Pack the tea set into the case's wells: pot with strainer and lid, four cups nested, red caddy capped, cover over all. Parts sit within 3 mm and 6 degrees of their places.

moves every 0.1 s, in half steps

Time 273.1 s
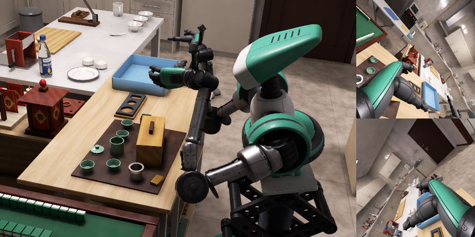C530 R504654696419504558558500581096t515488623i521606624m504606625r487607622l472604602e546736659 L495651601492513599596475511096t515512623i521394624m504394625r487393622l472396602e518703503

hold
Rm500498500
Ri498500500m500481499r500489501l500498501
Ri496500500m500456485r500458494l502476507
Ri495500500m502445462r502437467l506446496
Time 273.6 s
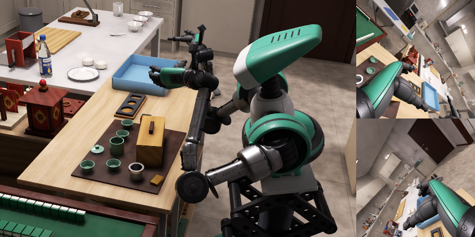C530 R504654696419504558558500581086t515488623i518605624m504571617r487576620l473588608e546736659 L495651601492513599596475511096t515512623i521394624m504394625r487393622l472396602e518703503

Rm502460457r503450448l507440468
Ri498500500m502483470l505463455
Rr501497480l501490465
Rm500499494l500500486
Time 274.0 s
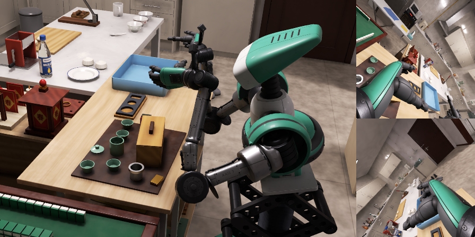C530 R504654696419504558558500581072t515488623i515605624m506543579r490539570l478538564e546736659 L495651601492513599596475511096t515512623i521394624m504394625r487393622l472396602e518703503

Ri500499500m500500495r500501495l500501494
R497502498500498500500t500506501i500494501 L498500496500498500500
R489508494498496499500t500511501i500491501 L491500488500496500500
R475520486496490495500t500505502i500491502 L479498471500492500500
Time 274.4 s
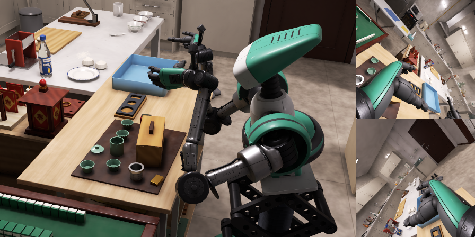C530 R503655695418505556557500582060t515496624i515597625m506543574r490540566l479539560e546736659 L494651599490513599596475513096t515512623i521394624m504394625r487393622l472396602e518704502

R457532477495480491500t500514503i500481502m500500498r500500498l500500498 L465498453500486500500
R443542469494472488500t500502500i500497500m500501500r499500500l501500500 L456500436500480500500
R437550464493468487500t500513500i500491500m500500499r500500499l500500499e519520479 L453500423500476500500
R437550464494464485500t501521499i501483499m500500497r500500497l500500497e521518486 L454500416500476500500
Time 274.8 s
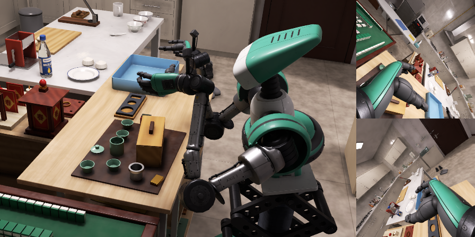C530 R491665688409514539539500592044t515506626i515585626m506544573r490540565l479539559e548740654 L484651586476513596593475527096t515512623i521394624m504394625r487393622l472396602e521705495

R441548465493464482500t500496499i500507499m500500501r500500501l500500501e520512500 L456498413500476500500
R446546466493464482500e519508515 L459498413500474500500
R450544467495464484500i499516499r500500502l500500502e517506513 L463500411500474500500
R452544468498462483500e513510503 L468502410500474500500
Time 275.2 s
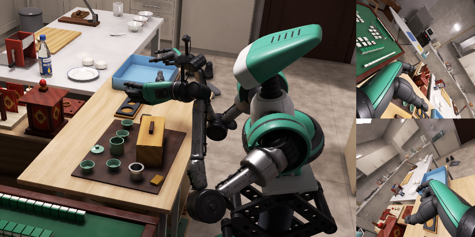C530 R479675680405527514514500599054t515500625i515594625m506544574r490540566l478539560e552742655 L475651567460514591587475542096t515512623i521394624m504394625r487393622l472396602e528706486

R453542466499462482500e511508496 L471498407500474500500
R455542463499464482500e508506496 L475498405500474500500
R458540463501464483500 L479498406500476500500
R459542461501464483500 L485502405500476500500
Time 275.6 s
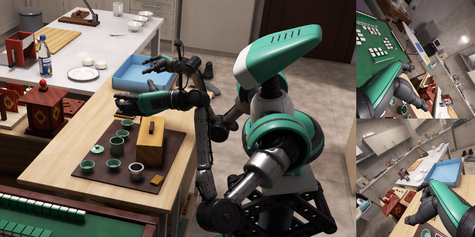C530 R471683673408537492492500600056t515499625i515595625m506544574r490540566l478539560e554743655 L470651550446514583579475555096t515512623i521394624m504394625r487393622l472396602e535706477

R462540461502464481500 L488500405500474500500e546498460
R465540458503464482500 L492500403500474500500e548496461
R467540454505464484500 L497498402500474500500e548498464
R468542453507462485500 L502500403500474500500
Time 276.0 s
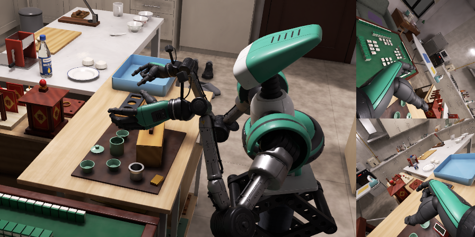C530 R463692663418549471467500594056t515499625i515595625m506544574r490540566l478539560e555743655 L468651529432514572568475569096t515512623i521394624m504394625r487393622l472396602e545706469

R471540452507462485500 L506500404500474500500
R472540451508464483500 L510500405500474500500
R475542448509464485500 L513500404500474500500
R474542445511464486500 L518500405501476498500
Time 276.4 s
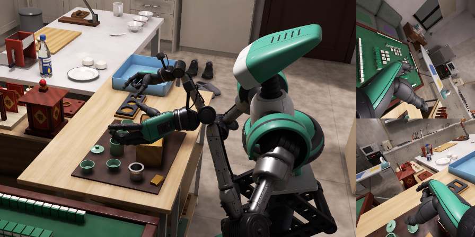C530 R457703651436561453440500580056t515499625i515595625m506544574r490540566l478539560e554743656 L469651506419514557553475581096t515512623i521394624m504394625r487393622l472396602e554708465

R478544443511464486500 L521500407501476498500
R479544439511464489500 L524500417500478500500
R480546437511464489500 L521502430500480500500
R481548433513464490500 L517502452500486500500
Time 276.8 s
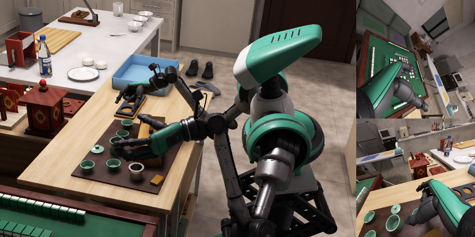C530 R454712638456571445422500562056t515499625i515595625m506544574r490540566l478539560e553742656 L474651490412514545541475588096t515512623i521394624m504394625r487393622l472396602e559712464

R483552431515464491500 L509500472500490500500
R484558429515466491500 L504500488
R487562429515468491500
R489558439509474495500 L501498498
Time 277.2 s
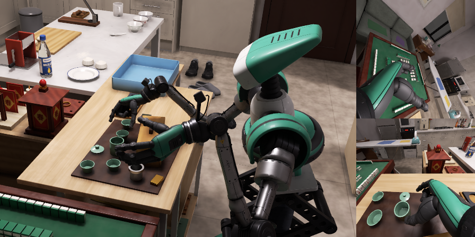C530 R451725623474579444409500542056t515499625i515595625m506544574r490540566l478539560e551741655 L474651487410514542538475589096t515512623i521394624m504394625r487393622l472396602e560713465

R493548460507484498500
R497534478
R499518492
R501508498
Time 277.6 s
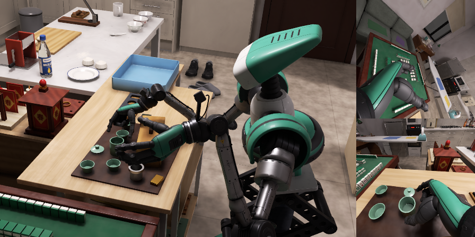C530 R450731619477580444407500538056t515499625i515595625m506544574r490540566l478539560e552742654 L474651487410514542538475589096t515512623i521394624m504394625r487393622l472396602e560713465

hold
hold
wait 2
R498502493t500502500i500497500
R495508486t500504500i500495500
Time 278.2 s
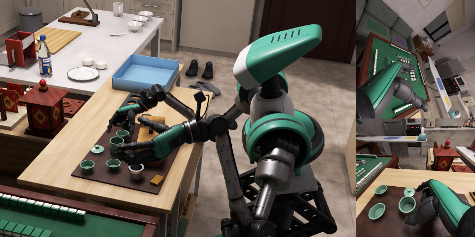C530 R450732618477580444408500538054t515500625i515593625m506544574r490540566l478539560e553742654 L474651487410514542538475589096t515512623i521394624m504394625r487393622l472396602e560713465

R493518480t500504500e500502497
R494526478t500506500i500494500
R495526481t500510500i500490500
R497520488t500511500i500489500
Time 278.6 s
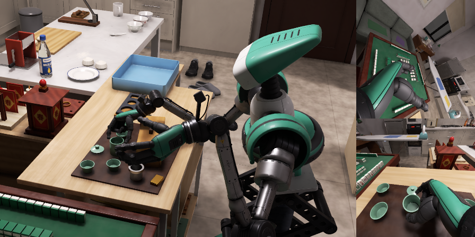C530 R449737614477580444408500538040t515509625i515583625m506544574r490540566l478539560e553743653 L474651487410514542538475589096t515512623i521394624m504394625r487393622l472396602e560713464

R498514493t500501500i500498500 L502500501
R500508497t500508499i501491499m500500498r500501498l501500499
Rt501518498i502482498m500500497r500500497l501500497
Rt501526495i502475495m500500497r500500497
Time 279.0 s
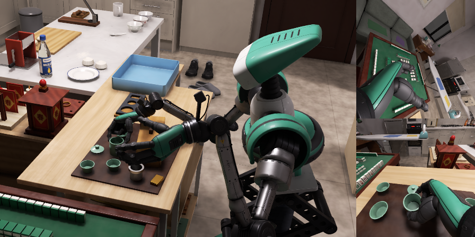C530 R448738613477580444408500538034t515513624i515579625m506544572r490540564l479539558e554743652 L474651487410514542538475589096t515512623i521394624m504394625r487393622l472396602e560713465

Ri502476495m500500497r500500497l501500497
Rt502526495i503474494m500500497r500500497
Rt501522497i502478496m500500497r500500497l501501498
R500492500t501519497i502481497m500500497r500500497l500500498
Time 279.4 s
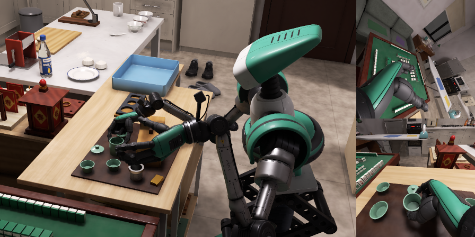C530 R449738613477580444408500538033t515513624i515579625m506544568r490540560l479540555e554744652 L474651487410514542538475589096t515512623i521394624m504394625r487393622l472396602e560713465

R499482502t502521496i502479496m500500497l500500498
R501464511500504500500t502526495i503474494m500500497r500501497l500500498
R502450527500510500500t502527495m500500497l500501498
R501448554500518500500m500500497
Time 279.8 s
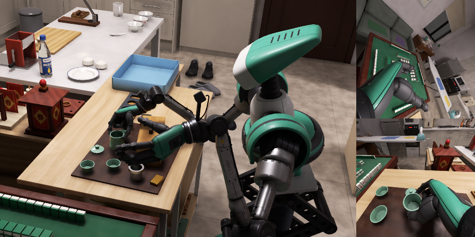C530 R449731617475580446409500542033t515514624i515579625m506544564r490541557l479540552e551742652 L474651487410513542538475589096t515512623i521394624m504394625r487393622l472396602e560713465

R503458578500522500500i503473494m500501498r499501499l500501499
R504472596500526500500
R503482604500530500500
R504490606500532500500r500502499l500501499
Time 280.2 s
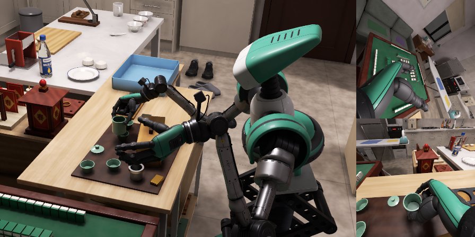C530 R449726634466580450418500557033t515514624i515579625m506545563r490541557l478541551e552741657 L474651487410514542538475589096t515512623i521394624m504394625r487393622l472396602e560713465

R504494606500534500500
R504498606500536500500
R503498608501536498500
R502498605501536498500
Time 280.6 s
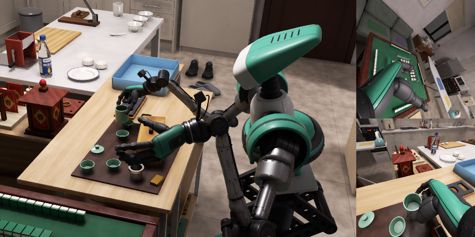C530 R449725660454580461437501577033t515514624i515579625m506545563r490543556l478542551e554741661 L474651487410514542538475589096t515512623i521394624m504394625r487393622l472396602e560713465

R502498605502536501500e506492525
R504500606502534501500
R504500606502532501500
R503504604501530498500
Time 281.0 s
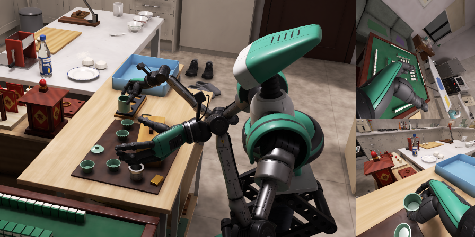C530 R449725682445580474457500590033t515514624i515579625m506545563r490543556l478542551e555739666 L474651487410514542538475589096t515512623i521394624m504394625r487393622l472396602e560713465

R501508600501526498500
R501514587500520500500
R500518568502516501500
R501520541t503527495
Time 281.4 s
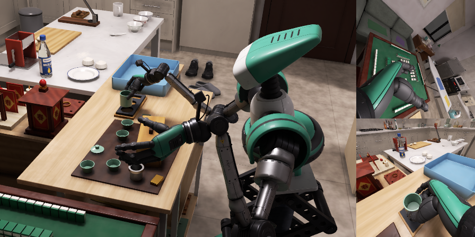C530 R449728699443580482469500595033t515514624i515579625m506545563r490543556l478542551e555738669 L474651487410514542538475589096t515512623i521394624m504394625r487393622l472396602e560713465

R501516521
R501512508
R500506503
hold
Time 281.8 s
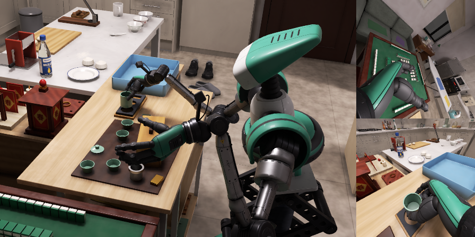C530 R449731701443580482469499595033t515514624i515579625m506545563r490543556l478542551e556738669 L474651487410514542538475589096t515512623i521394624m504394625r487393622l472396602e560713465

R501500498
hold
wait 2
R505500491
R508500483499500502500
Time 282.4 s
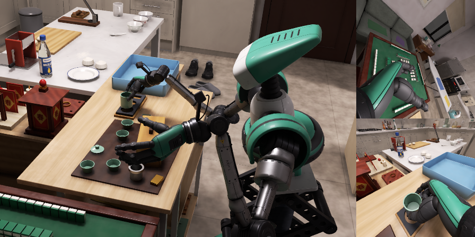C530 R450731700443580482469499595033t515514624i515579625m506545563r490543556l478542551e557738669 L474651487410514542538475589096t515512623i521394624m504394625r487393622l472396602e560713465

R507504480
R507508485
R503514490
R501516496
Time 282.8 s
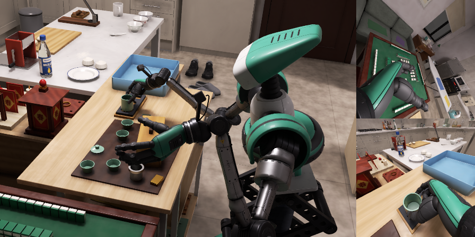C530 R451733697442579482469500595033t515514624i515579625m506545563r490543556l478542551e559740667 L474651487410514542538475589096t515512623i521394624m504394625r487393622l472396602e560713465

R500514500
R502514501
R502512501
R500508500
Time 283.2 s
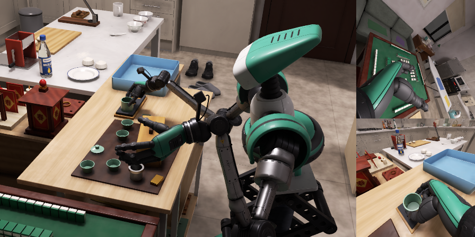C530 R451736697442579482469500595033t515514624i515579625m506545563r490543556l478542551e560741667 L474651487410514542538475589096t515512623i521394624m504394625r487393622l472396602e560713465

R500504500
hold
hold
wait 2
Rt502514498i501486498
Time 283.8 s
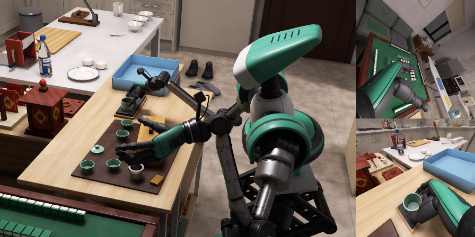C530 R451737697442579482469500595033t515514624i515579625m506545563r490543556l478542551e560741666 L474651487410514542538475589096t515512623i521394624m504394625r487393622l472396602e560713465

R500496500t501500500i500499500
Rt500499500i500501500
Rt499499500i500502500
Rt499499500i500502500
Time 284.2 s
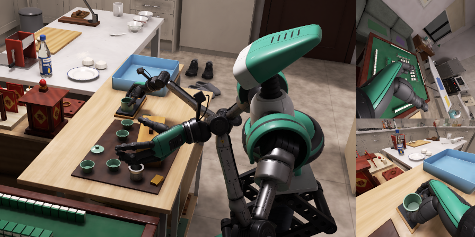C530 R451736697442579482469500595037t516511625i515580625m506545563r490543556l478542551e560741666 L474651487410514542538475589096t515512623i521394624m504394625r487393622l472396602e560713465

R503496500t500498500i500502500
R503492500t500493500i500507500m500499504r500498503l500499503
R503484500t500493500i500507500m500500506r500497504e498494509
R505470494t500495500m500500506r500498506l501498506
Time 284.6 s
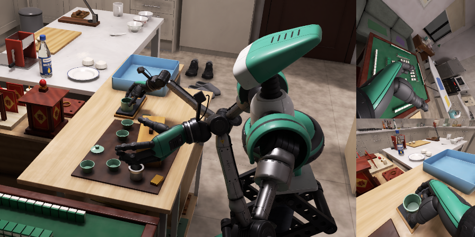C530 R451735697442579482469500595045t515506625i515587625m506544566r490541558l478541553e560741667 L474651487410514542538475589096t515512623i521394624m504394625r487393622l472396602e560713465

R507460480i500502500m500500506l501499503
R508460453499500502500t500494500i500506500m500499505l500500503
R505464428498500503500t500495500i500506500m500499504r500500502l500500502
R504470407499500504500r500500502
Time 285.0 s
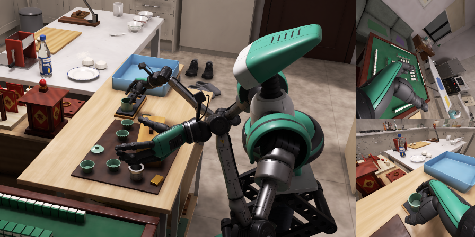C530 R452728690441579481469500595052t515501625i515592625m506544573r490540563l478540557e558741665 L474651487410514542538475589096t515512623i521394624m504394625r487393622l472396602e560713465

R503476398498500506500r500500502
R501484394498500506500r500500502l500500501e492510464
R501486394498500506500r500500502e491508463
R502488393498500506500l501500501e489508459
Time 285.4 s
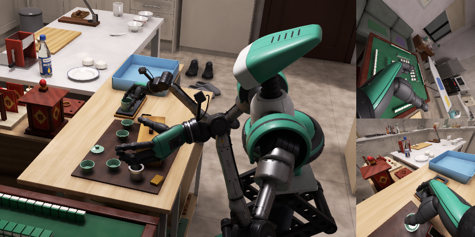C530 R452723667438576481470499595055t515499625i515595625m506543574r490540565l478540559e556743657 L474651487410514542538475589096t515512623i521394624m504394625r487393622l472396602e560713465

R500490392496500505500e487504462
R499490393496498505500l501499501e483496482
R500488402499498504500e481492488
R501490417e480492493
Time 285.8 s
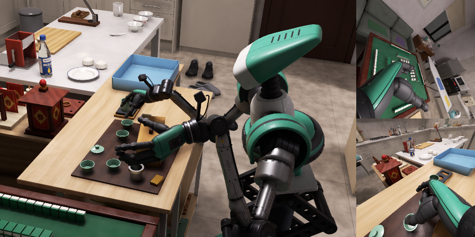C530 R452721647435573479470500595055t515499625i515595625m506543574r490540566l479539560e553743652 L474651487410514542538475589096t515512623i521394624m504394625r487393622l472396602e560713465

R500492434498500503500e481488498
R499496459e488492503
R500498480
R500500493
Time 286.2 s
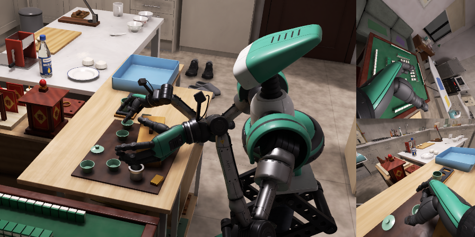C530 R452720635434572479470500595055t515499625i515595625m506543574r490540566l479539560e550741652 L474651487410514542538475589096t515512623i521394624m504394625r487393622l472396602e560713465

hold
hold
hold
R500492500e505500484 L503492500
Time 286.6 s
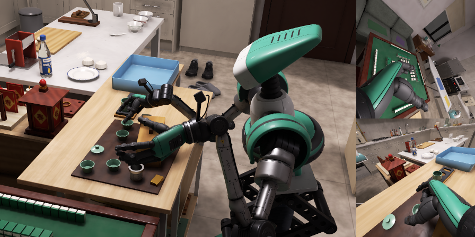C530 R452720635434572479470500595055t515499625i515595625m506543574r490540566l479539560e550741652 L474651487410514542538475589096t515512623i521394624m504394625r487393622l472396602e560713465

R503476500e512492451 L503476500e484494518
R503456500e521476427 L506458499500500503500e472486534
R503444500500500503500e521460420 L504446501e465476542
R503444500502500501500e520452422 L504444501e465468542
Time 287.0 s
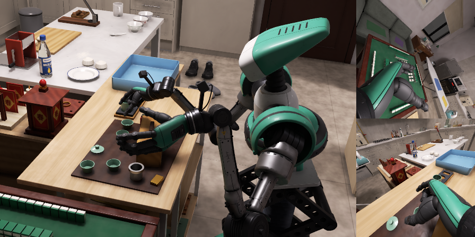C530 R453710635433571479469500595055t515499625i515595625m506543574r490540566l479539560e552737639 L475641487410512542539475589096t515512623i521394624m504394625r487393622l472396602e555710470

R500452500e519450429 L499450502e467468543
R497464500e520448435 L494460501e472474546
R497478500e526450440 L493476502500500497500e480484553
R500494500500500497500e524466446 L496492502e481498551
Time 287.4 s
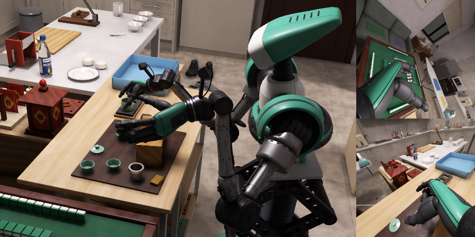C530 R452703635434572479469500595055t515499625i515595625m506543574r490540566l479539560e557726625 L475634487411513543539475589096t515512623i521394624m504394625r487393622l472396602e549704479

Re512486464 L497502500e486504532
hold
L497498500
hold
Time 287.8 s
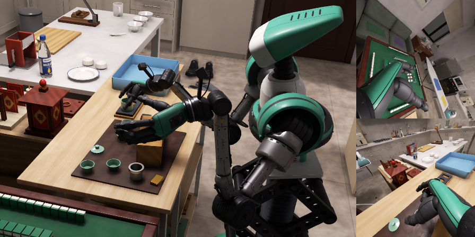C530 R452704635435573479469500595055t515499625i515595625m506543574r490540566l479539560e558724621 L474635487410514542538475589096t515512623i521394624m504394625r487393622l472396602e547705483

R501496498
R506498492e504502505
R509502482e507506513
R517506462500500503500e513512523
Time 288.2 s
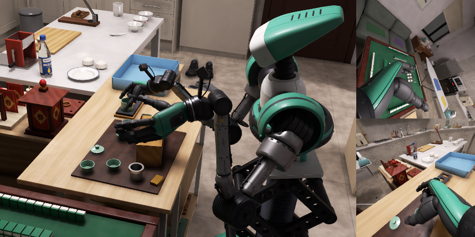C530 R453704633434572479469500595055t515499625i515595625m506543574r490540566l479539560e559725622 L474634487410513542538475589096t515512623i521394624m504394625r487393622l472396602e547705483

R526510444499500504500e517516531
R535514426499500504500e518516539
R542516413499500504500e513512543
R544518407498500506500e504506544
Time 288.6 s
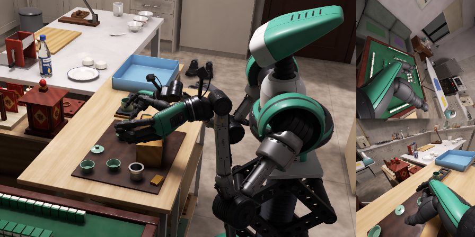C530 R461708616432570479470499595055t515499625i515595625m506543574r490540566l479539560e562728629 L474634487410513542538475589096t515512623i521394624m504394625r487393622l472396602e547705483

R543518405496500505500e498502536
R543520405496500505500e502500507
R543520405498500506500e503500492
R543522405498498506500e503500487
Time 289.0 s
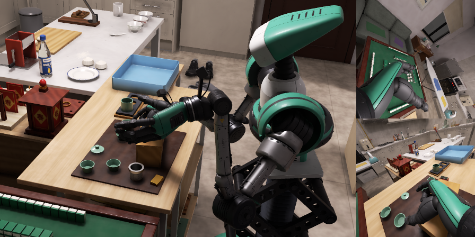C530 R468711599429567478470500595055t515499625i515595625m506543574r490540566l479539560e563728632 L474634487410513542538475589096t515512623i521394624m504394625r487393622l472396602e547705483

R542524409498498506500e493498490
R539530417e491496488
R535532426498500503500e490494490
R524530446e488492496
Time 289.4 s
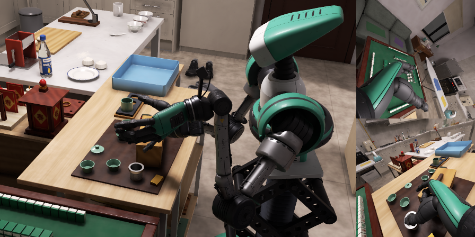C530 R476717582427564477470499595055t515499625i515595625m506543574r490540566l479539560e561728630 L474634487410513542538475589096t515512623i521394624m504394625r487393622l472396602e547705483

R516528467e493496500
R507520488
R502510497
hold
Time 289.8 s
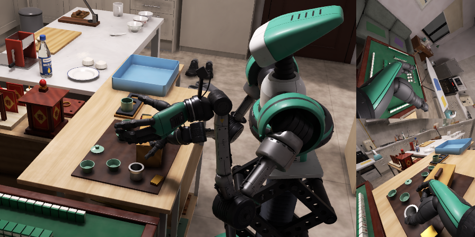C530 R478722577426564477470500595055t515499625i515595625m506543574r490540566l479539560e561727630 L474634487410513542538475589096t515512623i521394624m504394625r487393622l472396602e547705483

R500500500
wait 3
R498508499
R495520496
R489540491
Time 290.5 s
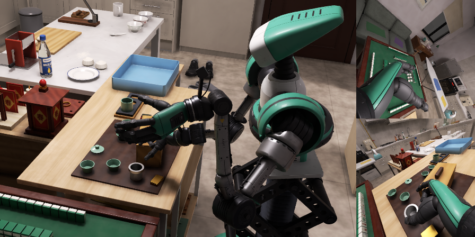C530 R478724577427564477470500595055t515499625i515595625m506543574r490540566l479539560e561728630 L474634487410513542538475589096t515512623i521394624m504394625r487393622l472396602e547705483

R483558487t500502500i500497500
R480564487t500504500i500495500
R483558489t500507500i500493500e498500499
R486542492t500511500i500489500e492496504
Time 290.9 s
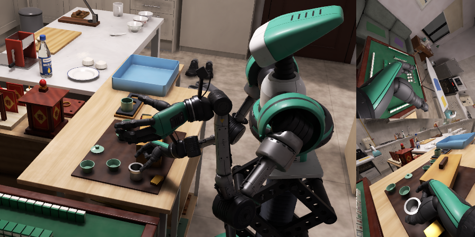C530 R474736574427564477470500595049t515503625i515589625m506543574r490540566l479539560e562728629 L474634487410513542538475589096t515512623i521394624m504394625r487393622l472396602e547705483

R488528496t500511500i500488500e488494506
R493516500t500509500i500495500e488494506
R497510500t500503500i500496500e488494509
Rt500501500i501496500
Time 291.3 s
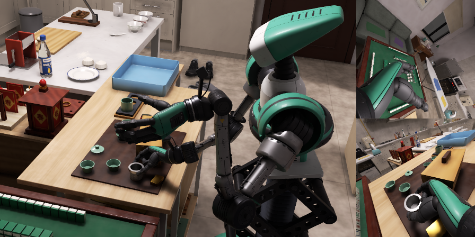C530 R472740574426564477470500595035t515512625i515581625m506543574r490540566l479539560e560727630 L474634487410513542538475589096t515512623i521394624m504394625r487393622l472396602e547705483

Rt500506499i501490499m500500498r500500497l500500498
Rt500513498i501486498m500500497
Rm500500497r500500497l501500497
R501498498t500516498i501485498m500500497r500500497
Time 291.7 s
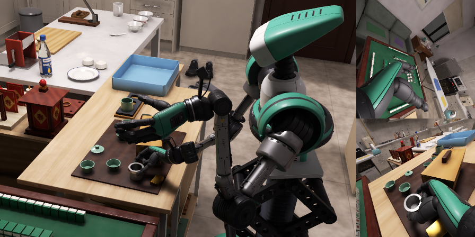C530 R472741574427564477470500595034t515512624i515578625m506543571r490540563l479539557e560727630 L474634487410513542538475589096t515512623i521394624m504394625r487393622l472396602e547705483

R501490498i501484498m500500497r500500497l501501497
R500478500m500500497r500500497
R499452502t501515499m500500497r500500497l500500498
R500428500t501514499i502485498m500500497l500500498e475488496
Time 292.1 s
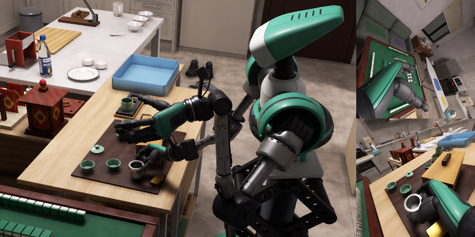C530 R472736574427564477470500595034t515512624i514578625m506543568r490540560l479540554e559726630 L474634487410513542538475589096t515512623i521394624m504394625r487393622l472396602e547705483

R500406500i502486498m500500497r500501497l500500498e458476498
R498396503m500500497l500501498e450468499
R496400515500502500500t501516498i502485498m500501498e457468500
R494416531501504498500r499501499l500501499e469476504
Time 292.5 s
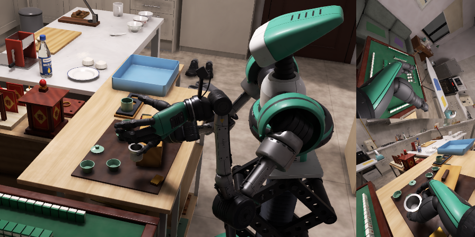C530 R472716575427564477470500595034t515512624i515578625m506544564r490541557l479540552e550721630 L474634487410513542538475589096t515512623i521394624m504394625r487393622l472396602e547705483

R491438554500506500500m500501499l500501499e481488521
R487460576500506500500e492498540
R484484593500508500500r500501499e503506558
R481502604500508500500e514508567
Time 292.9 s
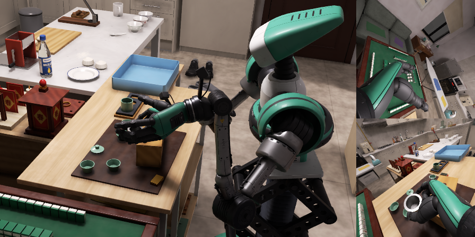C530 R470707587426564480473500596034t515512624i516578626m506545563r490542557l478541551e548720637 L474634487410513542539475589096t515512623i521394624m504394625r487393622l472396602e547705483

R481510609502510501500e521508571
R481512609502510501500e525506570
R483512608500510500500e524504567
R483512608500510500500e527502564
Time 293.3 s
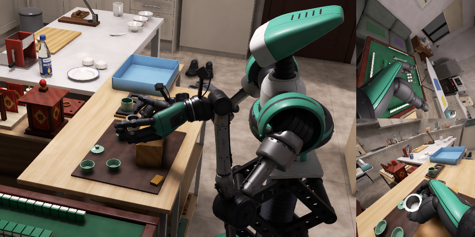C530 R466709609425564485480500598034t515512624i516578626m506545563r490542556l478541551e553721651 L474634487410513542539475589096t515512623i521394624m504394625r487393622l472396602e548705483

R481512609500510500500e526500561
R481512609500510500500e529498558
R481512609500512500500e528494555
R481512609500512500500e528492552
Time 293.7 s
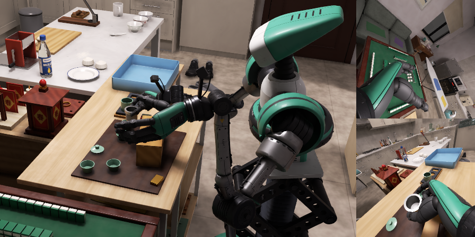C530 R462712635424564490488500599034t515512624i516578626m506545563r490542556l478541551e559720663 L474634487410513543539475589096t515512623i521394624m504394625r487393622l472396602e547705483

R481512609500510500500e527490551
R481512609502510501500e526490548
R481512609502510501500t502516498r500501500e524488544
R483512611500510500500e522486540
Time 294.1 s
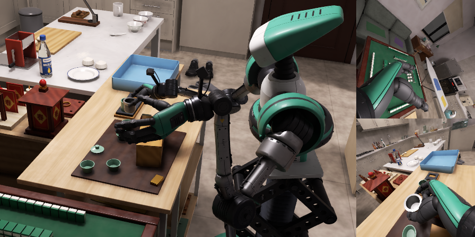C530 R458714655423564495494500600034t515512624i516578626m506545563r490542556l478541551e564718673 L474634487410513542539475589096t515512623i521394624m504394625r487393622l472396602e547705483

R484512609500510500500e520484536
R483512608500510500500e517484533
R483512608500508500500e514482528
R482514605500508500500e510484526
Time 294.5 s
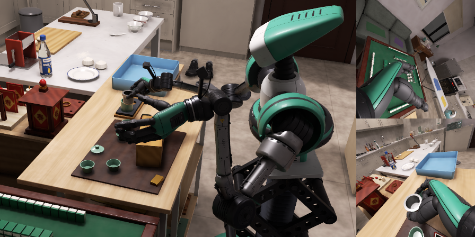C530 R454717680423564500501500600034t516512624i516578626m506545563r490543556l478541551e567715680 L474634487410513542538475589096t515512623i521394624m504394625r487393622l472396602e547705483

R484512596e507484523
R488510581500504500500e504486518
R490504558e503490512
R495502536502502501500e501492508
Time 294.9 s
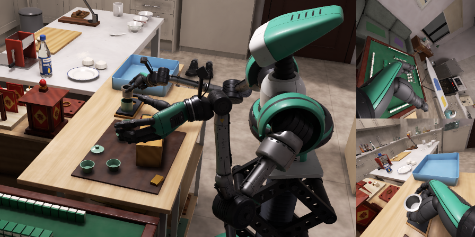C530 R451719697423564502504500600034t516512624i516578626m506545563r490543556l478541551e569712684 L474634487410513542538475589096t515512623i521394624m504394625r487393622l472396602e547705483

R498502519
R498500509
hold
hold
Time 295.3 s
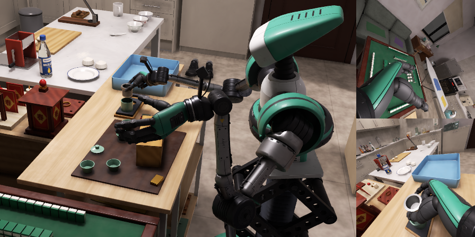C530 R450720700423564503504500600034t516512624i516578626m506545563r490543556l478541551e569711685 L474634487410513542538475589096t515512623i521394624m504394625r487393622l472396602e547705483

hold
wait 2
R500502490498500499500
R502508481
R500514480498500499500
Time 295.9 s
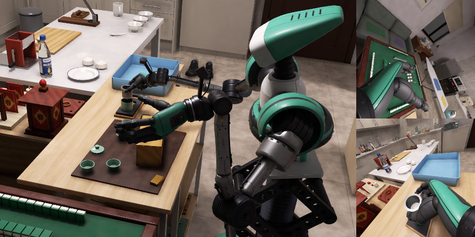C530 R451721698423564503504501600034t516512624i516578626m506545563r490543556l478541551e568712684 L474634487410513542538475589096t515512623i521394624m504394625r487393622l472396602e547705483

R501516486500500497500
R500516493
R501518498498500499500
R500524500
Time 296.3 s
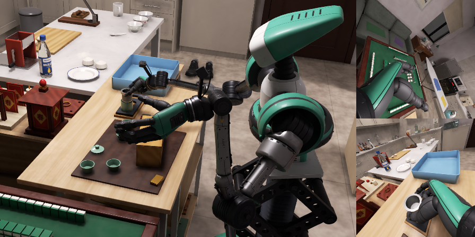C530 R451725697424565502504501600034t516512624i516578626m506545563r490543556l478541551e568713683 L474634487410513542538475589096t515512623i521394624m504394625r487393622l472396602e547705483

R500530500
R501536498
R501538498
R502530501
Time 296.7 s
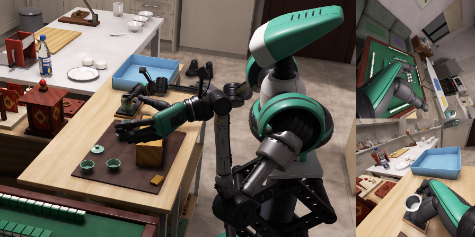C530 R451731696424565502504501600034t516512624i516578626m506545563r490543556l478541551e570715681 L474634487410513542538475589096t515512623i521394624m504394625r487393622l472396602e547705483

R502518501
hold
hold
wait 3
R500498500t501508499i500492499
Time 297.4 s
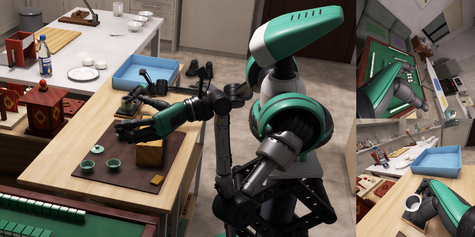C530 R451734696424565502504501600034t516512624i516578626m506545563r490543556l478541551e570715681 L474634487410513542538475589096t515512623i521394624m504394625r487393622l472396602e547705483

Rt501500500i500499500
R500498500t500499500i500501500
Rt500499500i501502500
Rt499498500i500502500
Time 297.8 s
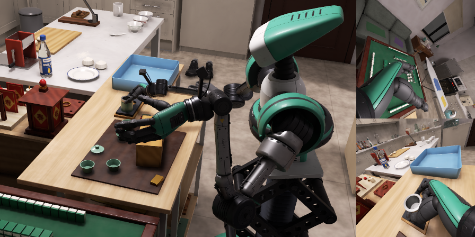C530 R451734696424565502504501600037t516511624i515580626m506545563r490543556l478541551e570715681 L474634487410513542538475589096t515512623i521394624m504394625r487393622l472396602e547705483

R500498500t500498500i500502500
R503490500t500493500i500508500m500499504r500498503l500500502
R504482498t500495500i500508500m500498507r500497504l500499503
R504472488t499496500m500498507r500498506l501498506e497492508
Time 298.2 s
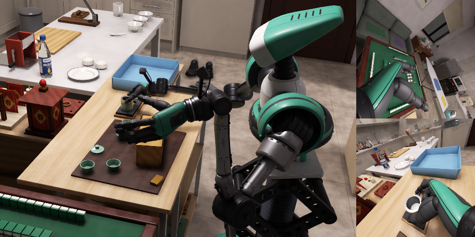C530 R451732696424565502504501600046t516505624i516587626m506543567r490541559l478541553e570715681 L474634487410513542538475589096t515512623i521394624m504394625r487393622l472396602e547705483

R502464474t499504500i499497500m500500508r500499507l501498507
R496466449501500498500t499510500i499490500m500501505
R490476421t500512500i500489500r500500503
R484486402501500496500t500511500i500490500
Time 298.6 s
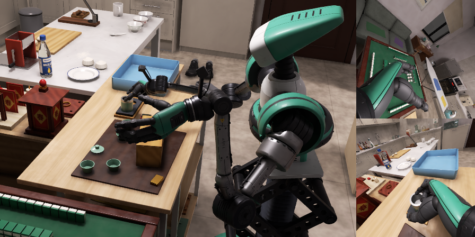C530 R450726687424565503504501600034t515513624i515580626m506543574r490540566l479539560e566715679 L474634487410513542538475589096t515512623i521394624m504394625r487393622l472396602e547705483

R482496393t500502500i500497500e455510450
R479504390501500496500t501506499i501492499m500500498r500500498l500500498e453508446
R479508390501500496500t500501500i500498500m501500500r500500501l500501500e452506441
R477508389t500501500i500496500m500500501r500500501l500500501e454504435
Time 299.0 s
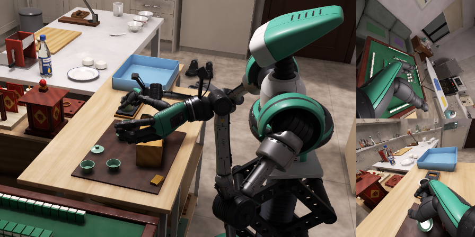C530 R447726667426568503505500600024t515519624i516573625m506544573r490540565l479539559e557717667 L474634487410513542538475589096t515512623i521394624m504394625r487393622l472396602e547705483

R477508389498498496500t500506499i500493499m500500499r500500499l500500499e456500433
R479510390499498494500t500501500i500501500m499500500r500501500l500499500e458498430
R479510390r500500501e458494427
R479510390501500496500m500500501r500500501l500500501e460488424
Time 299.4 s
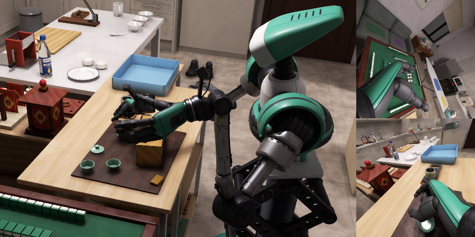C530 R442728642429570503504500600022t515521624i515572625m506543574r490540566l478539559e548717653 L474634487410513542538475589096t515512623i521394624m504394625r487393622l472396602e547705483

R480512391e463484424
R481518397500500497500e469482426
R482522408500500497500e475480430
R487526432
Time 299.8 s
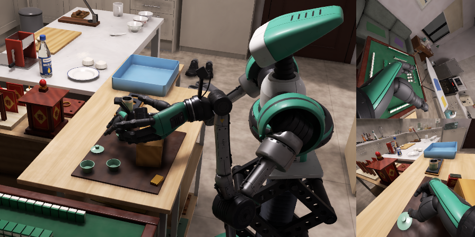C530 R437732621430572503504500600024t515520624i515574626m506543574r490540566l478539560e541713637 L474634487410513542538475589096t515512623i521394624m504394625r487393622l472396602e547705483

R493526457
R497520480
R499512494
hold
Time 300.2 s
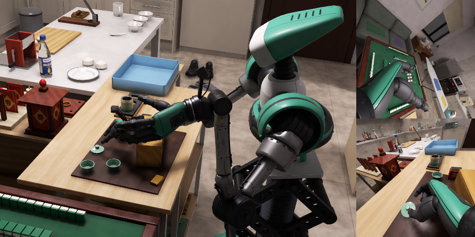C530 R436736615430572503504500600024t515520624i515574626m506543574r490540566l478539560e540712632 L474634487410513542538475589096t515512623i521394624m504394625r487393622l472396602e547705483

R502502501
hold
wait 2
R496504499
R490510497t500503500i500497500
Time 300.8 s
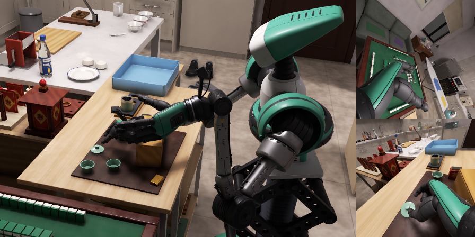C530 R436736615430572503504500600024t515520624i515574626m506543574r490540566l478539560e540712632 L474634487410513542538475589096t515512623i521394624m504394625r487393622l472396602e547705483

R482520494t500506500i500495500e488484493
R476528494i500495500e479476494
R476530494500498500500t500504499i500496499r500500499e479474494
R482528497t500501500i500498500r499500500e484476495
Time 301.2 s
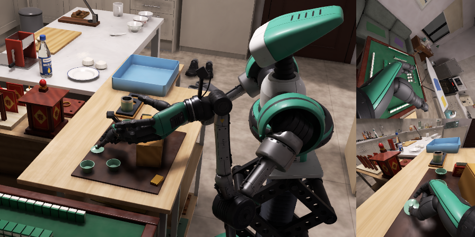C530 R432742614430572503504500600015t515526624i516569625m506543574r490540566l478539560e537708630 L474634487410513542538475589096t515512623i521394624m504394625r487393622l472396602e547705483

R488520499t500505500i500493500r499500500e488482496
R492516501t500509500i500490500r500500501e490488497
R496510502t500506500i500494500r501500500e493492500
R497506500t500505499i500495498r501500499l501500499e494494501
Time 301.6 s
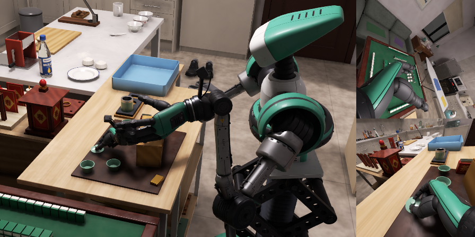C530 R430746614430572503504500600005t515532624i516561626m506543574r490540566l478539560e534705630 L474634487410513542538475589096t515512623i521394624m504394625r487393622l472396602e547705483

Rt500508498i501491497m500500497r500500497l501500497e496496502
Rt501513496i502487495
Ri502488496m500500497r500500497l501500497
Rt500513496i502488496m500500497r500500497l501501497
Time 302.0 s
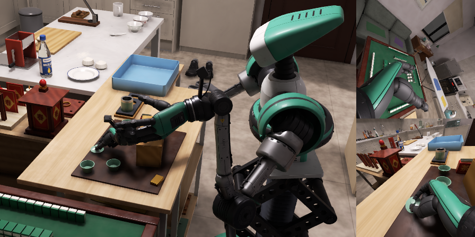C530 R430746614430572503504500600004t516533624i516559625m506544571r490540563l479539557e534704630 L474634487410513542538475589096t515512623i521394624m504394625r487393622l472396602e547705483

Rm500500497r500500497
R500498500m500500497r500500497l500500498
R500492503m500500497r500500497l500500498
R503484515t500510497i502490497m500500497l500500498
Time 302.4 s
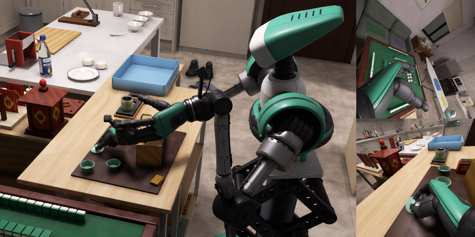C530 R430746614431572502504500600004t515533624i516559625m506544568r490540560l479540554e534704631 L474634487410513542538475589096t515512623i521394624m504394625r487393622l472396602e547705483

R507478533t500506498i501494498m500500497r500501498l500501498
R515474559t500504499i500495499
R520470579m500501499r499502499l500501500
R522468596t501505499
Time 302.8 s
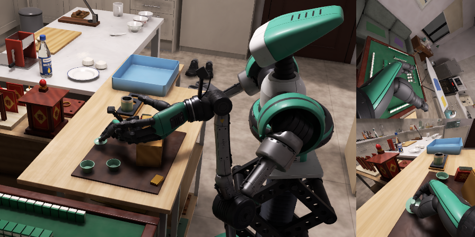C530 R432741622431572502504500600004t515533624i516560625m507544565r491541557l479541552e537708642 L474634487410513542539475589096t515512623i521394624m504394625r487393622l472396602e547705483

R523466601t501507498i501494498e527510589
R525466605t501509498i501492498m500500499r500501499l500501500e530504589
R526466604t501510497i501491497l500501499e532500586
R526470604t501505499i501495499e535498580
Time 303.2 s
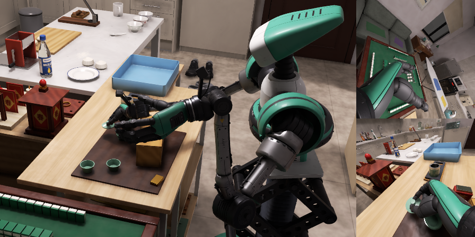C530 R438733645431572502503500600004t515533624i516560625m507545564r490542557l478542552e543710660 L474634487410513543539475589096t515512623i521394624m504394625r487393622l472396602e547705483

R523468604i501495498e535492575
R523468604m500500501r500500501l501499501e539488571
R526466604e539486568
R526468604500502500500e541482565
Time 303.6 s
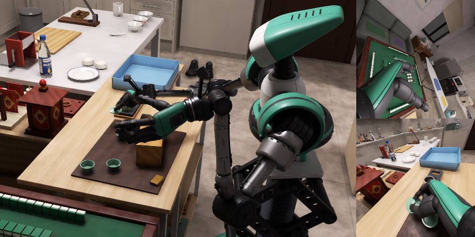C530 R443727667431572502503500600005t515533624i516560625m507545564r490542557l479541552e551707675 L474634487410513543539475589096t515512623i521394624m504394625r487393622l472396602e547705483

R526470604e541478562
R525470605e543474559
R525478602e544476554
R522486590e540478543
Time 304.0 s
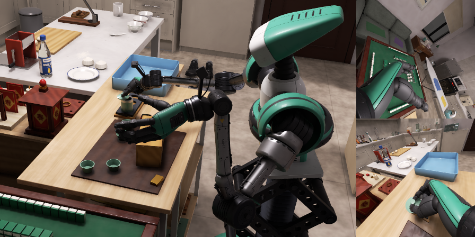C530 R447722686431572503504500600005t515533624i516560625m507545564r490542558l479541552e560703687 L474634487410513543539475589096t515512623i521394624m504394625r487393622l472396602e547705483

R518498575e534482534
R512506550
R508512529
R503512510
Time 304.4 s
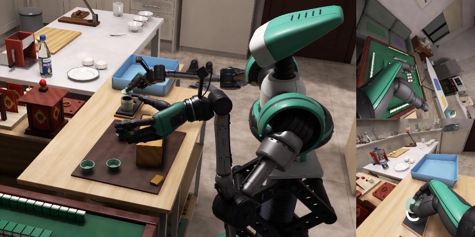C530 R451722699431572502504500600005t515533624i516560625m507545564r490542558l479541552e565700692 L474634487410513542538475589096t515512623i521394624m504394625r487393622l472396602e547705483

R500508503
hold
hold
hold
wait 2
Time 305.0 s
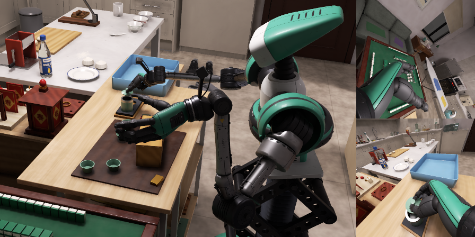C530 R451723700431572503504500600005t515533624i516560625m507545564r490542558l479541552e566700692 L474634487410513542538475589096t515512623i521394624m504394625r487393622l472396602e547705483

R502502491
R502506481
R502512481
R501516486
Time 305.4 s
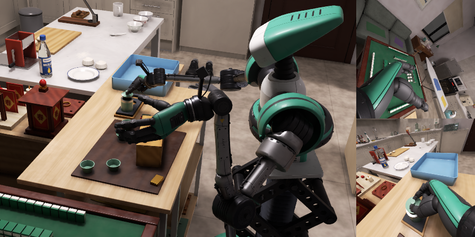C530 R451725697431572503504500600005t515533624i516560625m507545564r490542558l479541552e565701691 L474634487410513542538475589096t515512623i521394624m504394625r487393622l472396602e547705483

R500518493
R500516497
R502512501
R502508501
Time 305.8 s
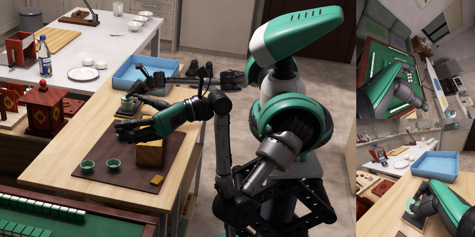C530 R451728696431572503504500600005t515533624i516560625m507545564r490542558l479541552e566703690 L474634487410513542538475589096t515512623i521394624m504394625r487393622l472396602e547705483

R500504500
hold
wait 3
R502498501t500503499i500498499
Rt501500500i500499500
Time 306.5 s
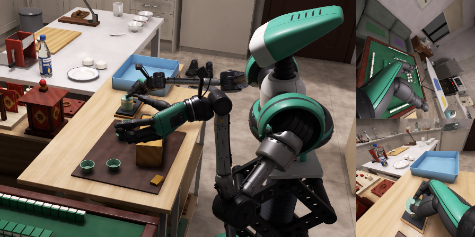C530 R451728696431572503504500600005t515533624i516560625m507545564r490542558l479541552e566703690 L474634487410513542538475589096t515512623i521394624m504394625r487393622l472396602e547705483

Rt500499500i500501500
R500498500t500498500i500501500
Rt500498500i500502500
R500496500t500497500i500503500
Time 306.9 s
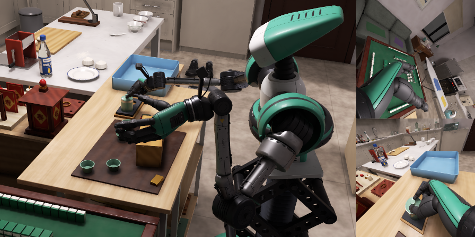C530 R451728696431572503504500600008t515531624i516562625m507545565r490542558l479541552e566703690 L474634487410513542538475589096t515512623i521394624m504394625r487393622l472396602e547705483

R503490500t500495500i500505500m500500502r500499502l500499502
R504482498i500505500r500498504l500499504
R504472488500498500500i499504500m500498505r500498504l500499503
R502466474500496500500t500498500i499503500m500499504r500498503
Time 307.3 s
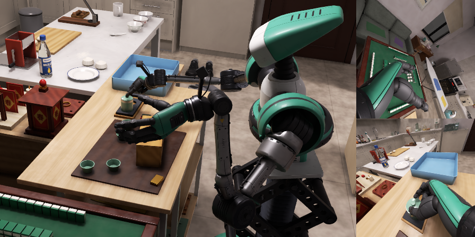C530 R452724695430572502503500600015t515526624i515568625m507543568r490540562l478540556e566702691 L474634487410513542538475589096t515512623i521394624m504394625r487393622l472396602e547705483

R496472446500492500500t500493500i500507500m500501504r500499503l500500502
R488484420500488500500t500488500i500512500m500501504e478504483
R483496401500484500500t500484500i500516500m500500502r500500502
R481502394500480500500t500482500i500517500m500499503l500500502
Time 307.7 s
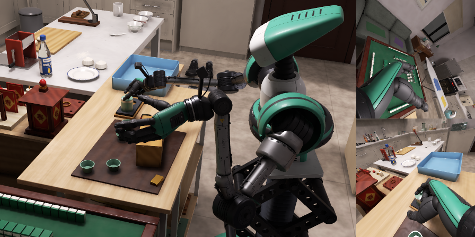C530 R449721678431572496494500600037t515512624i515583625m507544572r490539564l478540558e562703688 L474634487410513542538475589096t515512623i521394624m504394625r487393622l472396602e547705483

R479512390500478500500t500487500i500512500r500501501
R477514392500478500500r500501501e471518462
R477518392500476500500t500497500e471514462
R476516390500476500500r500500501l501499501e471512462
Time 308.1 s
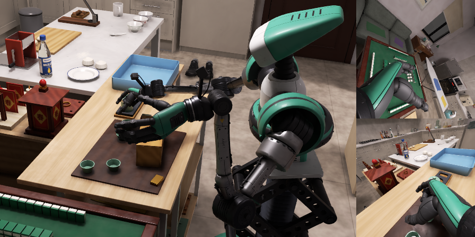C530 R444725655432572485478500598051t515501624i515592625m507543574r490540566l478540559e556707680 L474634487410513542538475589096t515512623i521394624m504394625r487393622l472396602e547705483

R479516390500476500500e472512458
R477516392499476502500e473512456
R477516392499474502500e473510456
R477516392500474500500e471508452
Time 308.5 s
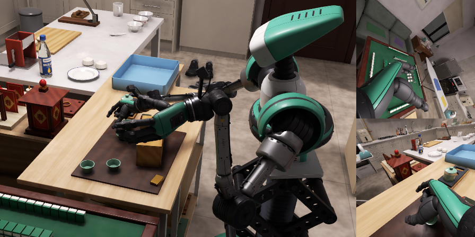C530 R440728632436572473461500592052t515501624i515592625m507543574r490540566l479539560e550709671 L474634487410513542538475589096t515512623i521394624m504394625r487393622l472396602e547705483

R477516392500476500500e471506450
R477516392499478502500e470502447
R477516392500478500500
R477514392500478500500
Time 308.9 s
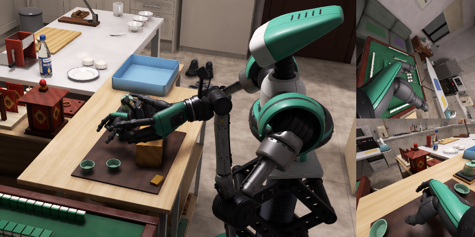C530 R435731609441572464447499585052t515501624i515592625m507543574r490540566l479539560e543710660 L474634487410513542538475589096t515512623i521394624m504394625r487393622l472396602e547705483

R479514396498482499500
R480514401500484500500
R484510419500490500500e477488447
R490508441499494502500
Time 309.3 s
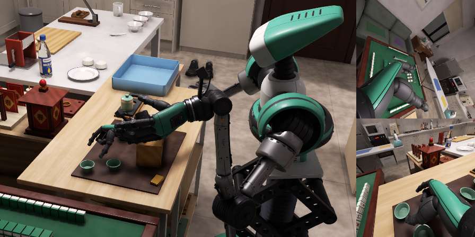C530 R431734590445572458439500579052t515501624i515592625m507543574r490540566l479539560e538709646 L474634487410513542538475589096t515512623i521394624m504394625r487393622l472396602e547705483

R494504468
R497502485
hold
hold
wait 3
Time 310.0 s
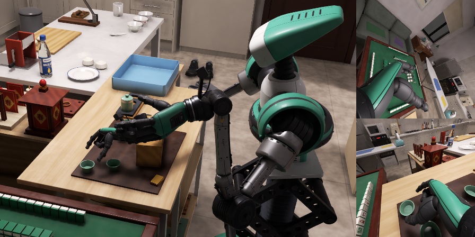C530 R430735587445572457439500579052t515501624i515592625m507543574r490540566l479539560e537708643 L474634487410513542538475589096t515512623i521394624m504394625r487393622l472396602e547705483

R498504496
R495510491t500502500i500497500
R489520484t500505500i500494500
R486530479501500498500i500495500
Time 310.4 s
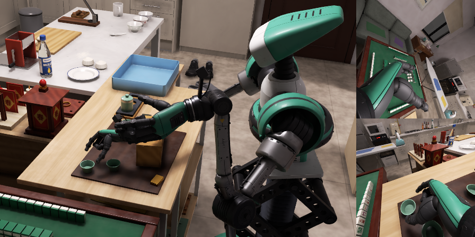C530 R429737586445572457439500579048t515503624i515589625m507543574r490540566l479539560e536708641 L474634487410513542538475589096t515512623i521394624m504394625r487393622l472396602e547705483

R486532479t500501500i500499500
R488528483t500505500i500495500m500500499r500500499l500500499
R490522490t500502500i500497500m499500500r499500500
R494516495t500507500i500492500r500501500
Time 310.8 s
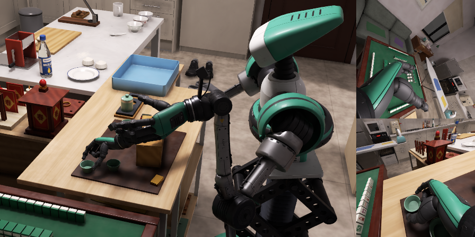C530 R426743582445572458439500579041t515508624i515584625m506543574r490540566l479539559e535707634 L474634487410513542538475589096t515512623i521394624m504394625r487393622l472396602e547705483

R497510498t500510500i500495500r500500501
R498506499t500510500i500495500
Rt500503500i500496500l500500501
Rt500499500i500498500r500500499
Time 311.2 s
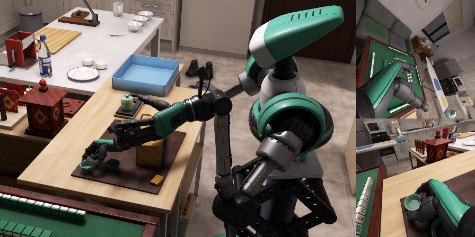C530 R425745581445572458439500579031t515515625i515579625m506543574r490540567l479539559e535706633 L474634487410513542538475589096t515512623i521394624m504394625r487393622l472396602e547705483

Rt500503499i500494499m501500499r500500498l500500499
Rt501509499i501490499m501500497r500500497l501500497
Rt501511499i501490499r500500497
R500494500t501512499i501488499m500500497r500500497l501501497
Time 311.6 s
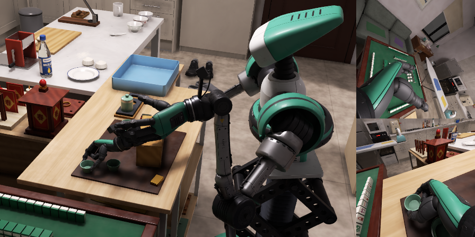C530 R425745582445572458439500579030t515515624i515576625m507543572r490540564l479539558e535706633 L474634487410513542538475589096t515512623i521394624m504394625r487393622l472396602e547705483

R502488501t501512498m500500497r500500497
R506482512m500500497r500500497l501500498
R512480527500502500500m500500497r500500497l500500498
R522474547499504502500e511512554
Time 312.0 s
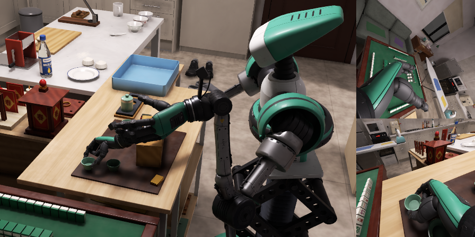C530 R427742584445572458439500579029t515516624i515576626m507543568r490540560l479539554e536707637 L474634487410513542538475589096t515512623i521394624m504394625r487393622l472396602e547705483

R528468565499506502500m500500497r500501497l500500498e517514569
R535468580500508500500e524514577
R538466588500510500500t500511499m500500497l500501498e527514576
R542466590500512500500e531510574
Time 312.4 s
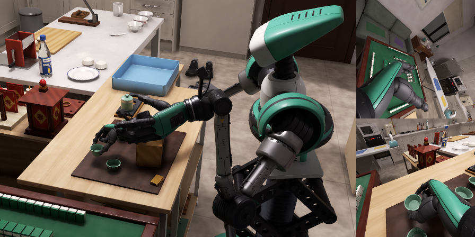C530 R432736597443572460443500582029t515516624i515576626m507543565r490540558l479540553e541710652 L474634487410513543539475589096t515512623i521394624m504394625r487393622l472396602e547705483

R540464592500512500500m500501498r499501499e532506573
R540464592498512499500e535500570
R542466593500512497500m500501499r500501499l500501499e536498568
R542466593501512498500e537494566
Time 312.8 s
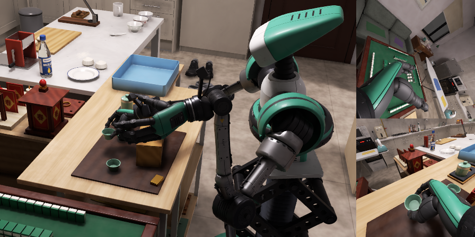C530 R442728618440572466451500587030t515516624i515576626m507544563r490541557l478541551e548711666 L474634487410513543539475589096t515512623i521394624m504394625r487393622l472396602e547705483

R540468592500512500500e538490565
R540466589500512500500r499502499e541486562
R538466585500510500500e539482558
R533474571500508500500
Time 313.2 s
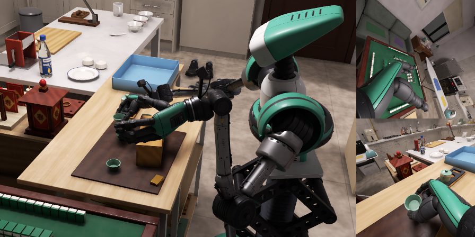C530 R450722636437572471458500591030t515516624i515576626m507545563r490543556l478542551e556708679 L474634487410513543539475589096t515512623i521394624m504394625r487393622l472396602e547705483

R523480556500506500500
R513486535
R508494519
hold
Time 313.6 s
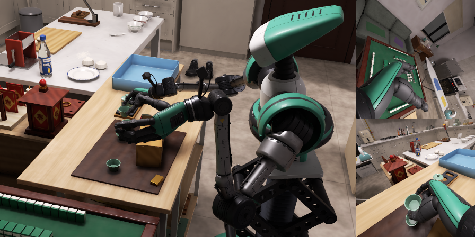C530 R454719645436572472460500592030t515516624i515576626m507545563r489543556l478542551e561706685 L474634487410513542539475589096t515512623i521394624m504394625r487393622l472396602e547705483

R502498501
R500498500
hold
hold
B499495505
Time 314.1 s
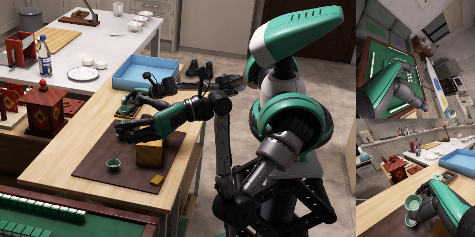C530 R454719645436572472460500592030t515516624i515576626m507545563r489543556l478542551e561706685 L474634487410513542538475589096t515512623i521394624m504394625r487393622l472396602e547705483

B496486513
B494474523
B492465531
B490457539
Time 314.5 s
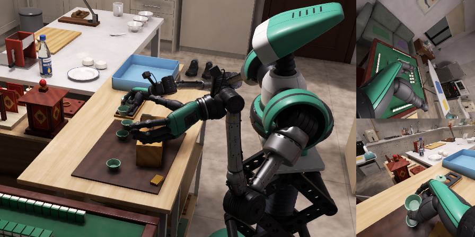C530 R453718645438572468454500589030t515516624i515576626m507545563r489543556l478542551e557706691 L484634489408513536532475591096t515512623i521394624m504394625r487393622l472396602e555705489

B489451544
B489447547
B489446548
B489448548
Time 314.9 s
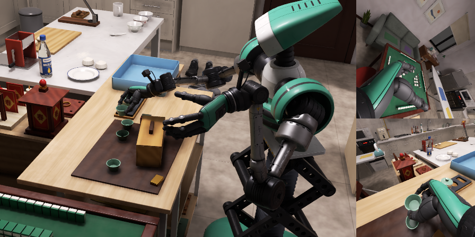C530 R450719646443572460442500582030t515516624i515576626m507545563r489543556l478542551e548706705 L503634496404513523519475595096t515512623i521394624m504394625r487393622l472396602e573705505

B489451545
B490457540
B492464532
B494474524
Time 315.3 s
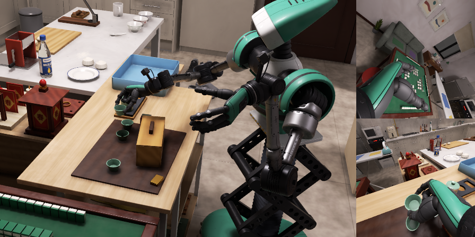C530 R449718646448572454434500575030t515516624i515576626m507545563r489543556l478542551e538706716 L517634503402513513509475597096t515512623i521394624m504394625r487393622l472396602e586705520

B496484515
hold
hold
hold
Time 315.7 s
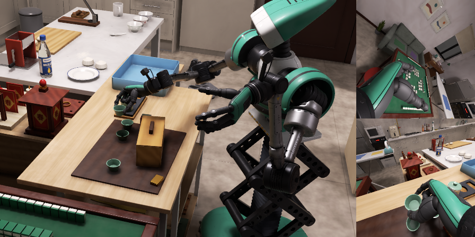C530 R448719645449572453432500574030t515516624i515576626m507545563r489543556l478542551e536706718 L519634503401513511507475597096t515512623i521394624m504394625r487393622l472396602e589705523

hold
hold
hold
Re507514490
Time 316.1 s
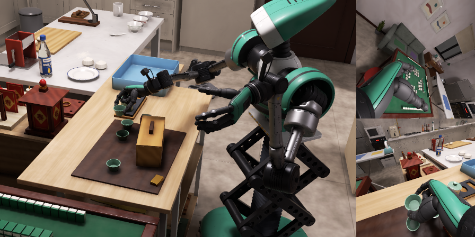C530 R448719646449572453432500574030t515516624i515576626m507545563r489543556l478542551e536706718 L519634503401513511507475597096t515512623i521394624m504394625r487393622l472396602e589705523

Re517534478
Re524548466
Re527550458
Re529546456
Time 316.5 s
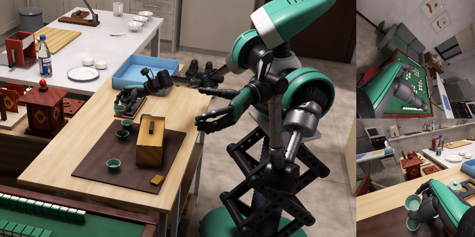C530 R448718645449572453432500574030t515516624i515576626m507545563r489543556l478542551e540714712 L519634503401513511507475597096t515512623i521394624m504394625r487393622l472396602e589705523

R502500501
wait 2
R500500500
hold
R500498500
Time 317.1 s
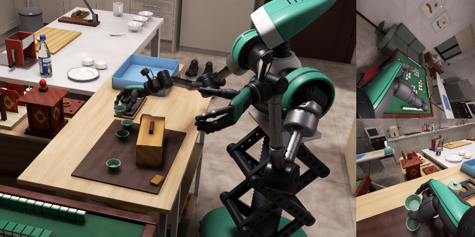C530 R448719646449572453432500574030t515516624i515576626m507545563r489543556l478542551e543717709 L519634503401513511507475597096t515512623i521394624m504394625r487393622l472396602e589705523

R500492500
R500486503
R501480508
R501478521500502500500
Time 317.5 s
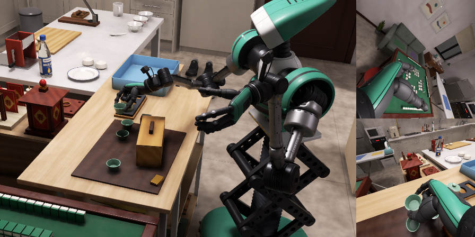C530 R448716647449572453432500574030t515516624i515576626m507545563r489543556l478542551e542717709 L519634503401513511507475597096t515512623i521394624m504394625r487393622l472396602e589705523

R505484546500504500500
R508492572500506500500
R509498593500508500500
R509500606500510500500
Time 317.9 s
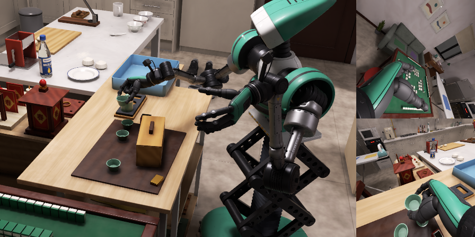C530 R449714659447572455435500576030t515516624i515576626m507545563r489543556l478542551e547716717 L519634503401513511507475597096t515512623i521394624m504394625r487393622l472396602e589705523

R510502611500512500500
R510504611502512501500e551480562
R510504611502512501500e550478559
R510504611500514500500e552478550
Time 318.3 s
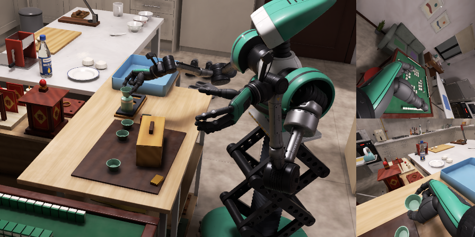C530 R452715685443572460443499582030t515516624i515576626m507545563r489543556l478542551e557712730 L519634503401513511507475597096t515512623i521394624m504394625r487393622l472396602e589705523

R510506611500514500500e554482542
R510508609502514501500e553486533
R510520601502512501500
R509530590500510500500
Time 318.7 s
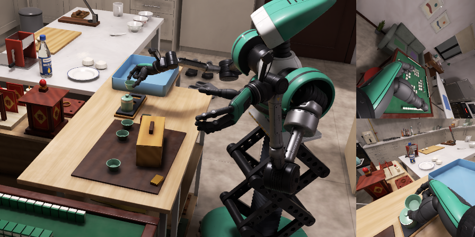C530 R453718707439571465450499586030t515516624i515576626m507545563r489543556l478542551e568709737 L519634503401513511507475597096t515512623i521394624m504394625r487393622l472396602e589705523

R506546565500508500500
R505560539500506500500
R502568517t502512499i501488498e522514491
R502568504e516512489
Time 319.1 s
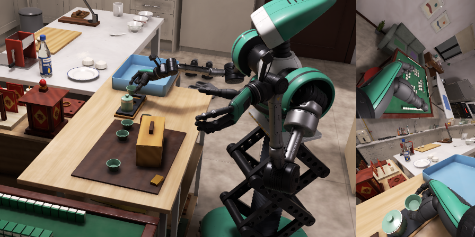C530 R454730715438571467452499588030t515516624i515576625m507545563r489543556l478542551e575712736 L519634503401513511507475597096t515512623i521394624m504394625r487393622l472396602e589705523

R500554500e510512490
R501536498e507510490
R500520500
R501508498
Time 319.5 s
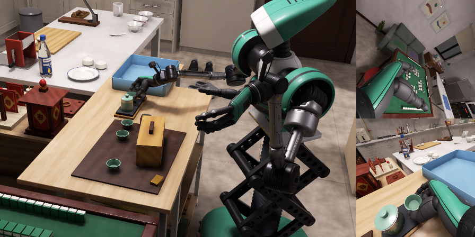C530 R454737714438571467453499588030t516516625i514576625m507545563r489543556l478542551e577714734 L519634503401513511507475597096t515512623i521394624m504394625r487393622l472396602e589705523

R500502500
hold
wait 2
Rt500512498i502488498
hold
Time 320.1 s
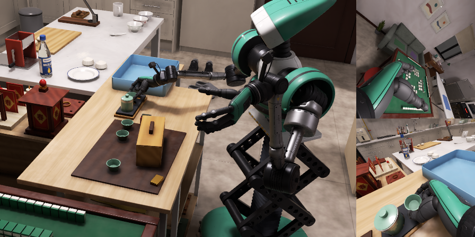C530 R454737714438571467453499588030t515516624i515576625m507545563r489543556l478542551e577714734 L519634503401513511507475597096t515512623i521394624m504394625r487393622l472396602e589705523

hold
R501506498503500500500
R502514497
R502518497
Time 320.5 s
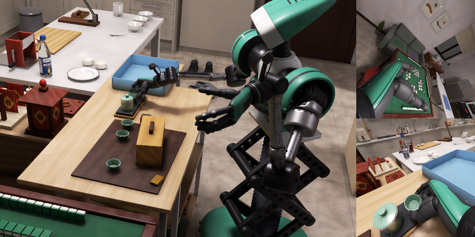C530 R454739714438572468453498588030t515516624i515576625m507545563r489543556l478542551e577714734 L519634503401513511507475597096t515512623i521394624m504394625r487393622l472396602e589705523

R501518498
R500516500502500501500
R500516500
R500514500
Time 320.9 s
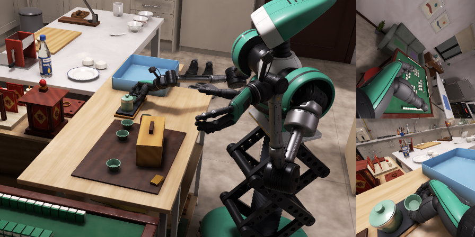C530 R454743714438572469453498588030t515516624i515576625m507545563r489543556l478542551e578716733 L519634503401513511507475597096t515512623i521394624m504394625r487393622l472396602e589705523

R500510500
R500506500
hold
hold
hold
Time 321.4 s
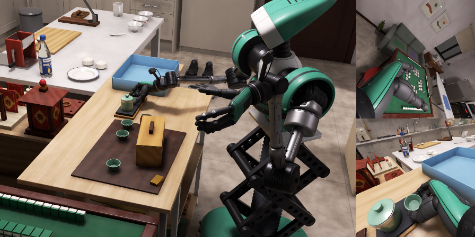C530 R454744714438572469453498588029t515516624i515576625m507545563r489543556l478542551e578716732 L519634503401513511507475597096t515512623i521394624m504394625r487393622l472396602e589705523

hold
Rt500506499i500494499
R500498500t499500500i500500501
Rt500499500i500501500
Rt500498500i500501500
R500498500t500498500i500502499
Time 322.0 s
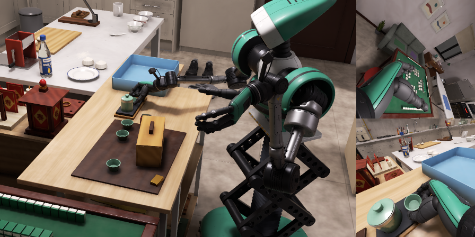C530 R454744714438572469453498588032t515514624i515578626m507545563r489543556l478542551e578716732 L519634503401513511507475597096t515512623i521394624m504394625r487393622l472396602e589705523

Rt500497500i500502500
R503490500t500493500i500508500m500499504r500498504l500499503
R503478500m500498507e499490512
R504454498501498498500m500498507r500498507l501498506e494480521
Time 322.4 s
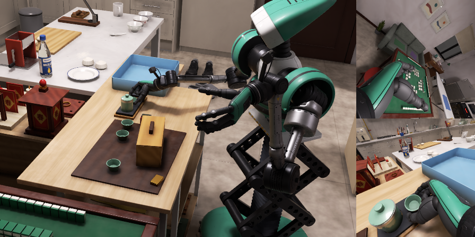C530 R454742714438572469453498588041t515508624i515585625m507543566r490541559l478541553e578715733 L519634503401513511507475597096t515512623i521394624m504394625r487393622l472396602e589705523

R505434494500494497500t500499500m500500506r500500504l501499504e489474524
R505420474501488496500t500494500i500506500m500501505r500500504l500500503e483472525
R505420454502486494500i500506500l500500502e474474520
R505430431502482494500r500500502l501499502e462476513
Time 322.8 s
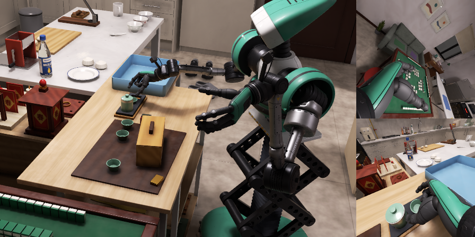C530 R456727709442574465447498585049t515503624i515591625m507543573r490541564l478540557e574710738 L519634503401513511507475597096t515512623i521394624m504394625r487393622l472396602e589705523

R504444412502480494500r500500502l501499502e454480507
R503462398503478492500
R501474394505478494500r500499501
R502488393504478495500
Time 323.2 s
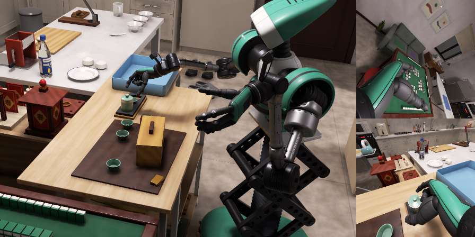C530 R457719692450577460437499577051t515502624i515592625m507544574r490541566l479539559e564707737 L519634503401513511507475597096t515512623i521394624m504394625r487393622l472396602e589705523

R503500398502480494500
R503518411502484494500
R501532430502488497500e476514472
R501540456501492498500e492512484
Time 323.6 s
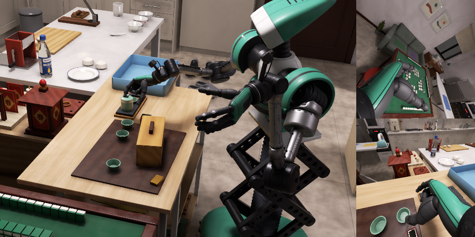C530 R457722671459580457427499568051t515502624i515592625m507544574r490540566l479539559e556710731 L519634503401513511507475597096t515512623i521394624m504394625r487393622l472396602e589705523

R501536478
R502528494
R501514498
hold
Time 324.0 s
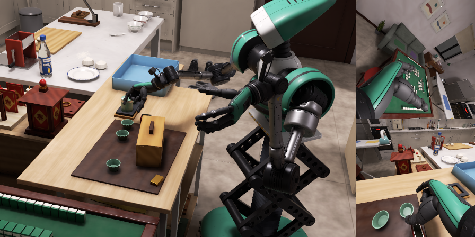C530 R458728668460580456426500567051t515502624i515592625m507544574r490540566l479539559e556712729 L519634503401513511507475597096t515512623i521394624m504394625r487393622l472396602e589705523

R500500500
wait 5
R500498500
hold
hold
hold
R500508497
R498518493
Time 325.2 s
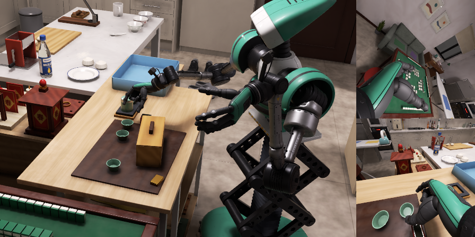C530 R458728668460580456426500567051t515502624i515592625m507544574r490540566l479539559e556712729 L519634503401513511507475597096t515512623i521394624m504394625r487393622l472396602e589705523

R494538485
R490552480t500503500i500497500
R490558477500498500500t500505500i500495500
R490552480t500508500i500493500
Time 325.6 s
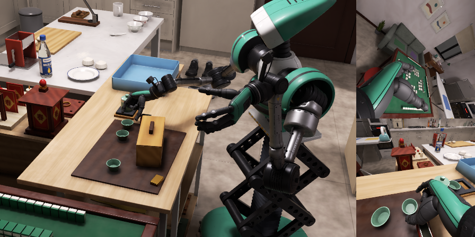C530 R456736664460580456426500567049t515503624i515590625m507544574r490540566l479539559e557716725 L519634503401513511507475597096t515512623i521394624m504394625r487393622l472396602e589705523

R493540487t500511500i500490500
R495528491t500512500i500488500
R496516495t500503500i500497500
R497508498t501506499i501494499m500500498r500500498l500501498
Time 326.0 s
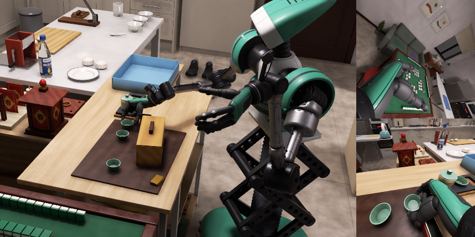C530 R454744662460580455425500566033t515514624i515579626m507544574r490540566l479539559e557718722 L519634503401513511507475597096t515512623i521394624m504394625r487393622l472396602e589705523

Rt501510499i501490499m500500497r500500497l501500497
R500502500m500500497l501501497
Rt500512499i501488499m500500497r500500497l501501497
Rm500500497r500500497
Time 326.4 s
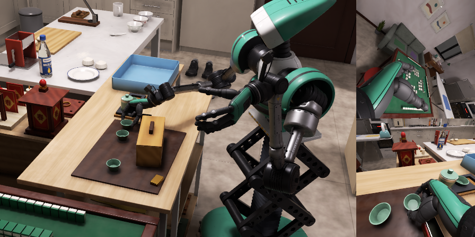C530 R454745662460580455425500566030t515516624i515577625m507544570r490540563l479540556e557718722 L519634503401513511507475597096t515512623i521394624m504394625r487393622l472396602e589705523

R500498500m500500497l500500498
R500492500i501488498m500500497r500501497l500500498e496494505
R500480500e492492507
R500456503500504500500t501512498m500500497r500501497l500501498e488490506
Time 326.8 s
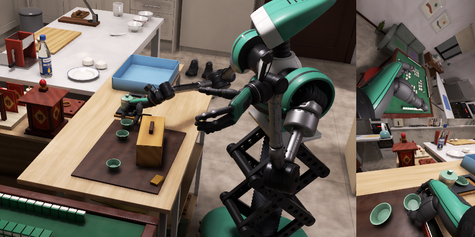C530 R454743662460580455425500566029t515516624i515577625m507544567r490541559l479540553e556717723 L519634503401513511507475597096t515512623i521394624m504394625r487393622l472396602e589705523

R500432510500506500500
R500414523500510500500
R503410538500512500500m500501498r500501499l500501499
R506416558500514500500
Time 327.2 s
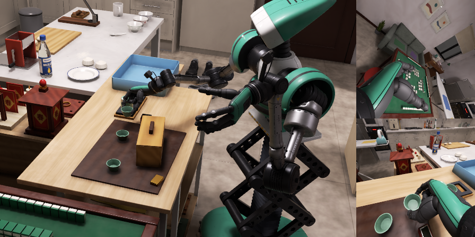C530 R454727666457580458430500571029t515516624i515577625m507544564r490541557l478541552e553715724 L519634503401513511507475597096t515512623i521394624m504394625r487393622l472396602e589705523

R507430576500514500500e505468539
R506448590500514500500r500501499e517466546
R507462599500516500500e527470546
R507478602500516500500
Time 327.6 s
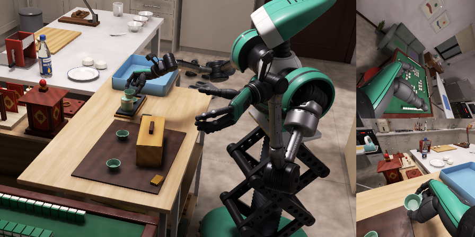C530 R455716681453580462436500577030t515516624i515577625m507545563r490542556l478542551e556709733 L519634503401513511507475597096t515512623i521394624m504394625r487393622l472396602e589705523

R508490605500516500500
R507504602500516500500
R507518599501516498500
R508538585501514498500e545504510
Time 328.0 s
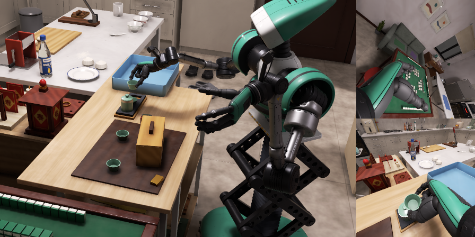C530 R457715702449580467445500584030t515516624i515577625m507545563r490543556l478542551e566707738 L519634503401513511507475597096t515512623i521394624m504394625r487393622l472396602e589705523

R506554568500512500500
R504562544502508501500
R502562527502506501500
R501548511
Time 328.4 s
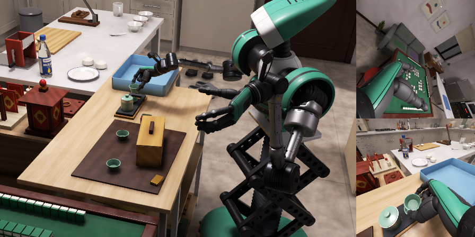C530 R458728715447580471452500588030t515516624i515577625m507545563r490543556l478542551e573710738 L519634503401513511507475597096t515512623i521394624m504394625r487393622l472396602e589705523

R502532504500502500500
R500516500
R500508500
hold
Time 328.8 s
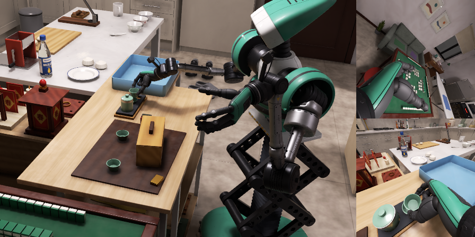C530 R458732716447580471452500588030t515516624i515577625m507545563r490543556l478542551e575711736 L519634503401513511507475597096t515512623i521394624m504394625r487393622l472396602e589705523

hold
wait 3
R492502494e489496501
R485506491e480498500
R483510492e482502497
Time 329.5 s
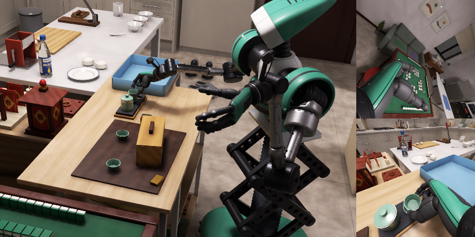C530 R456733715447580472452500588030t515516624i515577625m507545563r490543556l478542551e573711737 L519634503401513511507475597096t515512623i521394624m504394625r487393622l472396602e589705523

R489516494e492504494
R495516496e498504493
R500516497e501504496
R500520500e504506495
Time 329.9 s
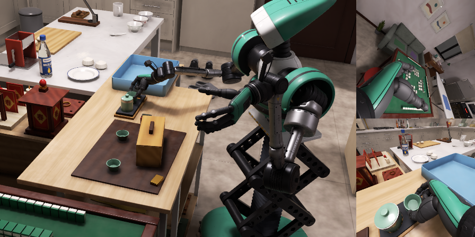C530 R455736714447580471453500588030t515516624i515577625m507545563r490543556l478542551e572712736 L519634503401513511507475597096t515512623i521394624m504394625r487393622l472396602e589705523

R500526500e505506496
R500522500
R502514501
R502506501
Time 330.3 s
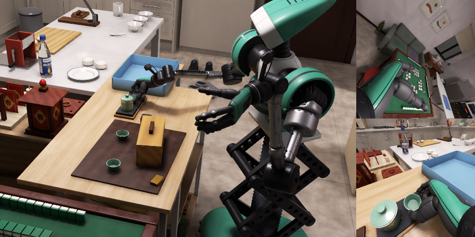C530 R455741714447580471452500588030t515516624i515577625m507545563r490543556l478542551e573713735 L519634503401513511507475597096t515512623i521394624m504394625r487393622l472396602e589705523

hold
hold
hold
hold
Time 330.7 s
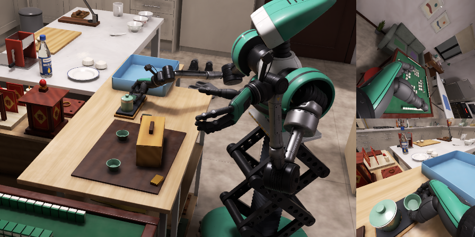C530 R455741714447580472452500588030t515516624i515577625m507545563r490543556l478542551e573713735 L519634503401513511507475597096t515512623i521394624m504394625r487393622l472396602e589705523

hold
R500498500t501509499i501491499
Rt500503500i500497500
Rt500499500i500501500
Rt500499500i500501500
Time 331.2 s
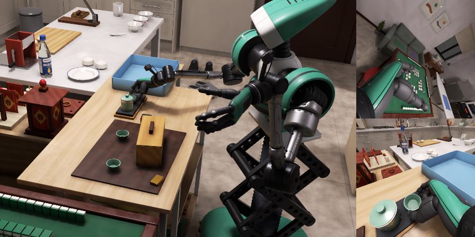C530 R455741714447580472452500588032t515515624i515578625m507545563r490543556l478542551e573713735 L519634503401513511507475597096t515512623i521394624m504394625r487393622l472396602e589705523

Rt500498500i500502500
R500496500t500498500i500502500
R500490500t500495500i500505500m500500502r500499501l500499501
R500478500t500493500i500507500m500499506r500498504l500500503
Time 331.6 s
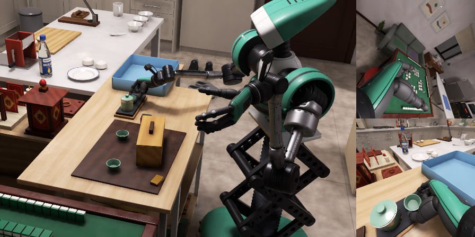C530 R455740714447580471453500588036t515512624i515581625m507545563r490542556l478542551e573713735 L519634503401513511507475597096t515512623i521394624m504394625r487393622l472396602e589705523

R503456500499496502500l501498505
R504434495499490502500t500499500i500501500m500500506r500499507l500499503
R503422482499482502500t500495500i500505500m500500506l501498504e494470524
R502422468499476502500t500494500i500506500r500500504e489468524
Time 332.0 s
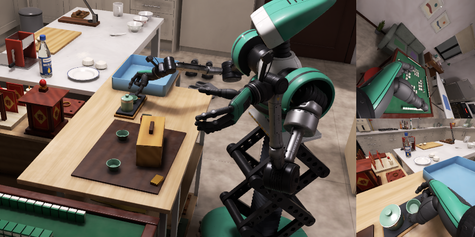C530 R455729712448579467447500585044t515507624i515587625m507544571r490540564l478540556e572709738 L519634503401513511507475597096t515512623i521394624m504394625r487393622l472396602e589705523

R499438449498472503500r500500502l501499503e487476517
R498460430498470503500e481486508
R493482414496468505500r500500501e479492501
R491500407496464505500
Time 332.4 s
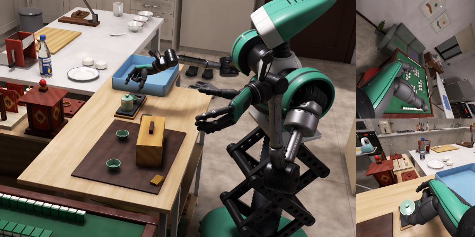C530 R455719699454578456431500572051t515502624i515592625m507544574r490540566l479539559e568706740 L519634503401513511507475597096t515512623i521394624m504394625r487393622l472396602e589705523

R492518405495462504500
R492526405495462504500
R490530404495462504500
R489532403496462502500
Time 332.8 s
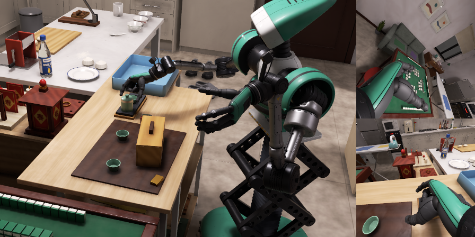C530 R454724679466575443414500551051t515502624i515592625m507544574r490540566l479539559e563707738 L519634503401513511507475597096t515512623i521394624m504394625r487393622l472396602e589705523

R490534401494464501500
R490536401493466502500
R492534403493468502500
R491530410496474502500
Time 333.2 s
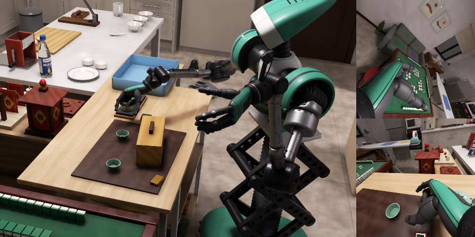C530 R452731658481573434404500529051t515502624i515592625m507544574r490540566l479539559e555710731 L519634503401513511507475597096t515512623i521394624m504394625r487393622l472396602e589705523

R493524427499484502500
R496518446499492502500
R499510469
R498504486
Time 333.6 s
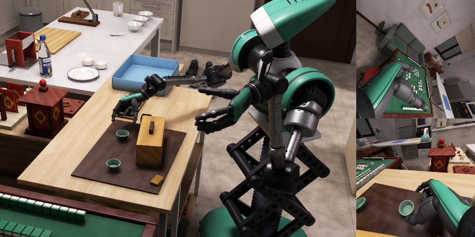C530 R451734647485572432402500521051t515502624i515592625m507544574r490540566l479539559e551714724 L519634503401513511507475597096t515512623i521394624m504394625r487393622l472396602e589705523

hold
hold
R500500500
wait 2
R501504496
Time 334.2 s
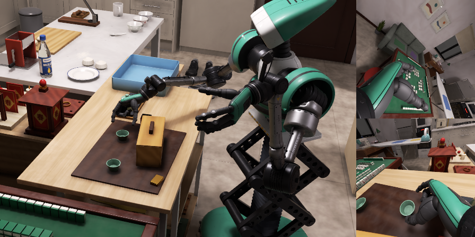C530 R451735646485572432402499521051t515502624i515592625m507544574r490540566l479539559e551714723 L519634503401513511507475597096t515512623i521394624m504394625r487393622l472396602e589705523

R503510490t500503500i500498500
R502522481t500505500i500495500
R501530476501500498500t500505500
R500532474
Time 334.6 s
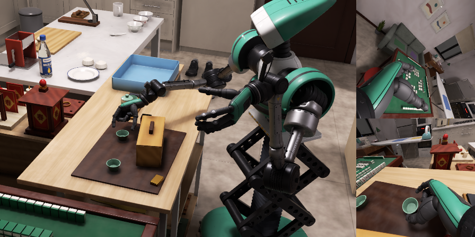C530 R451740642486572432402500521045t515506624i515587625m507544574r490540566l479539559e551716721 L519634503401513511507475597096t515512623i521394624m504394625r487393622l472396602e589705523

R500530480t500507500i500493500m500500498r500500498l500501499
R500524487t500504500i500496500m500500501r499500500l500500501
R500518493t500508500i500492500l500500501
R499510494t500503500i500495500r500500501
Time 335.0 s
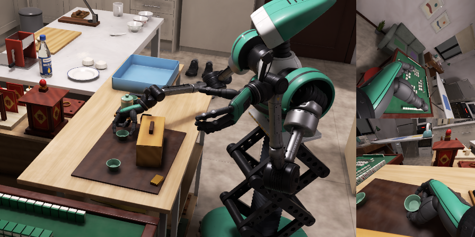C530 R451744639486572432402500521036t515512624i515582625m507544574r490540566l479539560e551718717 L519634503401513511507475597096t515512623i521394624m504394625r487393622l472396602e589705523

R500506497t500503500i500495500e498496503
Rt500503500i500496500e496494505
hold
Rt501500500i500499500
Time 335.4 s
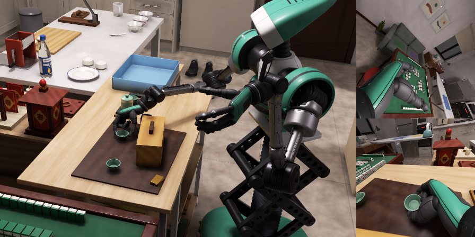C530 R451745639486572432402500521031t515514625i515577626m507544575r490540566l479539560e550718718 L519634503401513511507475597096t515512623i521394624m504394625r487393622l472396602e589705523

Rt501504499i501495499m500500499r500500499l500500499
Rt501509499i501490499m500500497r500500497l501500497
R500490500t500512498i501489498
R500478503t500511499m500500497r500500497l501501497
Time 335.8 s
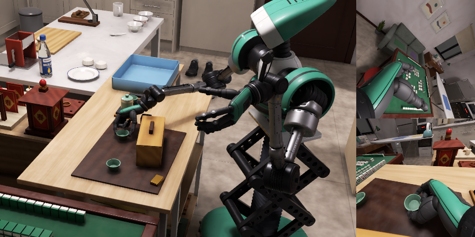C530 R451744639486572432402500521029t515516624i515575625m507544572r490540563l479539557e550718718 L519634503401513511507475597096t515512623i521394624m504394625r487393622l472396602e589705523

R502458514500506500500t500513499i501488498m500500497r500500497l501500497
R501442531500512500500t501512499m500500497r500500497l500500498
R502434557500520500500m500500497r500500497l500500498
R505438579500524500500
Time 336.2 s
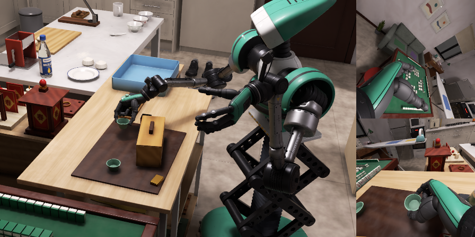C530 R451734645480572434404500529029t515516624i515575625m507544569r490540560l479539554e551716721 L519634503401513511507475597096t515512623i521394624m504394625r487393622l472396602e589705523

R505446595500528500500m500500497r500501497l500501498
R505456602500530500500
R505462605500534500500m500500497l500501498
R505466605500536500500m500500497r500501498e533484536
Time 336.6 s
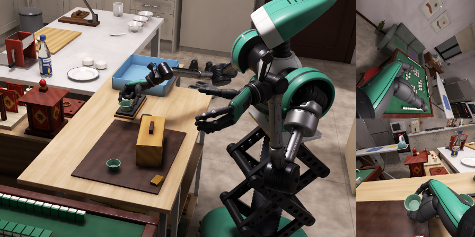C530 R452723668465572440414500551029t515516624i515575625m507544565r490541557l479541552e558713730 L519634503401513511507475597096t515512623i521394624m504394625r487393622l472396602e589705523

R504468606500536500500
R505470608501536498500
R505472608501536498500m500501499r499502499l500501499
R505474608501534498500
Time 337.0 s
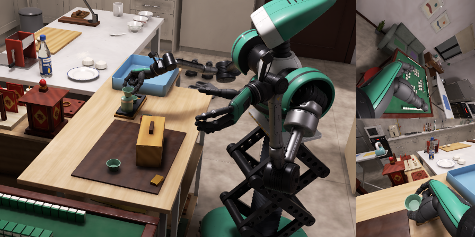C530 R452717690451572451429500571029t515516624i515575625m507545563r490543556l478541551e565710735 L519634503401513511507475597096t515512623i521394624m504394625r487393622l472396602e589705523

R503484608500532500500e527494514
R504498606500532500500e527498511
R504518594501528498500e528506504
R504538576501524498500e526514495
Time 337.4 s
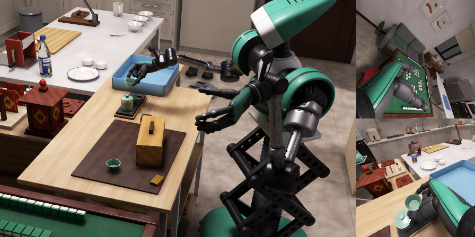C530 R453718711443573462445501584029t515516624i515575625m507545563r490543555l478542550e570710737 L519634503401513511507475597096t515512623i521394624m504394625r487393622l472396602e589705523

R503552552502518501500e524516488
R501560531502514501500e519518485
R502550514500508500500
R501536506
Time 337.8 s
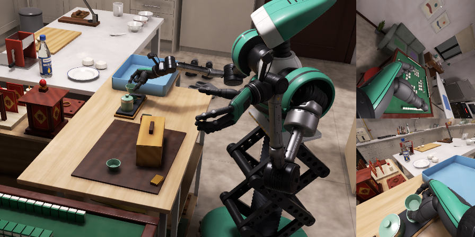C530 R453729717439572467452500588029t515516624i515575625m507545563r490543556l478542550e574714734 L519634503401513511507475597096t515512623i521394624m504394625r487393622l472396602e589705523

R502520501
R500508500
hold
hold
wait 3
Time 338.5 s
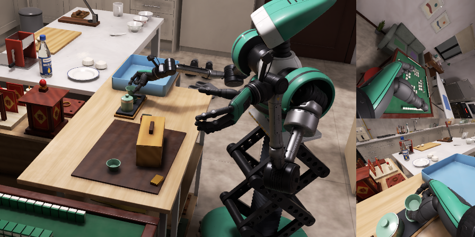C530 R453731717439572467452500588029t515516624i515575625m507545563r490543556l478542550e575714734 L519634503401513511507475597096t515512623i521394624m504394625r487393622l472396602e589705523

R505502491
R507506480
R507512480
R504514488
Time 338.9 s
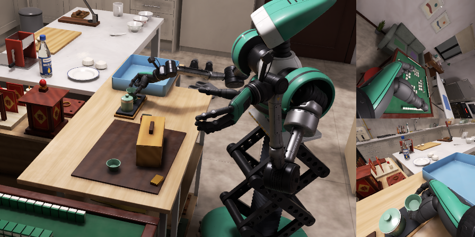C530 R454732715439572467452500588029t515516624i515575625m507545563r490543556l478542550e576716732 L519634503401513511507475597096t515512623i521394624m504394625r487393622l472396602e589705523

R504518495
R501520498
R502522501
R500522500e503502500
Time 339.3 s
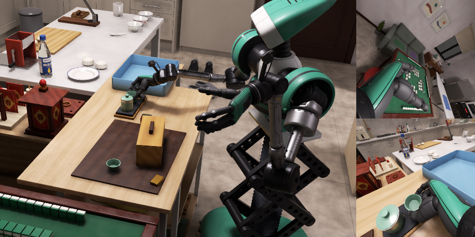C530 R454737714439572467452500588029t515516624i515575625m507545563r490543556l478542550e577717731 L519634503401513511507475597096t515512623i521394624m504394625r487393622l472396602e589705523

R500520500
R500514500
R500508500
hold
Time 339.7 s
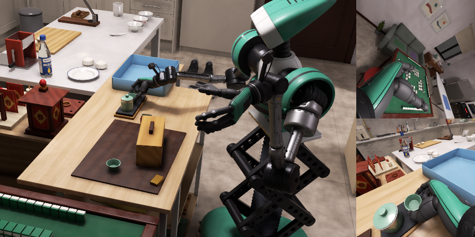C530 R454739714439572467452500588030t515516624i515575625m507545563r490543556l478542550e577717731 L519634503401513511507475597096t515512623i521394624m504394625r487393622l472396602e589705523

hold
hold
R500502500
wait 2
Rt500506499i501494499
R500500500t500499500i500499500
Ri500501500
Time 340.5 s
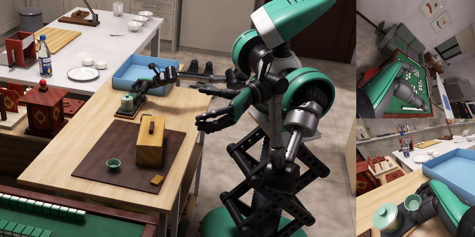C530 R454739714439572467452500588031t515515624i515576625m507545563r490543556l478542550e577717731 L519634503401513511507475597096t515512623i521394624m504394625r487393622l472396602e589705523

Rt500499500i500502500
Rt500499500i500502500
R500498500t500498500i500503500
R500490500t500492500i500509500m500499504r500498504l500499503
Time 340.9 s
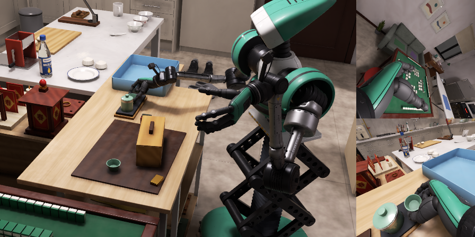C530 R454739714440572467452500588034t515513624i515578625m507545563r490543556l478542550e577717731 L519634503401513511507475597096t515512623i521394624m504394625r487393622l472396602e589705523

R503476500t500498500i500504500m500499506
R504454495500496500500t500495500i500506500m500500506r500497504l501498506
R504436488500492497500t500492500i500508500m500500506r500499505l501500503e487476523
R501428466501484498500m500500505l500500503
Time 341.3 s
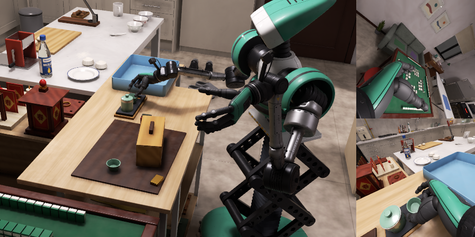C530 R455731713441573465450501587045t515506625i515587625m507544570r490540561l478540556e576715733 L519634503401513511507475597096t515512623i521394624m504394625r487393622l472396602e589705523

R498436440501480498500t500495500m500499504r500500504l500500502
R496458414501476498500t500499500
R494476397501472498500r500500502l500500502e457490500
R491494387501468498500e455492496
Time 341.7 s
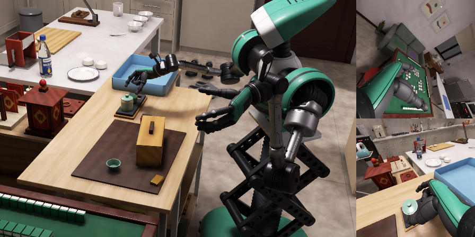C530 R455722699447574458439500579052t515501625i515592625m507543574r490540565l478540558e569712735 L519634503401513511507475597096t515512623i521394624m504394625r487393622l472396602e589705523

R488506387502464497500r500500501l501500501
R488514385502462497500
R488514385501462498500l501499500
R488514382501462498500l500499501
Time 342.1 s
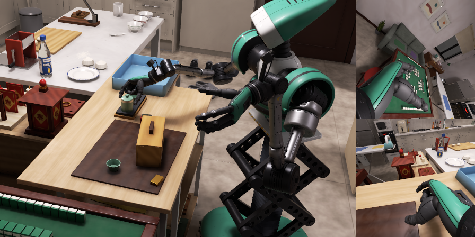C530 R453723676460576448421500561051t515501625i515592625m507543574r490540566l479540559e559712731 L519634503401513511507475597096t515512623i521394624m504394625r487393622l472396602e589705523

R486516383501462498500
R486516383503462500500
R488516385503462500500
R489516383503462500500
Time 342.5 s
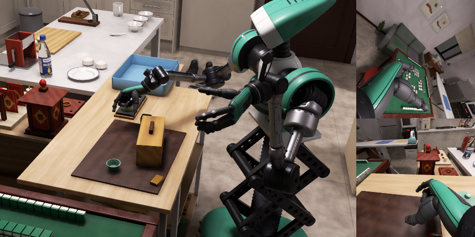C530 R450727649478577441407500535051t515501625i515592625m507543574r490540566l478539560e548714721 L519634503401513511507475597096t515512623i521394624m504394625r487393622l472396602e589705523

R488516382501462498500e447498441
R489516380503462500500
R488514382502464501500
R489516380502468501500
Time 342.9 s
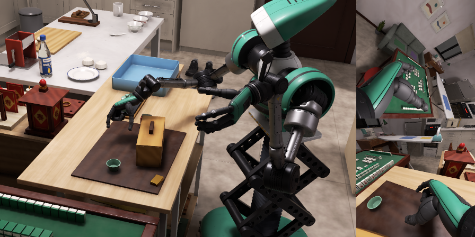C530 R449730628492579439401500513051t515501625i515592625m507543574r490540566l478539560e537714708 L519634503401513511507475597096t515512623i521394624m504394625r487393622l472396602e589705523

R489516380502470501500
R491516384503472500500
R492514393502476501500
R493510414500484500500
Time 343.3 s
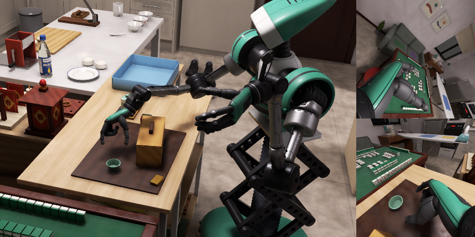C530 R447733601506580440401500490051t515501625i515592625m507543574r490540566l478539560e529711691 L519634503401513511507475597096t515512623i521394624m504394625r487393622l472396602e589705523

R496508436500492500500
R497506462
R499504482
R499500494
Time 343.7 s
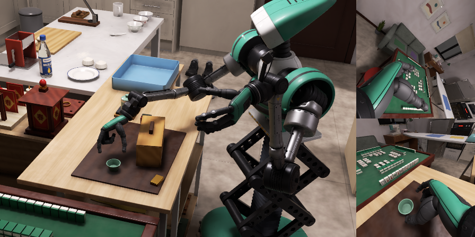C530 R446735592509580441401500486051t515501625i515592625m507543574r490540566l478539560e527709683 L519634503401513511507475597096t515512623i521394624m504394625r487393622l472396602e589705523

hold
hold
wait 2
R501504496
R505510491t500502500i500496500
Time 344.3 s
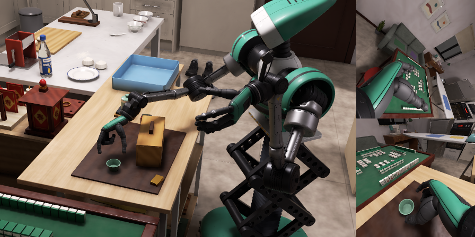C530 R446735591508580441401500486051t515501625i515592625m507543574r490540566l478539560e527710683 L519634503401513511507475597096t515512623i521394624m504394625r487393622l472396602e589705523

R508522483t500504500i500494500
R510530477t500504500
R508534476t500504500
R506530482t500503500i500495500l501500499
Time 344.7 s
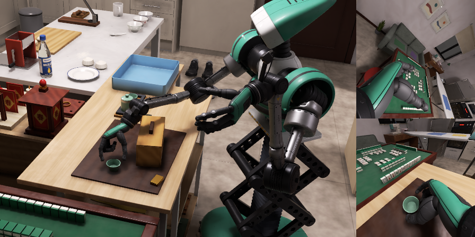C530 R448741587509580441401500486044t515506625i515586625m507543574r490540566l478539560e528711679 L519634503401513511507475597096t515512623i521394624m504394625r487393622l472396602e589705523

R504522488499500502500t500501500i500497500
R503516492t500506500i500494500
R501510496t500511500i500495500
R500506497t500511500i500495500
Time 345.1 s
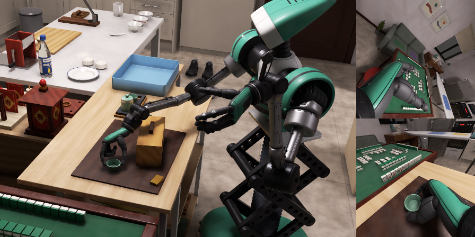C530 R448745586508580440401500486033t515514625i515579625m507543574r490540566l479539559e529712678 L519634503401513511507475597096t515512623i521394624m504394625r487393622l472396602e589705523

Rt500503500i500496500
Rt500498500i500499500
Rt500502500i500495500r500500499
Rt500508499i500491499m500500497r500500497l500500498
Rt501511499i501489499
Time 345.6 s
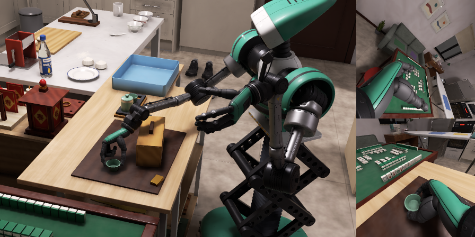C530 R448745585508580440401500486030t515515625i515576625m507543573r490540565l479539559e529712677 L519634503401513511507475597096t515512623i521394624m504394625r487393622l472396602e589705523

R500494500m500500497r500500497l501500497
R500488503t501512498i502488498m500500497r500500497
R501480518500502500500t501513498m500500497l501501498
R502478540500506500500i501487498m500500497r500500497l500500498
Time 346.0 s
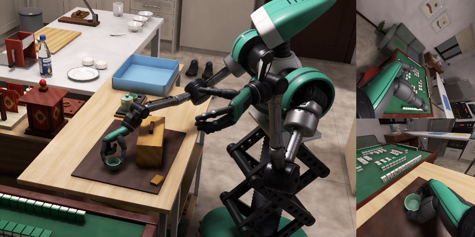C530 R448743586508580440401499486028t515516624i516576625m507543569r490540562l479539556e529712679 L519634503401513511507475597096t515512623i521394624m504394625r487393622l472396602e589705523

R506474565500512500500e509510560
R507472586500518500500m500500497r500501497l500500498
R509470603500522500500
R509470610498524499500
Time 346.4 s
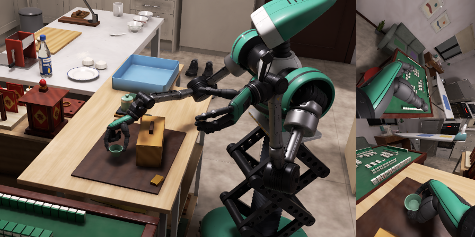C530 R449737603500580440400499498028t515516624i515576625m507543565r490540558l479540553e533715693 L519634503402513511507475597096t515512623i521394624m504394625r487393622l472396602e589705523

R509468613498526499500t501511499m500501498r500501498l500501499
R510468614501530498500
R512470613501532498500
R510470611500532500500t501512498i501488498m500501499r499501499l500501499e533494571
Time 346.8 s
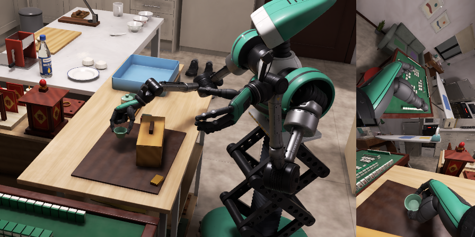C530 R451731626488580441402500519029t515516624i515575625m507544563r490541557l478541552e540716708 L519634503401513511507475597096t515512623i521394624m504394625r487393622l472396602e589705523

R510470611500532500500
R510470614500534500500
R510468614501534498500
R510468611501534498500
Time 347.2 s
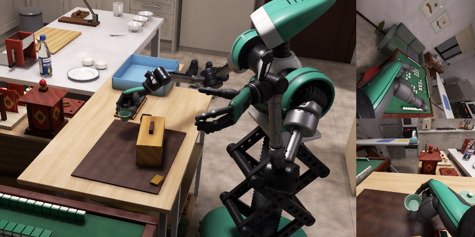C530 R453725649475580445409499541029t515516624i515575625m507545563r490542556l478541551e548714721 L519634503402513511507475597096t515512623i521394624m504394625r487393622l472396602e589705523

R510470611500534500500
R510472611500534500500e535478550
R509470613501534498500
R509468613501534498500
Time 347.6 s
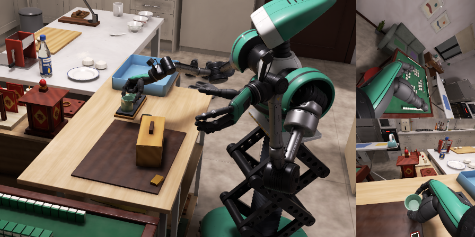C530 R454718672462580452421499561029t515516624i515575625m507545563r490542556l478541551e555710731 L519634503401513511507475597096t515512623i521394624m504394625r487393622l472396602e589705523

R509470613500534500500
R509474613500532500500
R510482614501530498500e538488527
R510494611501528498500e540492521
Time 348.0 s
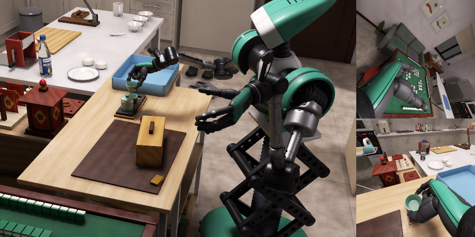C530 R456713695453580462436500577029t515516624i515575625m507545563r490542556l478541551e562707737 L519634503401513511507475597096t515512623i521394624m504394625r487393622l472396602e589705523

R507516602500526500500e541502512
R506536588500524500500
R505554562501518498500
R503562538503514500500
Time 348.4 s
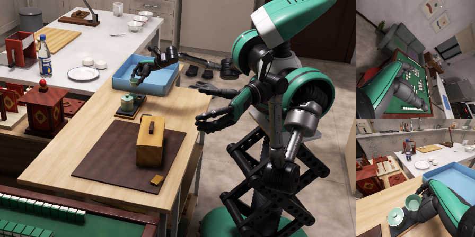C530 R457719713448580469449500586029t515516624i515575625m507545563r490542556l478541551e570709738 L519634503401513511507475597096t515512623i521394624m504394625r487393622l472396602e589705523

R504554518
R502538507500504500500
R502520501
R500510500
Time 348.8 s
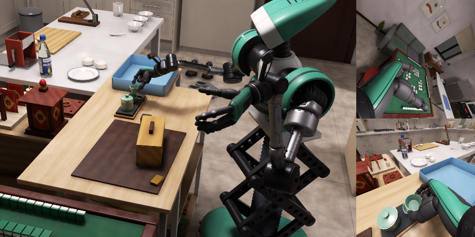C530 R458728715447580472453500588029t515516624i515575625m507545563r490542556l478541551e573712736 L519634503401513511507475597096t515512623i521394624m504394625r487393622l472396602e589705523

hold
R500500500
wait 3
R491502495502500501500
R482508491e483498499
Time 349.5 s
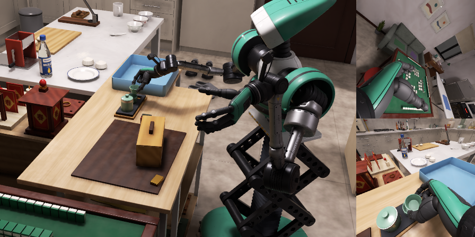C530 R457728715447580472453499588029t515516624i515575625m507545563r490542556l478541551e573712736 L519634503401513511507475597096t515512623i521394624m504394625r487393622l472396602e589705523

R482512491500500503500e484498498
R486516495
R494518498
R498518499
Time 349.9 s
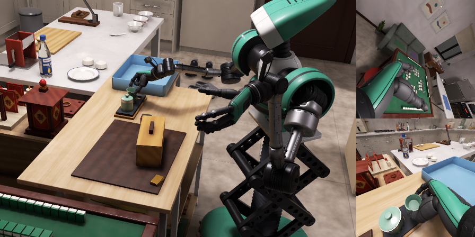C530 R454732714446579472453498588029t515516624i515575625m507545563r490542556l478541551e571712735 L519634503401513511507475597096t515512623i521394624m504394625r487393622l472396602e589705523

R502520501
R502524501t500512499r500501500
R500522500
R500516500
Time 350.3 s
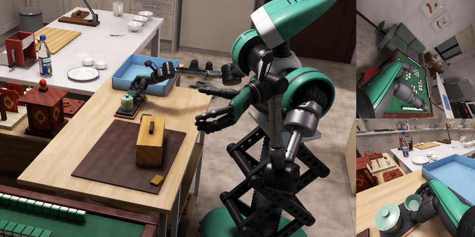C530 R454736714446579472453498588029t515516624i515575625m507545563r490543556l478541551e572713734 L519634503401513511507475597096t515512623i521394624m504394625r487393622l472396602e589705523

hold
hold
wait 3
Rt500506499i500494499
R500500500t499500500i500499500
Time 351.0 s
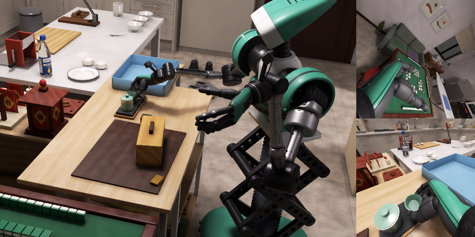C530 R454737714445579472453498588030t515516624i515575625m507545563r490543556l478541551e572714734 L519634503401513511507475597096t515512623i521394624m504394625r487393622l472396602e589705523

Rt500499500i500501500
Rt500499500i500502500
Rt500498500i500502500
R500498500t500498500i500502500
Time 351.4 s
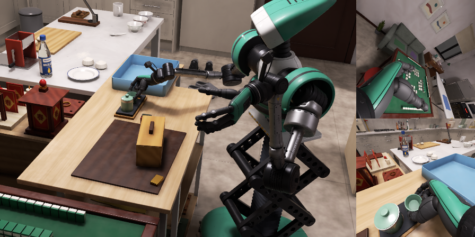C530 R454737714446579472453498588033t515514624i515578625m507545563r490543556l478541551e572714734 L519634503401513511507475597096t515512623i521394624m504394625r487393622l472396602e589705523

R502490501t500492500i500509500m500499504r500499502l500499501
R503480500t501494500m500499506r500498506l501498505
R504464495500498500500m500500506r500500505l500499504
R507448485501494498500t500499500m500500506r500499503e491482515
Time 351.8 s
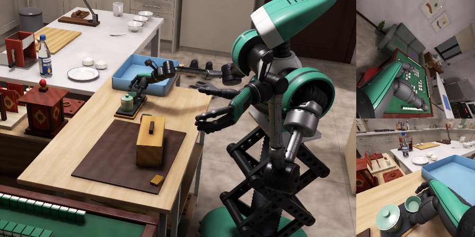C530 R454733714446579472452498588043t515507624i515587625m507544568r490541561l478540555e572713734 L519634503401513511507475597096t515512623i521394624m504394625r487393622l472396602e589705523

R509442462502488497500t500495500i500505500m500500505r500500502l500500502e483480515
R510446437502482497500m500499504r500500502e477482510
R511458417501478496500r500500502e470488502
R510468405502474494500r500500502l501500502e464490498
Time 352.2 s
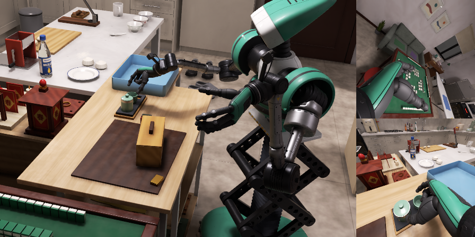C530 R456723705450581469445498583050t515503625i515591625m507543573r490541563l478540557e567709737 L519634503401513511507475597096t515512623i521394624m504394625r487393622l472396602e589705523

R508478398504472495500r500500502e459494491
R508484395504472495500r500500502e455496486
R508488395504470495500r500499501l500500501
R508488395504468495500r500499501
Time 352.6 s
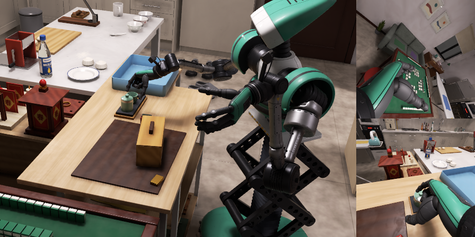C530 R459719681461584462428498569050t515502625i515591625m507543574r490541565l478540559e558709734 L519634503401513511507475597096t515512623i521394624m504394625r487393622l472396602e589705523

R508490395504468495500
R508490395504470495500
R509492393504470495500
R509492393505472496500
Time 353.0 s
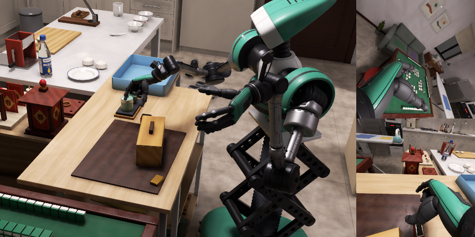C530 R461718659473586457415499552050t515502625i515591625m507543574r490540566l478540559e548711725 L519634503401513511507475597096t515512623i521394624m504394625r487393622l472396602e589705523

R508490395505474496500
R507490402504476498500e454504445
R506492416503482500500e464500452
R506494436501488498500
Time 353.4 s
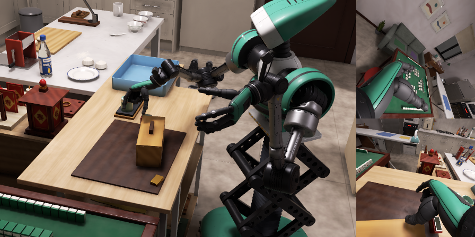C530 R463716639481588457407499537050t515502625i515591625m507543574r490540566l478540559e539712714 L519635503401513511507475597096t515512623i521394624m504394625r487393622l472396602e589705523

R505494458500492500500
R503500480500496500500
R500500493500498500500
hold
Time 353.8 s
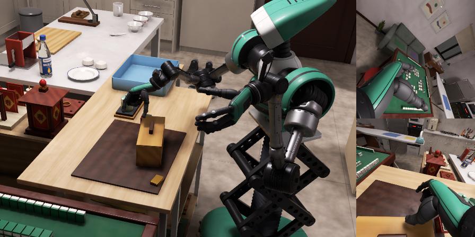C530 R463716633483589457406499534050t515502625i515591625m507543574r490540566l478540559e537712710 L519634503401513511507475597096t515512623i521394624m504394625r487393622l472396602e589705523

hold
B500498497
B499492487
B498483471
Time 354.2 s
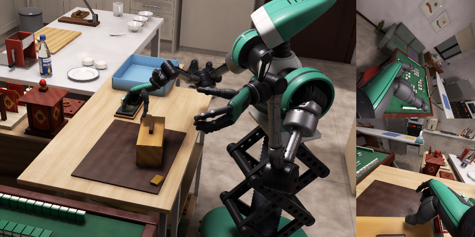C530 R463716635483589457406499535050t515502625i515591625m507543574r490540566l478540559e538712712 L517635504402513512509475596096t515512623i521394624m504394625r487393622l472396602e587705525

B496474456
B494466443
B492460434
B492457427
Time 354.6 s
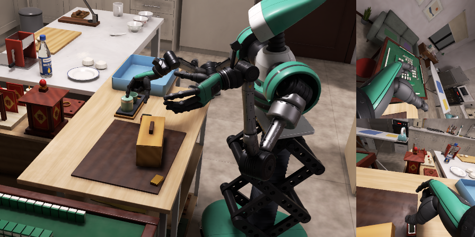C530 R463716671477589460413499549050t515502625i515591625m507543574r490540566l478540559e549712735 L497635534405513527523475594096t515512623i521394624m504394625r487393622l472396602e570705543

B491455424
B491455424
B492457428
B493462435
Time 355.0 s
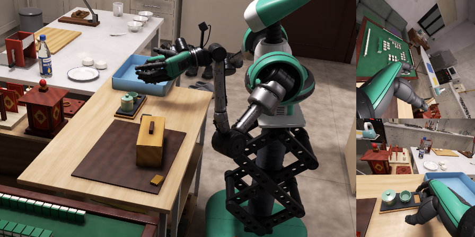C530 R474716721468588466425499566050t515502625i515591625m507543574r490540566l478540559e571712765 L477634580413513547543475587096t515512623i521394624m504394625r487393622l472396602e550705572

B494468445
B496475457
B498484472
R499498494
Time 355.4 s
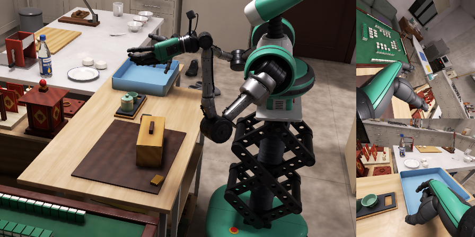C530 R485716748464588470434499575050t515502625i515591625m507543574r490540566l478540559e587712780 L471634607419513557553476581096t515512623i521394624m504394625r487393622l472396602e542705591

hold
hold
hold
hold
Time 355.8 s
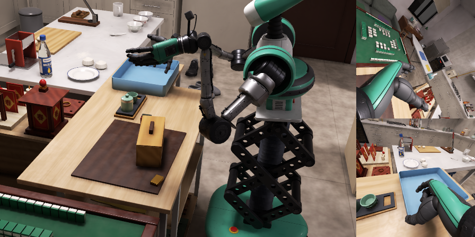C530 R485715748464589470434499575050t515502625i515591625m507543574r490540566l478540559e588712780 L470635608420513558554475581096t515512623i521394624m504394625r487393622l472396602e541705592

hold
hold
hold
hold
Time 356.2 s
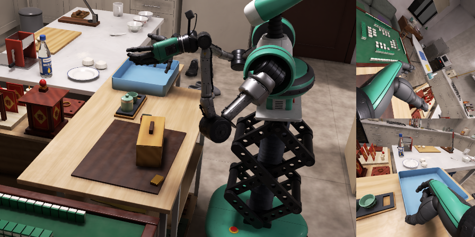C530 R486716749464588470434499576050t515502625i515591625m507543574r490540566l478540559e588712780 L470634609420513558554475581096t515512623i521394624m504394625r487393622l472396602e541705592

hold
hold
Ri500501500m500500501
Rt500496500i502505500m499501512
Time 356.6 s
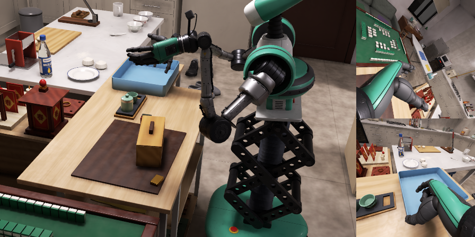C530 R486716749464588470434499576050t515502625i515592625m507543574r490540566l478540559e588712780 L470634609420513558554475581096t515512623i521394624m504394625r487393622l472396602e541705592

Rt500491500i505510500m498510532
Rt500488499i506511499m499538546
Rt500490498i506507499m501559536
Ri504504499m502544517
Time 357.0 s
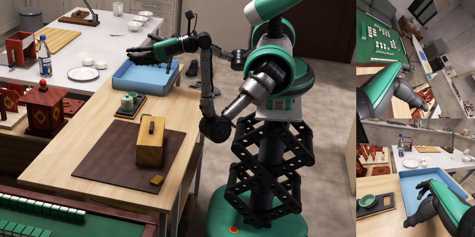C530 R486716749464589470434499576086t515490624i521603625m505578623r490540566l478540559e588712780 L470634609420513558554475581096t515512623i521394624m504394625r487393622l472396602e541705592

Rm501525501
Rt500499500m500511500
Rm500507500
hold
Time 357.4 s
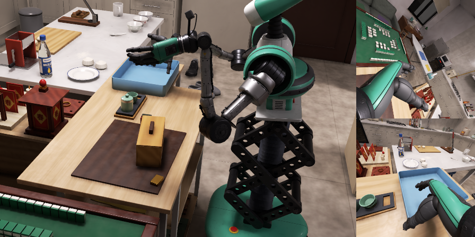C530 R486716749464589470434499576096t515487623i523605624m506606626r490540566l478540559e588712780 L470634609420513558554475581096t515512623i521394624m504394625r487393622l472396602e541705592

hold
R499500492500498500500t500504501i500492501m500496500
R497502480500496500500t500510501i500487501m500490500
R495506458501492498500t500512501i500492501m500488500
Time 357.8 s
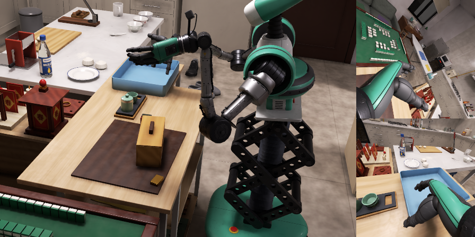C530 R485716747465588470433499575092t515493624i523597626m506601625r490540566l478540559e587713779 L470634609420513558554475581096t515512623i521394624m504394625r487393622l472396602e541705592

R490512437502486497500t500506500i500496500m500490500
R486514416504478495500t500505500i500497500m500495500
R483516404504474495500i500498500m500499500
R484516397505470496500t500509501i500497500m500497500r500500498l501500499
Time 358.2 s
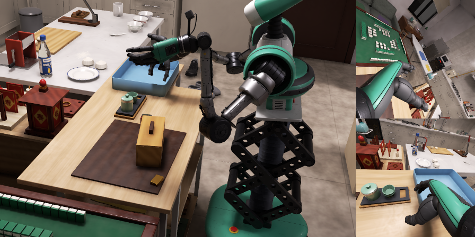C530 R483719731472590468424499565076t515501624i523592626m506592625r490540566l478540559e580714773 L470634609420513558554475581096t515512623i521394624m504394625r487393622l472396602e541705592

R484516397505468496500t500502500i501500500m500499500r501500500l501500500e460496464
R484516397505466496500t500499500r500500501
R482516395505464496500i500501500r500500501
R483518394505464496500
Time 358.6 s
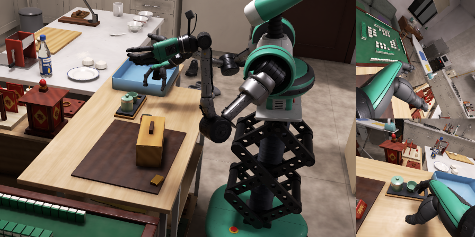C530 R479723707484593466409500542074t515503625i524592626m506591625r490540566l479539559e572713764 L470634609420513558554475581096t515512623i521394624m504394625r487393622l472396602e541705592

R482516395507466498500
R484516397507470498500
R485516398507470498500
R486516401504474498500e465484448
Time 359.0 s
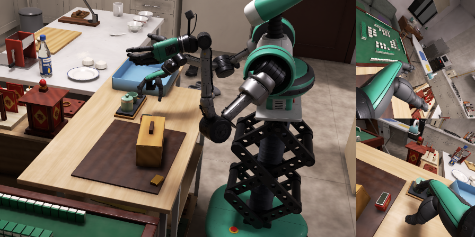C530 R476726688492594468403500523074t515502625i524592626m506591625r490540566l479539559e564711753 L470634609420513558554475581096t515512623i521394624m504394625r487393622l472396602e541705592

R486514411503480500500
R490512431503488500500
R493508450502494501500
R496504472
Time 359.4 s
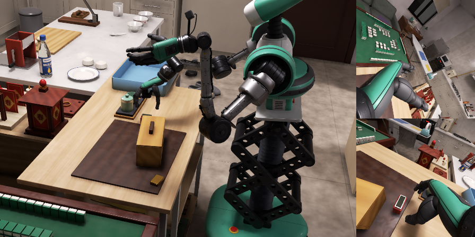C530 R474729672496595470401500513074t515502625i524592626m506591625r490540566l479539559e558708743 L470634609420513558554475581096t515512623i521394624m504394625r487393622l472396602e541705592

R498500486
hold
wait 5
R502500501
hold
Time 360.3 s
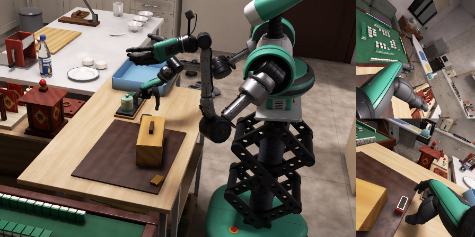C530 R474729672496595469401500513074t515502625i524592626m506591625r490540566l479539559e558708742 L470634609420513558554475581096t515512623i521394624m504394625r487393622l472396602e541705592

R502500501
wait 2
R501506496500498500500
R500512490t500502500i500498500m500497500
R502524481500498500500t500504500i500496500m500495500
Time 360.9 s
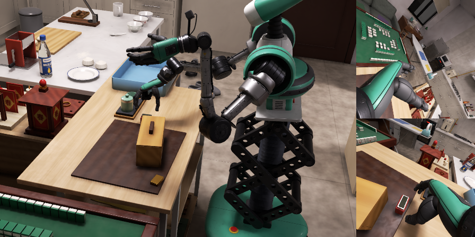C530 R474731671496595469401500512073t515503625i524591626m506590625r490540566l479539559e558709742 L470634609420513558554475581096t515512623i521394624m504394625r487393622l472396602e541705592

R502532474500498500500t500504500m500495500
R502536474t500504500i500496500
R501532478i500499500
R501526486t500512500i500495500m500494499r500500498l500500499
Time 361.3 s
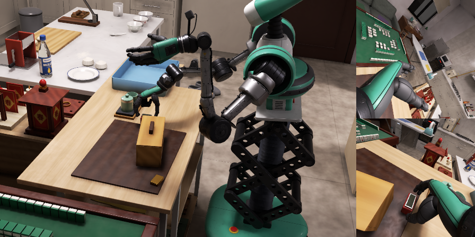C530 R474738666497595469401500511064t515507625i524587626m506586625r490540566l479539559e559710738 L470634609420513558554475581096t515512623i521394624m504394625r487393622l472396602e541705592

R500518490t500503500i500496500m500495500r499500500l500500501
R499510494t500506500i500491500m500495500r500500501
R500506497t500503500i500491500m500495501r500500501
Rt500503500i500495500m500495500
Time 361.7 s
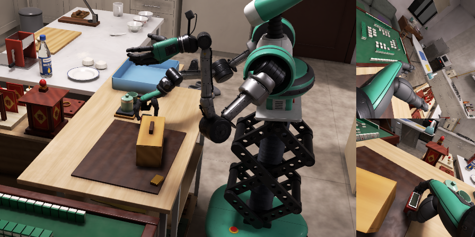C530 R474740665497595469401500511051t515514625i524580626m506580625r490540566l479539560e560711737 L470634609420513558554475581096t515512623i521394624m504394625r487393622l472396602e541705592

Rt500499500i500499500m500495500
Rt501510499i500495499m500496499r500500498l500500499
Rt501522496i499490498m500492497r500500497l500500497
R500498500t502530493i499486497m500489496r500500497
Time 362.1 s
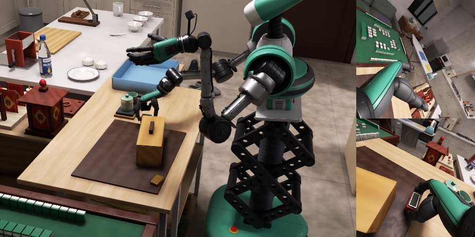C530 R474741665496595469401500511046t515516625i524576625m506576625r490540565l479540559e560711737 L470634609420513558554475581096t515512623i521394624m504394625r487393622l472396602e541705592

R500490500t502527494r500500497l501500497e492490507
R500476500t502528493i499484497m500486496r500500497e486482512
R499448504501500498500t502529493r500500497l501501498
R497426513504500495500i498484497r500500497l500500498
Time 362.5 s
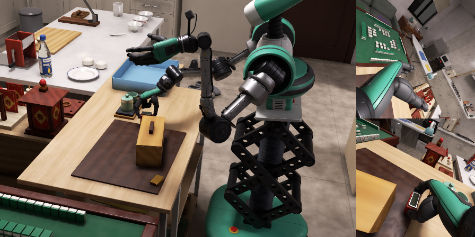C530 R474736665497595470401500511044t515517624i524576625m507576625r490540561l479540556e557708738 L470634609420513558554475581096t515512623i521394624m504394625r487393622l472396602e541705592

R488408531506502495500
R483406552506504495500r500501497l500500498
R475420574509504495500
R470440591510504493500
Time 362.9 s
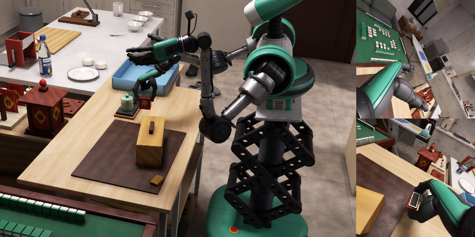C530 R472720672499596473401503513044t515517625i524575625m507576625r490540558l479540553e552700741 L470634608420513558554475581096t515512623i521394624m504394625r487393622l472396602e541705592

R466460603510506490500t503530492r500501499l500501498e485462539
R465476607510506490500e490466543
R463488610510506493500
R463496610510504493500r499501499l500501499
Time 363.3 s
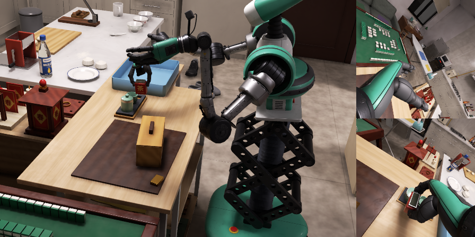C530 R464712697505598481402508518044t515517624i524576625m507576625r490541557l478541551e550693749 L470634609420513558554475581096t515512623i521394624m504394625r487393622l472396602e541705592

R463504610509504492500
R465514607509506492500
R470534598509506495500
R474552583509504495500
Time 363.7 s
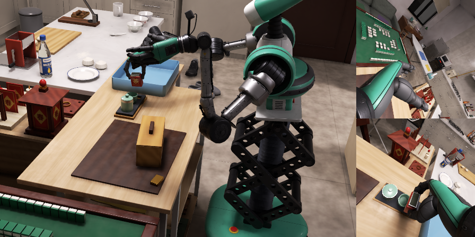C530 R457715719510599487403513522044t515517624i524576625m507576625r490542556l478542551e550690755 L470634609420513558554475581096t515512623i521394624m504394625r487393622l472396602e541705592

R482566559506502495500
R488568536505502496500
R494558518
R498538506t504529493r500501500
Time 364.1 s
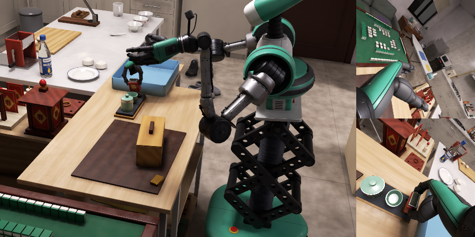C530 R454727728513599490404515524044t515517624i524576625m507576625r490542556l478542551e551692755 L470634609420513558554475581096t515512623i521394624m504394625r487393622l472396602e541705592

R502520501
R503508500
R500502500
R500500500
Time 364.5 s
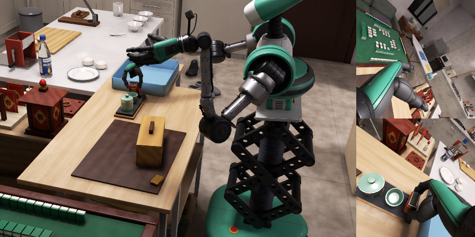C530 R454731728512599491404514524044t516517625i524576625m507576625r490543556l478542551e552693755 L470634609420513558554475581096t515512623i521394624m504394625r487393622l472396602e541705592

hold
hold
hold
R505504504498500499500
R510508507497498500500
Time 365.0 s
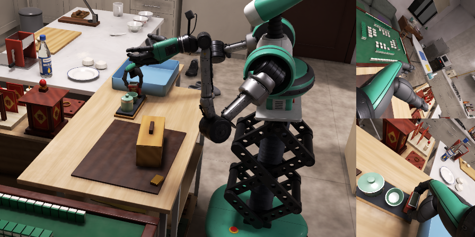C530 R455732729513599490404515524044t516517625i524576625m507576625r490543556l478542551e552694755 L470634609420513558554475581096t515512623i521394624m504394625r487393622l472396602e541705592

R510510507497498500500
R505510504497498500500
R501512498
R501514498
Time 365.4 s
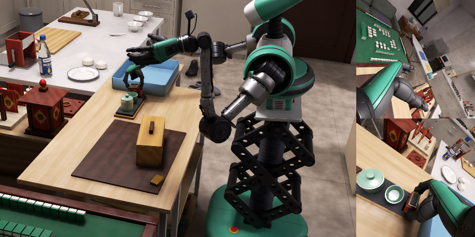C530 R456735729513599489404515522044t516517625i524576625m507576625r490543556l478542551e553695756 L470634609420513558554475581096t515512623i521394624m504394625r487393622l472396602e541705592

R497508498
R494502495
R492500494
R494502495499500502500
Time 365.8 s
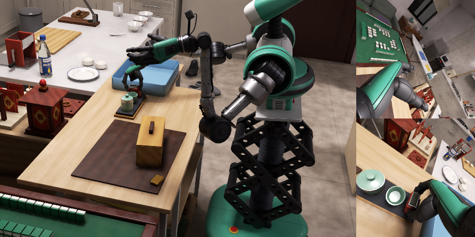C530 R455736728513599489404515522044t516517625i524576625m507576625r490543556l478542551e553695755 L470634609420513558554475581096t515512623i521394624m504394625r487393622l472396602e541705592

R499504502495500506500
R505506506487500513500
R510510513481500518500e540534543
R513512515477500523500t502530492m499487497
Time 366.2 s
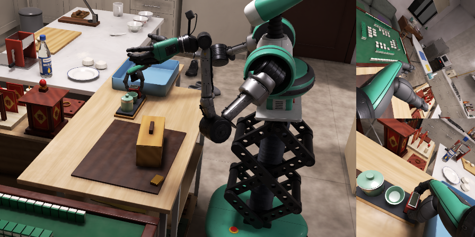C530 R455737729505598481403509521044t516516625i524576625m507576625r490543556l478542551e557699759 L470634609420513558554475580096t515512623i521394624m504394625r487393622l472396602e541705592

R515514514479500521500
R513514513481500518500
R508508509489500511500
hold
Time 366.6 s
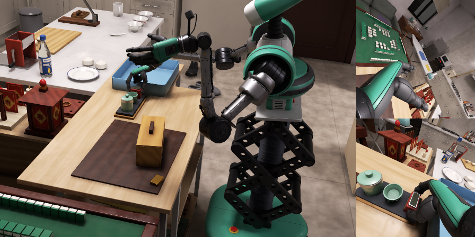C530 R457739731492595469402499521044t516517624i524576625m506576625r490543556l478542551e565706766 L470634609420513558554475581096t515512623i521394624m504394625r487393622l472396602e541705592

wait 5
R500502500
Rt501529492
hold
hold
Lm500501500
Li498500500m500515500r500508501l500501501
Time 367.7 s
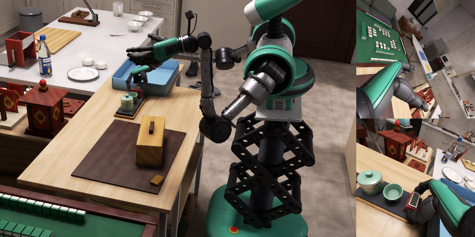C530 R457739731493595469402499521044t516517624i524576625m506576625r490543556l478542551e566706766 L470634609420513558554475581096t515512623i521394624m504394625r487393622l472396602e541705592

Li496500500m500547485r500538496l502520507
Li495500500m501554465r502563471l505552498
Lm502540454r502552451l507562471
Li498500500m502517465r502525452l505540452
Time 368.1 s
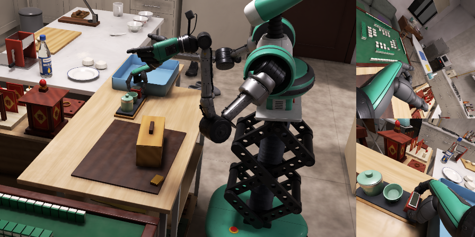C530 R457739731492595469402499521044t516517624i524576625m506576625r490543556l478542551e566706766 L470634609420513558554475581073t515512623i516396624m505452591r489456593l477449599e541705592

Lr501504474
Ll500499483
Ll501500498
Rt500515498i500492499m500493499 L500504497t500495501i500505501r500500498l500499498
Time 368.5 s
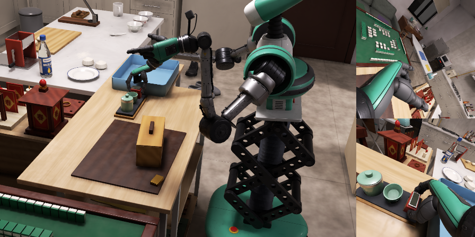C530 R457739731492595469402499521044t516517624i524576625m506576625r490543556l478542551e566706766 L470634609420513558554475581072t515512623i515394624m506457574r490460567l479462561e541705592

Rt500501500i500499500m500499500 L498510493498500499500t500489502i500511502r500500499
Rt500499500i500501500m500501500 L496528482497500498500t500488501i500508501
Rt500499500i500502500m500502500 L494550468494498495500t500495500i500506500
R501500498t500499500i500502500m500502500 L493570454490498493500t500497500i500505500
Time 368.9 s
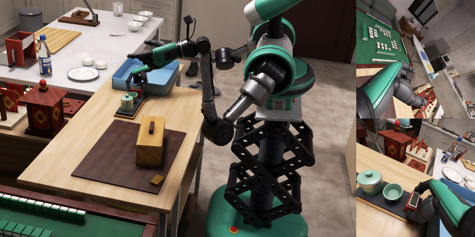C530 R457740731493595469402499521049t516514624i524578626m506578626r490543556l478542551e566706766 L470640605420516557553476581054t515500625i515405625m506457574r490460566l478461560e545709592

Rt500498500i500503500m500503500 L492582445489498491500t500498500i500503500
R500494500t500492500i500507500m500507500r500498503l500499503 L494590442486498489500t500487501i500512501m500500498r500500498l501500498
R500488503i500507500m500507500r500497504 L497596442484498488500t500499500i500502500m500499500r500499500l501500500
R505478509497502500500t499496500r500497504l501498506 L498596443484498488500t500492500i500508500m500500499r500500499l500500499
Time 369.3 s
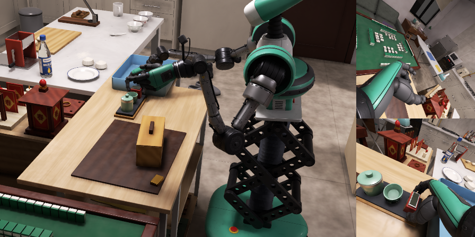C530 R457739731493595469402499521059t516510625i524583626m506583626r490542558l478541552e566706766 L468656595420525555551480583043t515494625i515414626m506457573r490460565l479461559e557718592

R514468518497504500500r500499505l501499503 L502598446485496486500t500504499i500494499m500500501r500500501l500500501
R525458530494510501500t499497500i500504500m500504500r500500504l500500503 L507596448484496485500e565526497
R539446538488520503500t500497500r500501503l500500502 L512598451481496485500e568524497
R550442543484526505500r500500502 L520598455481498485500
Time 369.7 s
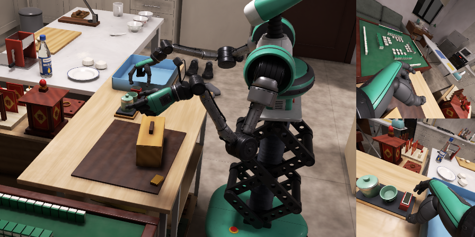C530 R462730736489593465404499528069t515505625i524589626m506589626r490540564l478540557e570706771 L469679582423541549548486587049t515497624i515409625m506457574r490460566l479461560e570724592

R555442547484530505500r500500502 L526598460482498484500
R553444546482532507500l501500501 L531596463484496485500
R553446543481534508500 L534600466484496485500
R551450539483534509500 L542600469484498485500
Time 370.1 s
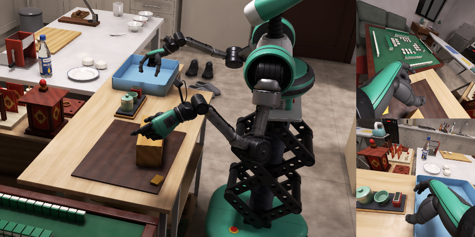C530 R472719745475587458413499549070t515504625i524589626m506589626r490540566l479540559e581709779 L475700574427554542545492589049t515497624i515408625m506457574r490460566l479461560e584728595

R549452538483532509500l500499501e551504529 L546596473484498485500
R549454538484532511500 L551596476485498486500
R549454538484532511500 L551596479485496486500e577502524
R548454537485534513500 L555592482487496487500e578496520
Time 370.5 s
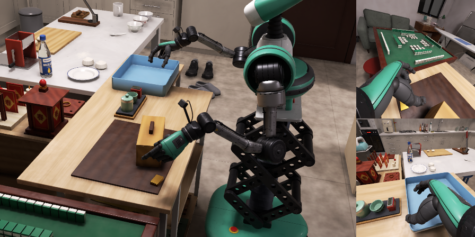C530 R482709753459580456427499568070t515504625i524589626m506589626r490540566l479539559e592710784 L486721568433565534543497590049t515497624i515408625m506457574r490460566l479461560e600730599

R548454537485534513500 L553588483489498489500e582484502
R549454535486532515500 L547576485492500491500e575476492
R549452535488532516500 L537558488495500494500e561472486
R550452536489534517500 L525538494e541478489
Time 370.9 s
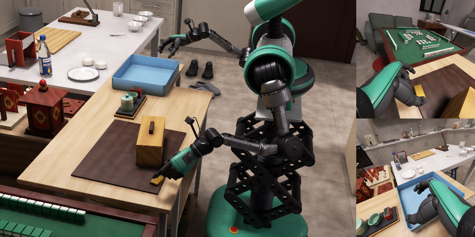C530 R490700759443571459442500581070t515504625i524589626m506589626r490540566l478539559e601711786 L495735565437571530543500590049t515497624i515408625m506457574r490460566l479461560e615726599

R551452539491534515500 L515522497e522490494
R552450540491532515500 Le508498499
R554448542492532517500 L500502500
R553448539493530515500
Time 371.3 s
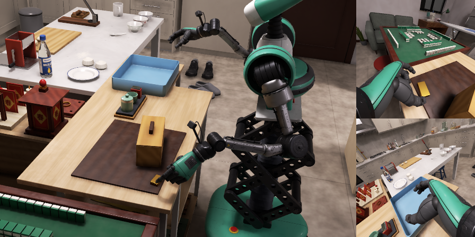C530 R500689767427561470462500593070t515504625i524589626m506589626r490540566l478539559e608713786 L497740565437572529542500591049t515497624i515408625m506457574r490460566l479461560e618724598

R547454534495524514500 L500500500
R533466526497518510500
R519480517
R508490509499504502500
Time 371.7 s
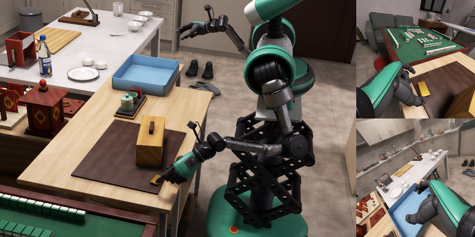C530 R509680774417553481478500597070t515504625i524589626m506589626r490540566l479539559e611714786 L497740565437572530542500591049t515497624i515408625m506457574r490460566l479461560e618724598

R502498504500502500500
hold
R500500500
hold
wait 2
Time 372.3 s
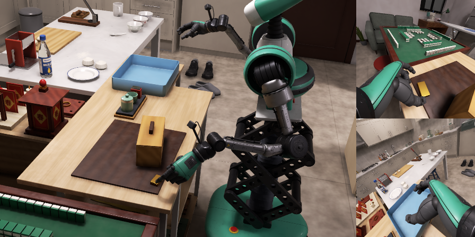C530 R509680775417553482478500598070t515504625i524589626m506589626r490540566l478539559e611714786 L497740565437572530542500591049t515497624i515408625m506457574r490460566l479461560e618724598

R498498499
hold
hold
hold
L498504503
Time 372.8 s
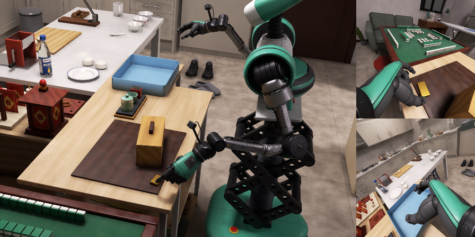C530 R509680775417553482478500598070t515504625i524589626m506589626r490540566l479539559e611713786 L497740565437572530542500591049t515497624i515408625m506457574r490460566l479461560e618724598

L494512505t500496500i500504500
L487524510t500497500
L482532514t500490500i500510500m500500498r500500498l500500499e494502498
L482534514t500498500i500503500m500499500r500500499l500501500e497496488
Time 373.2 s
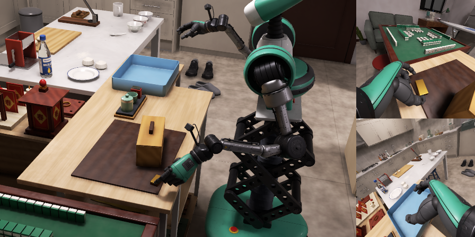C530 R509680775417553482478500598070t515504625i524589626m506589626r490540566l478539559e611713786 L495744567437572530542500591042t515493624i515414625m506457574r490460566l479461560e616725599

L485530509t500492500i500509500m500500499r500500499l500500499e496496489
L491524505t500499500i500503500m500500501r500500501l501500500e496502499
L492516504t500493500i500505500
L496510502t500497500i500505500l500500501
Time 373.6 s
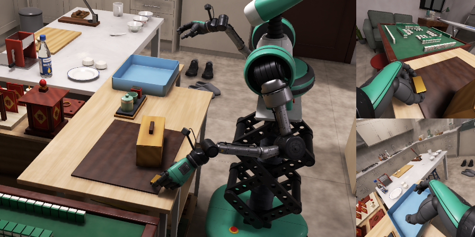C530 R509680775417553482478500598070t515504625i524589626m506589626r490540566l478539559e611714786 L492749568437572529542500591034t515487624i516420625m506456574r490460566l479461559e615725598

L496504502t500497500
Lt499501500i499500500
L500504500t499493499i500506499m500500499r500500499l500500499
Lt500485498i501514498m500500497r500500497l501500497
Lt500479496i502519496
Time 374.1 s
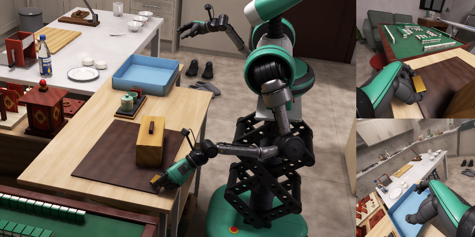C530 R509680775417553482478500598070t515504625i524589626m506589626r490540566l479539559e611713786 L492750568437572529542500591029t516484624i515424625m506456572r490460564l479461558e615726598

L500502500t500481497m500500497r500500497l501499497
L500494500t500479496i502520496m500500497r500500497
L500480500m500500497r500500497l500500498
L500452500500504500500m500500497r500500497l500500498
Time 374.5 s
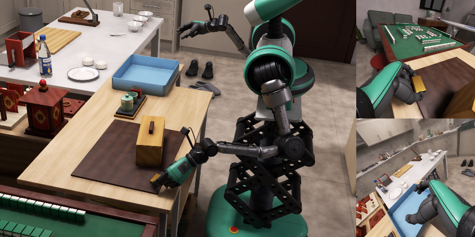C530 R509680775417553482478500598070t515504625i524589626m506589626r490540566l479539559e611714786 L492748568437572529542500591028t515483624i516424625m506456569r490460561l479460555e615725598

L499426502500510500500
L498406506500514497500m500500497r500499497l500499498
L496394512500518497500e488468437
L493390522500520497500t502480496i502520496m500500497l500499498e480466437
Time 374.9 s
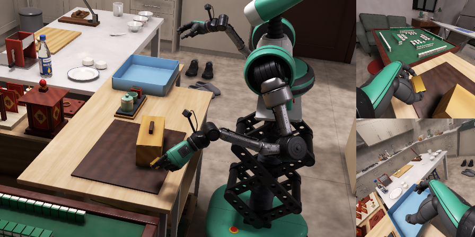C530 R509680775417553482478500598070t515504625i524589626m506589626r490540566l479539559e611713786 L492728570442573536552499586028t515483624i516424625m506456565r490459558l478459553e614721588

L489392534501522498500m500499498r499499499l500499498e470468441
L485402549501522498500
L482416567500522497500
L478438584500524497500m500499499r500499499
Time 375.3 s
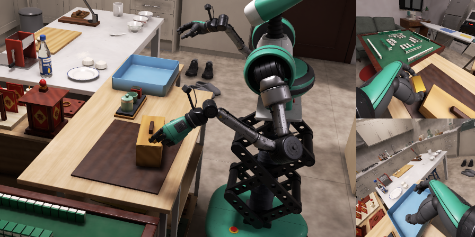C530 R509680775417553482478500598070t515504625i524589626m506589626r490540566l479539559e611713786 L489711580448574543563498578028t515483624i516424625m506455564r490459557l478458551e606715578

L474460596500524497500
L472484602500526497500e452480471
L471498606500526497500
L471510609501526496500
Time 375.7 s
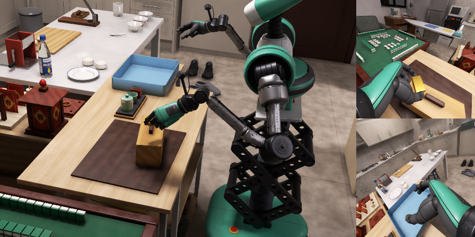C530 R509680775417553482478500598070t515504625i524589626m506589626r490540566l479539559e611713786 L484706604460576552577497564029t515483624i516424625m506454563r490458556l478458551e595711572

L471512609500526497500
L471512609500528497500
L471512609500528497500
L470512611500528497500e423472491
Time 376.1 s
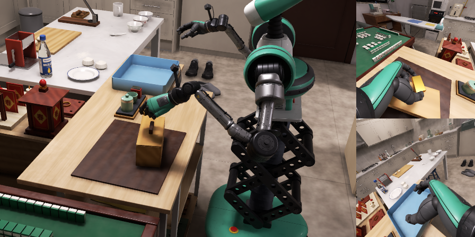C530 R509680775417553482478500598070t515504625i524589626m506589626r490540566l479539559e611713786 L479710627473577558588495548029t515483624i516424625m506454563r490458556l478458551e582707569

L469512610500528497500
L470510611500528497500
L470512611500528497500
L470512614500528500500
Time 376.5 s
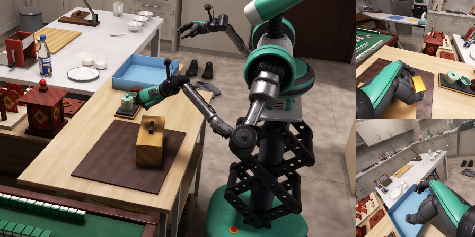C530 R509680775417553482478500598070t515504625i524589626m506589626r490540566l479539559e611713786 L474712646485578561594493532029t515483624i516424625m506454563r490458556l478458551e565705572

L470512614500528500500
L470510614498528499500
L470510614498526499500
L472512615498526499500
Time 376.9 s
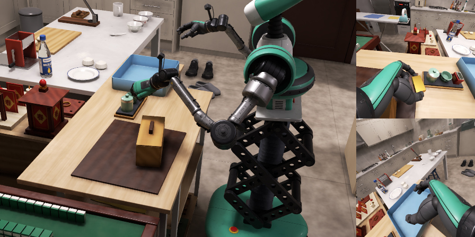C530 R509680775417553482478500598070t515504625i524589626m506589626r490540566l479539559e611713786 L468715672499579561599492512029t515483624i516424625m506454563r490458556l478458551e550709587

L472512615498524499500
L472510615498524499500t503480497r500499500
L474512616498524499500
L474512616498522499500
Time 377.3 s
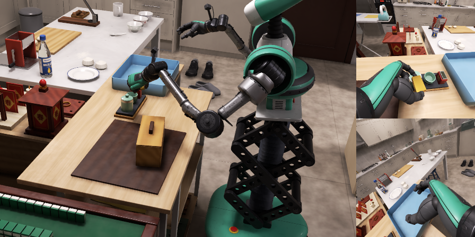C530 R509680775417553482478500598070t515504625i524589626m506589626r490540566l479539559e611713786 L463718694511580559599490495029t517483624i516424625m506454563r490457556l478458551e538709605

L472514615500520500500
L473516613499520502500
L476520610499518502500
L480524595500514500500
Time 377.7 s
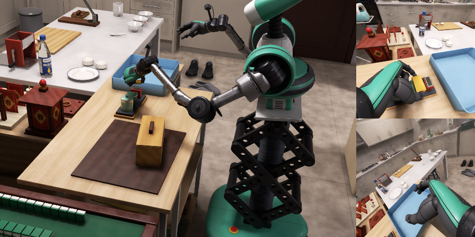C530 R509680775417553482478500598070t515504625i524589626m506589626r490540566l478539559e611713786 L458722716520581556598489482029t517483625i516424625m506454563r490457556l478458551e531704624

L484530576500510500500
L491528551
L495522529
L497514513
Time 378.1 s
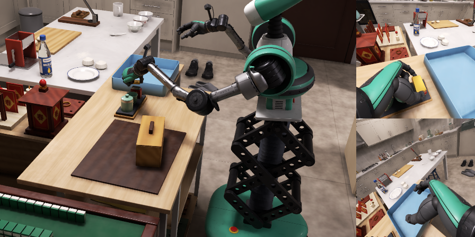C530 R509680775417553482478500598070t515504625i524589626m506589626r490540566l478539559e611713786 L456727725521581555597489478029t517483625i516424625m506454563r490457556l478458551e529701634

Lt500480496
hold
L502500501
hold
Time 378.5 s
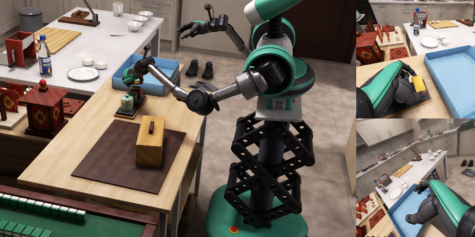C530 R509680775417553482478500598070t515504625i524589626m506589626r490540566l479539559e611713786 L456728725521581555597489479029t516483624i516424625m506454563r490457556l478458551e530702635

hold
L500498500500502500500
hold
hold
hold
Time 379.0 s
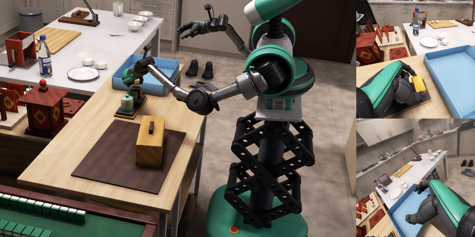C530 R509680775417553482478500598070t515504625i524589626m506589626r490540566l478539559e611713786 L456728725522581555597489478029t516483624i516424625m506454563r490457556l478458551e529702635

L501506511500498500500
L501514521
L501518521501498498500
L500518510
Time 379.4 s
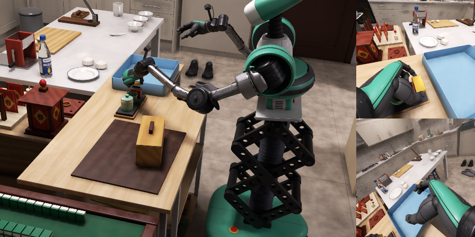C530 R509680775417553482478500598070t515504625i524589626m506589626r490540566l479539559e611713786 L456730729522580556597488479029t516483624i516424625m506454563r490457556l478458551e530701637

L499516504
L500512500
L502506497
L505504494
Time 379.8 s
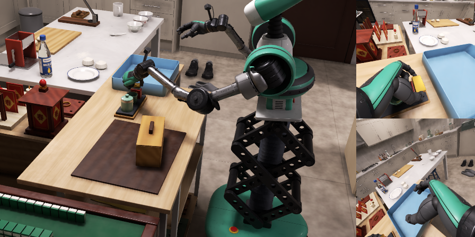C530 R509680775417553482478500598070t515504625i524589626m506589626r490540566l478539559e611713786 L456733729521580556597489479029t516483624i515424625m506455563r490457556l478458551e530702638

L505502494
L505502494
L502502494504500501500
L502504494510500503500
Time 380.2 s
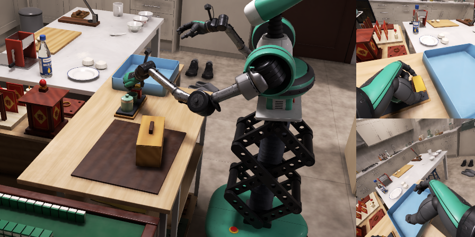C530 R509680775417553482478500598070t515504625i524589626m506589626r490540566l479539559e611713786 L457733728521580557597489479029t516483624i516424625m506454563r490457556l478458551e531704636

L502506494518500506500
L502508494522500507500
L501510496521500506500
L498512499516500505500
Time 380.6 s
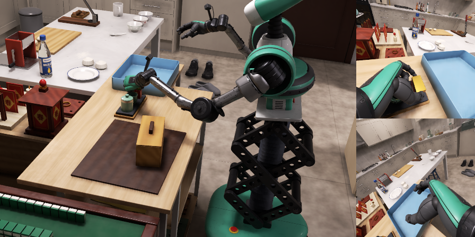C530 R509680775417553482478500598070t515504625i524589626m506589626r490540566l478539559e611713786 L457735727518571568597497478029t516483624i516424625m506454563r490457556l478458551e534709633

L498508499510500503500
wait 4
Lt500490499i500510499
L500500500t500499500i500501500
Lt500501500i500499500
Lt500501500i500499500
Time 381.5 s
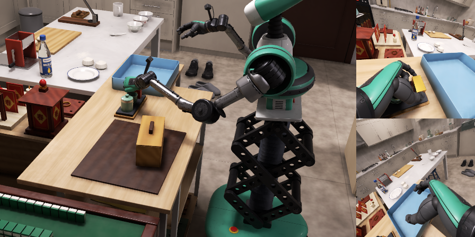C530 R509680775417553482478500598070t515504625i524589626m506589626r490540566l478539559e611713786 L457735727517569570597498478032t516485625i516422625m506454563r490457556l478458551e536710632

Lt500502500i500498500
L500498500t500502500i500498500
L500490500t499508500i500492500m500501504r500501502l500501503
L501478496t499506500i500493500m500502507r500502506
L499460484500496500500m500502507r500501505l501502506e493496480
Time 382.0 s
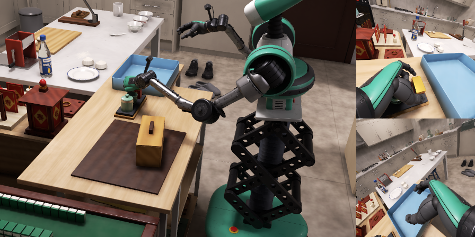C530 R509680775417553482478500598070t515504625i524589626m506589626r490540566l479539559e611713786 L457734727517569570597498478041t516492625i516415625m506456567r490458559l478459553e535710631

L499446469500490500500m500500506l500501503e496498466
L501444443500480500500t500506500i500494500m500500505r500500502l500500503
L502452418503474500500t500512500i500488500r500500502l500500502
L503466401503468500500t500514500i500486500r500500502
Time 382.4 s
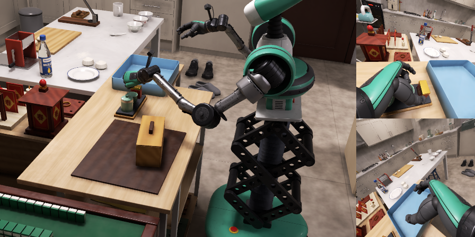C530 R509680775417553481478500598070t515504625i524589626m506589626r490540566l479539559e611713786 L456723716508569572600498490051t515498625i515408626m506457574r490459563l478460557e536712622

L503476394503464500500r500500502
L505488392502462501500l501500501
L505496392502462501500
L505500395500462500500r500501501
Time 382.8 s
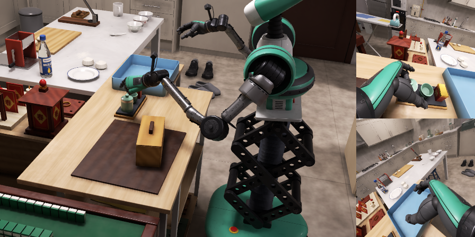C530 R509680775417553481478500598070t515504625i524589626m506589626r490540566l479539559e611713786 L457720695488568572599499517065t515508624i515399625m506457574r490459565l479460559e545717609

L504500397501460498500l500501501e542514452
L505500395503460500500r500501501
L505500392502462501500
L503500391500464500500
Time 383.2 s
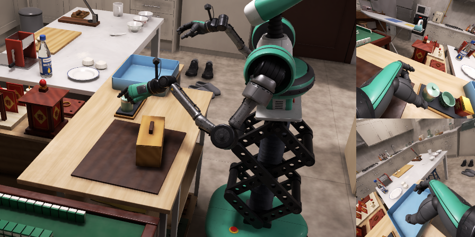C530 R509680775417553482478500598070t515504625i524589626m506589626r490540566l478539559e611713786 L457719673469567567590499543065t515508624i515399625m506457574r490460566l479461560e554720600

L502500396500466500500
L502502408500472500500
L502502428500480500500e524498468
L501500453500488500500
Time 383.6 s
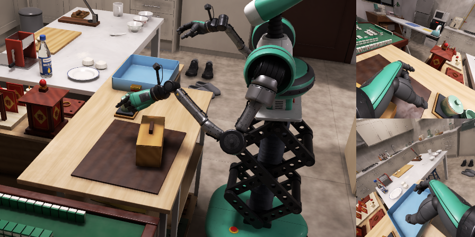C530 R509680775417553482478500598070t515504625i524589626m506589626r490540566l479539559e611713786 L457719654456567560580499560065t515508624i515399625m506457574r490460566l479461560e561721593

L500500474
hold
hold
hold
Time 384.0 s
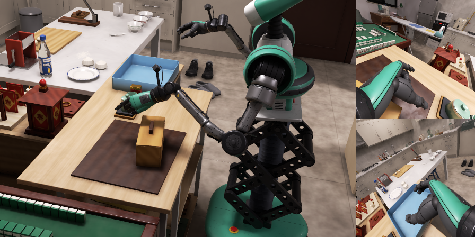C530 R509680775417553482478500598070t515504625i524589626m506589626r490540566l479539559e611713786 L457719651455567559579499562065t515508624i515399625m506457574r490460566l479461560e562720591

B499498500
B497491499
B494481499
R505500506 B491470499
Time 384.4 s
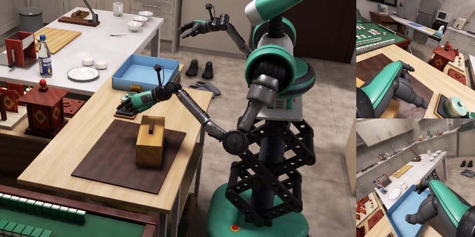C530 R511680778417553482479500598070t515504625i524589626m506589626r490540566l479539559e613713789 L459720655455567559579499561065t515508624i515399625m506457574r490460566l479461560e563720595

B488462498
B485456497
B484453497
B484451498
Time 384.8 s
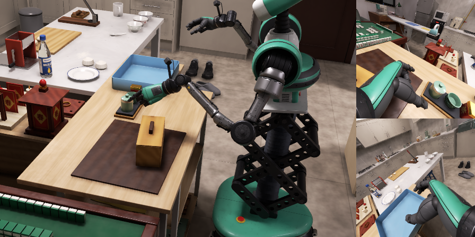C530 R523680797417553482479500598070t515504625i524589626m506589626r490540566l479539559e623713805 L469719673455567559579499561065t515508624i515399625m506457574r490460566l479461560e572720610

B484453498
B485456497
B487461497
B490469498
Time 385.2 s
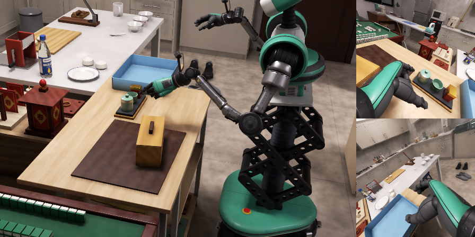C530 R534680814417553483480500598070t515504625i524589626m506589626r490540566l479539559e634714821 L479719691456567560580499560065t515508624i515399625m506457574r490460566l479461560e582720627

L498502496 B493478499
B497489499
hold
hold
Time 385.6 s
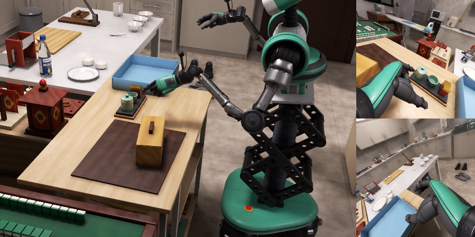C530 R536680817417553483480500598070t515504625i524589626m506589626r490540566l479539559e637714827 L481719695456567560580499560065t515508624i515399625m506457574r490460566l479461560e585720633

hold
hold
hold
hold
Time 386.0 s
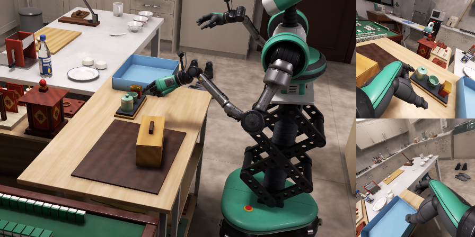C530 R536680817417553483480500598070t515504625i524589626m506589626r490540566l479539559e637714826 L481719694456567560580499560065t515508624i515399625m506457574r490460566l479461560e585720633

hold
hold
hold
hold
L502498491500498500500
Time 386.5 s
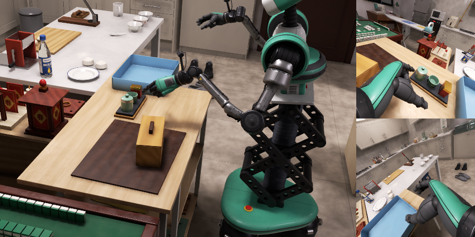C530 R536680817417553483480500598070t515504625i524589626m506589626r490540566l478539559e637714826 L481719694456567560580499560065t515508624i515399625m506457574r490460566l479461560e585720633

L504496478500494500500
L508494453500488500500
L511490433502480501500
L516488411502472501500
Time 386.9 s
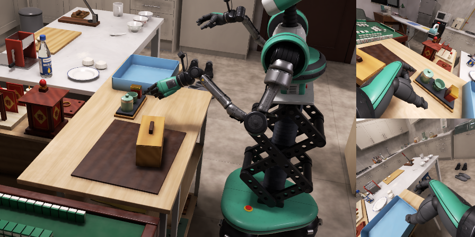C530 R535680817417553483480500598070t515504625i524589626m506589626r490540566l478539559e637714826 L482718686451567556575499566065t515508624i515399625m506457574r490460566l479461560e588720630

L517486402500466500500e535496474
L517488399500462500500e531496479
L516488401499462502500e528500486
L516488404499460502500e523504493
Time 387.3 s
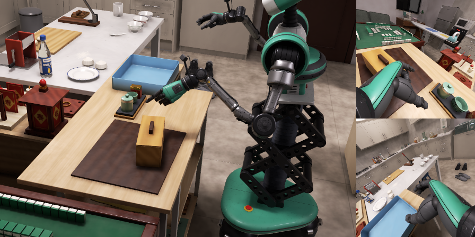C530 R536680817417553483480500598070t515504625i524589626m506589626r490540566l479539559e637713826 L485715665438566542556499583065t515508624i515399625m506457574r490460566l479461560e595720626

L515488405502460501500e518504496
L515488405502460501500e514502498
L516488404499460502500e511502499
L516490401499460502500e510500497
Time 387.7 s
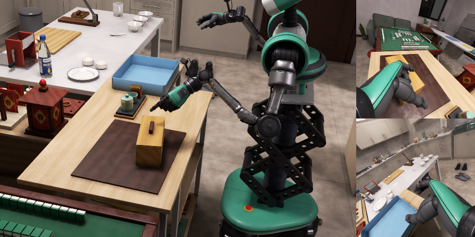C530 R536680817417553483480500598070t515504625i524589626m506589626r490540566l479539559e637713826 L487713647429565527534499594065t515508624i515399625m506457574r490460566l479461560e599720625

L517494399500462500500e508500496
L516498401500466500500e509498495
L512504409500472500500e512500494
L509512429499480502500e515500497
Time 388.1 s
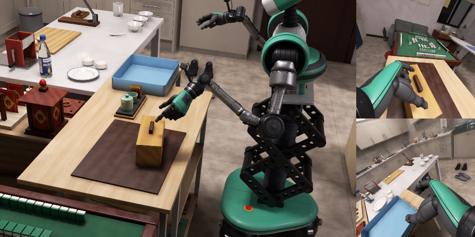C530 R536680817417553483480500598070t515504625i524589626m506589626r490540566l479539559e637714826 L490712624424564506508500600065t515508624i515399625m506457574r490460566l479461560e601720624

L507518455
L504518478
L502510491500498500500
L500504500
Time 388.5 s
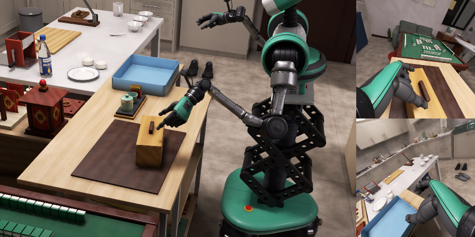C530 R536680817417553483480500598070t515504625i524589626m506589626r490540566l479539559e637713826 L491715617423564503503500600065t515508624i515399625m506457574r490460566l479461560e604721623

hold
hold
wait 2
L496504502
L489510504t500498500i500502500
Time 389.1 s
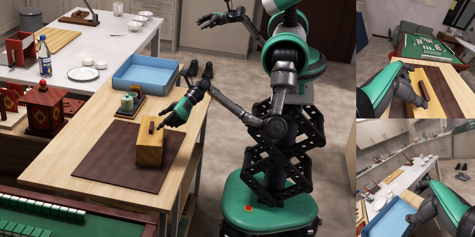C530 R536680817417553483480500598070t515504625i524589626m506589626r490540566l479539559e637713826 L491716617423564502503500600065t515508624i515399625m506457574r490460566l479461560e604721624

L478520509t500495500i500505500
L471526511i500505500
L474530510t500498500
L480528507t500491501i500510501m500500498r500500498l500499498
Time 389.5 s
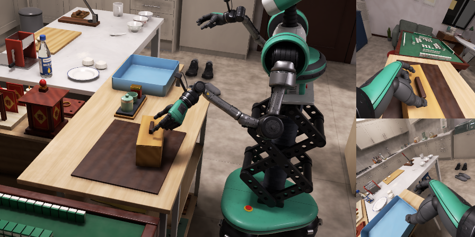C530 R536680817417553483480500598070t515504625i524589626m506589626r490540566l479539559e637713826 L486721619423564502503500600057t515503625i516405625m506457574r490460566l479461560e601722626

L488524503t499496500i499505500m500500501r500499500l501500500e494500501
L492518501t500492500i500508500m500500501r500500501
L496510499t500493499i500502499r500500501l500500501
L497506500t500498500i500503500
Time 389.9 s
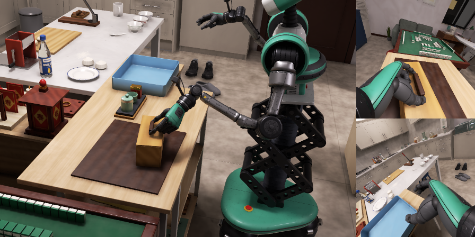C530 R536680817417553483480500598070t515504625i524589626m506589626r490540566l479539559e637714826 L484725620423564502503500600046t515496625i515413626m506457574r490460566l479461560e600722626

Lt500497500i500504500
Lt500488500i501515500m500500497r500500497l500500498
Lt501477499i502525498l501500497
Lt501474498i502525497m500500497r500500497
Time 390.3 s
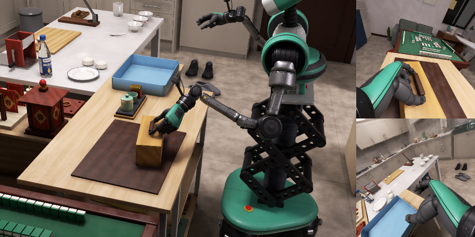C530 R536680817417553483480500598070t515504625i524589626m506589626r490540566l479539559e637714826 L483725619423564502503500600043t516494625i516415626m506457572r490460563l479461557e600722626

Lt501472497i502526496m500500497r500500497l501499497
Lm500500497r500500497
Lm500500497r500500497l500500498
Lm500500497r500500497l500500498
hold
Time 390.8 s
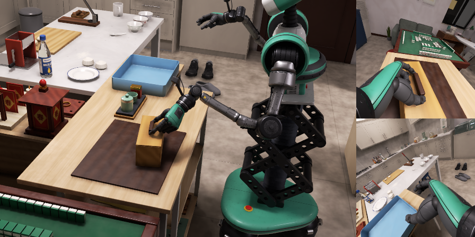C530 R536680817417553483480500598070t515504625i524589626m506589626r490540566l478539559e637714826 L483725620423564502503500600043t515494625i516415626m506456567r490460559l479460554e600722626

Lm500500497r500499497l500499498
hold
Lt501473497m500500497l500499498
L500498500m500499498r499499499
L500492500
L499482502
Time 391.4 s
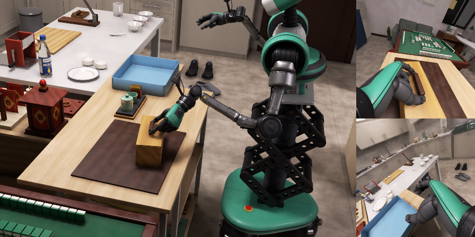C530 R536680817417553483480500598070t515504625i524589626m506589626r490540566l479539559e637714826 L483725620423564502503500600043t515494625i515415626m506456563r490458556l478459551e600722626

L495464516500502500500r500498499l500499500
L488450536
L480444563501504498500
L472446582501504498500e436490524
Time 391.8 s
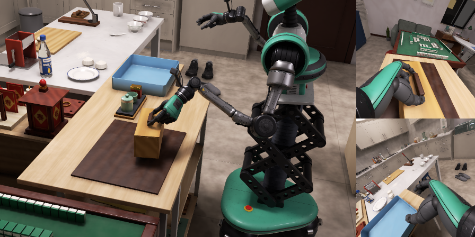C530 R536680817417553483480500598070t515504625i524589626m506589626r490540566l479539559e637714826 L482718624424564503504500600043t514494625i515415626m506455563r490457556l478458551e593721628

L468450594500506497500t504473497i502527496e430488532
L466454597500506497500e428488541
L466460600501508498500e429490549
L466460600501508498500e433488554
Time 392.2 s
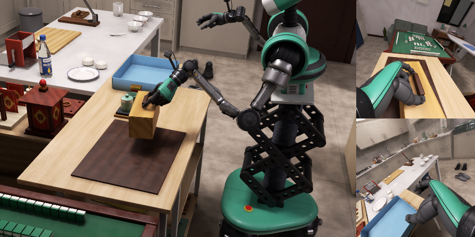C530 R535680817417553483480500598070t515504625i524589626m506589626r490540566l479539559e637713826 L474708646425566507508499600043t515494625i515415626m506455563r490457556l478458551e578719636

L467462601501508498500e436484560
L466460603501508498500e438478564
L466460603501508498500e442474566
L466460600501506498500e443470567
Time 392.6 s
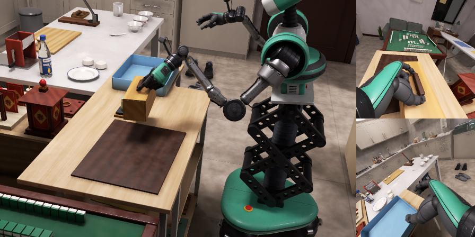C530 R535680817417553483480500598070t515504625i524589626m506589626r490540566l478539559e637713826 L467700667427567511513499599043t515494625i515415626m506455563r490457556l478458551e566715649

L466462600501506498500e447466568
L467464601501508498500e453462570
L467464601501508498500e459456572
L467466601501506498500e464454573
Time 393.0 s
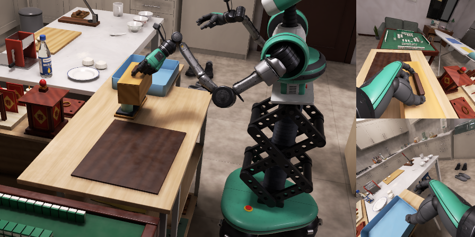C530 R535680817417553483480500598070t515504625i524589626m506589626r490540566l478539559e637713826 L460693688428568514517498598043t515494625i515415626m506455563r490457556l478458551e556707664

L469478600501506498500e471454571
L471492594501506498500
L475508574
L483524552500504500500
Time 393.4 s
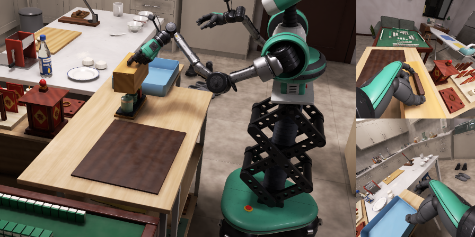C530 R535680817417553483480500598070t515504625i524589626m506589626r490540566l479539559e637713826 L453692707430569517520497598043t515494625i515415626m506455563r490457556l478458551e551698678

L491528528500502500500
L497524510
L502516501
L503508500
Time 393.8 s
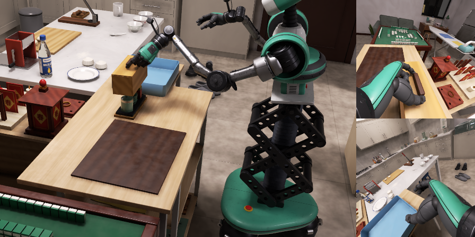C530 R535680817417553483480500598070t515504625i524589626m506589626r490540566l479539559e637713826 L452697711430569517521497598043t515494625i515415626m506455563r490457556l478458551e552699680

hold
hold
hold
hold
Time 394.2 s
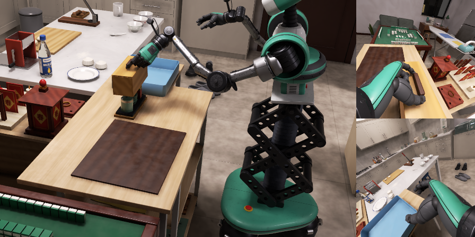C530 R535680817417553483480500598070t515504625i524589626m506589626r490540566l479539559e637713826 L452697711430569517521497598043t515494625i515415626m506455563r490457556l478458551e552699680

hold
hold
hold
hold
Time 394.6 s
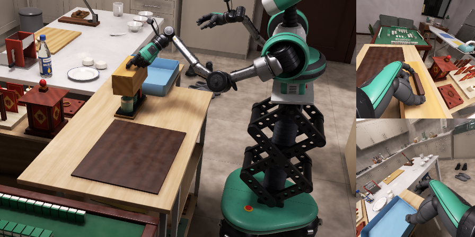C530 R535680817417553483480500598070t515504625i524589626m506589626r490540566l479539559e637713826 L452697711430569517521497598043t515494625i515415626m506455563r490457556l478458551e552699680

hold
L498498496
L496500492
L496512492500500497500
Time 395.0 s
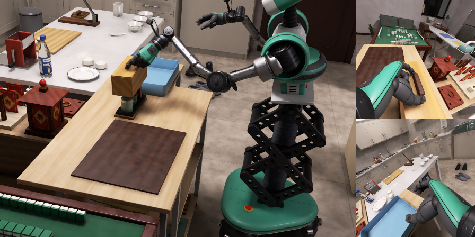C530 R535680817417553483480500598070t515504625i524589626m506589626r490540566l479539559e637713826 L452698710430569517521497598043t515494625i515415626m506455563r490457556l478458551e552699680

L498530496
L500548497
L501558498
L501562498
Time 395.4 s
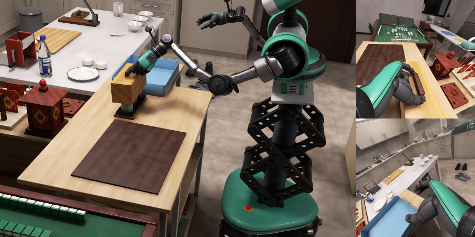C530 R535680817417553483480500598070t515504625i524589626m506589626r490540566l479539559e637713826 L451707710431570517521497598043t515494625i515415626m506455563r490457556l478458551e554702679

L502558501
L502544501
L502530501e502508494
L501514498
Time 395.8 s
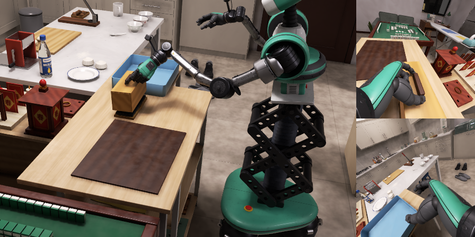C530 R535680817417553483480500598070t515504625i524589626m506589626r490540566l479539559e637713826 L451717710431570517521497598043t515494625i515415626m506455563r490457556l478458551e556705679

L501506498
hold
hold
hold
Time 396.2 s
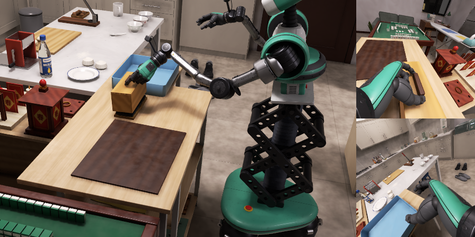C530 R535680817417553483480500598070t515504625i524589626m506589626r490540566l479539559e637714826 L451718710431570517521497598043t515494625i515415626m506455563r490457556l478458551e556706678

L501498498
hold
hold
L502504501501500498500
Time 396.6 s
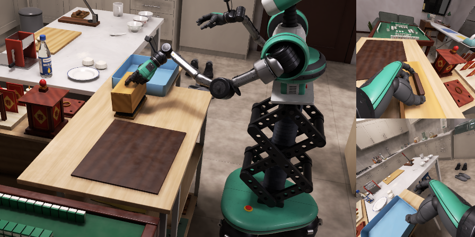C530 R535680817417553483480500598070t515504625i524589626m506589626r490540566l478539559e637714826 L451718710431570517521497598043t515494625i515415626m506455563r490457556l478458551e556706678

L502508501500500497500
L502512501
L503512500
L504508501
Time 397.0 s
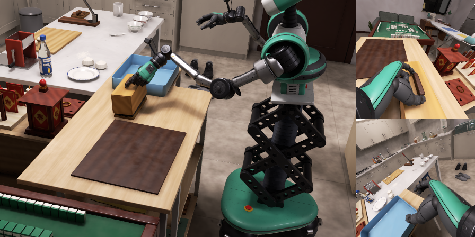C530 R535680817417553483480500598070t515504625i524589626m506589626r490540566l478539559e637714826 L452721710432571517521497598043t515494625i515415626m506455563r490457556l478458551e556706678

L508502503
L509498505
L509498505
L506500502500500503500
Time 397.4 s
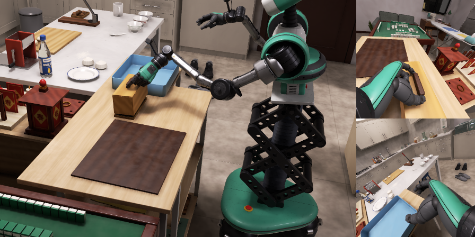C530 R535680817417553483480500598070t515504625i524589626m506589626r490540566l479539559e637714826 L453721711432571517521497598043t515494625i515415626m506455563r490457556l478458551e557707678

L507504500499500504500
L507508500500500507500
L509510502498500509500
L507512500498500509500
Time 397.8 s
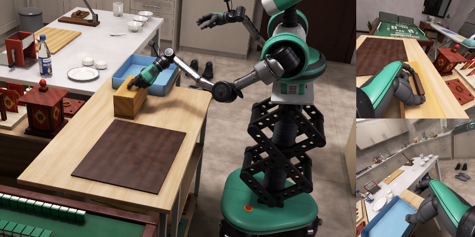C530 R535680817417553483480500598070t515504625i524589626m506589626r490540566l479539559e637714826 L454723711429568517521499598043t515494625i515415626m506455563r490457556l478458551e559709677

L506512499
L504506498500500503500
L503500500
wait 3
L500500500t502486499i501514499
L500498500t499500500i500501500
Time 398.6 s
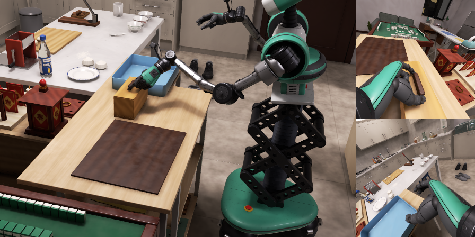C530 R536680817417553483480500598070t515504625i524589626m506589626r490540566l478539559e637714826 L455725711427566516521500598044t515495624i516415626m506455563r490457556l478458551e560711676

Lt500501500i500499500
Lt500501500i500498500
Lt500501500i500498500
Lt500502500i500498500
L503492500t500507500i500492500m500501504r500502504l501502502
L507486498t500506500m500500506l500501503
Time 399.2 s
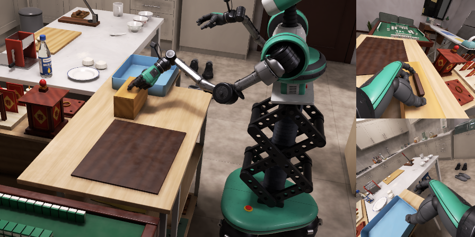C530 R536680817417553483480500598070t515504625i524589626m506589626r490540566l478539559e637714826 L455723711427566516521499598054t515501624i515407626m506456565r490458558l478459552e560711676

L517476498t500503500m500500506r500502507l501502505e496498482
L530470498t500502500i500497500m500500506r500500504l500501504e495498471
L549460495t500504500i500495500m500501505r500500504e504508468
L569456495t500504500r500500502l500500502e515518471
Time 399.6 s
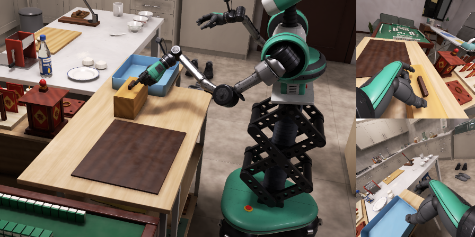C530 R535680817417553483480500598070t515504625i524589626m506589626r490540566l478539559e637714826 L463717710427566516521499598062t515506624i515400626m506457573r490459563l478460557e560711672

L584452496m500500502r500500502e520522475
L588452494r500500502l501500502e520520477
L576460496500498500500e517516485
L559468495r500501501
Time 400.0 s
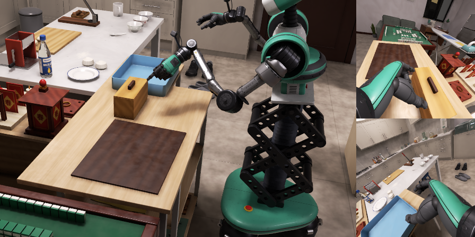C530 R536680817417553483480500598070t515504625i524589626m506589626r490540566l479539559e637713826 L478708709427566516521499598064t515507624i515400625m506457574r490459566l479460559e564715667

L540480498
L521490499
L507496500
hold
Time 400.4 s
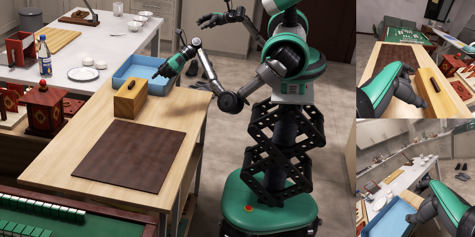C530 R536680817417553483480500598070t515504625i524589626m506589626r490540566l478539559e637713826 L483706709427566516521499598064t515507624i515400625m506457574r490460566l479460559e565717666

hold
hold
hold
hold
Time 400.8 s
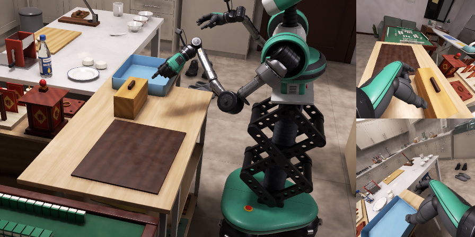C530 R536680817417553483480500598070t515504625i524589626m506589626r490540566l479539559e637713826 L483706709427566516521499598064t515507624i515400625m506457574r490460566l479460559e565716666

hold
hold
hold
hold
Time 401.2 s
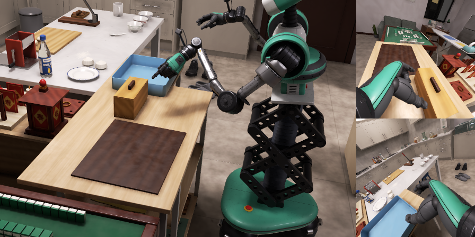C530 R536680817417553483480500598070t515504625i524589626m506589626r490540566l479539559e637713826 L483706709427566516521499598064t515507624i515400625m506457574r490460566l479460559e565716666

done
